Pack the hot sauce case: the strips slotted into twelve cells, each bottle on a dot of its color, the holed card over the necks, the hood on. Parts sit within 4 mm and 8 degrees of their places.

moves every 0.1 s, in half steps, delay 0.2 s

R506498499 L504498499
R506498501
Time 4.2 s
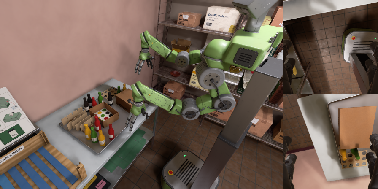C537 R511645527500600500428500431126t518426647i518574647m482574647r482426647e579610501 L500683418500600500572500569126t518574647i518426647m482426647r482574647e573643406

R509502509
R516506522
R522514535
R530520550 L502498502
R541528562
R551534575
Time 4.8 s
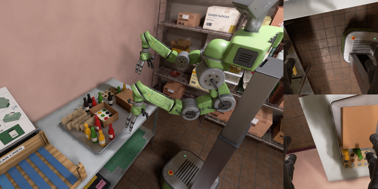C537 R514647532500600500428500431126t518426647i518574647m482574647r482426647e581612505 L500683418500600500572500569126t518574647i518426647m482426647r482574647e573643406

R562538583
R575540589
R588544593
R600546593
R614548593
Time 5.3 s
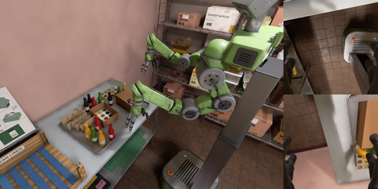C537 R528657553500600500428500431126t518426647i518574647m482574647r482426647e591622515 L500683418500600500572500569126t518574647i518426647m482426647r482574647e573643406

R626546587e569558535
R636544579
R645542568500500498500
R651536555
R654534540
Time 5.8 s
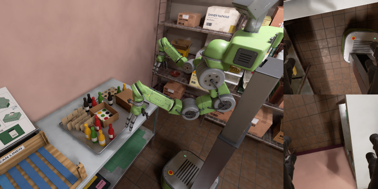C537 R555668574500600500428500431126t518426647i518574647m482574647r482426647e605634523 L500683418500600500572500569126t518574647i518426647m482426647r482574647e573643406

R652526528
R649520516
R643514507
R633510499
R624506490
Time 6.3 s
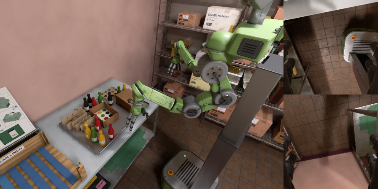C537 R593676584500600500428500431126t518426647i518574647m482574647r482426647e628641521 L500683418500600500572500569126t518574647i518426647m482426647r482574647e574640406

R613502482500500500500e557464452 Le488546502
R600496478e549458452
R585492476e539446453
R573486476e532428458
R563484474e524414462
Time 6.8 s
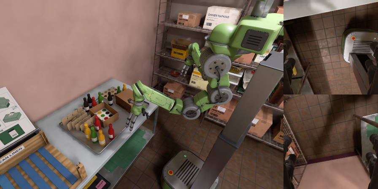C537 R624678582499600502428500431126t518426647i518574647m482574647r482426647e644645512 L501683418499600500572500569126t518574647i518426647m482426647r482574647e573643406

R550482474e519404467
R546480474e517398469
R552480471e521398464
Re520398462
Re522398462
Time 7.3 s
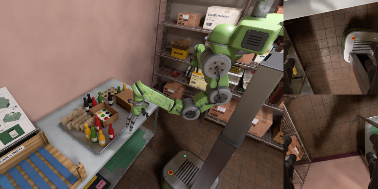C537 R633678581499600505428503431126t518426647i518574647m482574647r482426647e647648509 L501683418500600500572500569126t518574647i518426647m482426647r482574647e573643406

R556478469e522398462
Re522398462
hold
hold
R558478468e525360451 L498498498t500499500i500501500m500501500r500499500
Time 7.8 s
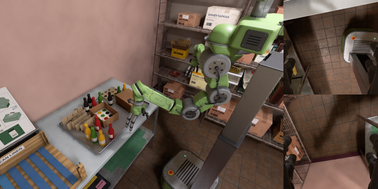C537 R633678581499600505428503431126t518426647i518574647m482574647r482426647e647648509 L501683418500600500572500569126t518574647i518426647m482426647r482574647e573643406

R569472462485500496500t500506500i500494500m500494500r500506500e527374455 L488494502t500494500i500506500m500506500r500494500
R584466454481500497500t500512500i500489500m500489500r500511500e529382457 L475490506t500488500i500512500m500512500r500488500
R597460448479500495500t500511500i500489500m500489500r500511500e534388458 L455484511t500489500i500511500m500511500r500489500
R608456442477500496500t500509499i500489499m500489499r500511499e536388458 L439476514t500491500i500511500m500511500r500489500
R610456442t500506500i500489500m500489500r500511500e538388457 L432472517t500494500i500511500m500511500r500489500e431468513
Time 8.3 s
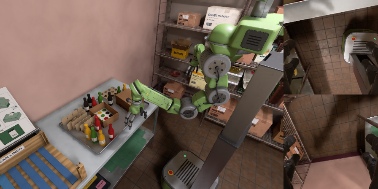C537 R633678581499600505428503431113t518435647i518565647m482565647r482435647e647648509 L497682419500600500572500569113t518565647i518436647m482436647r482564647e570643407

Rt500505500i500489500m500489500r500511500e538388457 L436474516t500495500i500511500m500511500r500489500e437464512
Rt500505500i500488500m500488500r500512500e538388457 L449480512t500495500i500511500m500511500r500489500
R612454439t500507500i500489500m500489500r500511500e538388459 L469484507t500493500i500511500m500511500r500489500
Rt500508500i500489500m500489500r500511500e538388459 L486490502t500492500i500511500m500511500r500489500
Rt500509500i500490500m500490500r500510500e538388459 Lt500492500i500511500m500511500r500489500
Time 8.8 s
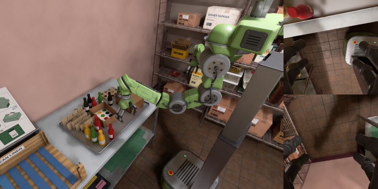C537 R632678581499600505428503431083t518447647i518546647m482546647r482454647e647648509 L481676424500600500572500569083t518553647i518454647m482454647r482546647e553635410

Rt500509500i500495500m500495500r500505500e538388459 Lt500491500i500512500m500512500r500488500
Rt500509500i500496500m500496500r500504500e536388460 Lt500491500i500512500m500512500r500488500
Rt500508500e536388460 Lt500492500i500512500m500512500r500488500
Rt500507499i500486497m500486497r500514497e538388459 Lt500489500i500513500m500513500r500487500
Rt500501500i500499500m500499500r500501500e538388459 Lt500488500i500507500m500507500r500489500
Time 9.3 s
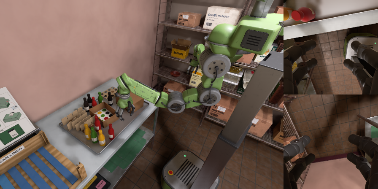C537 R633678581499600505428503431059t518461647i518537647m482537647r482463647e647648509 L480676424500600500572500569052t518539647i518471647m482471647r482529647e553635410

R502498498500500500500t500507499i500493499m500493499r500507499 Lt500487500i500506500m500506500r500494500
Rt500518496i500482495m500482495r500518495 Lt500487500i500504500m500504500r500497500
Rt500527492i500467488m500467488r500533488 Lt500497499i500507498m500507498r500494498
Rt500521493i500471488m500471488r500529488 Lt500498499i500507498m500507498r500493498
Rt500510497i500485494m500485494r500515494 Lt500498498r500495498
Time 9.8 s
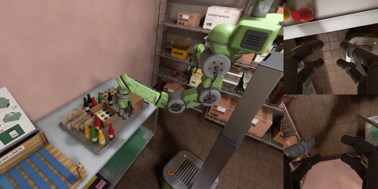C537 R633678581499600505428503431027t518477644i518520643m482520643r482480643e647648509 L480676424500600500572500569025t518521647i518481647m482481647r482519647e553635410

Rt500485507i500522510m500520509r500480509 Lt500495498i500506498m500506498r500495498
Rt500479507i500530511m500526509r500474509 Lt500490497i500513495m500513495r500488495
Rt500478504i500530507m500528506r500472506 Lt500499502i500495502m500495502r500506502
Ri500517502 Lr500509503
Rt500494500
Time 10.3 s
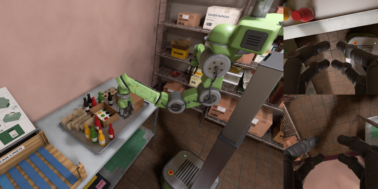C537 R633678581499600505428503431035t518473646i518524646m482525646r482475646e647648509 L480676424500600500572500569006t518515644i518493643m482493643r482507643e553635410

Lt500501500
hold
hold
R500498500
R499500504
R498502511498500498500
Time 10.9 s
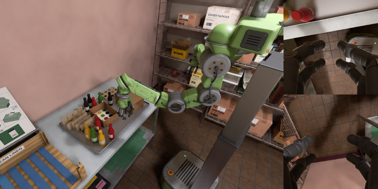C537 R633678581499600505428503431055t518464647i518535647m482536646r482464646e647648509 L480676424500600500572500569020t518518646i518483647m482483647r482518646e553635410

R497506517
R492506524497498496500
R489508530497498496500
R485506535495498497500
R482506539
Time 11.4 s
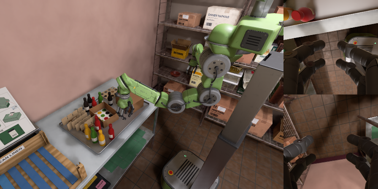C537 R631680584501600503428503430055t518464646i518535647m482536646r482464646e646646512 L480676424500600500572500569020t518518646i518483647m482483647r482518646e553635410

R478502542498498498500
R476500542498498498500
R474498541500498498500
R472496539e481458535
R469492535500500500500e481452533
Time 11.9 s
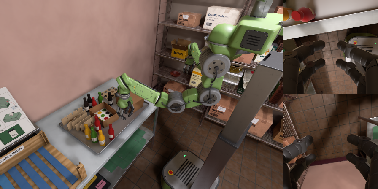C537 R626681596503600499430502429055t518464646i518535647m482536646r482464646e641637525 L480676424500600500572500569020t518518646i518483647m482483647r482518646e553635410

R469488531e482446529
R470488525502502502500e483446523
R471488519503502504500e486444514
R474488512503502504500e489438510
R477488508503502504500e490436504
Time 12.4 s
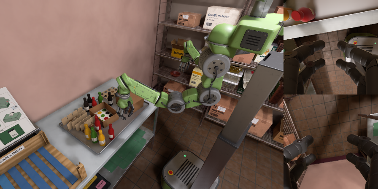C537 R618680604504600498429501429055t518464646i518535647m482536646r482464646e637629532 L480676424500600500572500569020t518518646i518483647m482483647r482518646e553635410

R481488505505502505500e493434497
R484490501e497434492
R489492498505502503500e498434490
Re502436488
R499496496e504438485
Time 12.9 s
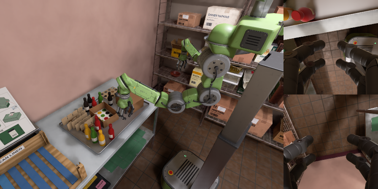C537 R612678608501600498428499430055t518464646i518535647m482536646r482464646e635624536 L480676424500600500572500569020t518518646i518483647m482483647r482518646e553635410

Re502436488
Re502438486
R499498494e504440485
R499492494 L502494498
hold
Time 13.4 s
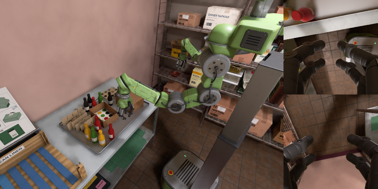C537 R611677608501600498428499431055t518464646i518535647m482536646r482464646e634624536 L480676424500600500572500569020t518518646i518483647m482483647r482518646e553635410

hold
hold
hold
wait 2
R498502511
R492508526
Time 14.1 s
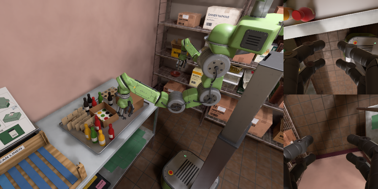C537 R611677607500600500428500431055t518464646i518535647m482536646r482464646e635625535 L480675424500600500572500569020t518518646i518483647m482483647r482518646e553635410

R487512545
R482514554
R486512549502500502500
R489508534
R494502515
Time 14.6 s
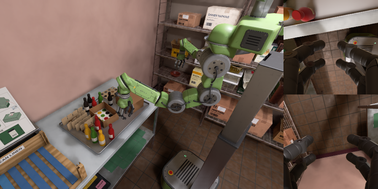C537 R608679616501600499428500431055t518464646i518535647m482536646r482464646e632613543 L480675424500600500572500569020t518518646i518483647m482483647r482518646e553635410

R498496502
hold
hold
hold
hold
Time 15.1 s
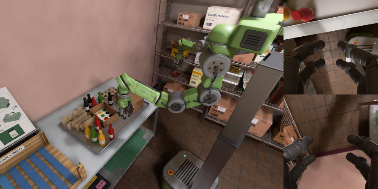C537 R607681621500600500428500431055t518464646i518535647m482536646r482464646e630600549 L480675424500600500572500569020t518518646i518483647m482483647r482518646e553635410

hold
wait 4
R495488505504500501500
R484476517509500503500
R470462529515500506500
R459450535519500507500
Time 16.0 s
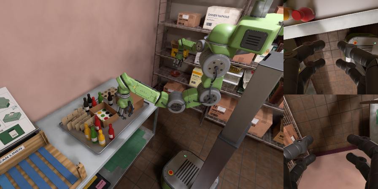C537 R606680622499600502428501431055t518464646i518535647m482536646r482464646e630600549 L480675424500600500572500569020t518518646i518483647m482483647r482518646e553635410

R450440541524500508500
R446436543524500508500
R448436541522500511500
R451434536522500511500
R463450524517500507500
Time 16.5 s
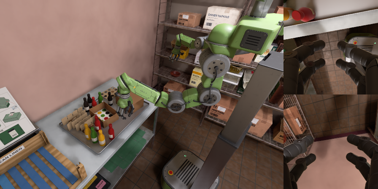C537 R592665635492597521428509432055t518464646i518535647m482536646r482464646e625591550 L480675424500600500572500569020t518518646i518483647m482483647r482518646e553635410

R474462516513500506500
R487478506
hold
R503498495
hold
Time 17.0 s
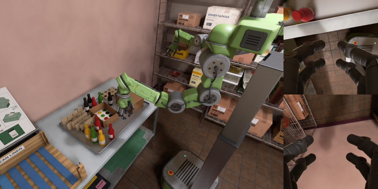C537 R585657640488595530427512433055t518464646i518535647m482536646r482464646e623589550 L480675424500600500572500569020t518518646i518483647m482483647r482518646e553635410

hold
hold
hold
R509494480
R515492465
R526494437
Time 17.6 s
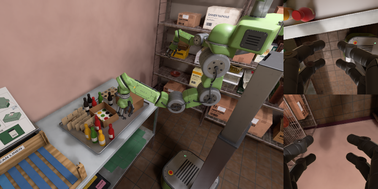C537 R586656639488595530427512433055t518464646i518535647m482536646r482464646e623593549 L480675424500600500572500569020t518518646i518483647m482483647r482518646e553635410

R535484417
R544486398
R549486393
R556496396493500497500
R563508403489500496500
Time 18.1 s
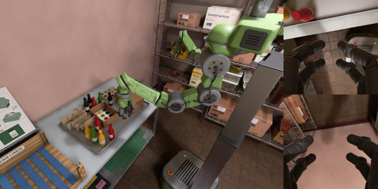C537 R595654619488594531427512433055t518464646i518535647m482536646r482464646e630624533 L480675424500600500572500569020t518518646i518483647m482483647r482518646e553635410

R571522412487500494500
R576534421485500494500
R582542430481500493500
R584546434478500491500
R587548435480500491500
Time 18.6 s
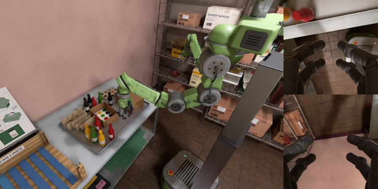C537 R610658599491597523427509432055t518464646i518535647m482536646r482464646e637635522 L480675424500600500572500569020t518518646i518483647m482483647r482518646e553635410

R587550435480500491500e537506451
R583548438481500493500e534494450
R578546441481500493500e529488453
R563536453485500494500e520488462
R545526466489500494500e514490473
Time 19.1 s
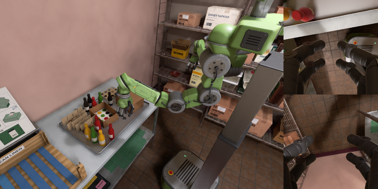C537 R632671582497600507428502431055t518464646i518535647m482536646r482464646e647639510 L480675424500600500572500569020t518518646i518483647m482483647r482518646e553635410

R525514482e506492487
R511506492
hold
hold
hold
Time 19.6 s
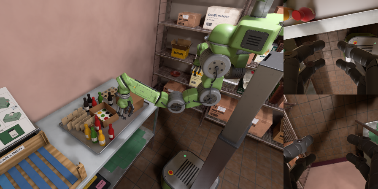C537 R640676576500600500428500431055t518464646i518535647m482536646r482464646e650637504 L480675424500600500572500569020t518518646i518483647m482483647r482518646e553635410

hold
R502500498
R501502496
hold
R502500498
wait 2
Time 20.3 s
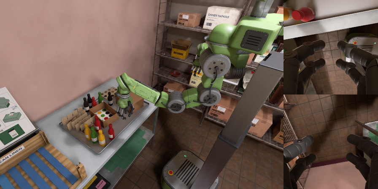C537 R640676576500600500428500431055t518464646i518535647m482536646r482464646e650637503 L480675424500600500572500569020t518518646i518483647m482483647r482518646e553635410

hold
B502505499
B505514497
B509524494
B513533492
B517541490
B520549489
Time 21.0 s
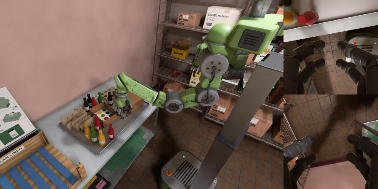C537 R637676574500600500427500432055t518464646i518535647m482536646r482464646e646637501 L475674423499600500573501568020t518518646i518483647m482483647r482518646e548635409

B522555487
B524560486
B525563485
B526565485
B526566484
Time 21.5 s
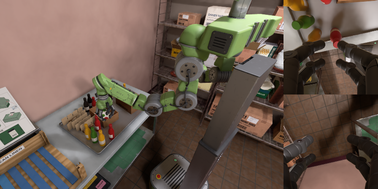C537 R612676561500600500424500435055t518464646i518535647m482536646r482464646e618637488 L444675419500600500576500565020t518518646i518483647m482483647r482518646e515635401

L500500498 B526565484
B525563485
B524559486
B522554487
B519548489
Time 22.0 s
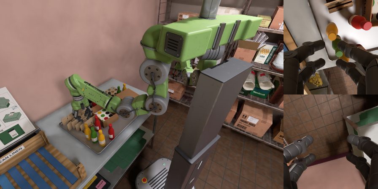C537 R586676549500600500420501440055t518464646i518535647m482536646r482464646e589637476 L410675416500600500580500560020t518518646i518483647m482483647r482518646e481635394

B516541491
B513533492
B509524494
B505515496
hold
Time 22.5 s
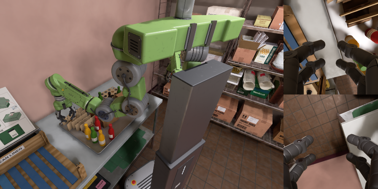C537 R571676543501600500418501442055t518464646i518535647m482536646r482464646e573637470 L391675416500600500582500558020t518518646i518483647m482483647r482518646e463635392

hold
hold
hold
hold
hold
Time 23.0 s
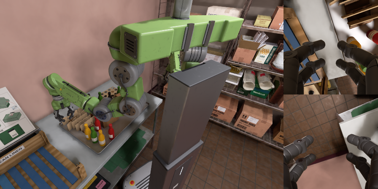C537 R571676542500600500418500443055t518464646i518535647m482536646r482464646e569637469 L390675416500600500582500557020t518518646i518483647m482483647r482518646e459635391

R497498497
hold
hold
hold
hold
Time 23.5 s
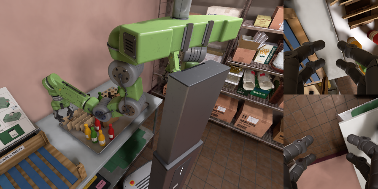C537 R570676542500600500418500442055t518464646i518535647m482536646r482464646e569637469 L389675416500600500582500558020t518518646i518483647m482483647r482518646e459635391

E488507
E463521
E435537
E420546
E428542
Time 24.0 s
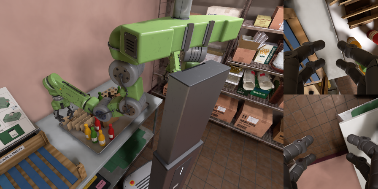C537 R570676542500600500418500443055t518464646i518535647m482536646r482464646e569637469 L389675416500600500582500558020t518518646i518483647m482483647r482518646e459635391

hold
hold
hold
hold
hold
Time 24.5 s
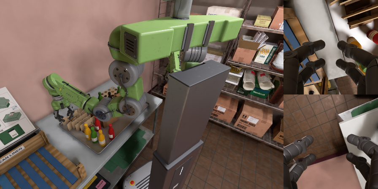C537 R570676542500600500418500443055t518464646i518535647m482536646r482464646e569637469 L389675416500600500582500558020t518518646i518483647m482483647r482518646e459635391

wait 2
R502502499 L502502499
R502514499e498514501 L502512499e498514501
R502530499e498530501 L502530499e498530501
R500544497e500544500 L502546499e500544500
R502550499e500550500 L500552497e500550500
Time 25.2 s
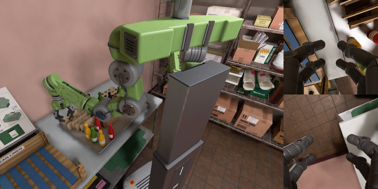C537 R570678542500600500418500443055t518464646i518535647m482536646r482464646e569640469 L389677416500600500582500558020t518518646i518483647m482483647r482518646e459638391

R502552499e500552500 L502552499e500550500
R502546499e500548503 L502546499e498546501
R500532497e500538503 L502532499e497540502
R502514499
R502502499
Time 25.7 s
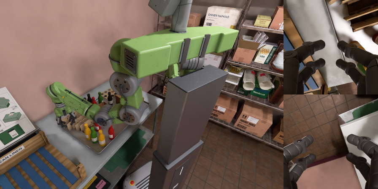C537 R570690542500600500418500443055t518464646i518535647m482536646r482464646e569650468 L389689416500600500582500558020t518518646i518483647m482483647r482518646e459648391

hold
hold
hold
L498502507500506500500
L494506518500514500500
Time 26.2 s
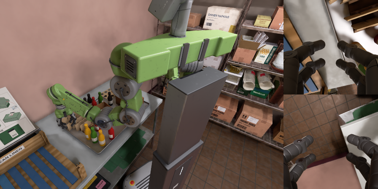C537 R570692542500600500418500443055t518464646i518535647m482536646r482464646e569653469 L389691416500600500582500558020t518518646i518483647m482483647r482518646e459651391

L491508533500524500500
L487512544500532500500
L484514551500538500500
L484514554500540500500
L484514554501540502500
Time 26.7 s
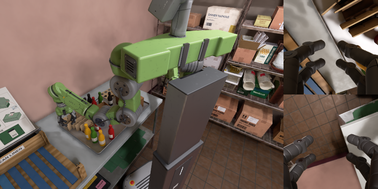C537 R570692542500600500418500443055t518464646i518535647m482536646r482464646e569653469 L387693423500600500591500541020t518518646i518483647m482483647r482518646e456651394

L484514554501538502500
L484514554501538502500
L484512554503540500500
L484512554503540500500
L483514552500540500500
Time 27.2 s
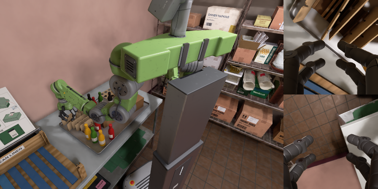C537 R570692542500600500418500443055t518464646i518535647m482536646r482464646e569653469 L382697438500600499600500507020t518518646i518483647m482483647r482518646e449650401

L482514555500540500500
L482514555501540502500
L484512554501540502500
L484512551501538502500e476482534
Re500500503 L484512551501538502500e475482536
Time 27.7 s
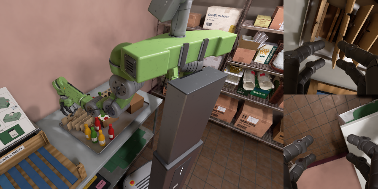C537 R570692542500600500418500443055t518464646i518535647m482536646r482464646e569653469 L377701452500600499596500472020t518518646i518483647m482483647r482518646e442647410

L485514545501534502500
L489514537503526500500
L493516523503518500500
L497512510501510502500
hold
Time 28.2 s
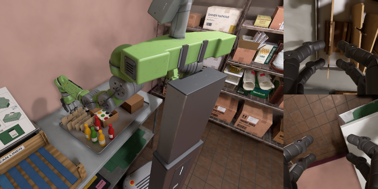C537 R570692542500600500418500443055t518464646i518535647m482536646r482464646e569653468 L373705464500600500584500445020t518518646i518483647m482483647r482518646e436641418

hold
hold
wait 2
L502498496
hold
hold
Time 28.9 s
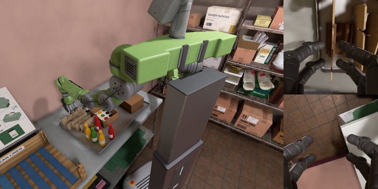C537 R570692542500600500418500443055t518464646i518535647m482536646r482464646e569653469 L373706465500600500582500443020t518518646i518483647m482483647r482518646e436641419

hold
L505506496499500498500t500496500i500505500m500505500r500496500
L506516495
L506522495t500496500i500506500m500506500r500496500
L502522496t500496500i500506500m500506500r500496500
L502516496500498500500t500496500i500506500m500506500r500496500
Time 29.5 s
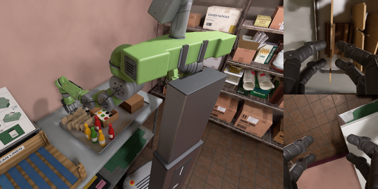C537 R570692542500600500418500443055t518464646i518535647m482536646r482464646e569653469 L374708464500600500582499443014t518515646i518486647m482486647r482515646e436641419

Lt500496500i500506499m500506499r500496500
L502500499t500496500i500505499m500505499r500496500
Lt500498500m500504500r500496500
Li500502499m500502499r500499499
Lt500495497i500508496m500508496r500493496
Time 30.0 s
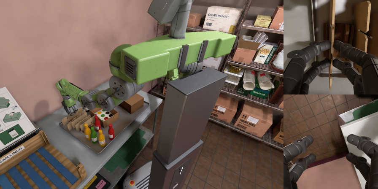C537 R570692542500600500418500443055t518464646i518535647m482536646r482464646e569653469 L374711464500600499583499444001t518510647i518493647m482493647r482510647e436641419

L503496498t500491496i500514493m500514493r500487494
L503482498t500489495i500516492m500516492r500484493
L502460499
L503430498500502500500
L505408496
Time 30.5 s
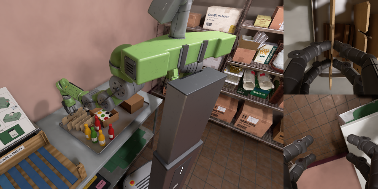C537 R570692542500600500418500443055t518464646i518535647m482536646r482464646e569653469 L374709464500600500583500444000t518509646i518495646m482494646r482509646e436641419

L509392495500504500500
L509388495
L511400494499506498500e494468505
L512414493500508497500e495472504
L527442489499516498500
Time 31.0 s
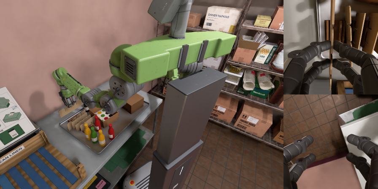C537 R570692542500600500418500443055t518464646i518535647m482536646r482464646e569653469 L375685463499600500581501442000t518509646i518495646m482494646r482508646e437636419

L542468485499524498500
Re500502503 L557494482499532498500e540510483
L566504483499536498500
L568512486499538498500
L567514488500540500500
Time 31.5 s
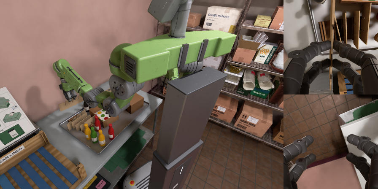C537 R570692542500600500418500443055t518464646i518535647m482536646r482464646e569653469 L383675461500600500571500429000t518509646i518495646m482494646r482508646e442636416

L566514493502540499500
L564514497500540497500
L562514501499538498500
L562514504499538498500
L563514508499540498500
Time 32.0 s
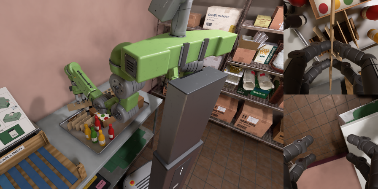C537 R570692542500600500418500443055t518464646i518535647m482536646r482464646e569653469 L401679459500600500539500408000t518509646i518495646m482494646r482508646e456643410

L561512513499540498500
L561512515500538500500
L559512519502538499500
L559514522502538499500
L557512526499540498500
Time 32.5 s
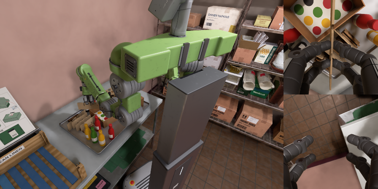C537 R570692542500600500418500443055t518464646i518535647m482536646r482464646e569653469 L417682462499600500505500400000t518509646i518495646m482494646r482508646e465648408

L558514531499540498500
L557512533502538499500
L553510534502534499500
L545510531500530500500
L527516522500520500500
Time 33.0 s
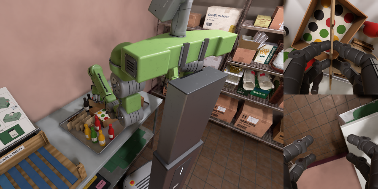C537 R570692542500600500418500443055t518464646i518535647m482536646r482464646e569653469 L432686470500600500471500404000t518509646i518495646m482494646r482508646e471651410

L514520512502512499500
hold
L502504499
hold
hold
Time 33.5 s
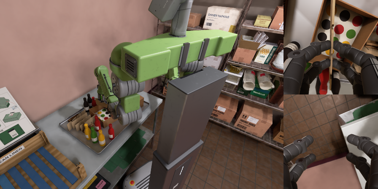C537 R570692542500600500418500443055t518464646i518535647m482536646r482464646e569653469 L437689475500600500458500409000t518509646i518495646m482494646r482508646e472653411

L500514500497498502500
L500528500494498502500
L500536500494502502500e502506503
L499532498498508501500e503504498
L500532497501518502500e505508493
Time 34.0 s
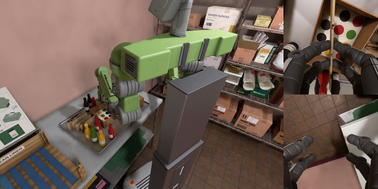C537 R570692542500600500418500443055t518464646i518535647m482536646r482464646e569653469 L437692475499600498459498409000t518509646i518495646m482494646r482508646e472654412

L501530494501526502500
L502530496500532500500
L500530497500532500500
L499528498500528500500
L500526497501522502500
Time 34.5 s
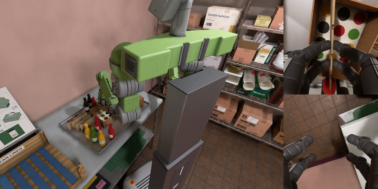C537 R570692542500600500418500443055t518464646i518535647m482536646r482464646e569653469 L437702475498600497442496419000t518509646i518495646m482494646r482508646e473657410

L502530499503512500500
L500536497
L500530497500502500500
L500518497
L500508497
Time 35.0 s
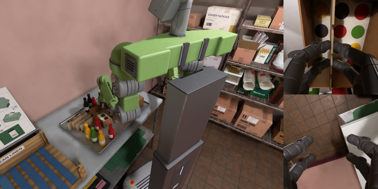C537 R570692542500600500418500443055t518464646i518535647m482536646r482464646e569653469 L437710475498600498431497427000t518509646i518495646m482494646r482508646e474660409

Lm500516492r500486494
L500500497
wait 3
Lt500495498i500507497m500508496r500493497
Lt499500500i500501500m500501500r500499500
Lt500501500i500499500m500499500r500501500
Lt500502500i500499500m500499500r500501500
Li500499500m500499500r500501500
hold
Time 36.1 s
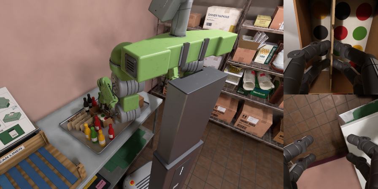C537 R570692542500600500418500443055t518464646i518535647m482536646r482464646e569653469 L437712475497600498431496428001t518510646i518493646m482493647r482510646e474660409

hold
hold
Lt500503500i500495500m500495500r500504500
Li500493500m500493500
hold
Lt500501500
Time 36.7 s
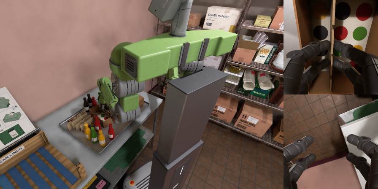C537 R570692542500600500418500443055t518464646i518535647m482536646r482464646e569652469 L437712475497600498431496428007t518513646i518490646m482490647r482513646e474660409

Lt500501500
Li500499500
hold
hold
L500480497t500503500i500497500m500497500r500503500
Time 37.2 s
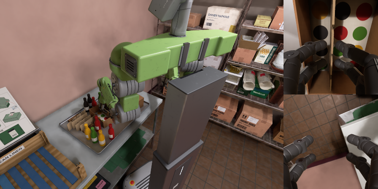C537 R570692542500600500418500443055t518464646i518535647m482536646r482464646e569652469 L437712475497600498431496428014t518515646i518485646m482485647r482515646e474660409

L499464498
L495454497500502500500m500497500
L488458489500506500500
L474472477500514500500
L459490468502524499500
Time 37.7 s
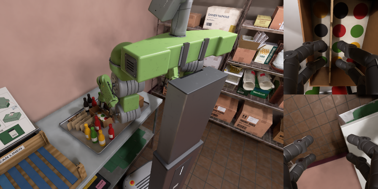C537 R570692542500600500418500443055t518464646i518535647m482536646r482464646e569652469 L437705475497600498430496428019t518518646i518483647m482483647r482517646e473658409

L446500461500532497500
L437502456499536498500
L434500453500538500500
L434500453500540500500
L434500453500540500500
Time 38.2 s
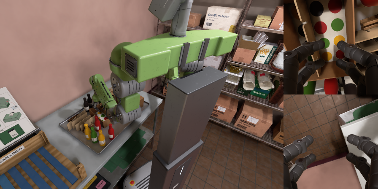C537 R570692542500600500418500443055t518464646i518535647m482536646r482464646e569652469 L424703466498600498415498448020t518518646i518482647m482482647r482518646e469659406

L436502452500538500500
L436500452500538500500
L436502452500538500500
L434500453500538500500
L434502453500538500500
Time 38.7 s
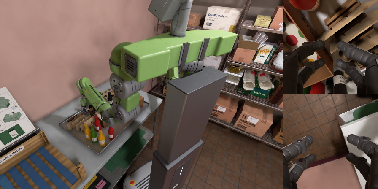C537 R570692542500600500418500443055t518464646i518535647m482536646r482464646e569652469 L409703455499600499403499476020t518518646i518482647m482482647r482518646e464659404

L435500454500540500500
L435500454500540500500
L434498453500538500500
L436500452500538500500
L439502456501536502500
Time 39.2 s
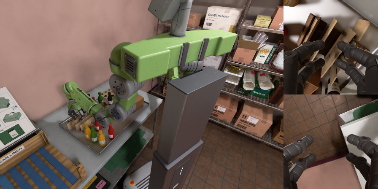C537 R570692542500600500418500443055t518464646i518535647m482536646r482464646e569652469 L392704444500600500401500511020t518518646i518482647m482482647r482518646e455658403

L445504460501534502500
L457508468500526500500
L473510478498518501500
L488508489
hold
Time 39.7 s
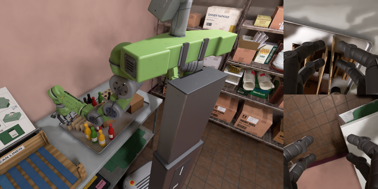C537 R570692542500600500418500443055t518464646i518535647m482536646r482464646e569653469 L376706433501600500409501541020t518518646i518482647m482482647r482518646e445654401

hold
hold
hold
L500506500t500497500i500503500m500503500r500498500
L499516498t500495500i500505500m500505500r500495500
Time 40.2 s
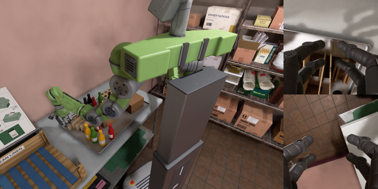C537 R570692542500600500418500443055t518464646i518535647m482536646r482464646e569653469 L375707432500600500410500543020t518518646i518482647m482482647r482518646e445655401

L499522498m500505500
L500522497501500502500t500495500i500505500m500505500r500495500
L502516499t500495500i500505500m500505500r500495500
L503508498t500495500i500505500m500505500r500495500
Lt500495500i500505500m500506500r500495500
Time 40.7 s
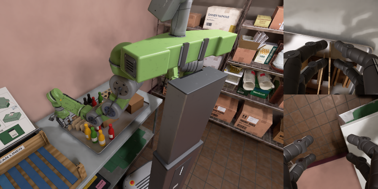C537 R570692542500600500418500443055t518464646i518535647m482536646r482464646e569652469 L375711432500600500410500543009t518512646i518487647m482487647r482513647e445655401

L502500499t500495500i500505500m500506500r500495500
Lt500499500i500502499m500503499r500498499
Lt500497498i500507497m500507496r500493497
Lt500498498i500504497m500505497r500495497
Li500504498
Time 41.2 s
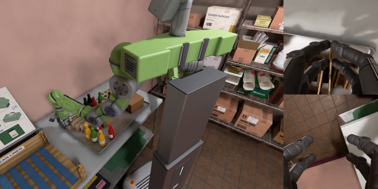C537 R570692542500600500418500443055t518464646i518535647m482536646r482464646e569653469 L375712432499600500410499543000t518507647i518493647m482492647r482509647e445655400

L502494499
L502478499
L502458499
L504432499
L514414502502496499500e494490505
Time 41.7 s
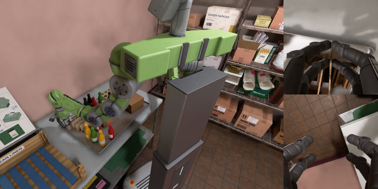C537 R570692542500600500418500443055t518464646i518535647m482536646r482464646e569652469 L375709432499600500410499543000t518507646i518494646m482493647r482508646e445655400

L535414505502486499500e507496505
L559428509499476498500
L582440513499468498500
L596446518499462498500
L602448518499458498500
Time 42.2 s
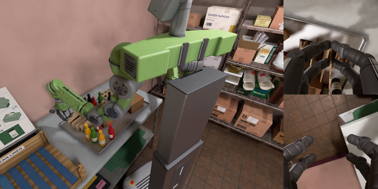C537 R570692542500600500418500443055t518464646i518535647m482536646r482464646e569652469 L383690434499600501405499533000t518507646i518494646m482493647r482508646e450654401

L605450519500458497500
L603456517500460497500
L602462518500460497500
L602476518499458496500
L602492518499458496500
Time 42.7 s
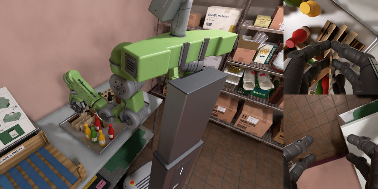C537 R570692542500600500418500443055t518464646i518535647m482536646r482464646e569652469 L409678439498600501400498498000t518507646i518494646m482493647r482508646e469644396

Re500502500 L599506518500460497500e556474468
L592518516500462497500e549492468
L580540513500468497500e539514472
L562562510500476497500e528526475
L537562504502484499500
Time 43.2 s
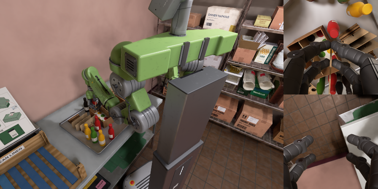C537 R570692542500600500418500443055t518464646i518535647m482536646r482464646e569653469 L433678444499600500407499464000t518507646i518494646m482493647r482508646e482641388

L516548500
L504526499
hold
hold
hold
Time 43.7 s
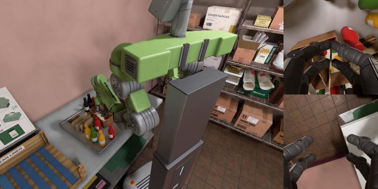C537 R570692542500600500418500443055t518464646i518535647m482536646r482464646e569653469 L440690445500600500411500455000t518507646i518494646m482493647r482508646e485645385

hold
hold
L500512497502500503500
L500524497506500508500
L500534497506498508500
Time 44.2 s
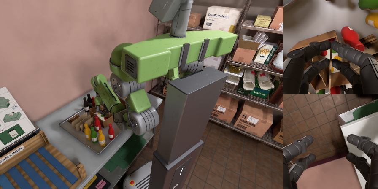C537 R570692542500600500418500443055t518464646i518535647m482536646r482464646e569653469 L440690445500600501411500455000t518507646i518494646m482493647r482508646e485646385

L502536499505494506500
L508534504502486503500
L515530509501478502500
L521530514500470500500
L524534514500466500500
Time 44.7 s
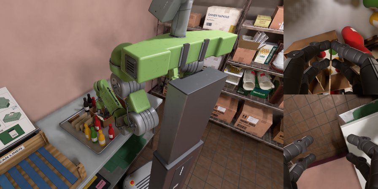C537 R570692542500600500418500443055t518464646i518535647m482536646r482464646e569653469 L441698446495600504414497449000t518507646i518494646m482493647r482508646e488651382

L521530514502468499500
L519526511503474500500
L511532504501484502500
L506538501500494500500
L500532500
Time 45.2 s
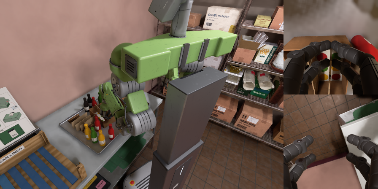C537 R570692542500600500418500443055t518464646i518535647m482536646r482464646e569653469 L446706450494600503430497429000t518507646i518494646m482493647r482508646e488652381

L499520498
L500510497
hold
hold
hold
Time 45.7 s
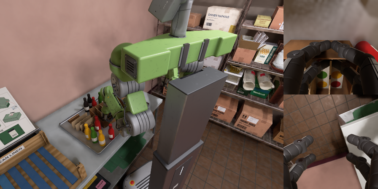C537 R570692542500600500418500443055t518464646i518535647m482536646r482464646e569653469 L446712450494600502431497428000t518507646i518494646m482493647r482508646e488653382

Lt500499499i500503498m500504498
Lt500501500i500499500m500501499r500499500
Lt500504500i500496500m500497500r500502500
Lt500504501i500495501m500496500r500503500
Lr500503500
hold
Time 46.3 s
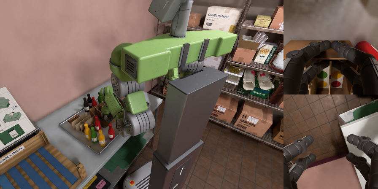C537 R570692542500600500418500443055t518464646i518535647m482536646r482464646e569653469 L446712450494600502431497428002t518509646i518491646m482491646r482509646e488653381

hold
hold
Lt500504500i500496500m500497500r500503500
hold
Lm500497500r500503500
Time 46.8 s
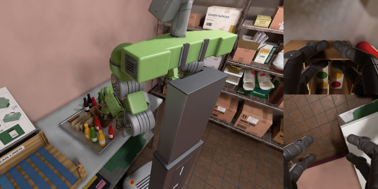C537 R570692542500600500418500443055t518464646i518535647m482536646r482464646e569653469 L446713450494600502431497428007t518511647i518489647m482488646r482512646e488653381

Li500499500
hold
hold
Lt500499500i500501500m500501500r500499500
L498500497t500495498i500506498m500506498r500494498
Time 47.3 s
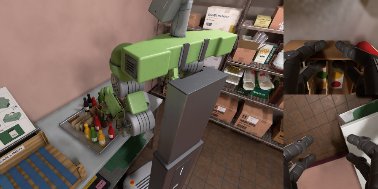C537 R570692542500600500418500443055t518464646i518535647m482536646r482464646e569653469 L446713450494600502431497428014t518515647i518485647m482485646r482515646e488653381

Lt500497500i500502500m500502500r500498500
Lt500498499i500503499m500502499r500498499
L500498497t500495498i500508497m500507497r500493497
Lt500499500i500501500m500500501r500500501
Lt500497499i500504499m500504499r500496499
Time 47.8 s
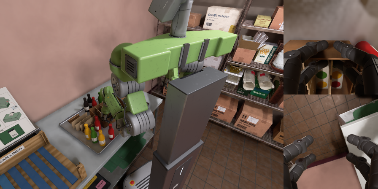C537 R570692542500600500418500443055t518464646i518535647m482536646r482464646e569653469 L446713450494600502431497428007t518512646i518488646m482488646r482512646e488653381

Lt500495498i500506497m500507497r500493497
Lt500497499i500505498m500506498r500494498
Lt500503501i500497501m500499500r500501500
Lt500507502i500492503m500494502r500506502
Lt500507502i500492503m500493502r500507502
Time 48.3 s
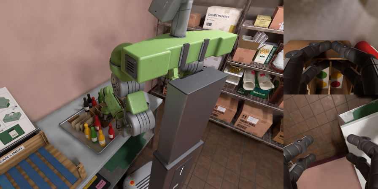C537 R570692542500600500418500443055t518464646i518535647m482536646r482464646e569653469 L446712450494600502431497428000t518507645i518494644m482492645r482508645e488653381

hold
hold
hold
L500482497t500503500i500496500m500497500r500503500
L500464497m500497500r500503500
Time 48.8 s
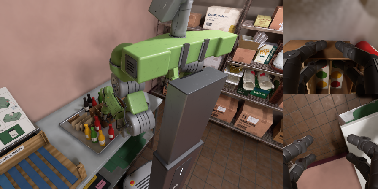C537 R570692542500600500418500443055t518464646i518535647m482536646r482464646e569653469 L446712450494600502431497428013t518515647i518486647m482485647r482515647e488653381

L495446497500504500500
L485436497500508500500t500501500
L470428498500520500500
L458428495499530498500
L448436496499536498500
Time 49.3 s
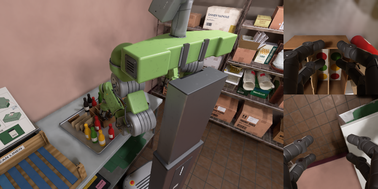C537 R570692542500600500418500443055t518464646i518535647m482536646r482464646e569653469 L445703450494600503429498430020t518518647i518482647m482482647r482518647e488650382

L445448495499536498500
L445468495499538498500
L447486494499538498500
L447502494499538498500
Re500498500 L445506495497536500500e467514526
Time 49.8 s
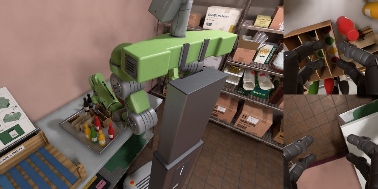C537 R570692542500600500418500443055t518464646i518535647m482536646r482464646e569653469 L432688449496600504411498454020t518518647i518482647m482482647r482518647e482646389

L447512494498536501500
L447516494498538501500
L448522496500538500500
L446524497500538500500
L447526494498538501500
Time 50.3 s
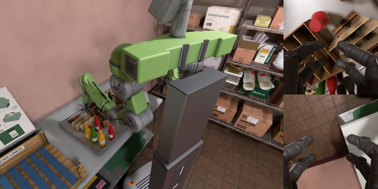C537 R570692542500600500418500443055t518464646i518535647m482536646r482464646e569653469 L418691448499600503401499486020t518518647i518482647m482482647r482518647e473649395

L447526494498538501500
L448526496498538501500
L446526497498538501500
L447526494498538501500
L447526494498536501500
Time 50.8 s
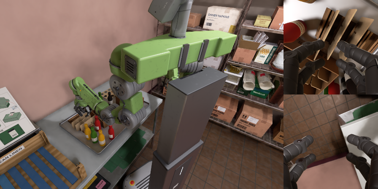C537 R570692542500600500418500443055t518464646i518535647m482536646r482464646e569653469 L403698447500600502403500524020t518518647i518482647m482482647r482518647e462651401

L451524496498534501500
L455522495500532503500
L466518496501526502500
L479516496501518502500
L490508497
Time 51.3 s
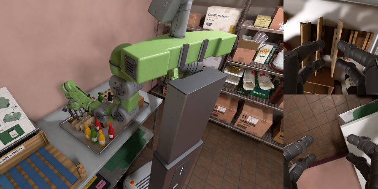C537 R570692542500600500418500443055t518464646i518535647m482536646r482464646e569653469 L391704447501600500413501550020t518518647i518482647m482482647r482518647e454652404

hold
hold
hold
L503508500t500495500i500506500m500505500r500495500
L501518502498500501500
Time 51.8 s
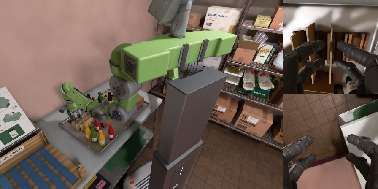C537 R570692542500600500418500443055t518464646i518535647m482536646r482464646e569653469 L388707446500600500418500557020t518518647i518482647m482482647r482518647e452652404

L501524502t500495500i500506500m500505500r500495500
L501522502t500495500i500506500m500505500r500495500
L502514499t500495500i500506500m500505500r500495500
L500506497t500495500i500506500m500505500r500495500
Lt500495500i500505500m500505500r500495500
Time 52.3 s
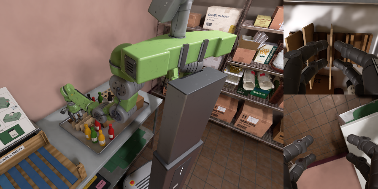C537 R570692542500600500418500443055t518464646i518535647m482536646r482464646e569653469 L388711447500600499418500557007t518511647i518489647m482488647r482512647e452653405

L502500499t500498499i500503498m500502499r500498499
Lt500495497i500510495m500508496r500493496
Lt500491495i500516492m500513493r500487493
Lt500488494i500518491m500516492r500484492
Lm500515493
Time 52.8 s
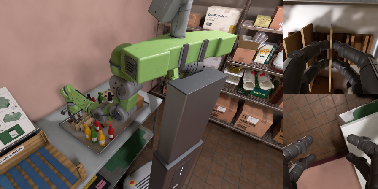C537 R570692542500600500418500443055t518464646i518535647m482536646r482464646e569653469 L388712447500600500418500557000t518508647i518493647m482493646r482508646e452653405

hold
hold
L500496497
L500480497
L502460499
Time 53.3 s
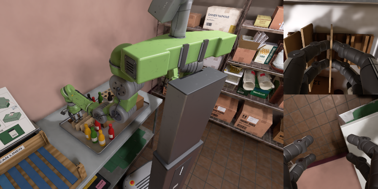C537 R570692542500600500418500443055t518464646i518535647m482536646r482464646e569653469 L388712447500600500418500557000t518507646i518493647m482493646r482507646e452653405

L503432500
L506414501
L514408504500502500500
L526420510
L543446519499504498500
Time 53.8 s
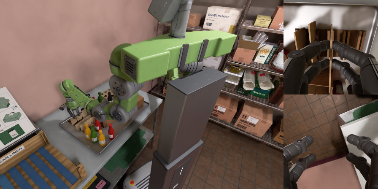C537 R570692542500600500418500443055t518464646i518535647m482536646r482464646e569653469 L388700447499600500418499557000t518507646i518493647m482493646r482507646e452650405

L562470530499508498500
L581488538500510497500
L595496545502512499500
L603500548500512500500
L603504548499512498500
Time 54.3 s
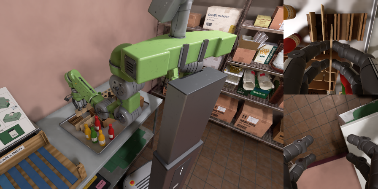C537 R570692542500600500418500443055t518464646i518535647m482536646r482464646e569653469 L403687455499600500421499561000t518507646i518493647m482493646r482507646e461646406

L592506542500512497500
L577508536500510497500
L550516524
L527520512502502499500
L510516503502502499500
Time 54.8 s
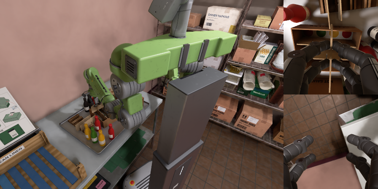C537 R570692542500600500418500443055t518464646i518535647m482536646r482464646e569653469 L426689466499600500428500569000t518507646i518493647m482493646r482507646e470647406

hold
hold
hold
hold
L500508500499498498500
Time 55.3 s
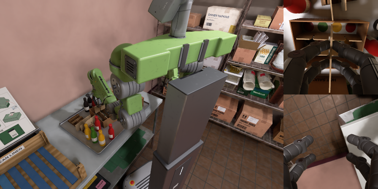C537 R570692542500600500418500443055t518464646i518535647m482536646r482464646e569653469 L428691467500600500428500570000t518507646i518493647m482493646r482507646e471648406

L500518500497498500500
L500524500
L502524499m500514493r500486493
L500522497
L500522497
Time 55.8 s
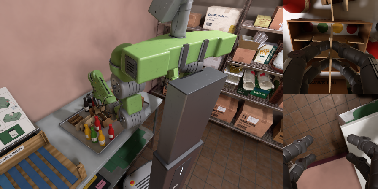C537 R570692542500600500418500443055t518464646i518535647m482536646r482464646e569653469 L428695467500600499428501569000t518507646i518493647m482493646r482507646e471649406

L500522497
L500524497
L502520496
L503518495
L505516493
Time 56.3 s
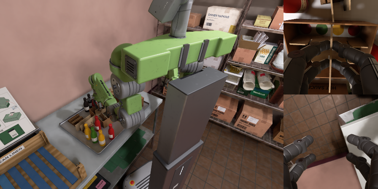C537 R570692542500600500418500443055t518464646i518535647m482536646r482464646e569653469 L428701467500600499428501569000t518507646i518493647m482493646r482507646e471652406

L505516493
L503516495
L502518496
L500522497
L499524498
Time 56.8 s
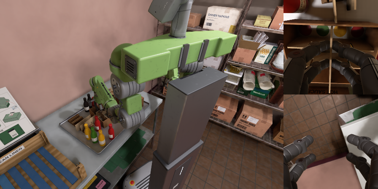C537 R570692542500600500418500443055t518464646i518535647m482536646r482464646e569653469 L429705467500600499428501569000t518507646i518493647m482493646r482507646e472654404

L502526499
L500524497
L500524497
L499522498
L500514497
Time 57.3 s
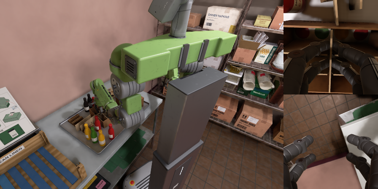C537 R570692542500600500418500443055t518464646i518535647m482536646r482464646e569653469 L429712466500600499428501569000t518507646i518493647m482493646r482507646e472656404

hold
L502512496
hold
Lt500491496i500513494m500510496r500490496
L502506496t500497499i500505498m500504499r500497499
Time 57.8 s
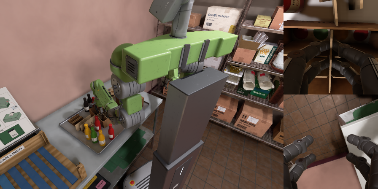C537 R570692542500600500418500443055t518464646i518535647m482536646r482464646e569653469 L429713467499600499428500569000t518507646i518494646m482493645r482507645e472656404

L502500496t500501500i500499500m500499500r500501500
L502500496t500501500r500501500
Lt500502500i500499500m500498500r500501500
Lt500502500i500498500m500498500r500502500
L500496497t500506500i500493500m500494500r500506500
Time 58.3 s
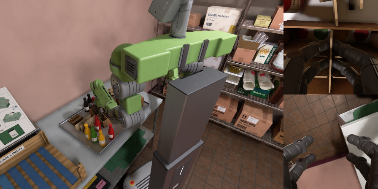C537 R570692542500600500418500443055t518464646i518535647m482536646r482464646e569653469 L429713467500600499428501569001t518509646i518492647m482491646r482509646e472656404

L500480497t500508500i500491500m500492500r500509500
L499460496r500507501
L490440488500498500500m500496501
L479430473500496500500
L461442454500492500500
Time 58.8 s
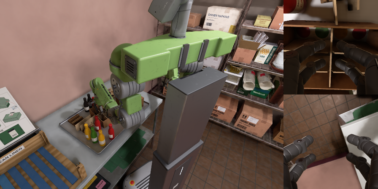C537 R570692542500600500418500443055t518464646i518535647m482536646r482464646e569653469 L429707466500600499428501569018t518517646i518483647m482483646r482517646e472655404

L449464436500490500500
L438490422500490500500
L431506417502488499500
L435526422500488500500
L446536436500490500500
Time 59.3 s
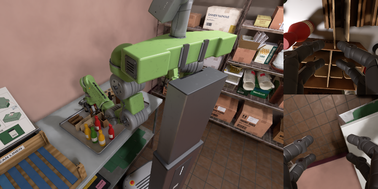C537 R570692542500600500418500443055t518464646i518535647m482536646r482464646e569653469 L415698450500600500422500562020t518518646i518482647m482482647r482518647e470652398

L464540455
L479534473500496503500
L493520488500498503500
hold
hold
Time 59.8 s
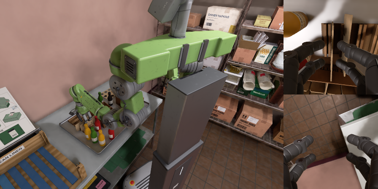C537 R570692542500600500418500443055t518464646i518535647m482536646r482464646e569653469 L406706440500600500418500558020t518518646i518482647m482482647r482518647e468655396

L500506500t500498500i500503500m500503500r500497500
L500514500t500495500i500505500m500506500r500495500
L500520500i500505500r500495500
L500520500t500495500i500506500m500506500r500495500
L500512500t500495500i500506500m500506500r500495500
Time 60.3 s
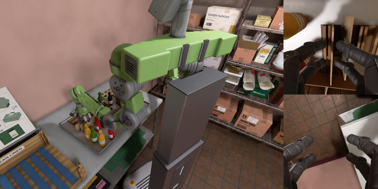C537 R570692542500600500418500443055t518464646i518535647m482536646r482464646e569653469 L406709440500600500418500558012t518514646i518486647m482487647r482514647e468657395

L502506499t500495500i500506500m500506500r500494500
Lt500495500i500506500m500506500r500494500
Lt500495500m500502499r500497499
Lt500498498i500506497m500506497r500495497
Lt500494496i500512494m500512494r500488494
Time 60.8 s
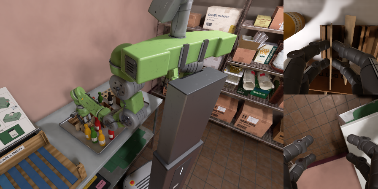C537 R570692542500600500418500443055t518464646i518535647m482536646r482464646e569653469 L406711440500600500418500558000t518508647i518492648m482492648r482509648e468657395

Lt500490494i500517490m500518491r500483491
Lt500489495i500516492
L500490497r500484492
L500472497
L500450497
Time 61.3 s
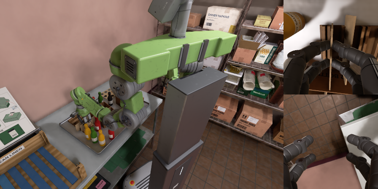C537 R570692542500600500418500443055t518464646i518535647m482536646r482464646e569653469 L406711440500600500418500558000t518508646i518494646m482494646r482507646e468657395

L500426500
L502420503
L503428510
L511444530499504498500
L521454555500506500500
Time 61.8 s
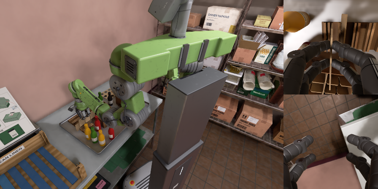C537 R570692542500600500418500443055t518464646i518535647m482536646r482464646e569653469 L406694441499600500418499558000t518508646i518494646m482494646r482507646e467651397

L537466572500508500500
L557478575502510499500
L578486563502512499500
L596492541502514499500
L599496515500512500500
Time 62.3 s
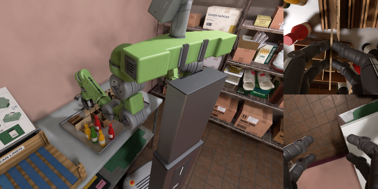C537 R570692542500600500418500443055t518464646i518535647m482536646r482464646e569653469 L418687458500600500423500564000t518508646i518494646m482494646r482507646e468645403

L590504494499510498500
L567514488500506497500
L537526488
L513526494
hold
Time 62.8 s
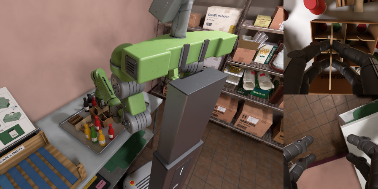C537 R570692542500600500418500443055t518464646i518535647m482536646r482464646e569653469 L437689458500600500428500569000t518508646i518494646m482494646r482507646e478647397

hold
R500498497
hold
hold
L500508497499502498500
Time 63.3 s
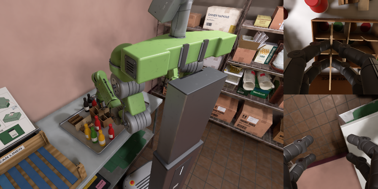C537 R570692542500600500418500443055t518464646i518535647m482536646r482464646e569653469 L438691459500600500428500569000t518508646i518494646m482494646r482507646e478648396

L502516499498502497500
L502522499498500497500
L500526497
L500528497
L500528497
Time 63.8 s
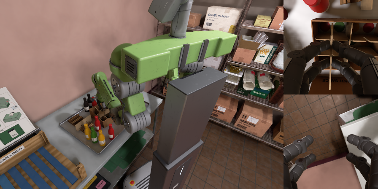C537 R570692542500600500418500443055t518464646i518535647m482536646r482464646e569653469 L438695459502600498428503570000t518508646i518494646m482494646r482507646e478649397

L500528497
L500530497
L500534497
L500534497
L499532498
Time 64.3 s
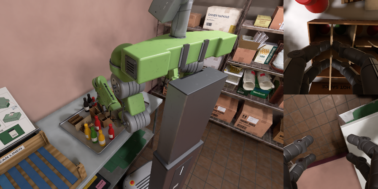C537 R570692542500600500418500443055t518464646i518535647m482536646r482464646e569653469 L438702458502600498428503570000t518508646i518494646m482494646r482507646e478652396

L500530500
L500528497
L502526496
L500524497
L500520497
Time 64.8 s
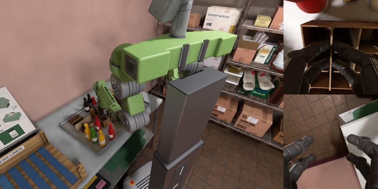C537 R570692542500600500418500443055t518464646i518535647m482536646r482464646e569653469 L438709459502600498428503570000t518507646i518494646m482494646r482507646e479655396

L499512498
hold
hold
hold
L502506496t500495498i500508497m500508497r500492497
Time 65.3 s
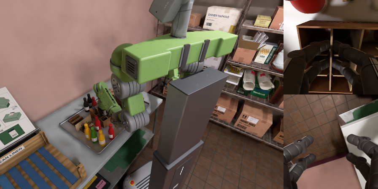C537 R570692542500600500418500443055t518464646i518535647m482536646r482464646e569653469 L438711459502600499428502570000t518507646i518494646m482494646r482507646e479656396

L502500496t500501500i500501500m500501500r500499500
Li500499500m500499500r500501500
Lt500501500i500499500m500499500r500501500
Lt500502500i500498500m500498500r500502500
L500496497t500503500i500497500m500498500r500502500
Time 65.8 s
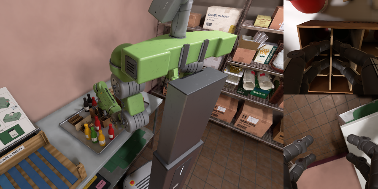C537 R570692542500600500418500443055t518464646i518535647m482536646r482464646e569653469 L438711459502600499428502570001t518509646i518492647m482492647r482509647e479656395

L500480497t500508500i500490500m500490500r500508500
L498462497i500491500m500491500
L489438493500498500500i500494500
L477422487
L455426479500494500500
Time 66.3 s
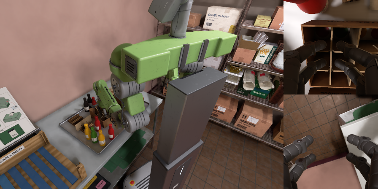C537 R570692542500600500418500443055t518464646i518535647m482536646r482464646e569653469 L437707458502600499428502570018t518517646i518483647m482484647r482516647e479655395

L434444468500492500500
L416472462501490502500
L407496457501490502500
L404524457500488503500
L408542458500488503500
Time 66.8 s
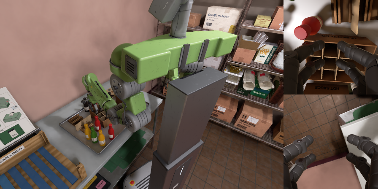C537 R570692542500600500418500443055t518464646i518535647m482536646r482464646e569653469 L420693451502600500423501564020t518518646i518482647m482482647r482518647e471649398

L416552462500490503500
L426550465501492502500
L445540472502494503500
L464528480501496504500
L483516491
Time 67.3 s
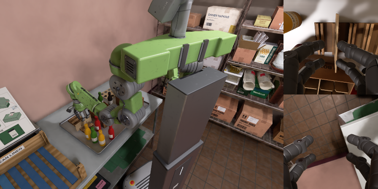C537 R570692542500600500418500443055t518464646i518535647m482536646r482464646e569653469 L400704442502600500419501558020t518518646i518482647m482482647r482518647e463652399

hold
hold
hold
hold
L500508500500498500500t500498500i500503500m500503500r500497500
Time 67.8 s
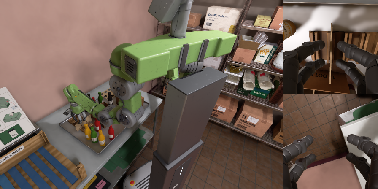C537 R570692542500600500418500443055t518464646i518535647m482536646r482464646e569653469 L397707441500600500418500557020t518518646i518482647m482482647r482518647e461653399

L500516500t500496500i500505500m500505500r500495500
L500522500i500505500m500505500r500495500
L500522500t500496501i500505500m500506500r500495500
L502516499t500496501i500505500m500506500r500495500
L502508499t500495500i500505500m500506500r500495500
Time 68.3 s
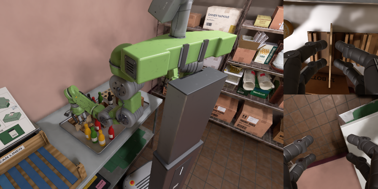C537 R570692542500600500418500443055t518464646i518535647m482536646r482464646e569653469 L397711441500600500417500556010t518514646i518488647m482487647r482513647e461654399

Lt500494500i500506500m500506500r500495500
L502500499t500494500i500506500m500505500r500495500
Lt500499499i500502499m500503499r500498499
Lt500495497i500508496m500509496r500492496
L500498497t500491495i500514492m500515492r500486493
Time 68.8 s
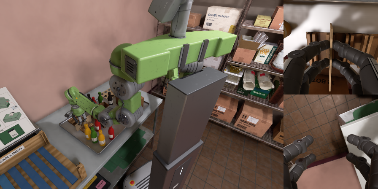C537 R570692542500600500418500443055t518464646i518535647m482536646r482464646e569653469 L397712441500600500417500556000t518508648i518492648m482492648r482508648e461654399

L500484497t500488494i500517491m500517490r500483491
L500464497i500516492m500517491
L502436499m500516492
L501416502
L506414508
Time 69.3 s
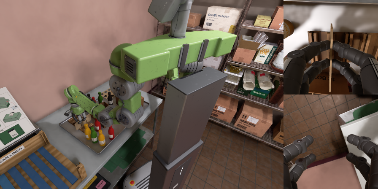C537 R570692542500600500418500443055t518464646i518535647m482536646r482464646e569653469 L397707441500600500417500556000t518507646i518494646m482494646r482507646e461654399

L512424516502502499500
L526444533502506499500
L538464551499508498500
L551480570499510498500
L558492579500512500500
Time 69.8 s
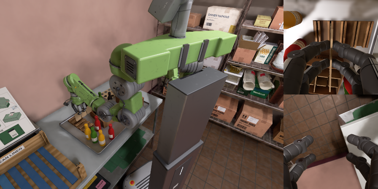C537 R570692542500600500418500443055t518464646i518535647m482536646r482464646e569653469 L402689448500600500419500559000t518507646i518494646m482494646r482507646e461645402

L563500582500514500500
L563502582502514499500
L556504576502512499500
L547508562502508499500
L530514540502506499500
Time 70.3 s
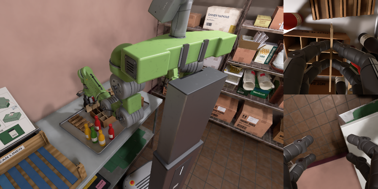C537 R570692542500600500418500443055t518464646i518535647m482536646r482464646e569653469 L415688467500600500426500567000t518507646i518494646m482494646r482507646e464643409

L517520518
L505514503
hold
hold
hold
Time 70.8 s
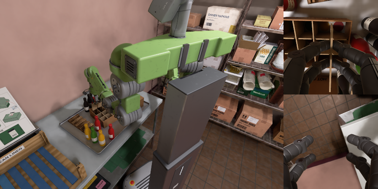C537 R570692542500600500418500443055t518464646i518535647m482536646r482464646e569653469 L421692475500600500428500570000t518507646i518494646m482494646r482507646e465644413

L499508498501500502500
L499518498502500503500
L500524497502500503500
L500524497
L500526497
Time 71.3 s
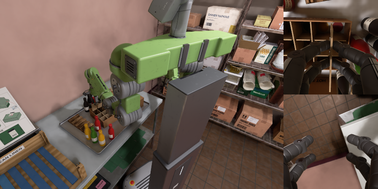C537 R570692542500600500418500443055t518464646i518535647m482536646r482464646e569653469 L421694475499600501428499570000t518507646i518494646m482494646r482507646e465645413

L500528497
L502530499
L502530499
L500530497
L500530497
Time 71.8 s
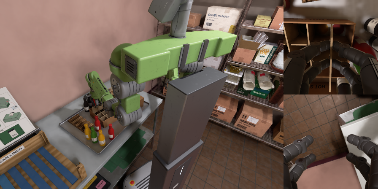C537 R570692542500600500418500443055t518464646i518535647m482536646r482464646e569653469 L421702475499600501428498570000t518507646i518494646m482494646r482507646e466649412

L500530497
L500528497
L500526497
L502526499
L500524497
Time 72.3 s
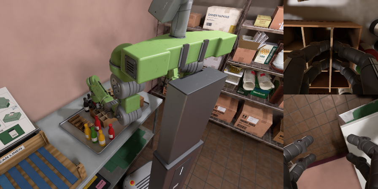C537 R570692542500600500418500443055t518464646i518535647m482536646r482464646e569653469 L421710475499600502428498569000t518507646i518494646m482494646r482507646e466651411

L500520497
L500512497
hold
hold
L500512497
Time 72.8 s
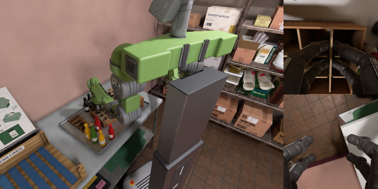C537 R570692542500600500418500443055t518464646i518535647m482536646r482464646e569653469 L421712475498600502428497569000t518507646i518494646m482494646r482507646e466652411

L500510497t500492497i500511495m500512495r500488495
L502506496t500497499i500504499m500504499r500496499
L502500496t500501500i500499500m500499500r500501500
Lt500501500r500501500
Lt500502500i500499500m500499500r500501500
Lt500502500i500498500m500498500r500502500
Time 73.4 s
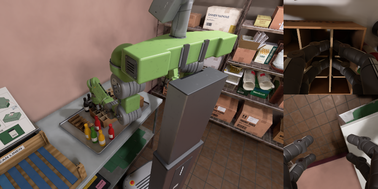C537 R570692542500600500418500443055t518464646i518535647m482536646r482464646e569653469 L421712475498600502428498570000t518508646i518493646m482492647r482508646e466652411

L500496497t500506500i500493500m500493500r500506500
L500486497t500508500i500491500m500491500r500509500
L500476497t500506500r500507500
L500464497
L500458497
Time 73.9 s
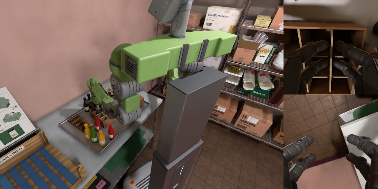C537 R570692542500600500418500443055t518464646i518535647m482536646r482464646e569653469 L421712475499600502428498570013t518515647i518486646m482486647r482514646e467652411

L499462498
L499472498
L500484497
hold
hold
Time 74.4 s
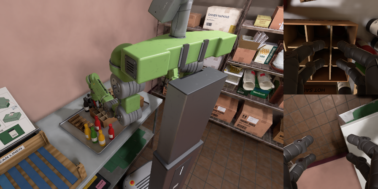C537 R570692542500600500418500443055t518464646i518535647m482536646r482464646e569653469 L421703475498600502428498570019t518518647i518482647m482482647r482518646e466649411

hold
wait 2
R500488497e500490503 L500490497e498494504
R500472497e500474503 L500472497e498478504
R500454497e500458503 L500454500e498462504
R500446497e500452503 L502446499e498454504
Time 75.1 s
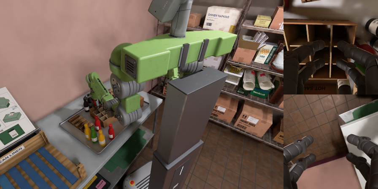C537 R570690542500600500418500442055t518464646i518535647m482536646r482464646e569652469 L421701475499600501428498570019t518518647i518482647m482482647r482518646e466649411

R500446497e500452503 L500448497e498452504
R500454497e500454503 L500454497e500454503
R500466497e500462500 L500468497e500458503
Re500476500 L500484497
hold
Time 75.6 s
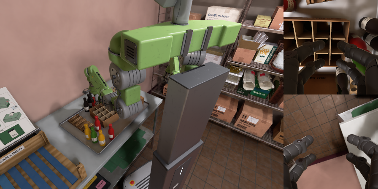C537 R570678542500600500418500442055t518464646i518535647m482536646r482464646e569641469 L421689475499600502428498569019t518518647i518482647m482482647r482518646e466638412

hold
hold
hold
L493498511500504500500t500503500i500497500m500497500r500503500
L483498527500506500500t500508500i500491500m500491500r500508500
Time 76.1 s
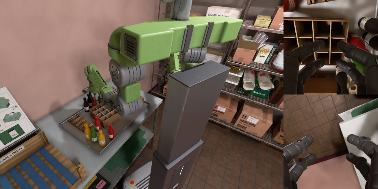C537 R570677542500600500418500443055t518464646i518535647m482536646r482464646e569638469 L421688475499600502428498569019t518518647i518482647m482482647r482518646e466635411

L468496546500512500500t500513500i500486500m500486500r500513500
L457498562499516498500t500515500i500485500m500485500r500515500
L449496577499520498500
L445498582500520500500
L447498578501520502500
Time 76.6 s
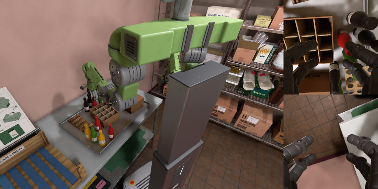C537 R570677542500600500418500443055t518464646i518535647m482536646r482464646e569638469 L414688486500600500435500576050t518533647i518468647m482468647r482532647e460630421

L454498567501518502500
L466502550501514502500
L479506532501510502500
L490504513
hold
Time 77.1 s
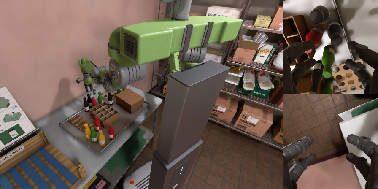C537 R570677542500600500418500443055t518464646i518535647m482536646r482464646e569638468 L402689504500600499448501585056t518536647i518465647m482464647r482536646e445610442

hold
hold
hold
hold
hold
L502498493
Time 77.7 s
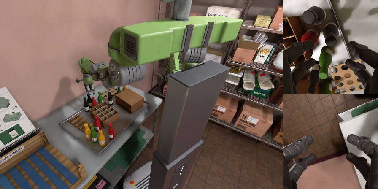C537 R570677542500600500418500443055t518464646i518535647m482536646r482464646e569638468 L401689505500600500448500586056t518536647i518465647m482464647r482536646e445609443

hold
hold
hold
hold
L500508497t500494500i500506500m500506500r500495500
L502520499t500489500i500511500m500512500r500489500
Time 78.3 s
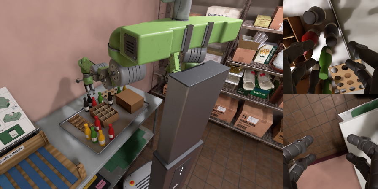C537 R570677542500600500418500443055t518464646i518535647m482536646r482464646e569638468 L401689504500600500448500586056t518536647i518465647m482464647r482536646e445609442

L502528499t500488500i500512500m500512500r500488500
L502528496t500488500i500512500m500513500r500488500e490466516
L502518493t500488500i500512500m500513500r500488500e497486505
R500498497 L504508492t500489500i500512500m500511500r500488500e505516493
Lt500495500i500505500r500495500e505520491
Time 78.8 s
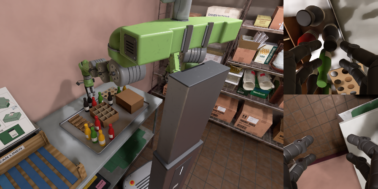C537 R570677542500600500418500443055t518464646i518535647m482536646r482464646e569638468 L401695505500600500448500586026t518521647i518478647m482479647r482522647e443604446

Lt500501499i500500499r500495500
Lt500490496i500515494m500512495r500490496
Lt500481492i500526488m500522488r500478489
Lt500475488i500534482m500528482r500473483
Lm500522486r500478486
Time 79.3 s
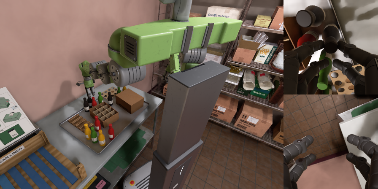C537 R570677542500600500418500443055t518464646i518535647m482536646r482464646e569638469 L401696504500600500448500586017t518516647i518483647m482495644r482507644e443607445

L503494495i500534482r500478487
L502478496e508516491
L502456496e513534482
L505426493500498500500e518542478
L508402491500496500500e513530484
L512386490500492500500e508512491
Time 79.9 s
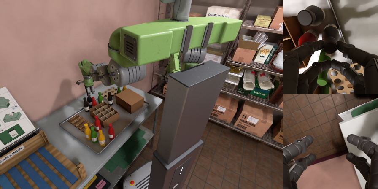C537 R570677542500600500418500443055t518464646i518535647m482536646r482464646e569638468 L401691505500600500448500586016t518515646i518483647m482496643r482506643e446614442

L514384489500490500500
L517394489499490498500
L518410488499490498500
L527438483499482498500
L538466474499474498500
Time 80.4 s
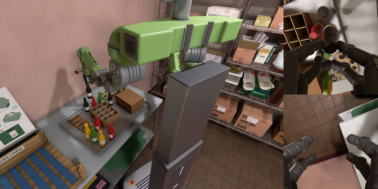C537 R570677542500600500418500442055t518464646i518535647m482536646r482464646e569638468 L404666503499600501443499582016t518515646i518483647m482496643r482506643e448616439

L552488469499466498500
L558496467499462498500
L561502464499460498500
L559506465499460498500
L561518464499460498500
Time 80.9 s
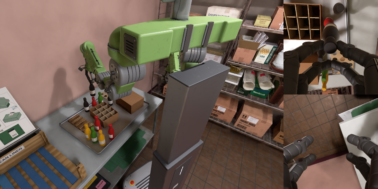C537 R570677542500600500418500443055t518464646i518535647m482536646r482464646e569638468 L416658496499600501423499564016t518515646i518483647m482496643r482506643e456620432

L561528464499458498500
L561534464499458498500
L559534465499460498500
L559534465499460498500
L558534464499460498500
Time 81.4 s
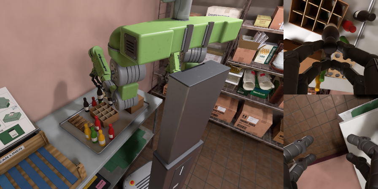C537 R570677542500600500418500443055t518464646i518535647m482536646r482464646e569638468 L429663489499600501407499536016t518515646i518483647m482496643r482506643e465625424

L555530466500462497500
L547528470500468497500
L531528481499480498500
L515528490499490498500
L505518496
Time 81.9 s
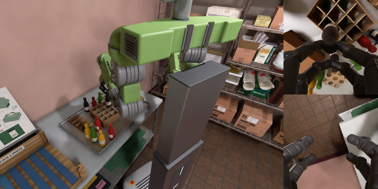C537 R570677542500600500418500443055t518464646i518535647m482536646r482464646e569638469 L445672480500600501400500501016t518515646i518483647m482496643r482506643e475632411

Le504478492
Re500502500 L500500497e503476495
hold
hold
hold
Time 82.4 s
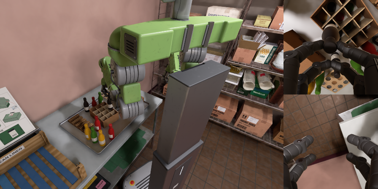C537 R570677542500600500418500443055t518464646i518535647m482536646r482464646e569638469 L446676480500600500400500498016t518515646i518483647m482496643r482506643e475630410

hold
hold
L499498498
L496498498
hold
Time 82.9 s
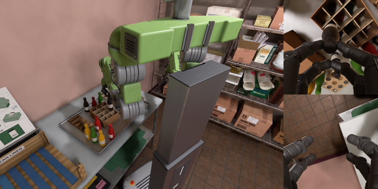C537 R570677542500600500418500443055t518464646i518535647m482536646r482464646e569638469 L446676480500600500400500499016t518515646i518483647m482496643r482506643e476630410

hold
hold
L500510497500498500500
L499522498
L499532498
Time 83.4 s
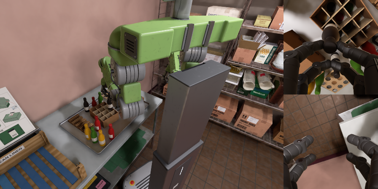C537 R570677542500600500418500443055t518464646i518535647m482536646r482464646e569638469 L445676480500600500400500499016t518515646i518483647m482496643r482506643e475630411

L499538498
L500550497
L499558496
L499554496
L500542497
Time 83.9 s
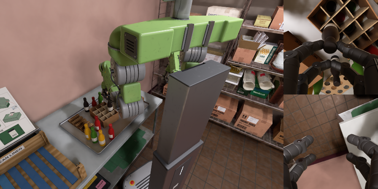C537 R570677542500600500418500443055t518464646i518535647m482536646r482464646e569638469 L445685480500600500400500498016t518515646i518483647m482496643r482506643e476634410

L502526499
L500516497
L500506497
hold
hold
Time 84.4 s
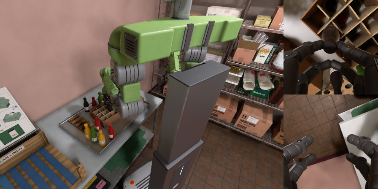C537 R570677542500600500418500443055t518464646i518535647m482536646r482464646e569638469 L445695480500600500400500498016t518515646i518483647m482496643r482506643e476637409

Lt500488496i500519493m500511495r500489495
Lt500501500i500501500m500501500r500499500
Li500499500m500499500r500501500
L500496497t500501500i500498500m500499500r500501500
L500482497t500501499m500499499r500501499
L496466498500498500500t500502499i500498499m500498499r500502499
L477456503500494500500t500508500i500493500m500487502r500511502
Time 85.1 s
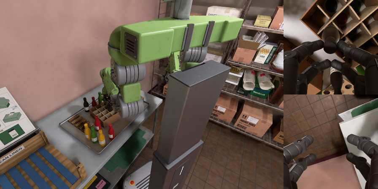C537 R570677542500600500418500443055t518464646i518535647m482536646r482464646e569638469 L445695480500600500400500498021t518517647i518481647m482494644r482508644e476637409

L453460509500488500500t500513500i500487500m500479503r500519503
L426476516502480499500t500516500i500484500m500475503r500523503
R499498498 L404492521500472500500i500490499r500517501
L391500523500470500500i500495500m500490501
L388500526501470502500i500499500m500495500r500505500
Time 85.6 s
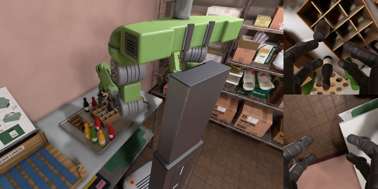C537 R570677542500600500418500443055t518464646i518535647m482536646r482464646e569638469 L437687482501600500401501490046t518531646i518469647m482475646r482525646e471633414

L386500524501468502500
L388500523502468503500
L392500522502470503500
L402502522500474503500
L424504517500480503500
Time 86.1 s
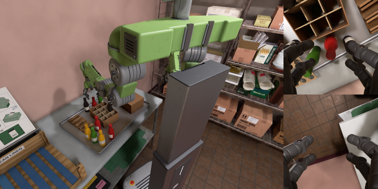C537 R570677542500600500418500443055t518464646i518535647m482536646r482464646e569638469 L408687489501600500407501463056t518536646i518464647m482464646r482536646e454623427

L452508510502486503500e462468526
L477508503502492503500e483488511
Le494496505
hold
hold
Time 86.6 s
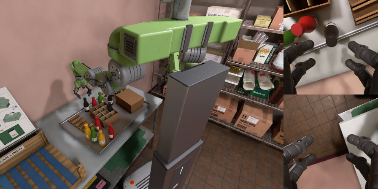C537 R570677542500600500418500442055t518464646i518535647m482536646r482464646e569639469 L391689493500600500414500448056t518536646i518464647m482464646r482536646e441613435

hold
hold
hold
L505498496
L505498496
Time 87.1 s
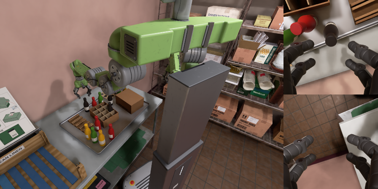C537 R570677542500600500418500443055t518464646i518535647m482536646r482464646e569638469 L391689493500600500414500448056t518536646i518464647m482464646r482536646e441613435

hold
hold
hold
L499510496t500495500i500506500m500505500r500495500
L499520496t500489500i500511500m500511500r500489500
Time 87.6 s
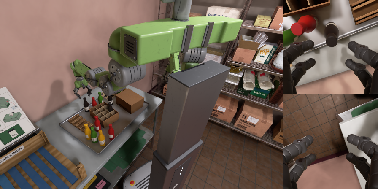C537 R570677542500600500418500443055t518464646i518535647m482536646r482464646e569638469 L391689493500600500414500448056t518536646i518464647m482464646r482536646e442613435

L499528496t500489500i500512500m500512500r500488500
L500528497t500489500i500512500m500512500r500488500
L500520497t500489500i500512500m500512500r500489500
L502508496t500489500i500512500m500512500r500488500
L502500496500500500500t500498500i500505499m500504499r500496499
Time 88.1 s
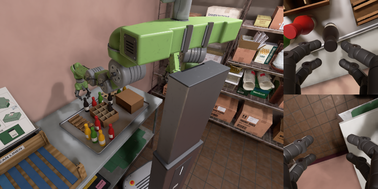C537 R570677542500600500418500443055t518464646i518535647m482536646r482464646e569638469 L391695493500600500414500448028t518522646i518478647m482478647r482522646e440613436

Lt500492497i500514494m500512495r500488495
Lt500484492i500526487m500521489r500479489
Lt500478489i500530484m500526486r500474486
Lm500518490r500482490
Lt500478490i500531484m500519490r500481490
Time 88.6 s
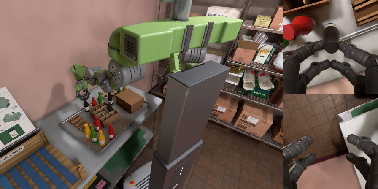C537 R570677542500600500418500443055t518464646i518535647m482536646r482464646e569638469 L391696493500600500414500448016t518517646i518484646m482494642r482506642e440612436

hold
hold
L502494496
L503494495
hold
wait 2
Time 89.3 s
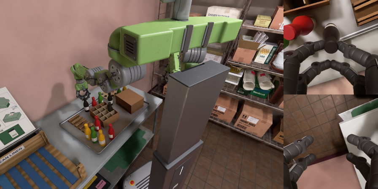C537 R570677542500600500418500443055t518464646i518535647m482536646r482464646e569638469 L391696493500600500414500448016t518516646i518484646m482495642r482505642e440613436

L503480495
L507460489500502500500
L518434481500506500500
L529418469500510500500e531524468
L535414467500512500500
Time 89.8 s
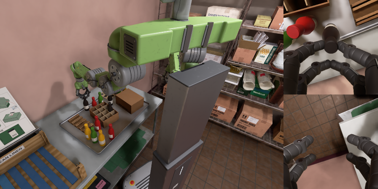C537 R570677542500600500418500443055t518464646i518535647m482536646r482464646e569638469 L392691492500600500414500449016t518516646i518484646m482495642r482505642e441614435

L536426468499512498500
L551452467499518498500
L568474463499524498500
L591490466499530498500
L605492478499534498500
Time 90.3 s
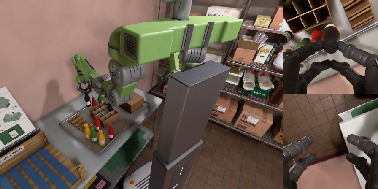C537 R570677542500600500418500443055t518464646i518535647m482536646r482464646e569638469 L404674483499600501407499463016t518516646i518484646m482495642r482505642e453621423

L614494499498536497500
L613494517498536497500
L596496531499530498500
L579502534499524498500
L548512525500516497500
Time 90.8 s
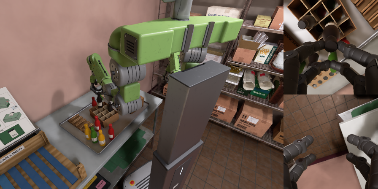C537 R570677542500600500418500443055t518464646i518535647m482536646r482464646e569638469 L428672483499600500401499489016t518516646i518484646m482495642r482505642e466625417

L523520513500508497500
L507516502
hold
hold
hold
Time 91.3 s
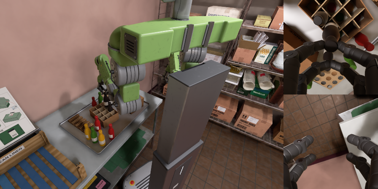C537 R570677542500600500418500443055t518464646i518535647m482536646r482464646e569638469 L437675488500600500400500498016t518516646i518484646m482495642r482505642e470626419

hold
hold
L499500498
L496500498
hold
hold
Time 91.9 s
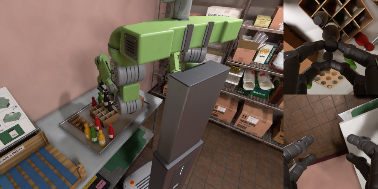C537 R570677542500600500418500443055t518464646i518535647m482536646r482464646e569638469 L437675488500600500400500498016t518516646i518484646m482495642r482505642e470626419

hold
L502508499
L500520500503500500500
L500532500
L499538498
L500550497
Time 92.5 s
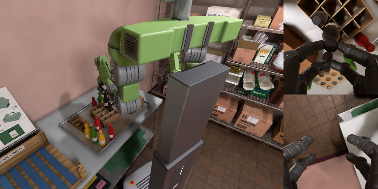C537 R570677542500600500418500443055t518464646i518535647m482536646r482464646e569638469 L437678488500600500400500498016t518516646i518484646m482495642r482505642e470627419

L500560497
L502554496
L500540497
L500524497
L500516497
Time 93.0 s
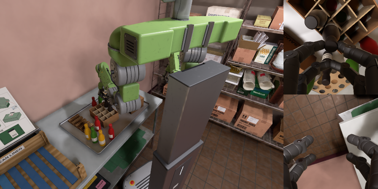C537 R570677542500600500418500443055t518464646i518535647m482536646r482464646e569638469 L437691488500600501400500498016t518516646i518484646m482495642r482505642e470632418

hold
hold
hold
hold
Lt501483493i499524490m500514493r500486493
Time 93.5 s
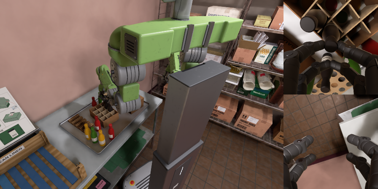C537 R570677542500600500418500443055t518464646i518535647m482536646r482464646e569638469 L437694488500600501400500498016t518516646i518484646m482495642r482505642e470634418

L500500497t500494498i500509497m500505498r500495498
Lt500501500i500499500m500499500r500501500
L502498496i500499500
L502486496t500502500i500499500m500499500r500501500
L500472497t500502500i500499500m500498500r500502500
L499466498t500506500i500495500m500492501r500508501
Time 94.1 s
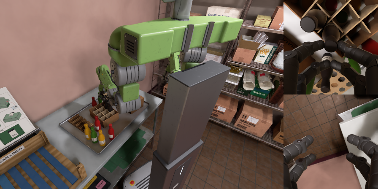C537 R570677542500600500418500443055t518464646i518535647m482536646r482464646e569638469 L437694488500600501400500498020t518518646i518482646m482493643r482507643e471633418

L500468497t500511500i500489500m500483503r500517503
L500480497t500515500i500484500m500477503r500523503
Li500487500m500480502r500520502
Lm500487501r500513501
hold
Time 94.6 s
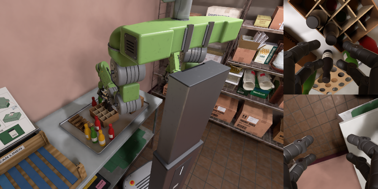C537 R570677542500600500418500443055t518464646i518535647m482536646r482464646e569638469 L437688488500600501400500498042t518530646i518472647m482477645r482522645e470631418

B500500501
B500499507
B501497520
Lm500499500 B502495535
B503493548
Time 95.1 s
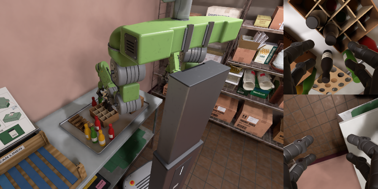C537 R569677543500600500418500442055t518464646i518535647m482536646r482464646e569638469 L436688488500600501400500498055t518536646i518465647m482465646r482535646e470631418

B504492559
B505490569
B505489575
B505489578
B505489578
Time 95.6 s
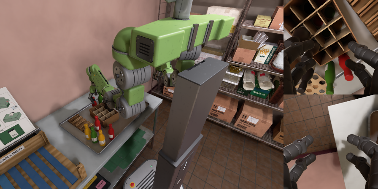C537 R540677550500600500432500427055t518464646i518535647m482536646r482464646e553638478 L421688469500600501403500477055t518536646i518465647m482464646r482535646e469631406

B505490575
B504490569
B504492560
B503493549
B503495535
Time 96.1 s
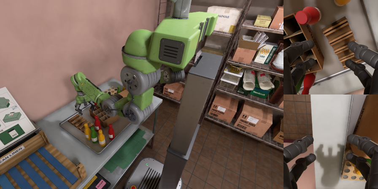C537 R505677550500600500452500412055t518464646i518535647m482536646r482464646e537638483 L409688443500600501411500455055t518536646i518465647m482464646r482535646e470631394

B501497521
hold
hold
hold
hold
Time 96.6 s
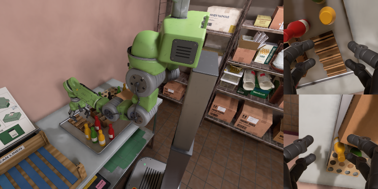C537 R489677547500600500462500408055t518464646i518535647m482536646r482464646e528638484 L406688430499600501417500445055t518536646i518465647m482464646r482535646e472631388

hold
hold
E494500
E473500
E442500
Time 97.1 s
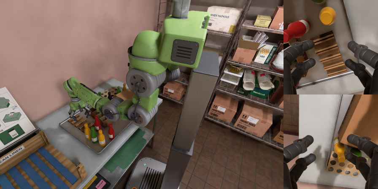C537 R489677547500600500462500408055t518464646i518535647m482536646r482464646e528638484 L406688430499600501416500445055t518536646i518465647m482464646r482535646e472631389

E415501
E404501
E417501
hold
hold
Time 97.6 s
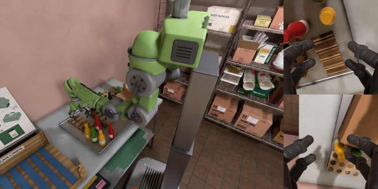C537 R489677547500600500462500408055t518464646i518535647m482536646r482464646e528638484 L406688430499600501416500445055t518536646i518465647m482464646r482535646e472631389

hold
hold
hold
hold
hold
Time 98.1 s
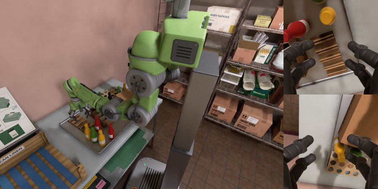C537 R489677547500600500462500408055t518464646i518535647m482536646r482464646e528638484 L406688430499600501416500445055t518536646i518465647m482464646r482535646e472631389

R486504493500496500500 L501496480
R467510486500488500500 L502494458
R440518477500480500500 L500490431
R420524469500474500500 L501488409
R405528464500470500500 L501486395
R401530464501470502500 L501486387
R403530465501470502500 L500486386
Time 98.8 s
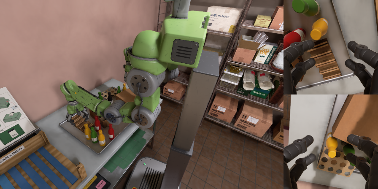C537 R476682542501600500476500403055t518464646i518535647m482536646r482464646e521640485 L406686415499600501416500445055t518536646i518465647m482464646r482535646e476633380

R413528468501472502500 L501486387
R433520474499478503500 L500486390
R456512483499486503500 L501486387497500499500
R478504493501492502500 L501484387
R495502496 L502484386
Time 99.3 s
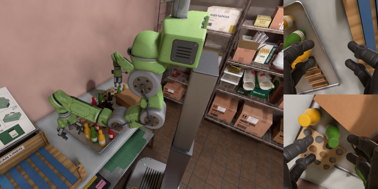C537 R455689535501600500498500400055t518464646i518535647m482536646r482464646e512639486 L405683389499600502416500445055t518536646i518465647m482464646r482535646e480634372

L501484387
L502484389
L501486395497500499500
L500486405
L500490426
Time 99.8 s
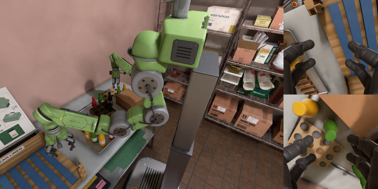C537 R452689534500600500502500400055t518464646i518535647m482536646r482464646e511639486 L405678358499600501417500445055t518536646i518465647m482464646r482535646e480633364

L501492450
L503496475
hold
hold
L503498501
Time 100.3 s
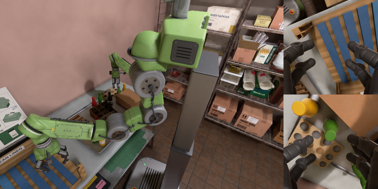C537 R452689534500600500501500400055t518464646i518535647m482536646r482464646e511639486 L405677343500600501416500445055t518536646i518465647m482464646r482535646e478632360

hold
hold
R502496499
R502494499 L503498501
hold
hold
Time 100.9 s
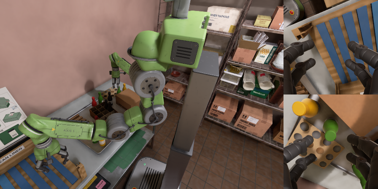C537 R452689534500600500501500400055t518464646i518535647m482536646r482464646e511639486 L405677343500600500416500445055t518536646i518465647m482464646r482535646e478632360

L503500501
hold
R501502502t500504500i500495500m500496500r500504500
R501512502498500501500t500510500i500490500m500490500r500510500
R502524499t500512500i500488500m500488500r500512500
R502532499t500512500i500487500m500488500r500512500
R502528499t500512500i500487500m500488500r500512500
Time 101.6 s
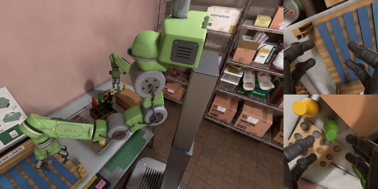C537 R452690535500600500502500400047t518468647i518531647m482532646r482468646e511639486 L405677344500600500416500445055t518536646i518465647m482464646r482535646e479632360

R503518501t500512500i500488500m500488500r500512500
R503508501t500505500i500494500m500490500r500510500
Rt500499500i500499499m500495500r500505500
R503502498t500505498i500491497m500497499r500503499
Rt500515494i500480491m500486493r500514493
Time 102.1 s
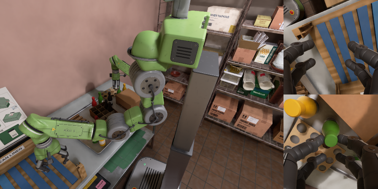C537 R452696535500600499501499400019t518483647i518518648m482513647r482487647e511640486 L405677344500600500416500445055t518536646i518465647m482464646r482535646e479632360

Rt500523489i500469485m500476486r500524486
Rt500525487i500466481m500475485r500525485
Rt500524488m500480488r500520488
R503492501i500465482
R502476499
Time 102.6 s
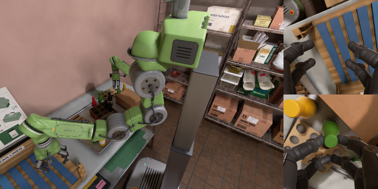C537 R452696535500600499501499400016t518485646i518516647m482505642r482495642e511640486 L405677344500600500416500445055t518536646i518465647m482464646r482535646e479632360

R502454499
R502428499
R501410497
R497404492
R489408479
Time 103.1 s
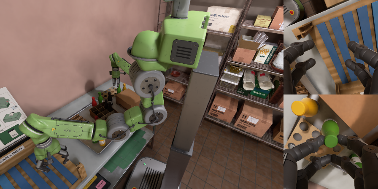C537 R452688535500600500501500400015t518485646i518516647m482505642r482495642e511638486 L405677344500600500416500445055t518536646i518465647m482464646r482535646e479632360

R477412460e481446493
R466420444e479436483 Le494506499
R460432435e480434477
R458448427e481444474
R453468421e480458470
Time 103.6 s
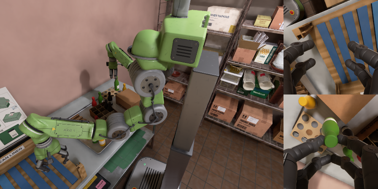C537 R447665528500600500501500400015t518485646i518516647m482505642r482495642e507627485 L405677344500600500416500445055t518536646i518465647m482464646r482535646e479632360

R447486415e473478470
R445498412e469494470
R446510413e470504469
R452526422
R460546435
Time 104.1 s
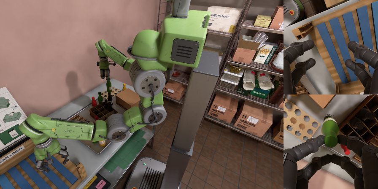C537 R434658507500600500501500400015t518485646i518516647m482505642r482495642e501618477 L405677344500600500416500445055t518536646i518465647m482464646r482535646e478633360

R474562453
R486566471
R495554489
R501536497
R503518501
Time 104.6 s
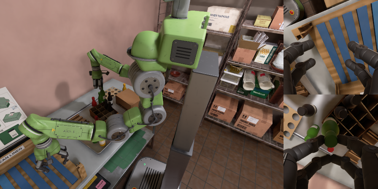C537 R424672491501600500501500400015t518485646i518516647m482505642r482495642e497626471 L405677343500600500416500445055t518536646i518465647m482464646r482535646e478634360

hold
R503498501501500502500
hold
hold
R502506503497500499500
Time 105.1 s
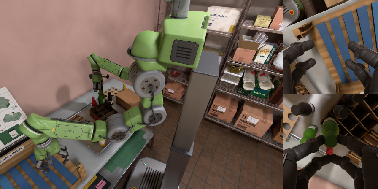C537 R424675491500600500501500400015t518485646i518516647m482505642r482495642e497627471 L405677344500600500416500445055t518536646i518465647m482464646r482535646e478634360

R502518503494500499500
R502530503
R502536503
R504550502
R504560499
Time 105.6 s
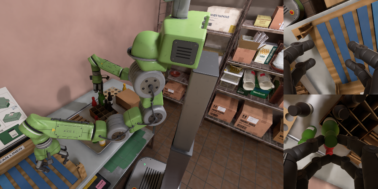C537 R424679492501600498502498400015t518485646i518516647m482505642r482495642e497628472 L405677344500600500416500445055t518536646i518465647m482464646r482535646e478634360

R504558499
R503546501
R503530501
R503518501
R503508501
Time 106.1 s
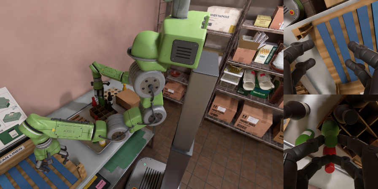C537 R424693492501600498502498400015t518485646i518516647m482505642r482495642e498634472 L405677343500600500416500445055t518536646i518465647m482464646r482535646e478634360

hold
hold
hold
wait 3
R504500502
hold
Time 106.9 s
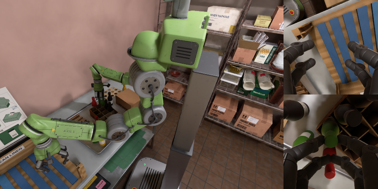C537 R424695492500600498501498400015t518485646i518516647m482505642r482495642e498634472 L405677344500600500416500445055t518536646i518465647m482464646r482535646e478634360

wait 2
Rt500512495i500481492m500490495r500510495
R503498501t500499500i500499500m500499500r500501500
Ri500501500m500501500r500499500
R503496501t500499500i500501500m500501500r500499500
R503482501t500499500i500502500m500501500r500499500
R505466504500498500500t500498500i500502500m500502500r500498500
R518458520500490500500t500492500i500508500m500512502r500488502
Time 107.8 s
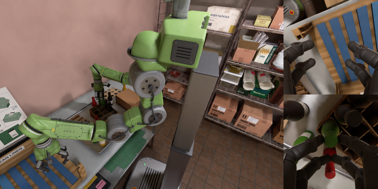C537 R424695492500600498501498400020t518483647i518519647m482507643r482493643e498634472 L405677343500600500416500445055t518536646i518465647m482464646r482535646e478634360

R532464539500484500500t500487500i500512499m500520503r500480503
R551476560500474500500t500484500i500515499m500524503r500476503
R562488577501468502500t500490500
R571498587503464501500i500506500m500510501r500490501
R572504589502462499500
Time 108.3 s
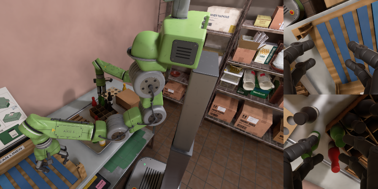C537 R431687501500600498516498401050t518467647i518533647m482529646r482471646e504633475 L405677343500600500416500445055t518536646i518465647m482464646r482535646e478634360

R572506589502460499500m500502500r500498500
R572506589502460499500
R572504589503462501500r500499500
R571504587503462501500m500501500
R569506584502464499500
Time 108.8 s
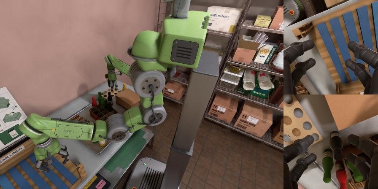C537 R448688522500600499545499411055t518464647i518536647m482535647r482465647e512634480 L405677344500600500416500445055t518536646i518465647m482464646r482535646e478634360

R563504576502466499500
R548502559503474501500
R533502540503482501500
R518500520
hold
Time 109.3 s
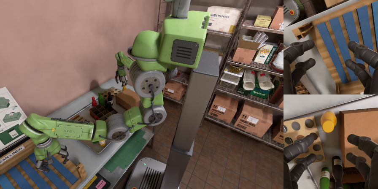C537 R464689542500600500569500428055t518464647i518536647m482536647r482464647e517632486 L405677344500600500416500445055t518536646i518465647m482464646r482535646e478634360

R501498497500500500500
hold
R502502499t500503500i500497500m500497500r500503500
R502510499t500509500i500491500m500491500r500509500
R501520497t500512500i500488500m500488500r500512500
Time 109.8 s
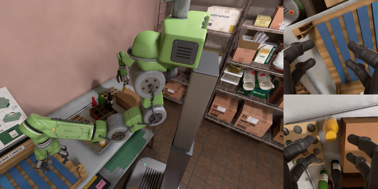C537 R465689544500600500572500430055t518464647i518536647m482536647r482464647e518632487 L405677344500600500416500445055t518536646i518465647m482464646r482535646e478634360

R499528496t500513500i500488500m500488500r500512500
R501530497500500500500t500513500i500487500m500487500r500513500
R502520499t500512500i500487500m500487500r500513500
R503510498t500506500i500494500m500494500r500506500
R503504498500500500500t500500499i500499499m500494499r500506499
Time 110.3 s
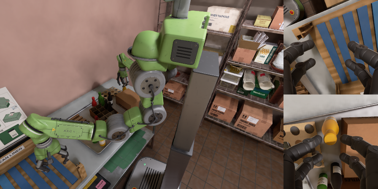C537 R465695544500600500572500430025t518481647i518522647m482521647r482479647e518634487 L405677344500600500416500445055t518536646i518465647m482464646r482535646e478634360

Rt500510495i500486494m500489495r500511495
Rt500518492i500474488m500479489r500522489
Rt500525488i500466482m500473484r500527484
Rm500478487r500522487
R502498499r500521488
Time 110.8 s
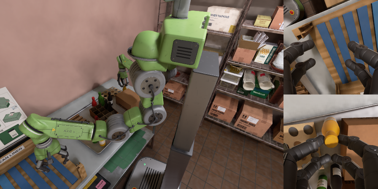C537 R465696544500600500572500430017t518485646i518518647m482506643r482494643e518635487 L405677344500600500416500445055t518536646i518465647m482464646r482535646e478634360

Rm500480489
hold
R502498499
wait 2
R502480499
R502456499
R502426499
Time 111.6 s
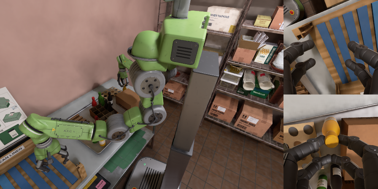C537 R465695544500600500572500430016t518486646i518517646m482506643r482495643e518634487 L405677344500600500416500445055t518536646i518465647m482464646r482535646e478634360

R502406499
R502398496
R500404488499496498500e492450503
R496426469499490498500e498458489
R493448445500484500500
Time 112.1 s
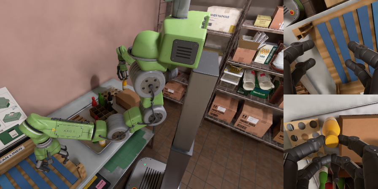C537 R465676543500600500572500431016t518486646i518517646m482506643r482495643e517628487 L405677344500600500416500445055t518536646i518465647m482464646r482535646e478634360

R490468416500478500500
R488476398500474500500
R488480386499470498500
R487482384499468498500
R485482386497468499500
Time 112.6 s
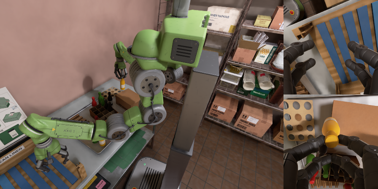C537 R463665525500600501583501444016t518486646i518517646m482506643r482495643e520623479 L405677344500600500416500445055t518536646i518465647m482464646r482535646e478633360

R486484387497468499500
R486482387497468499500e513502465
R486482387498468501500e511506469
R485482386498468501500e508502471
R486482387498468501500
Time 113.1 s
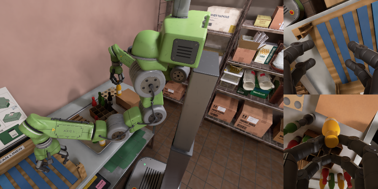C537 R458660493500600501596500472016t518486646i518517646m482506643r482495643e526623465 L405677344500600500416500445055t518536646i518465647m482464646r482535646e478634360

R489484391499470498500
R490490399499472498500
R491510420498478501500
R494536439498484501500
R497562466497490499500e503538493
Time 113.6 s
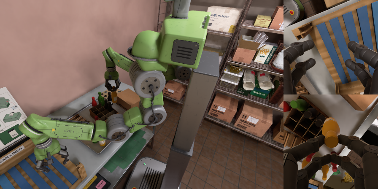C537 R455658467500600501600500497016t518486646i518517646m482506643r482495643e527622460 L405677343500600500416500445055t518536646i518465647m482464646r482535646e478633360

R500574488
R503568501e512532500
R503546501
R504526499
hold
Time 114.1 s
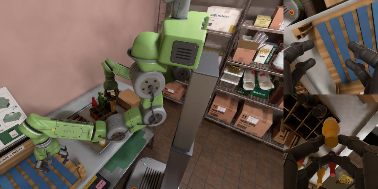C537 R454673462501600500600499502016t518486646i518517646m482506643r482495643e528629459 L405677344500600500416500445055t518536646i518465647m482464646r482535646e478634360

R503498501501500502500
hold
R502500503
R501510504
R502520506
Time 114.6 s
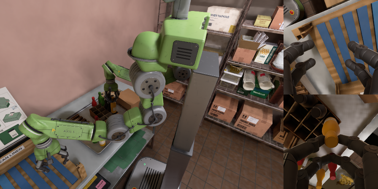C537 R454675462500600500600500502016t518486646i518517646m482506643r482495643e529631459 L405677343500600500416500445055t518536646i518465647m482464646r482535646e478634360

R501530504
R501538502
R503552501500500500500
R503560501
R503554501
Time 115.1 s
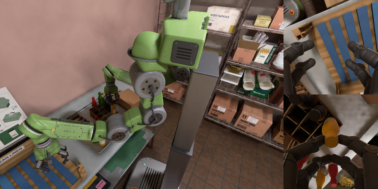C537 R454684463501600500600499502016t518486646i518517646m482506643r482495643e529635459 L405677343500600500416500445055t518536646i518465647m482464646r482535646e478634360

R503542501
R503528501
R503518501
hold
hold
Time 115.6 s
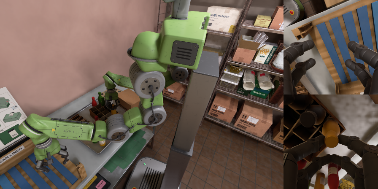C537 R454695463501600500600499502016t518486646i518517646m482506643r482495643e530640459 L405677344500600500416500445055t518536646i518465647m482464646r482535646e478634360

hold
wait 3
R502500503
hold
hold
hold
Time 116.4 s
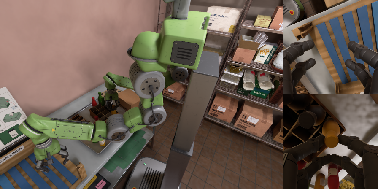C537 R454695463500600500600500502016t518486646i518517646m482506643r482495643e530640459 L405677343500600500416500445055t518536646i518465647m482464646r482535646e478634360

R503498501t500512495i500482493m500489495r500511495
Rt500500501i500499500m500499500r500501500
Rt500499500i500501500m500501500r500499500
R503496501t500499500i500501500m500501500r500499500
R504484499t500499499i500501499m500502499r500499499
R502472496t500498499i500502499r500498499
R499472479500498500500t500491499i500508499m500512501r500487501
R494482458500494500500t500487500i500513500m500519503r500480503
R489488431500490500500t500484500i500516500m500523503r500476503
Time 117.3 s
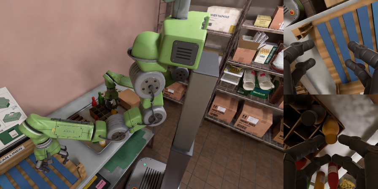C537 R454691462500600500600500502026t518480646i518522646m482511643r482490643e530638459 L405677344500600500416500445055t518536646i518465647m482464646r482535646e478634360

R486490412498488501500i500510500m500517502r500482502
R485492400498488501500i500504500m500510501
R483492397500488500500
R483490397500488500500m500502500
R484490398498488501500
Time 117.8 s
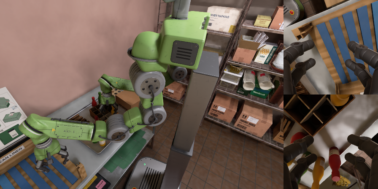C537 R450689442500600500599500511056t518464646i518536646m482534646r482466646e526638456 L405677343500600500416500445055t518536646i518465647m482464646r482535646e478634360

R485494396498486501500m500501500r500499500
R486498397498486501500
R485502403498488501500
R487506413498490501500
R491506434498492501500
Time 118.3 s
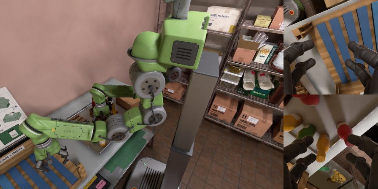C537 R445688415500600501597500522056t518464646i518536646m482535646r482464646e516636447 L405677343500600500416500445055t518536646i518465647m482464646r482535646e478634360

R494504458498494501500
R498502482
hold
hold
hold
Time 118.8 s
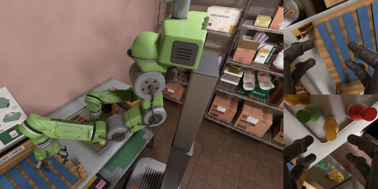C537 R443689403500600501596500527056t518464646i518536646m482535646r482464646e510634439 L405677343500600500416500445055t518536646i518465647m482464646r482535646e478634360

R503510501497500499500t500502500i500497500m500497500r500503500
R503522501t500508500i500492500m500492500r500508500
R503528501t500512500i500488500m500488500r500512500
R503526501t500512500i500488500m500488500r500512500
R504520502t500511500i500489500m500488500r500512500
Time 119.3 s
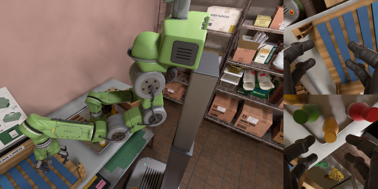C537 R443692403501600500596500527046t518469646i518531646m482531646r482469646e510635440 L405677343500600500416500445055t518536646i518465647m482464646r482535646e478634360

R502510503t500511500i500489500m500488500r500512500
Rt500505500i500495500m500495500r500505500
R503500501t500505498i500491497m500492497r500508497
Rt500513494i500480491m500482491r500518491
Rt500521489i500470484m500473485r500527485
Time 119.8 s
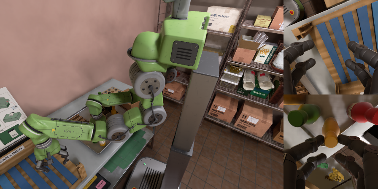C537 R443696403500600500596500527019t518483647i518518647m482515646r482485646e511637440 L405677343500600500416500445055t518536646i518465647m482464646r482535646e478634360

Ri500470485r500521488
Rt500521490i500469484m500481490r500519490
R504494502i500469485
R502480503
R503460508
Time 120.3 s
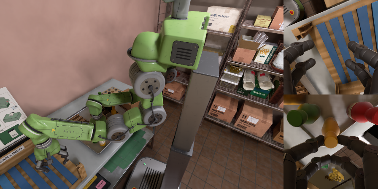C537 R443696403500600500596500527016t518485645i518516645m482505641r482495641e511637440 L405677343500600500416500445055t518536646i518465647m482464646r482535646e478634360

R505434518
R508414531500502500500
R509406539500504500500
R508410542500504500500
R507430551502504499500
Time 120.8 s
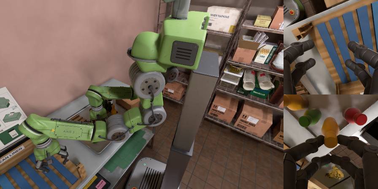C537 R444682407500600499596500527016t518485645i518516646m482505642r482495642e512634441 L405677343500600500416500445055t518536646i518465647m482464646r482535646e478634360

R505456563502506499500
R504482583502508499500
R499496601502510499500
R493502610502510499500
R485502612500510500500
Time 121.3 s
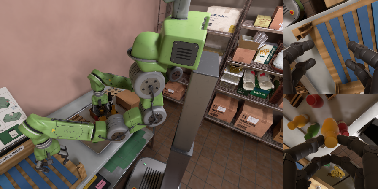C537 R444670426500600499598500520016t518485645i518516646m482505642r482495642e515628449 L405677343500600500416500445055t518536646i518465647m482464646r482535646e478634360

R477502611500510500500
R468502609503510501500
R460502604503510501500
R454504602503512501500
R446502600501512502500
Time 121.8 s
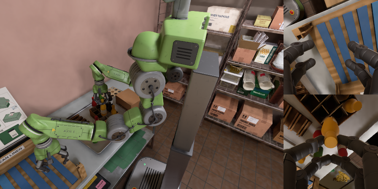C537 R437671454500600499599500511016t518485645i518516646m482505642r482495642e512627457 L405677343500600500416500445055t518536646i518465647m482464646r482535646e478634360

R442502595501510502500
R444504582501508502500
R452506565501508502500
R468514540
R485520517
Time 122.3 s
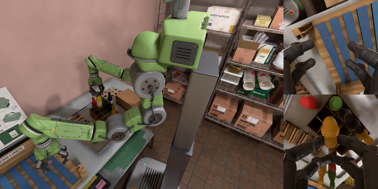C537 R424672475501600499600499503016t518485645i518516646m482505642r482495642e500624464 L405677344500600500416500445055t518536646i518465647m482464646r482535646e478634360

hold
R502502499
hold
hold
R501510502502500499500e496494501
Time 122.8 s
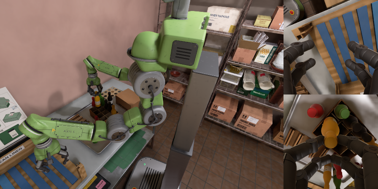C537 R421675479500600499600500502016t518485645i518516646m482505642r482495642e496624466 L405677343500600500416500445055t518536646i518465647m482464646r482535646e478634360

R501522502501500497500
R502532499
R503538501
R503550501
R504558502
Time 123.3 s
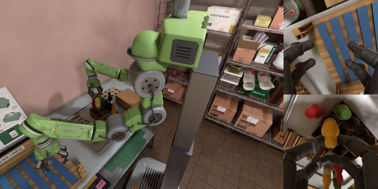C537 R420682479501600499600499502016t518485645i518516646m482505642r482495642e496625466 L405677343500600500416500445055t518536646i518465647m482464646r482535646e478634360

R503554501
R503542501
R503530501
R503518501
R503506501
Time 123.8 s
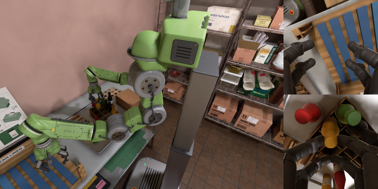C537 R420694479502600499600498502016t518485645i518516646m482505642r482495642e496629466 L405677344500600500416500445055t518536646i518465647m482464646r482535646e478634360

hold
hold
hold
Rt500516494i500476489m500486493r500514493
Rt500505498i500491497m500495498r500505498
Rt500499500i500501500m500501500r500499500
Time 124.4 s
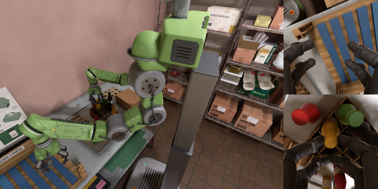C537 R420695479501600500600499502016t518485645i518516646m482505642r482495642e496630466 L405677343500600500416500445055t518536646i518465647m482464646r482535646e478634360

R503496501
R503482501t500499500i500502500m500501500r500499500
R503468505t500498500i500502500m500502500r500498500
R501458521t500494500i500505500m500508501r500492501
R501460538t500488500i500511500m500518503r500483503
R498472563t500484500i500515500m500523503r500477503
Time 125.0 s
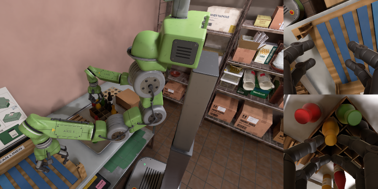C537 R420692479501600500600499502022t518482646i518519646m482508643r482492643e496629466 L405677343500600500416500445055t518536646i518465647m482464646r482535646e478634360

R498488585m500520502r500480502
R496500593501500502500i500507500m500512501r500487501
R497506590t500498501m500506501
R499512568m500503501r500497501
R499512543
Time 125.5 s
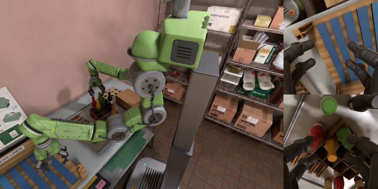C537 R419687498501600500600499502055t518464646i518535646m482534646r482466646e492624476 L405677344500600500416500445055t518536646i518465647m482464646r482535646e478634360

R501508521501500502500m500501500
hold
hold
hold
hold
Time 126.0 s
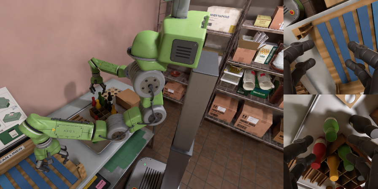C537 R418689506500600500600500502056t518464647i518535646m482536647r482464647e491624479 L405677344500600500416500445055t518536646i518465647m482464646r482535646e478634360

hold
R503510501t500506500i500495500m500494500r500506500
R504522499t500512500i500489500m500489500r500511500
R504528499t500513500i500488500m500488500r500512500
R504528499t500513500i500488500m500488500r500513500
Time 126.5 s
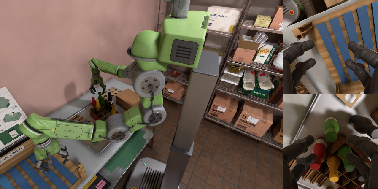C537 R418691506500600500600500502050t518467647i518533646m482533647r482467647e491624478 L405677344500600500416500445055t518536646i518465647m482464646r482535646e478634360

R503520501t500513500i500488500m500488500r500513500
R503510501t500506500i500488500m500488500r500512500
Rt500506500i500495500m500494500r500506500
Rt500503499i500498499m500499499r500502499
Rt500512496i500487495m500489495r500511495
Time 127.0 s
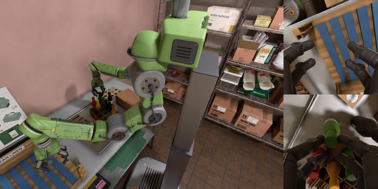C537 R418696506500600500600500502019t518483648i518518647m482515647r482485647e491626479 L405677344500600500416500445055t518536646i518465647m482464646r482535646e478634360

Rt500519491i500474488m500478489r500522489
Rt500524487i500466482m500473484r500527484
Rt500523488m500479488r500521487
Rt500523489i500465482m500479488r500522488
R504482499
R504462499
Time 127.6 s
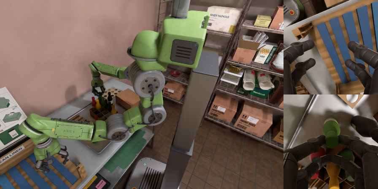C537 R418696506500600500600500502015t518486646i518518647m482505642r482495642e491626479 L405677344500600500416500445055t518536646i518465647m482464646r482535646e478634360

R501434502
R502414499
R502398499i500467483r500520488
R504394495t500522489m500480489
R507396488
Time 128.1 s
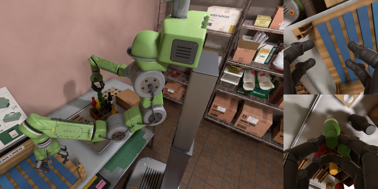C537 R419682506500600500600500502015t518486647i518518647m482506643r482496643e491623478 L405677344500600500416500445055t518536646i518465647m482464646r482535646e478634360

R510406475
R516424451
R522442428
R530456411
R531466404
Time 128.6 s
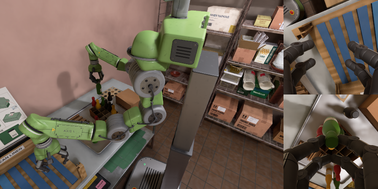C537 R421659499499600500600501502016t518486647i518518647m482506643r482496643e492614476 L405677344500600500416500445055t518536646i518465647m482464646r482535646e478634360

R530484407
R525506414
R522536431
R517560449
R512578471
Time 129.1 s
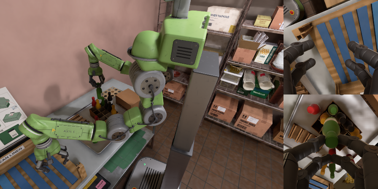C537 R427657474499600501600501502016t518486647i518518647m482506643r482496643e501617464 L405677343500600500416500445055t518536646i518465647m482464646r482535646e478633360

R507582488e514544496
R504566499
R504544502
R504520502
R503506501
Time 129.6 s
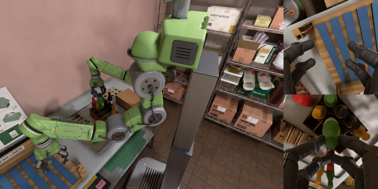C537 R429675470500600500600500502016t518486647i518518647m482506643r482496643e504626462 L405677344500600500416500445055t518536646i518465647m482464646r482535646e478634360

hold
R503498501
R503500501
R502510503
R502520503
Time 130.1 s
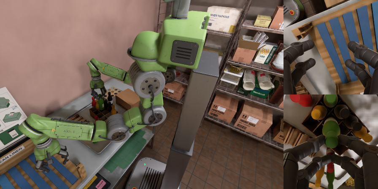C537 R429676470500600500600500502016t518486647i518518647m482506643r482496643e504627462 L405677343500600500416500445055t518536646i518465647m482464646r482535646e478634360

R502530503
R501538502
R503552501
R503558501
R503554501
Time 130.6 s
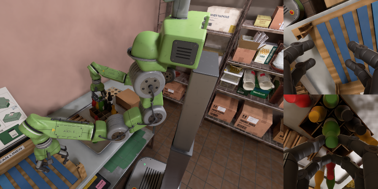C537 R428683471500600500600500502016t518486647i518518647m482506643r482496643e505630462 L405677343500600500416500445055t518536646i518465647m482464646r482535646e478634360

R503542501
R503526501
R503514501
R503506501
hold
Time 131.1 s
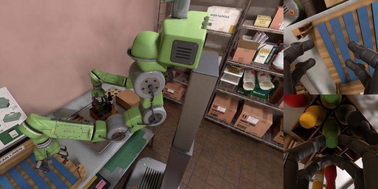C537 R428695471500600500600500502016t518486647i518518647m482506643r482496643e505635462 L405677343500600500416500445055t518536646i518465647m482464646r482535646e478634360

hold
Rt500511495i500482493m500489495r500510495
Rt500501500i500499500m500499500r500501500
Rt500499500i500501500m500501500r500499500
R503496501t500499500i500501500m500501500r500499500
R503486501t500498499i500501499m500502499r500499499
R503474498t500498500i500502500m500502500r500498500
R502472482t500492500i500508500m500511502r500488502
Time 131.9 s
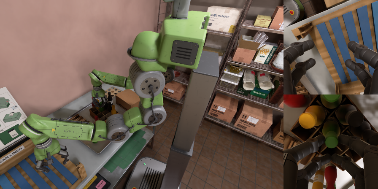C537 R428695471500600500600500502020t518484647i518520647m482508644r482493644e505635462 L405677343500600500416500445055t518536646i518465647m482464646r482535646e478634360

R502480463t500488500i500513500m500518503r500480503
R502490437t500484500i500516500m500522503r500476503
R500496416m500518501r500482501
R502498403i500505499r500489500
R501496402i500500499
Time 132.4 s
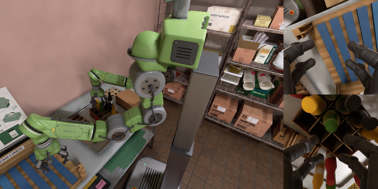C537 R428690461500600500600500502050t518468647i518534647m482528646r482472647e505634458 L405677344500600500416500445055t518536646i518465647m482464646r482535646e478634360

R501496406i500499500
R500494416r500499500
R503498438
R503496460498502501500
R504498481
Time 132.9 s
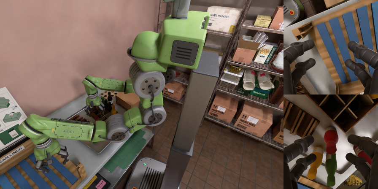C537 R428690437500600501600500502056t518465647i518536646m482535646r482465646e504633450 L405677343500600500416500445055t518536646i518465647m482464646r482535646e478634360

hold
hold
hold
R504510502500498500500t500506499i500494500m500495500r500505500
R504522502t500512499i500489500m500489500r500511500
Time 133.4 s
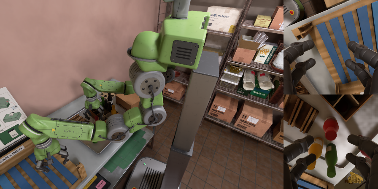C537 R428689434500600500600500501056t518465647i518536647m482535646r482465646e504633449 L405677343500600500416500445055t518536646i518465647m482464646r482535646e478634360

R504528502t500512500i500488500m500488500r500512500
R501526502t500511500i500488500m500489500r500512500
R501520502t500511500i500488500m500489500r500512500
R503510501t500511500i500488500m500489500r500512500
Rt500505500i500495500m500494500r500505500
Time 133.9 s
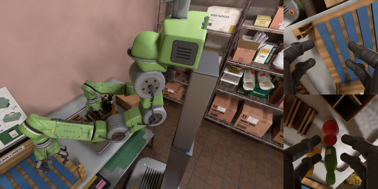C537 R428695434500600500600500502026t518480647i518522647m482522646r482478647e504635450 L405677343500600500416500445055t518536646i518465647m482464646r482535646e478634360

R504500502t500499500i500500499m500495500r500505500
Rt500506498i500491497m500495498r500506498
Rt500515494i500478491m500484493r500518492
Rt500523489i500468485m500475486r500526485
Rt500525487i500466482m500476486r500523485
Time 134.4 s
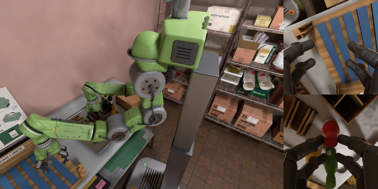C537 R428696434500600500600500502018t518484647i518518647m482511645r482490645e504636450 L405677343500600500416500445055t518536646i518465647m482464646r482535646e478634360

R503496501r500521488
R503480501t500524488m500479488
R503460501
R503432501
R504414502
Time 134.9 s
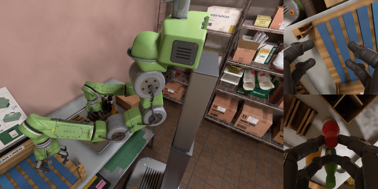C537 R428694434500600500600500502015t518485646i518517647m482506643r482496643e504635450 L405677343500600500416500445055t518536646i518465647m482464646r482535646e478634360

R504414507
R506430517
R514454541
R523474564
R531486587499500498500
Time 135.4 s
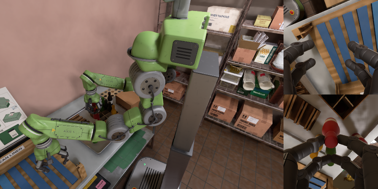C537 R429677435499600500600501502015t518485646i518517647m482506643r482496643e504629450 L405677343500600500416500445055t518536646i518465647m482464646r482535646e478634360

R534490600
R532492594
R527496575
R518508546
R508520523
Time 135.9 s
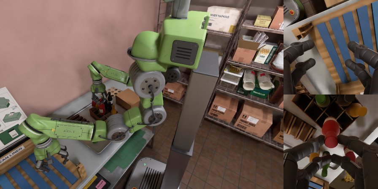C537 R436673458500600499600500502015t518485646i518517647m482506643r482496643e512628459 L405677344500600500416500445055t518536646i518465647m482464646r482535646e478634360

R503518508
hold
hold
hold
R506506501503500501500
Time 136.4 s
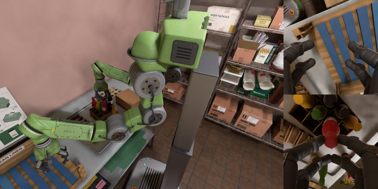C537 R437676462500600499600500502015t518485646i518517647m482506643r482496643e512630460 L405677343500600500416500445055t518536646i518465647m482464646r482535646e478634360

R506516501504500499500
R504528502504500499500
R501534502
R503550501
R503562501e504520499
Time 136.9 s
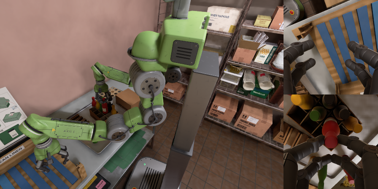C537 R437680463501600502600499502015t518485646i518517647m482506643r482496643e513632459 L405677343500600500416500445055t518536646i518465647m482464646r482535646e478634360

R503558501
R503544501
R503530501
R503518501
R503506501
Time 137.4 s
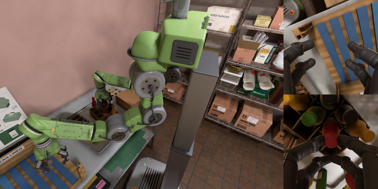C537 R437694462501600502600499502015t518485646i518517647m482506643r482496643e514637459 L405677343500600500416500445055t518536646i518465647m482464646r482535646e478634360

hold
hold
Rt500513495i500482493m500489495r500511495
Rt499500500i500499500m500499500r500501500
Rt500499500i500501500m500501500r500499500
R503496501t500499500i500501500m500501500r500499500
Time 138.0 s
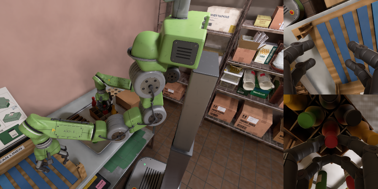C537 R437695462500600502600500502016t518485647i518517647m482506643r482495643e514637459 L405677343500600500416500445055t518536646i518465647m482464646r482535646e478634360

R503484501t500499499i500501499m500501499r500498499
R502468503t500498499i500502499m500502499
R504456517t500491499i500508499m500511501r500487501
R505452533t500487500i500513500m500519503r500480503
R504466554t500484500i500516500m500523503r500476503
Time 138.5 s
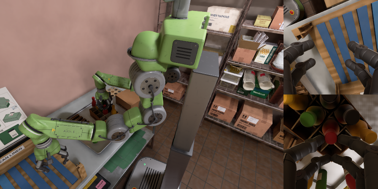C537 R437692463500600502600500502022t518482646i518520646m482509643r482493643e514636459 L405677343500600500416500445055t518536646i518465647m482464646r482535646e478634360

R505484573i500510500m500517502r500482502
R506498589497500499500t500495500m500510501
R507502598m500505500
R507504603r500498500
R507506603
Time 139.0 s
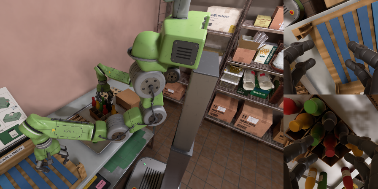C537 R438685477500600501600500502055t518464646i518536646m482533646r482466646e513633464 L405677343500600500416500445055t518536646i518465647m482464646r482535646e478634360

R507508595r500499500
R507510584
R506512561501500502500
R503512538
R502508518
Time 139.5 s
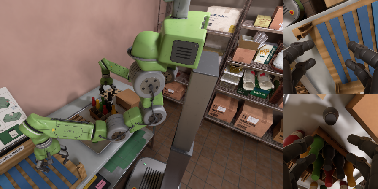C537 R439688502501600500600499502056t518464646i518536646m482536646r482465646e510631472 L405677344500600500416500445055t518536646i518465647m482464646r482535646e478634360

R503502505
R503500501500502500500
hold
hold
R502508499t500502500i500497500m500497500r500503500
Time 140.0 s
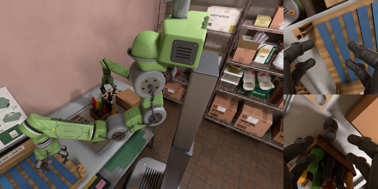C537 R439690507500600500600500502056t518464646i518536646m482536646r482465646e509632475 L405677344500600500416500445055t518536646i518465647m482464646r482535646e478634360

R502520499501498502500t500508500i500492500m500492500r500508500
R503528501t500512500i500488500m500488500r500512500
R503528501t500512500i500488500m500488500r500512500
R503520501t500512500i500488500m500489500r500512500
R502510499t500511500i500489500m500489500r500512500
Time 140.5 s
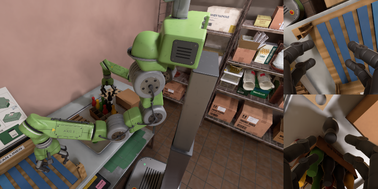C537 R439693507500600500600500502041t518472646i518529646m482529646r482471647e510633474 L405677344500600500416500445055t518536646i518465647m482464646r482535646e478634360

Rt500505500i500495500m500495500r500505500
Rt500505498i500492497m500492497r500508497
R504500499t500513494i500480491m500482492r500518491
Rt500521489i500470484m500473485r500527485
Ri500470485m500478488
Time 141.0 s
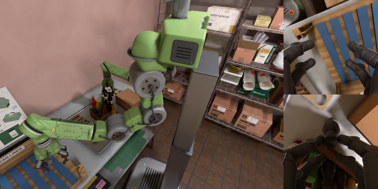C537 R439696507500600500600500502019t518483647i518518647m482515646r482485646e510634474 L405677344500600500416500445055t518536646i518465647m482464646r482535646e478634360

Rt500522490i500469485r500518491
R503494501r500518491
R502480499t500521490
R501458497i500468484r500518490
R503428491
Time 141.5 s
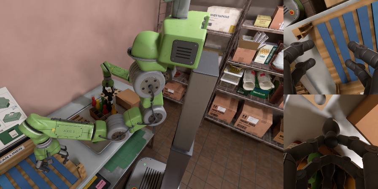C537 R439696507500600500600500502016t518485646i518517646m482506641r482495641e510634474 L405677344500600500416500445055t518536646i518465647m482464646r482535646e478634360

R505406482
R506394470
R507390460499500498500
R508396454
R507406445
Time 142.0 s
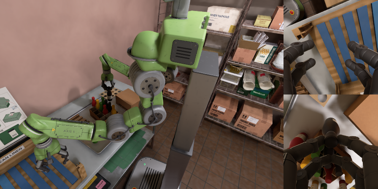C537 R440678504499600501600501502016t518485646i518517646m482506641r482496642e510628473 L405677344500600500416500445055t518536646i518465647m482464646r482535646e478634360

R511430426
R514450408
R517470394
R517478386
R517486386
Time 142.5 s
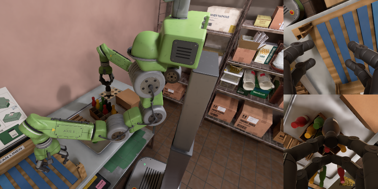C537 R442656484499600501600501502016t518485646i518517646m482506641r482496642e514618465 L405677344500600500416500445055t518536646i518465647m482464646r482535646e478634360

R515496395
R513524410
R512552430
R509576458e513542491
R505584482
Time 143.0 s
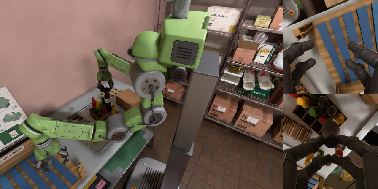C537 R445656460500600501600500502016t518485646i518517646m482506641r482496642e518620459 L405677343500600500416500445055t518536646i518465647m482464646r482535646e478634360

R504574495
R503550501
R504524502498500501500
R504508502
hold
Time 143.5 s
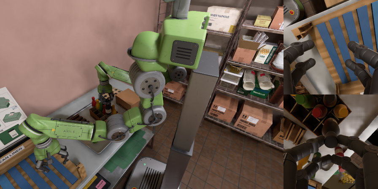C537 R446675454500600500600500502016t518485646i518517646m482506641r482496642e521631457 L405677344500600500416500445055t518536646i518465647m482464646r482535646e478634360

hold
R501510502
R501522502503500501500
R502532503
R503538501
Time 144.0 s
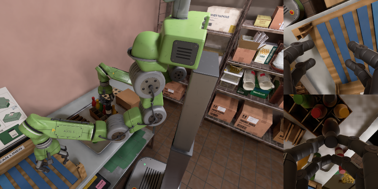C537 R446677454500600500600500502016t518485646i518517646m482506641r482496642e521632457 L405677343500600500416500445055t518536646i518465647m482464646r482535646e478634360

R503550501
R503560501
R504554502
R503542501
R503528501
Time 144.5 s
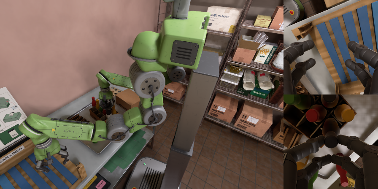C537 R446690454500600501600500502016t518485646i518517646m482506641r482496642e522638457 L405677343500600500416500445055t518536646i518465647m482464646r482535646e478634360

R503518501
hold
hold
hold
Rt500511496i500483494m500490496r500509496
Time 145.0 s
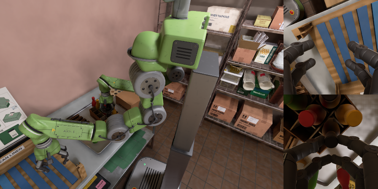C537 R446695454500600501600500502016t518485646i518517646m482506641r482496642e523639457 L405677343500600500416500445055t518536646i518465647m482464646r482535646e478634360

Rt500501500i500499500m500499500r500501500
Rt500499500i500501500m500501500r500499500
R503496501t500499500i500501500r500499500
R503484501t500498499i500501499m500501499r500498499
R501472497t500498500i500502500m500502500r500498500
R495472482t500491500i500508500m500512502r500486502
R488482460t500486501i500514501m500520504r500479504
R477488436t500485500i500515500m500523503r500476503
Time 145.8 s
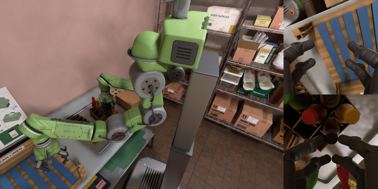C537 R445692454500600501600500502023t518481646i518520646m482509642r482492642e522638457 L405677343500600500416500445055t518536646i518465647m482464646r482535646e478634360

R470490417i500509500m500517502r500483502
R466492408
R464492404
R466492403i500501500r500498500
R466492403
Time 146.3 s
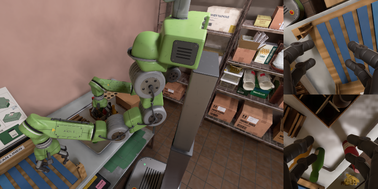C537 R437689432500600502600500502055t518464646i518535647m482535646r482466646e511635450 L405677343500600500416500445055t518536646i518465647m482464646r482535646e478634360

R468496411497500502500m500501500
R472498420
R480504439
R485504459
R495504482
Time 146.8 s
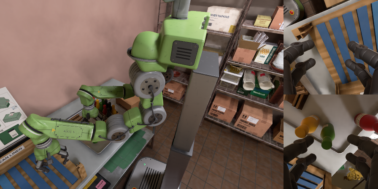C537 R429688412500600501600500502055t518464646i518536647m482535646r482465646e502632441 L405677343500600500416500445055t518536646i518465647m482464646r482535646e478634360

hold
hold
hold
R504510502t500502500i500497500m500498500r500502500
R504522502499500498500t500508500i500492500m500492500r500508500
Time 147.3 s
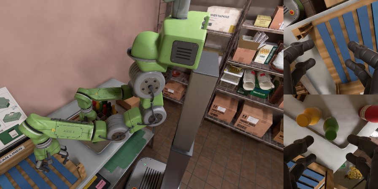C537 R428689408500600500600500502055t518464646i518536647m482536646r482465646e499631438 L405677344500600500416500445055t518536646i518465647m482464646r482535646e478634360

R504528502t500511500i500488500m500489500r500511500
R501528502t500511500i500488500m500489500r500511500
R502520503t500511500i500488500m500489500r500511500
R504510502t500511500i500488500m500489500r500511500
Rt500510500i500490500m500489500r500511500
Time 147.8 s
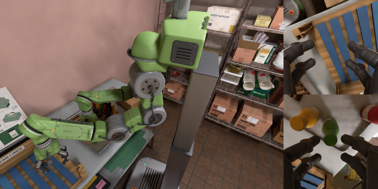C537 R428695408501600500600499502031t518477646i518523647m482524646r482476646e499632439 L405677343500600500416500445055t518536646i518465647m482464646r482535646e478634360

Rt500504498i500492497m500493498r500507498
Rt500511494i500481491m500485493r500515493
Rt500519490i500470484m500477487r500524487
R501498502t500522490i500470484m500479488r500521488
Rt500523490i500469484m500482491r500518491
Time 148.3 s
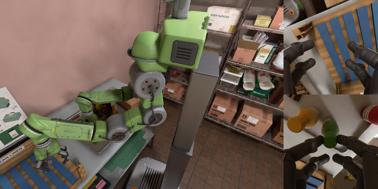C537 R428696408501600500600499502016t518483646i518516646m482506642r482494642e499633439 L405677343500600500416500445055t518536646i518465647m482464646r482535646e478634360

Rm500482491r500517491
hold
R503490501
R504476502
R512462511
R527458530
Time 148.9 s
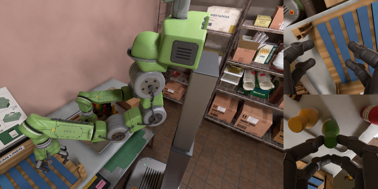C537 R428694408500600500600500502016t518484646i518516646m482505642r482495642e499632439 L405677343500600500416500445055t518536646i518465647m482464646r482535646e478634360

R538452551
R545444566
R541438574
R531438577
R518446579
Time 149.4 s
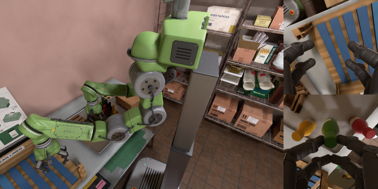C537 R436681421500600499600500502016t518484646i518516646m482505642r482495642e509633446 L405677344500600500416500445055t518536646i518465647m482464646r482535646e478634360

R506464579502500499500
R492480586
R477488593e484480527
R467490588e473480525
R463494574e466484522
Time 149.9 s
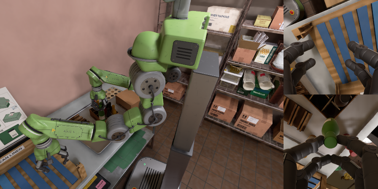C537 R436673442500600499600500502016t518484646i518516646m482505642r482495642e510629453 L405677343500600500417500445055t518536646i518465647m482464646r482535646e478634360

R470504553e472494516
R484514530e484500508
R495516510
R501508502
R503500501
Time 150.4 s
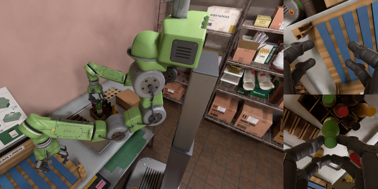C537 R429675454501600500600499502016t518484646i518516646m482505642r482495642e505627457 L405677344500600500416500445055t518536646i518465647m482464646r482535646e478634360

hold
hold
R502510503
R502522503
R504532502
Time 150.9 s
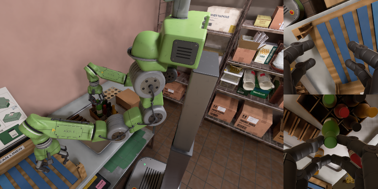C537 R429676454500600500600500502016t518484646i518516646m482505642r482495642e505627457 L405677343500600500416500445055t518536646i518465647m482464646r482535646e478634360

R503536501
R503550501
R503560501
R504556502
R503542501
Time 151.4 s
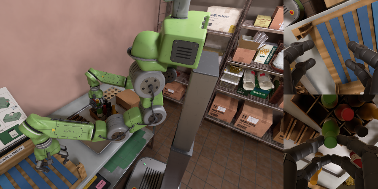C537 R429688454501600500600499502016t518484646i518516646m482505642r482495642e506633457 L405677343500600500416500445055t518536646i518465647m482464646r482535646e478634360

R503528501
R503516501
R504506502
hold
hold
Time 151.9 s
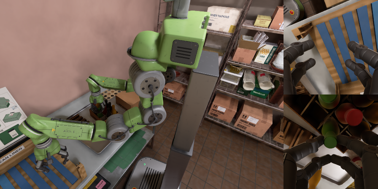C537 R429695454500600500600500502016t518484646i518516646m482505642r482495642e506635457 L405677343500600500416500445055t518536646i518465647m482464646r482535646e478634360

R503500501
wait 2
Rt500511495i500483493m500491495r500509495
R503498501t500499500i500499500m500499500r500501500
Ri500501500m500501500r500499500
R503496501t500499500i500501500m500501500r500499500
R504482499t500499500i500502500m500502500r500498500
R508468495t500498500i500502500m500502500r500498500
R520464475t500491500i500508500m500513502r500487502
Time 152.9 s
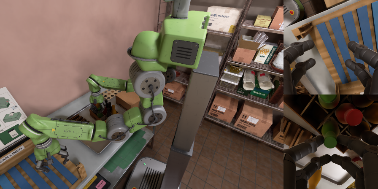C537 R429695454500600500600500502021t518482646i518518647m482507642r482493642e507635457 L405677343500600500416500445055t518536646i518465647m482464646r482535646e478634360

R534472454t500486500i500513500m500520503r500480503
R551484431t500485500i500515500m500523503r500477503
R561492415t500491500m500517502r500483502
R568494406
R568496403
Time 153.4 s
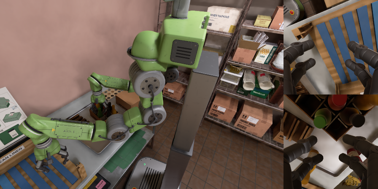C537 R435688446500600500600500502046t518468646i518530647m482526645r482474645e512635454 L405677343500600500416500445055t518536646i518465647m482464646r482535646e478634360

R564500408m500502500r500498500
R560506416
R547508436
R532508458
R517504479
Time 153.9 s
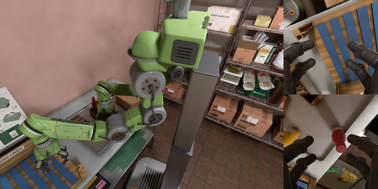C537 R451688422499600501600501502055t518464646i518536647m482535646r482465646e523638450 L405677343500600500416500445055t518536646i518465647m482464646r482535646e478634360

hold
hold
hold
R504510502t501505500i500494500m500495500r500505500
R504520502t501511500i500489500m500489500r500511500
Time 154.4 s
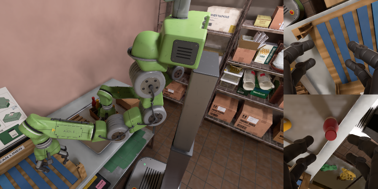C537 R455689416500600500600500502055t518464646i518536647m482535646r482465646e524639449 L405677343500600500416500445055t518536646i518465647m482464646r482535646e478634360

R504528502t500512500i500488500m500488500r500512500
R501528502t500512500i500488500m500488500r500512500
R502522503t500512500i500488500m500489500r500511500
R501510502t500511500i500488500m500489500r500512500
R503502501t500503499i500495498m500496499r500505499
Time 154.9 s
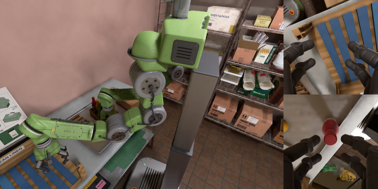C537 R455695416500600500600500502027t518479647i518522647m482522646r482478646e525641449 L405677343500600500416500445055t518536646i518465647m482464646r482535646e478634360

Rt500509495i500484493m500487494r500513494
Rt500518491i500472486m500477488r500522488
Rt500522490i500469484m500475487r500524487
Rt500522489i500468483
Ri500469484
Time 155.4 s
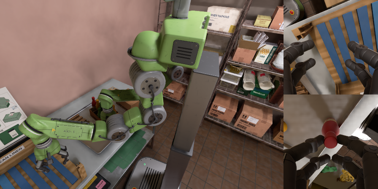C537 R456696416500600500600500502016t519484646i518516646m482506641r482494641e525641449 L405677343500600500416500445055t518536646i518465647m482464646r482535646e478634360

R503496501t500522490r500518491
R502482503i500468484
R498464508
R487448528
R473440551
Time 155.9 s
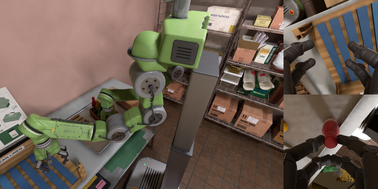C537 R455694416500600500600500502016t519485646i518516646m482505641r482495642e525641449 L405677343500600500416500445055t518536646i518465647m482464646r482535646e478634360

R463432567
R457428573
R458436575
R458450575
R462470570
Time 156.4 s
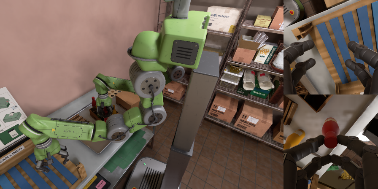C537 R447678431500600499600500502016t519485646i518516646m482505642r482495642e520634451 L405677343500600500416500445055t518536646i518465647m482464646r482535646e478634360

R465482563
R476502544
R489516524
R500518507
hold
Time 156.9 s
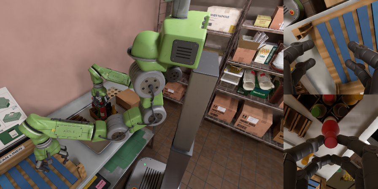C537 R438674446500600500600500502016t519485646i518516646m482505642r482495642e512629455 L405677344500600500416500445055t518536646i518465647m482464646r482535646e478634360

hold
hold
R502508503
R502522503
R502532503
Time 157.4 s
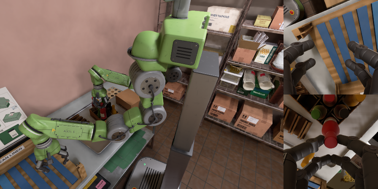C537 R438676446500600500600500502016t519485646i518516646m482505642r482495642e513630454 L405677343500600500416500445055t518536646i518465647m482464646r482535646e478634360

R503538501
R503550501
R503560501
R503554501
R504542502
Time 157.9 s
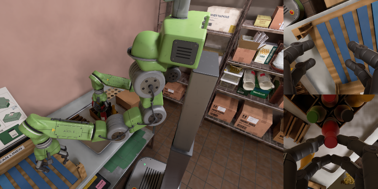C537 R438688446500600500600500502016t519485646i518516646m482505642r482495642e514635455 L405677343500600500416500445055t518536646i518465647m482464646r482535646e478634360

R503526501
R503518501
hold
hold
hold
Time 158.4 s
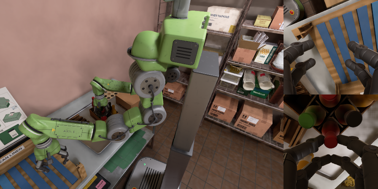C537 R437695446500600500600500502016t519485646i518516646m482505642r482495642e514638455 L405677343500600500416500445055t518536646i518465647m482464646r482535646e478634360

hold
Rt500511495i500483493m500491495r500509495
R504498502t500501500i500499500m500499500r500501500
Rt500499500i500501500m500501500r500499500
R503496501t500499500i500501500m500501500r500499500
R502484499t500498500i500501500m500501500r500498500
R498470497500502500500t500498500i500502500m500502500r500498500
R485466481500510500500t500491500i500508500m500512502r500487502
R472474464500520500500t500487500i500513500m500520503r500479503
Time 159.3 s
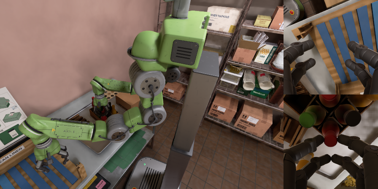C537 R438693446500600500600500502022t519481646i518519647m482508642r482492642e514638455 L405677343500600500416500445055t518536646i518465647m482464646r482535646e478634360

R459486443500528500500t500485500i500515500m500523503r500477503
R445494431500534500500t500491500m500517502r500483502
R441496424500538500500m500510501
R441498424498538501500
R446498428499536503500
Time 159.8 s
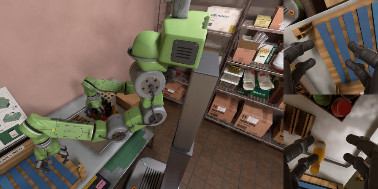C537 R427689433501600500598499480054t519465647i518535647m482532646r482467646e504634450 L405677343500600500416500445055t518536646i518465647m482464646r482535646e478634360

R450500435499534503500r500499500
R462498449499526503500
R475498466498518504500m500501500
R490500485
hold
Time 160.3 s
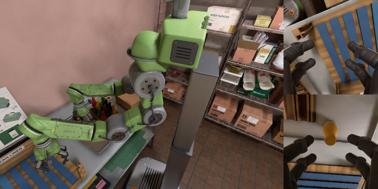C537 R414689416500600500588500452055t519465647i518536647m482535646r482465646e488626440 L405677343500600500416500445055t518536646i518465647m482464646r482535646e478634360

R504498502500500500500
hold
R503498501
R503502501t500503500i500497500m500498501r500502501
R503510501t500508500i500491500m500492501r500508501
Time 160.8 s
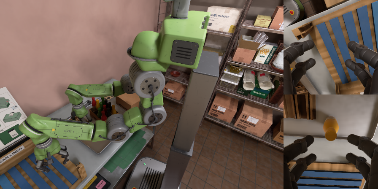C537 R413689415500600500587500451055t519465647i518536647m482536646r482465646e487625439 L405677344500600500416500445055t518536646i518465647m482464646r482535646e478634360

R503520501t500512500i500488500m500488500r500512500
R503528501t500512500i500488500m500488500r500513500
R503528501t500512500i500487500m500487500r500513500
R503520501t500512500i500487500m500488500r500513500
R503510501t500503499i500495498m500496498r500505498
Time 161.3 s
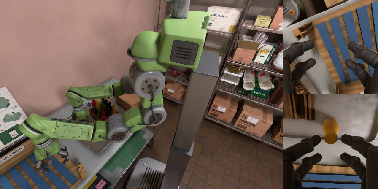C537 R413694415500600500587500451029t519478647i518523647m482524647r482477647e487626439 L405677343500600500416500445055t518536646i518465647m482464646r482535646e478634360

Rt500509496i500486494m500487494r500514494
Rt500517491i500474487m500477488r500522488
Rt500522489i500469484m500473486r500526486
Rm500481491r500518490
Rt500522490m500482491r500518490
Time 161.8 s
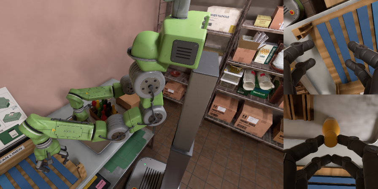C537 R413696415500600500587500451016t519484646i518517646m482506641r482495642e487627439 L405677343500600500416500445055t518536646i518465647m482464646r482535646e478634360

hold
R504496502i500469484m500482490r500519490
R502482503
R500466507500502500500
R489456524500512500500
R480458542500524500500
R472460559500534500500
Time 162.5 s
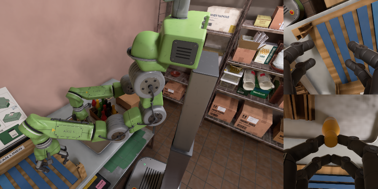C537 R413692416500600500587500450016t519485646i518517646m482505642r482495642e487626440 L405677343500600500416500445055t518536646i518465647m482464646r482535646e478634360

R471462569499538498500
R476464573500540500500
R483466573500540500500
R494468568500540500500
R500466569500540500500
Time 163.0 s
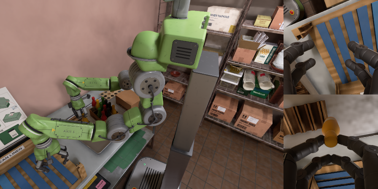C537 R406684430500600500570500428016t519485646i518517646m482505642r482495642e482622446 L405677343500600500416500445055t518536646i518465647m482464646r482535646e478634360

R508468571500542500500
R515468571502542499500e508494531
R523468569502540499500e514496529
R527468568500540500500
R535470565500538500500
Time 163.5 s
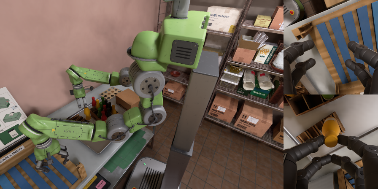C537 R406675450500600500536500407016t519485646i518517646m482505642r482495642e484621455 L405677343500600500417500445055t518536646i518465647m482464646r482535646e479633360

R539472560502536499500
R536490548502528499500
R528510536501520497500
R519528521499512498500
R512534511500508500500
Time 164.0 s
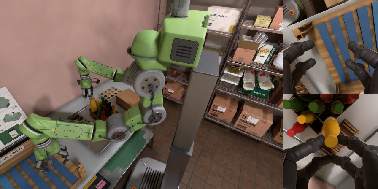C537 R414670464499600500507500400016t519485646i518517646m482505642r482495642e491625461 L405677343500600500416500445055t518536646i518465647m482464646r482535646e478633360

R508524505
hold
hold
hold
hold
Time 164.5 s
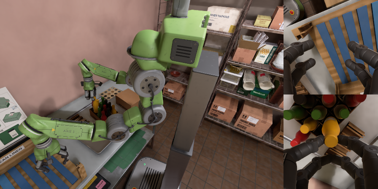C537 R416676467500600500501500400016t519485646i518517646m482505642r482495642e492628462 L405677343500600500416500445055t518536646i518465647m482464646r482535646e478633360

R501508502
R499522503
R501532502
R503538501
R503550501
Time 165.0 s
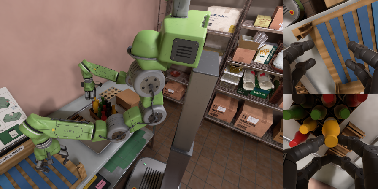C537 R416678467500600500502500400016t519485646i518517646m482505642r482495642e492628462 L405677343500600500416500445055t518536646i518465647m482464646r482535646e478633360

R503560501500498500500
R504554502
R504540502
R503526501
R504516499
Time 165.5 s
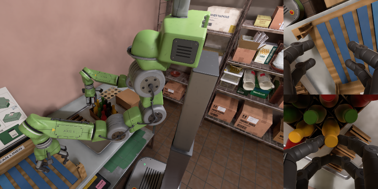C537 R416691467501600500503500400016t519485646i518517646m482505642r482495642e493632462 L405677343500600500416500445055t518536646i518465647m482464646r482535646e478633360

hold
R504500502
hold
hold
Rt500517493i500476490m500486493r500514493
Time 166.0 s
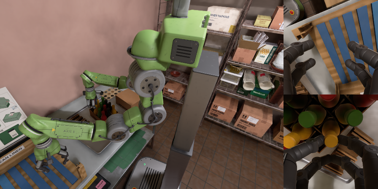C537 R416695467500600500502500400016t519485646i518517646m482506642r482495642e493634462 L405677343500600500416500445055t518536646i518465647m482464646r482535646e478633360

R503498501t500506498i500491498m500495498r500505498
Rt500499500i500501500m500501500r500499500
R503496501t500499500
R503482501t500498500i500501500m500501500r500499500
R502468503t500498500i500501500m500502500r500498500
R495458518t500495500i500505500m500508501r500492501
R488462536t500489500i500511500m500517503r500482503
R477474563500502500500t500484500i500516500m500522503r500477503
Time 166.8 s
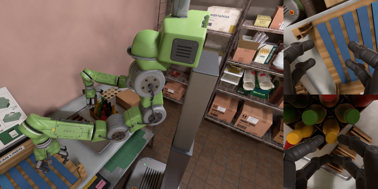C537 R416691467500600500503500400022t519481646i518519646m482509643r482492643e493633462 L405677343500600500416500445055t518536646i518465647m482464646r482535646e478633360

R467492581m500519502r500480502
R464504588i500507500m500513501
R468508583r500493501
R478510565
R485508543
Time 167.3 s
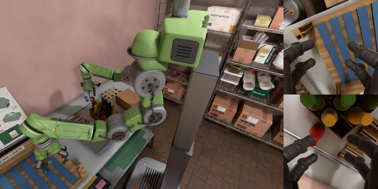C537 R408688485501600500502500400055t519465646i518535647m482534646r482467646e485626469 L405677344500600500416500445055t518536646i518465647m482464646r482535646e478633360

R494504520
hold
hold
hold
R504510499t500502500i500497500m500498500r500503500
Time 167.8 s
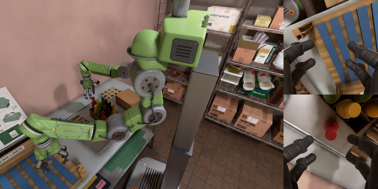C537 R405689492500600500502500400055t519464646i518536647m482535646r482464647e480620474 L405677343500600500416500445055t518536646i518465647m482464646r482535646e479633360

R504522499t500508500i500492500m500492500r500509500
R504528499t500512500i500488500m500488500r500512500
R503526498t500512500i500488500m500489500r500513499
R504520499t500512500i500488500m500489500r500513499
R503510501t500512500i500488500m500489500r500513500
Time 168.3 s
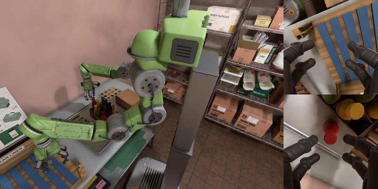C537 R405694492500600500502500400037t519474646i518527647m482527646r482473647e480621474 L405677344500600500416500445055t518536646i518465647m482464646r482535646e478633360

Rt500505500i500492500r500507500
Rt500505498i500490496m500492497r500508497
Rt500513494i500479490m500483492r500517491
Rt500522489i500469483m500474486r500526485
Rt500522489i500471484m500480489r500520488
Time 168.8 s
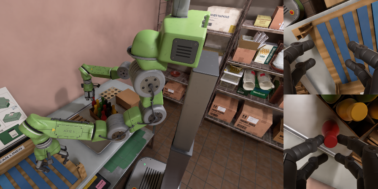C537 R405696492500600500502500400017t519483647i518516646m482509643r482492643e479621474 L405677343500600500416500445055t518536646i518465647m482464646r482535646e479633360

Rt500524489i500469484m500481490r500519490
Rt500523489
hold
R504496499
hold
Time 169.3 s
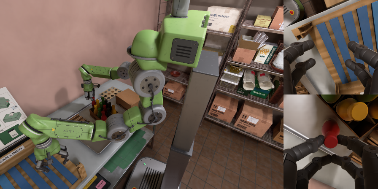C537 R405696492500600500502500400016t519484646i518516646m482506642r482496642e479621474 L405677343500600500416500445055t518536646i518465647m482464646r482535646e479633360

R504496499
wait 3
R506482501
R506462501
R503436501
R503416501
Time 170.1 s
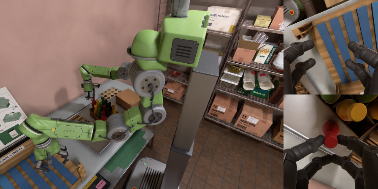C537 R405694492500600500502500400016t519484646i518516646m482506642r482496642e480622474 L405677344500600500416500445055t518536646i518465647m482464646r482535646e479633360

R503400501
R504394499
R503394498
R504400495
R506418480
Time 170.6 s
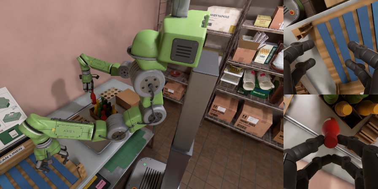C537 R405675492499600500502500400016t519484646i518516646m482506642r482496642e481618474 L405677343500600500416500445055t518536646i518465647m482464646r482535646e479633360

R510438460
R514466441e506484472
R514492434
R513526439
R511550455
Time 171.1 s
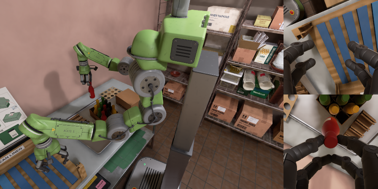C537 R407656483500600500502500400016t519484646i518516646m482506642r482496642e482612469 L405677344500600500416500445055t518536646i518465647m482464646r482535646e479633360

R508568476
R503574493
R503564501
R504542502
R504518502
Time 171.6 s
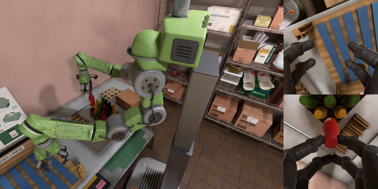C537 R408671475501600500502500400016t519484646i518516646m482506642r482496642e484621465 L405677343500600500416500445055t518536646i518465647m482464646r482535646e478633360

hold
hold
hold
R503510501
R503522501
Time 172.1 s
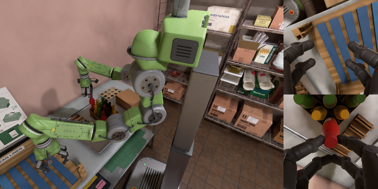C537 R408675475500600500502500400016t519484646i518516646m482506642r482496642e484622465 L405677343500600500416500445055t518536646i518465647m482464646r482535646e479633360

R503532501
R503538501
R504550502
R504560502
R503556501
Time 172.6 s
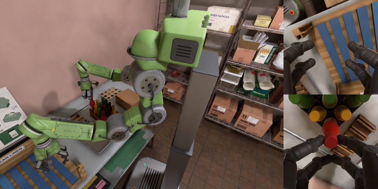C537 R408683475500600500502500400016t519484646i518516646m482506642r482496642e485625465 L405677343500600500416500445055t518536646i518465647m482464646r482535646e479633360

R503542501
R503526501
R506518501
R503506501
hold
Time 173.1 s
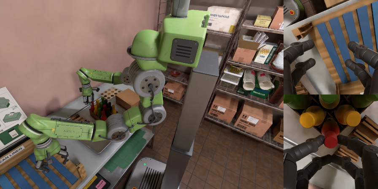C537 R408695475500600500502500400016t519484646i518516646m482506642r482496642e485627465 L405677343500600500416500445055t518536646i518465647m482464646r482535646e479633360

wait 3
R503500501
hold
hold
R504500502t500517493i500475489m500485493r500514493
Rt500506498i500491497m500495498r500505498
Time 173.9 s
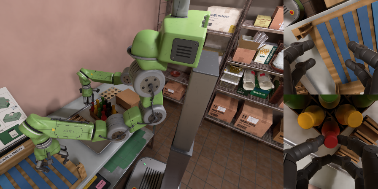C537 R408696475500600500502500400016t519484646i518516646m482506642r482496642e484627465 L405677343500600500416500445055t518536646i518465647m482464646r482535646e478633360

Rt500499500i500501500m500501500r500499500
R503496501t500499500i500501500
R503484501t500498500i500501500m500501500r500499500
R503468501t500498500i500501500m500502500r500498500
R503444501t500495500i500505500m500507501r500492501
R504424502t500489500i500511500m500516503r500482503
R503408501t500485500i500515500m500522503r500476503
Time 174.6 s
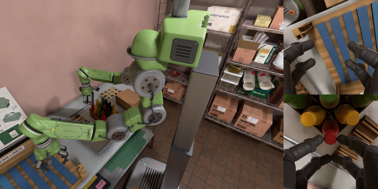C537 R408690475500600500502500400024t519480646i518520647m482511643r482491643e485626465 L405677343500600500416500445055t518536646i518465647m482464646r482535646e478633360

R503404501t500488500i500513500m500519502r500479502
R503406501m500513501r500487501
R503416501
R504438502
R504458502r500498500
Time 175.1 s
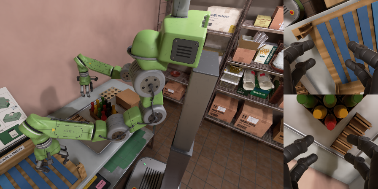C537 R408669475499600500502500400055t519464647i518535647m482534646r482466646e484621465 L405677343500600500416500445055t518536646i518465647m482464646r482535646e478633360

R504478502m500501500
hold
R503498501
hold
L503496501
L503484501
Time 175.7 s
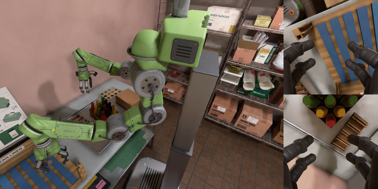C537 R408661475500600500502500400056t519464647i518536647m482536646r482464646e483616466 L405677343500600500416500445055t518536646i518465647m482464646r482535646e478633360

L503470501
L503454501
L503444501e492458498
L503448501e494456499
L504462502e496466501
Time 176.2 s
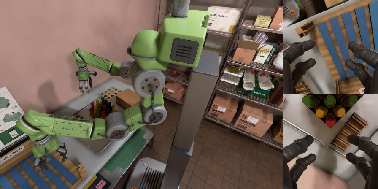C537 R408661475500600500502500400056t519464647i518536647m482536646r482464646e483616466 L405670343500600500416500445055t518536646i518465647m482464646r482535646e478630360

L504480502
hold
hold
hold
hold
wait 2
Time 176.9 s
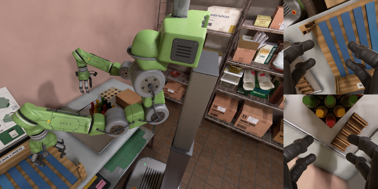C537 R408661475500600500502500400056t519464647i518536647m482536646r482464646e483616466 L405664343500600500416500445055t518536646i518465647m482464646r482535646e478624360

L504498502
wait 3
R503502501e497500502 L503502501e497502499
R503512501e497510502 L503512501e496512501
R504528502e498522501 L504528502e496526501
R504536502e499530503 L504536502e498534501
R504534502e498530501 L503532501e497532499
R503530501e498530501 L503528501e497530499
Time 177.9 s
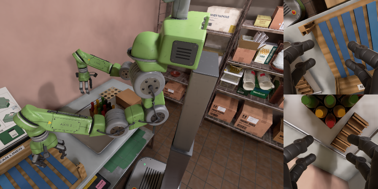C537 R408666475500600500502500400056t519464647i518536647m482536646r482464646e483620466 L405668344500600500416500445055t518536646i518465647m482464646r482535646e478628360

R504530499e498530501 L503528501e494530499
R504528499e496530501 L504528502e496530501
R503528501e497530502 L504528502e497530499
R503530501e497530502 L504530502e496532501
R504528502e497528502 L503528501e494532499
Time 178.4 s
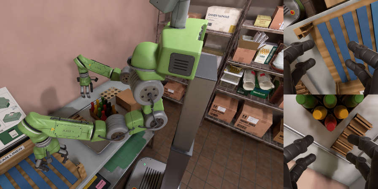C537 R408674475500600500502500400056t519464647i518536647m482536646r482464646e483628466 L405676344500600500416500445055t518536646i518465647m482464646r482535646e478636360

R504528502e497528502 L503528501e494530499
R503528501e496530501 L503528501e496528501
R503530501e497530502 L503530501e496530501
R503528501e496530501 L503528501e494530499
R504530502e497530502 L503528501e496530501
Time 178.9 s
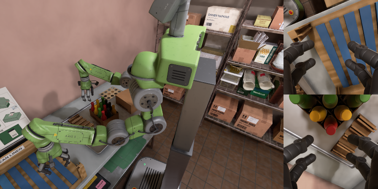C537 R408681475500600500502500400056t519464647i518536647m482536646r482464646e483634466 L405684344500600500416500445055t518536646i518465647m482464646r482535646e478643360

R503526501e497528502 L504526502e496528501
R503514501e496522501 Le494522499
R503502501e497508502
hold
Re497498502 L503498501e494498499
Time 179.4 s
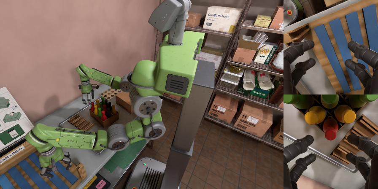C537 R408688475500600500502500400056t519464647i518536647m482536646r482464646e483642466 L405690344500600500416500445055t518536646i518465647m482464646r482535646e478650360

Le497498499
hold
hold
hold
Rt500493501i500507501m500507501r500493501
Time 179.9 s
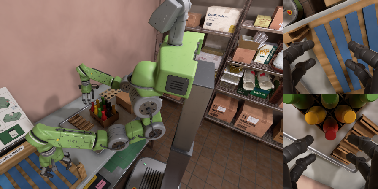C537 R408688475500600500502500400056t519464647i518536647m482536646r482464646e483642466 L405690344500600500416500445055t518536646i518465647m482464646r482535646e478650360

Rt500472500i500528500m500528500r500472500
Rt500451491i500550491m500549492r500450492
Rt500448482i500555482m500553484r500446483
Rt500465482i500539482m500540482r500461482
Rt500483488
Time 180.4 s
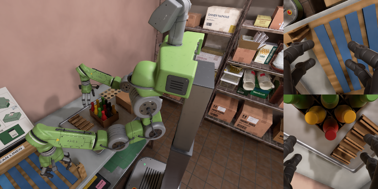C537 R408688475500600500502500400126t519425643i518573644m482573645r482426644e483642466 L405690344500600500416500445055t518536646i518465647m482464646r482535646e478650360

Rm500508494
Rt500494494i500502498
Rr500499499
R504500502t500502501i500499501m500498501r500501501
R508500516500494500500t500508506i500492505m500491505r500508505
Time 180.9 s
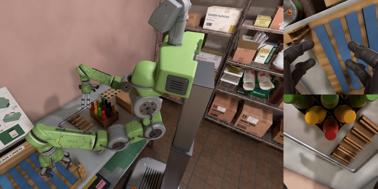C537 R408688475500600500502500400126t519398627i518602629m482602629r482398629e483642466 L405690344500600500416500445055t518536646i518465647m482464646r482535646e478650360

R516498535500488500500t500512510i500487508m500487508r500513508
R524498563498480501500t500511509i500488507m500489507r500511507
R534500585498472501500t500511509i500489507m500490507r500510507
R539500604500466500500t500505503i500494504m500492505r500508505
R540500610502462499500t500504502i500495503
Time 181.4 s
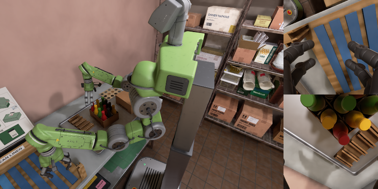C537 R411688484500600499512499401126t519411637i518589637m482589637r482410637e485642469 L405690344500600500416500445055t518536646i518465647m482464646r482535646e478650360

R541500611500462500500t500504502i500494503m500492504r500508504
R541500611500462500500t500499500i500500501m500499501r500501501
R539506608500464500500t500501500i500496502m500495502r500505502
R538516602503466501500t499500500i500501500m500502499r500498499
R535538594503468501500
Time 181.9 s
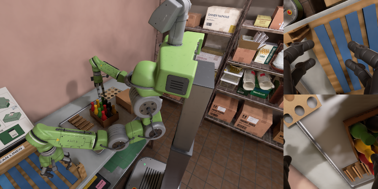C537 R421689514500600499547499412126t519417641i518583641m482581643r482419642e490640483 L405690344500600500416500445055t518536646i518465647m482464646r482535646e478650360

R532562586503470501500
R531574580501472502500
R530580579501474502500
R528576577501476502500
R528574572501476502500
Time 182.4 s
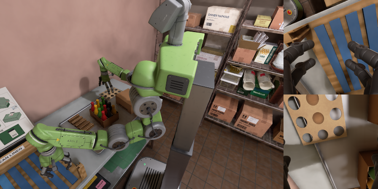C537 R429702535500600499567499426126t518417641i518583641m482582642r482417641e493643491 L405690344500600500416500445055t518536646i518465647m482464646r482535646e478650360

R523558557501480502500
R515540538503486501500
R508520519
hold
R502498499501500502500
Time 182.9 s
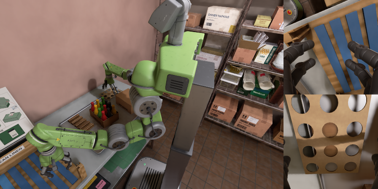C537 R434717550500600499579499438126t518417641i518583641m482582642r482417641e493643501 L406690344500600500416500445055t518536646i518465647m482464646r482535646e478650360

hold
Rt500502501i500497501m500498501r500502501
R503506498t500505503i500494503m500495503r500505503
R502514496
R502522496m500496503r500504503
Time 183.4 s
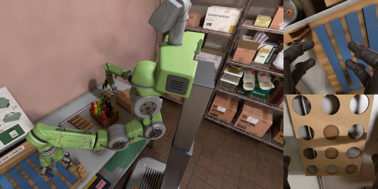C537 R434717550500600500579500438126t518418642i518582642m482582642r482418642e493643501 L406690344500600500416500445055t518536646i518465647m482464646r482535646e478650360

R502522499t500502501i500497502m500495502r500504502
R502518499t500502501i500497502m500494502r500505502
R502508499t500502502i500497502m500495501r500506502
Rt500503502i500496502m500498501r500499500
Rt500504501i500495501
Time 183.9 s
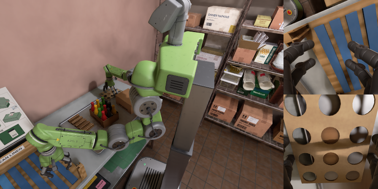C537 R434723550500600500579500438126t518424645i518576645m482575646r482424645e492644502 L405690344500600500416500445055t518536646i518465647m482464646r482535646e478650360

Rt500502501i500498501m500495502r500501501
Rt500506502i500492503m500487504r500509503
Rt500511504i500484505m500480505r500517505
Rt500514504i500480505m500478505r500519505
Ri500481505
R503486498i500482505
R502470496500498500500
R501450483500490500500
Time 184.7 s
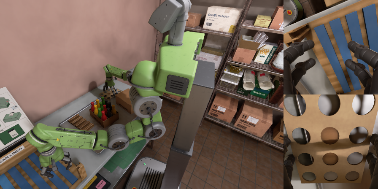C537 R434723550500600500579500438126t518425646i518573647m482572646r482425646e492644502 L406690344500600500416500445055t518536646i518465647m482464646r482535646e478650360

R502438463500480500500
R503428443500472500500
R501418432500466500500
R501416428500462500500
R501420425499460498500
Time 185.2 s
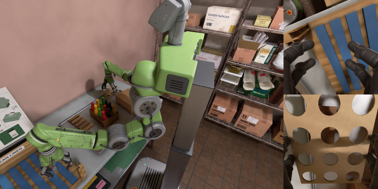C537 R434708542499600500587501451126t518425646i518573647m482572646r482425646e496645496 L406690344500600500416500445055t518536646i518465647m482464646r482535646e478650360

R503426427499460498500
R501432428499462498500
R500448431499462498500
R500462431499462498500
R502478430499462498500
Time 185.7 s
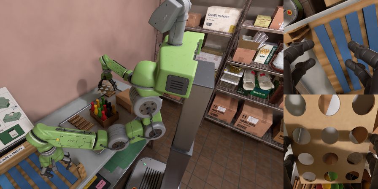C537 R434688522499600501599501486126t518425646i518573647m482572646r482425646e500641484 L405690344500600500416500445055t518536646i518465647m482464646r482535646e478650360

R501488428499462498500
R501492428499462498500
R501492428497462499500e513486468 Le497502499
R503494427497462499500
R503496427500462500500
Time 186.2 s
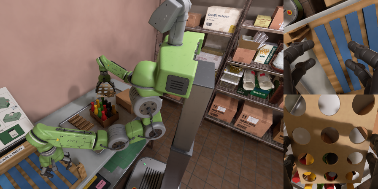C537 R434685505500600501599500517126t518425646i518573647m482572646r482425646e503640476 L405690344500600500416500445055t518536646i518465647m482464646r482535646e478650360

R504498428500462500500
R502496430500462500500
R502500430497462499500
R502502430497462499500
R501508432500464500500
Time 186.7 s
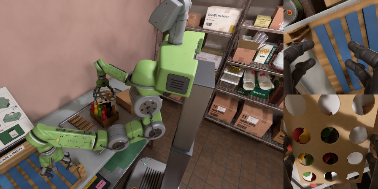C537 R434684486500600501587500549126t518425646i518573647m482572646r482425646e507639468 L405690344500600500416500445055t518536646i518465647m482464646r482535646e478650360

R501516440500468500500
R502520456498476501500
R504522473498486501500
R502516489500494500500
hold
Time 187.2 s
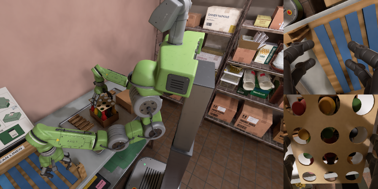C537 R433688471500600500570500571126t518425646i518573647m482572646r482425646e509641462 L405690344500600500416500445055t518536646i518465647m482464646r482535646e478650360

R503500501498500501500
hold
R503498501
Rt500514505i500483505m500480505r500519506
R503506501
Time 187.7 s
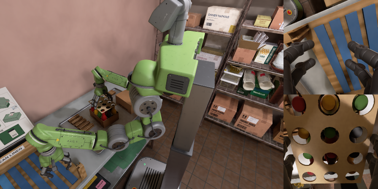C537 R433689471500600500569500572126t518425646i518573647m482572646r482425646e509641462 L405690344500600500416500445055t518536646i518465647m482464646r482535646e478650360

R504516502502498499500
R504524502
R502528503
R503536501
R503542501
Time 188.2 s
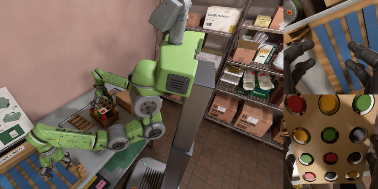C537 R434694471500600501569499573126t518426647i518573647m482573646r482425646e509643462 L405690344500600500416500445055t518536646i518465647m482464646r482535646e478650360

R503538501
R503530501
R503524501
R503520501
R503514501
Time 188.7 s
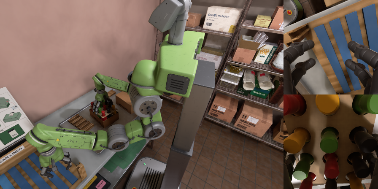C537 R433703471500600501569499573126t518426647i518573647m482573646r482425646e510648462 L405690344500600500416500445055t518536646i518465647m482464646r482535646e478650360

R506514501500500500500
hold
hold
Lr500501500
Lt500508501i500492501m500493501r500508501
Lt500528500i500472500m500472500r500528500
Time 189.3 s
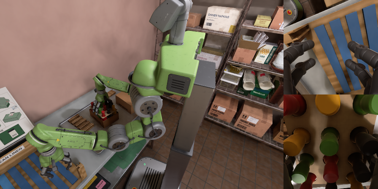C537 R433703471499600500569501573126t518426647i518574646m482573646r482425646e510648462 L406690344500600500416500445055t518536646i518465647m482464646r482535646e477650360

Lt500549492i500450492m500451493r500549493
Lt500551482i500445482m500445483r500552484
Lt500535481i500461481m500461481r500540481
Lt500517488r500521487
hold
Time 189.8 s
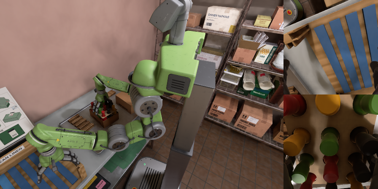C537 R433703471499600500569501573126t518426647i518574646m482573646r482425646e510648462 L406690344500600500416500445126t518590636i518410637m482410638r482588638e477650360

Lm500497498
hold
Rt500511503i500484505m500482505r500516505 Lt500499501i500502501m500502502r500498501
R504506499t500505501i500494502m500493502r500506502 Lt500495504i500506504m500506504r500494504
R504502499t500499500i500501500m500501500r500499500 Li500506503r500495503
R504500502t500499500r500499500 Li500504502m500504502r500495503
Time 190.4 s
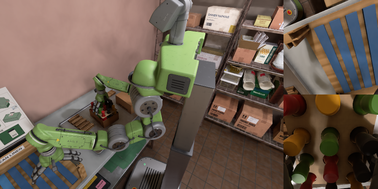C537 R433703471499600500569501573126t518426647i518574646m482573646r482425646e510648462 L406690344500600500416500445126t518601628i518401631m482398629r482602629e477650360

Rt500498499i500501499m500501500r500499499 Lt500498501i500499500m500501500r500499501
Rt500498499i500501499m500501500r500499499 Lt500494504i500506504m500505503r500494504
R504498499t500496498i500504498m500504498r500496498 L504498502t500499501i500501500m500501500r500499500
R503484501t500491494i500509494m500510494r500490494 L505498516t500498501i500504502m500505503r500497502
R503464501t500487491i500514491m500514491r500486491 L510498534500498500500i500498498m500500499r500500499
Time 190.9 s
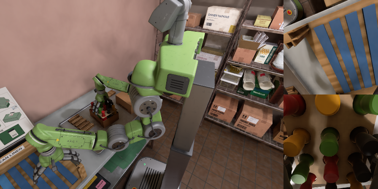C537 R433703471500600500569500573126t518423645i518576645m482576645r482423645e510648462 L405690344500600500416500445126t518594632i518406634m482405633r482595634e478650360

R504434502t500488491i500513491m500513491r500488491 L518498565t500500501m500499500
R505412504 L524498589500498500500m500499499
R514408522500506500500 L529498607500496500500
R526422543499512498500e500476514 L533498612
R541448566499518498500e510500522 L534498614502496499500
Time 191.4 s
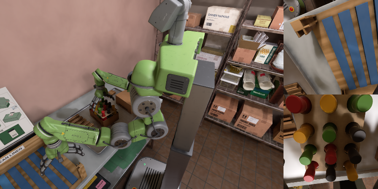C537 R434691471499600501569500573126t518408635i518591636m482591635r482408635e510643462 L408690355500600500417500444126t518593634i518408634m482407634r482592634e482650364

R550472584500522500500 L535498616502496499500m500499500
R559490595500524500500e531508525 L536498615502496499500e519500521
R566496598501526497500e531508525 L540498613502496499500e513502520
R569498596501528497500e530508524 L540498610502496499500e509500521
R571496595502528499500e530506521 L541498611502496499500e504500521
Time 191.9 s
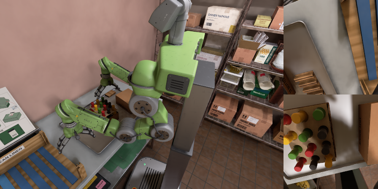C537 R445679491499600500581501559126t518407634i518593634m482593634r482407634e516642468 L417690387500600499420499441126t518593634i518408634m482407634r482592634e490649371

R576500591502528499500e530504521 L541498611502496499500e501500523
R578498590500528500500e531500518 L543498610503496501500
R581498588502528499500e526498519 L545498609503496501500
R582498585502526499500e520504520 L546500608502496499500
R584498581501526497500e520506520 L548498607502496499500
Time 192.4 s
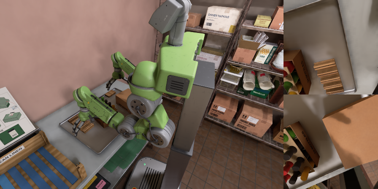C537 R464679515499600500593501537126t518407634i518593634m482593634r482407634e524642473 L428690416500600499422499438126t518593634i518408634m482407634r482592634e491648377

R587498579501528497500 L550498606502496499500
R591498577502528499500 L551498605502496499500
R591498574502528499500 L551498605502496499500
R593498570500528500500 L553498604503496501500
R594498568502528499500 L555498603503496501500
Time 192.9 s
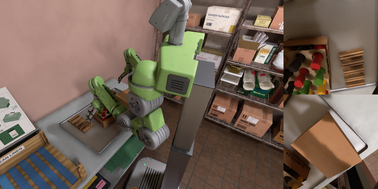C537 R486678536500600500599500513126t518407634i518593634m482593634r482407634e530643479 L440690443500600499424499435126t518593634i518408634m482407634r482592634e489644389

R597496566502528499500 L556498602
R598496563501526497500 L558498601502496499500
R598496558502526499500 L559498598502496499500
R593498552502524499500 L560498599503496501500
R576498539502520499500 L562498598503496501500
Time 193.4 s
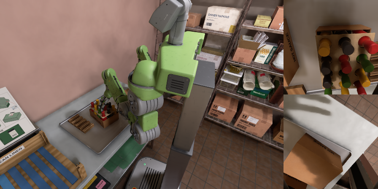C537 R508678552500600499600500491126t518407634i518593634m482593634r482407634e534642484 L453690468500600499426499432126t518593634i518408634m482407634r482592634e488641401

R552496526501512497500 L562498596
R529496512502506499500 L563508593502496499500
L562522591503496501500
L560532585504496499500
L557536577504496499500
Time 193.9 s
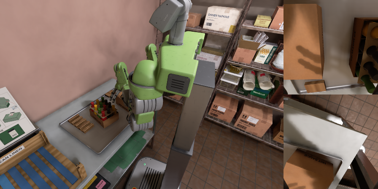C537 R525678562500600500597500476126t518407634i518593634m482593634r482407634e538641490 L471691496500600498429499429126t518593634i518408634m482407634r482592634e492633424

L545530562
Re499498503 L533520543e510496541
Re499496503 L516510521503500501500e505504523
hold
L499496498
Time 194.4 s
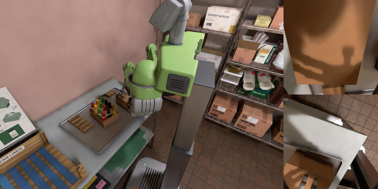C537 R525678562500600500597500476126t518407634i518593634m482593634r482407634e538641490 L483699513500600499431500428126t518593634i518408634m482407634r482592634e495631437

hold
hold
hold
L499500496
R499498496 L498500494
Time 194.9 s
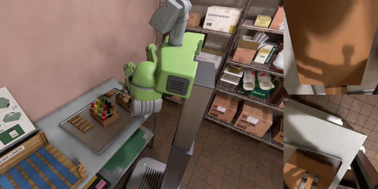C537 R525678562500600500597500476126t518407634i518593634m482593634r482407634e538641490 L483699513500600500431500428126t518593634i518408634m482407634r482592634e495631437

hold
hold
hold
hold
L501510497t500494504i500504503m500503502r500496503
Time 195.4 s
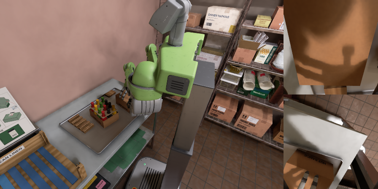C537 R525678562500600500597500476126t518407634i518593634m482593634r482407634e538641489 L482699513500600500431500428126t518593634i518408634m482407634r482592634e495631436

L501522497t500493505i500505504m500504503r500495504
L499530496500498500500t500493505
L499530496t500495503i500504503m500505503r500496503
L502522496t500495503i500505503m500507504r500495503
L502512496t500496503i500505503m500506504r500495503
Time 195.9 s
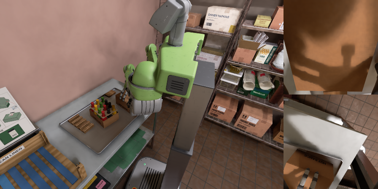C537 R525678562500600500597500476126t518407634i518593634m482593634r482407634e538641490 L482705513500600500431500427126t518585640i518413638m482411637r482587638e495633437

R502498496 L501502497t500501499i500499500m500505503r500496503
Lt500499500i500502501m500502501r500498501
Li500504502m500503501
Lt500498501
Lr500497501
hold
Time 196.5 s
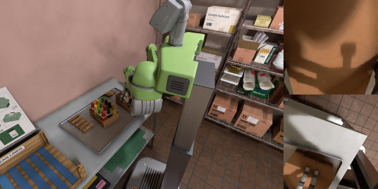C537 R525678561500600500597500476126t518407634i518593634m482593634r482407634e538641489 L482706513500600500431500427126t518584640i518415639m482414639r482585640e495634437

L502498496i500502501
L502484496t500498501
L498466494
L485448484
L471436471
L458426461
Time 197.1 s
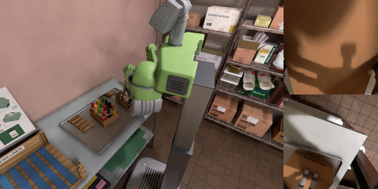C537 R525678562500600500597500476126t518407634i518593634m482593634r482407634e538641489 L481700512500600500431500427126t518584640i518415640m482415639r482584640e494632435

L452416455
L448412453
L448412453e478472476
L452416455
L453422457
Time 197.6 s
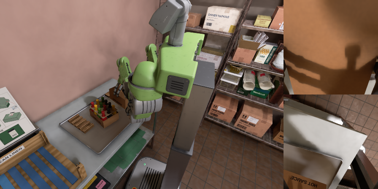C537 R525678561500600500597500476126t518407634i518593634m482593634r482407634e538641489 L470682502500600501431501427126t518584640i518415640m482415639r482584640e491629428

L453440457498502501500
L451462453
L440480444
L428488433
L420492428
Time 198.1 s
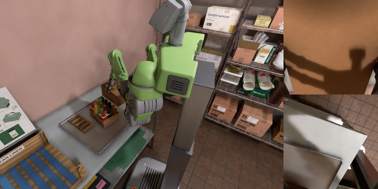C537 R525678562500600500597500476126t518407634i518593634m482593634r482407634e538641490 L457667491500600501431500428126t518584640i518415640m482415639r482584640e486623422

L420492428
L429494434
L440496444
L459506462
L478512476
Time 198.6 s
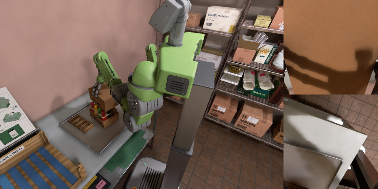C537 R525678561500600500597500476126t518407634i518593634m482593634r482407634e538641490 L438666474500600500431500428126t518584640i518415640m482415639r482584640e479623412

L492512488
hold
hold
hold
hold
L499514498501500497500
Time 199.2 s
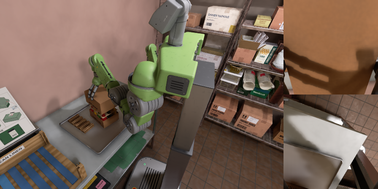C537 R525678562500600500597500476126t518407634i518593634m482593634r482407634e538641490 L433668471500600500431500428126t518584640i518415640m482415639r482584640e476625409

L496532498
L493550497501500494500
L492556495503500493500
L492554495502500492500
L492548495502500492500
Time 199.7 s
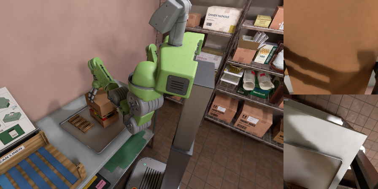C537 R525678562500600500597500476126t518407634i518593634m482593634r482407634e538641490 L432676471503600500431502428126t518584640i518415640m482415639r482584640e475628410

L495536496
L498526497
L505516497
L508508497
L509504496501500502500
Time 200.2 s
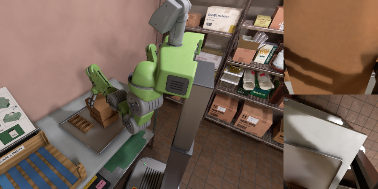C537 R525678562500600500597500476126t518407634i518593634m482593634r482407634e538641490 L430686471508600501431506428126t518584640i518415640m482415639r482584640e473633409

L508504497501500504500
L509506499
L509504499499500506500
L506506498500500507500
L506510498500500507500
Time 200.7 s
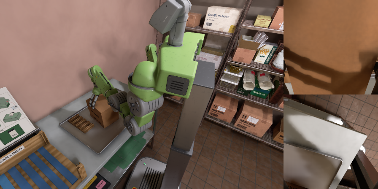C537 R525678561500600500597500476126t518407634i518593634m482593634r482407634e538641490 L432688471505600501431504428126t518584640i518415640m482415639r482584640e475636409

L503520498499500506500
L503526498
L501528497
L501522497
L501510497
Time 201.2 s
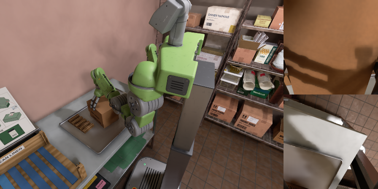C537 R525678562500600500597500476126t518407634i518593634m482593634r482407634e538641490 L433693471501600500431501428126t518584640i518415640m482415639r482584640e477640408

hold
L502502496
hold
Li500501501m500502501r500498501
Lt500499500i500501500m500501500r500499500
L501500497t500501500i500500499m500499500r500501500
Lt500502499i500499499m500499499r500502499
Lt500502498i500498498m500498498r500502498
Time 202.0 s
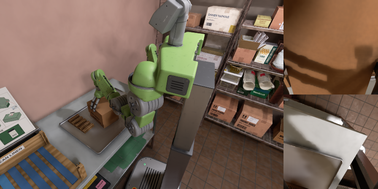C537 R525678562500600500597500476126t518407634i518593634m482593634r482407634e538641490 L433695471501600500431501428126t518585640i518414638m482413638r482585639e477640408

Lt500503498i500497498m500497498r500503498
L503496498t500506495i500494496m500494496r500506496
L503484498t500506496i500495497m500496498
L501472497m500497498
L501452497r500502499
L501438497
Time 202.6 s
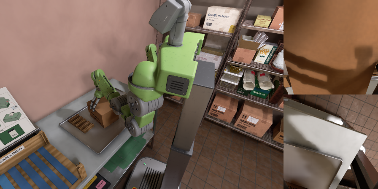C537 R525678562500600500597500476126t518407634i518593634m482593634r482407634e538641490 L433694471501600500431501428126t518591635i518409635m482409635r482591636e477640408

L501430497
L501434497
L501448497
L501464497
L501482497
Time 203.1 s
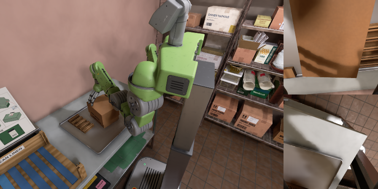C537 R525678562500600500597500476126t518407634i518593634m482593634r482407634e538641490 L433680471501600501431501428126t518593634i518408634m482407634r482593635e477632409

L501492497
hold
hold
hold
hold
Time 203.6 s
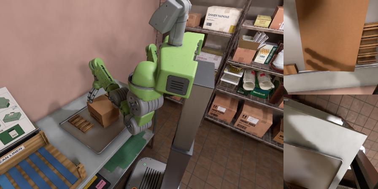C537 R525678562500600500597500476126t518407634i518593634m482593634r482407634e538641490 L433675471501600500431501428126t518593634i518408634m482407634r482593635e476629409

hold
hold
hold
hold
hold
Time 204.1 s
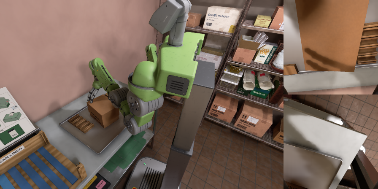C537 R525678562500600500597500476126t518407634i518593634m482593634r482407634e538641490 L433675471501600500431501428126t518593634i518408634m482407634r482593635e476629409

done
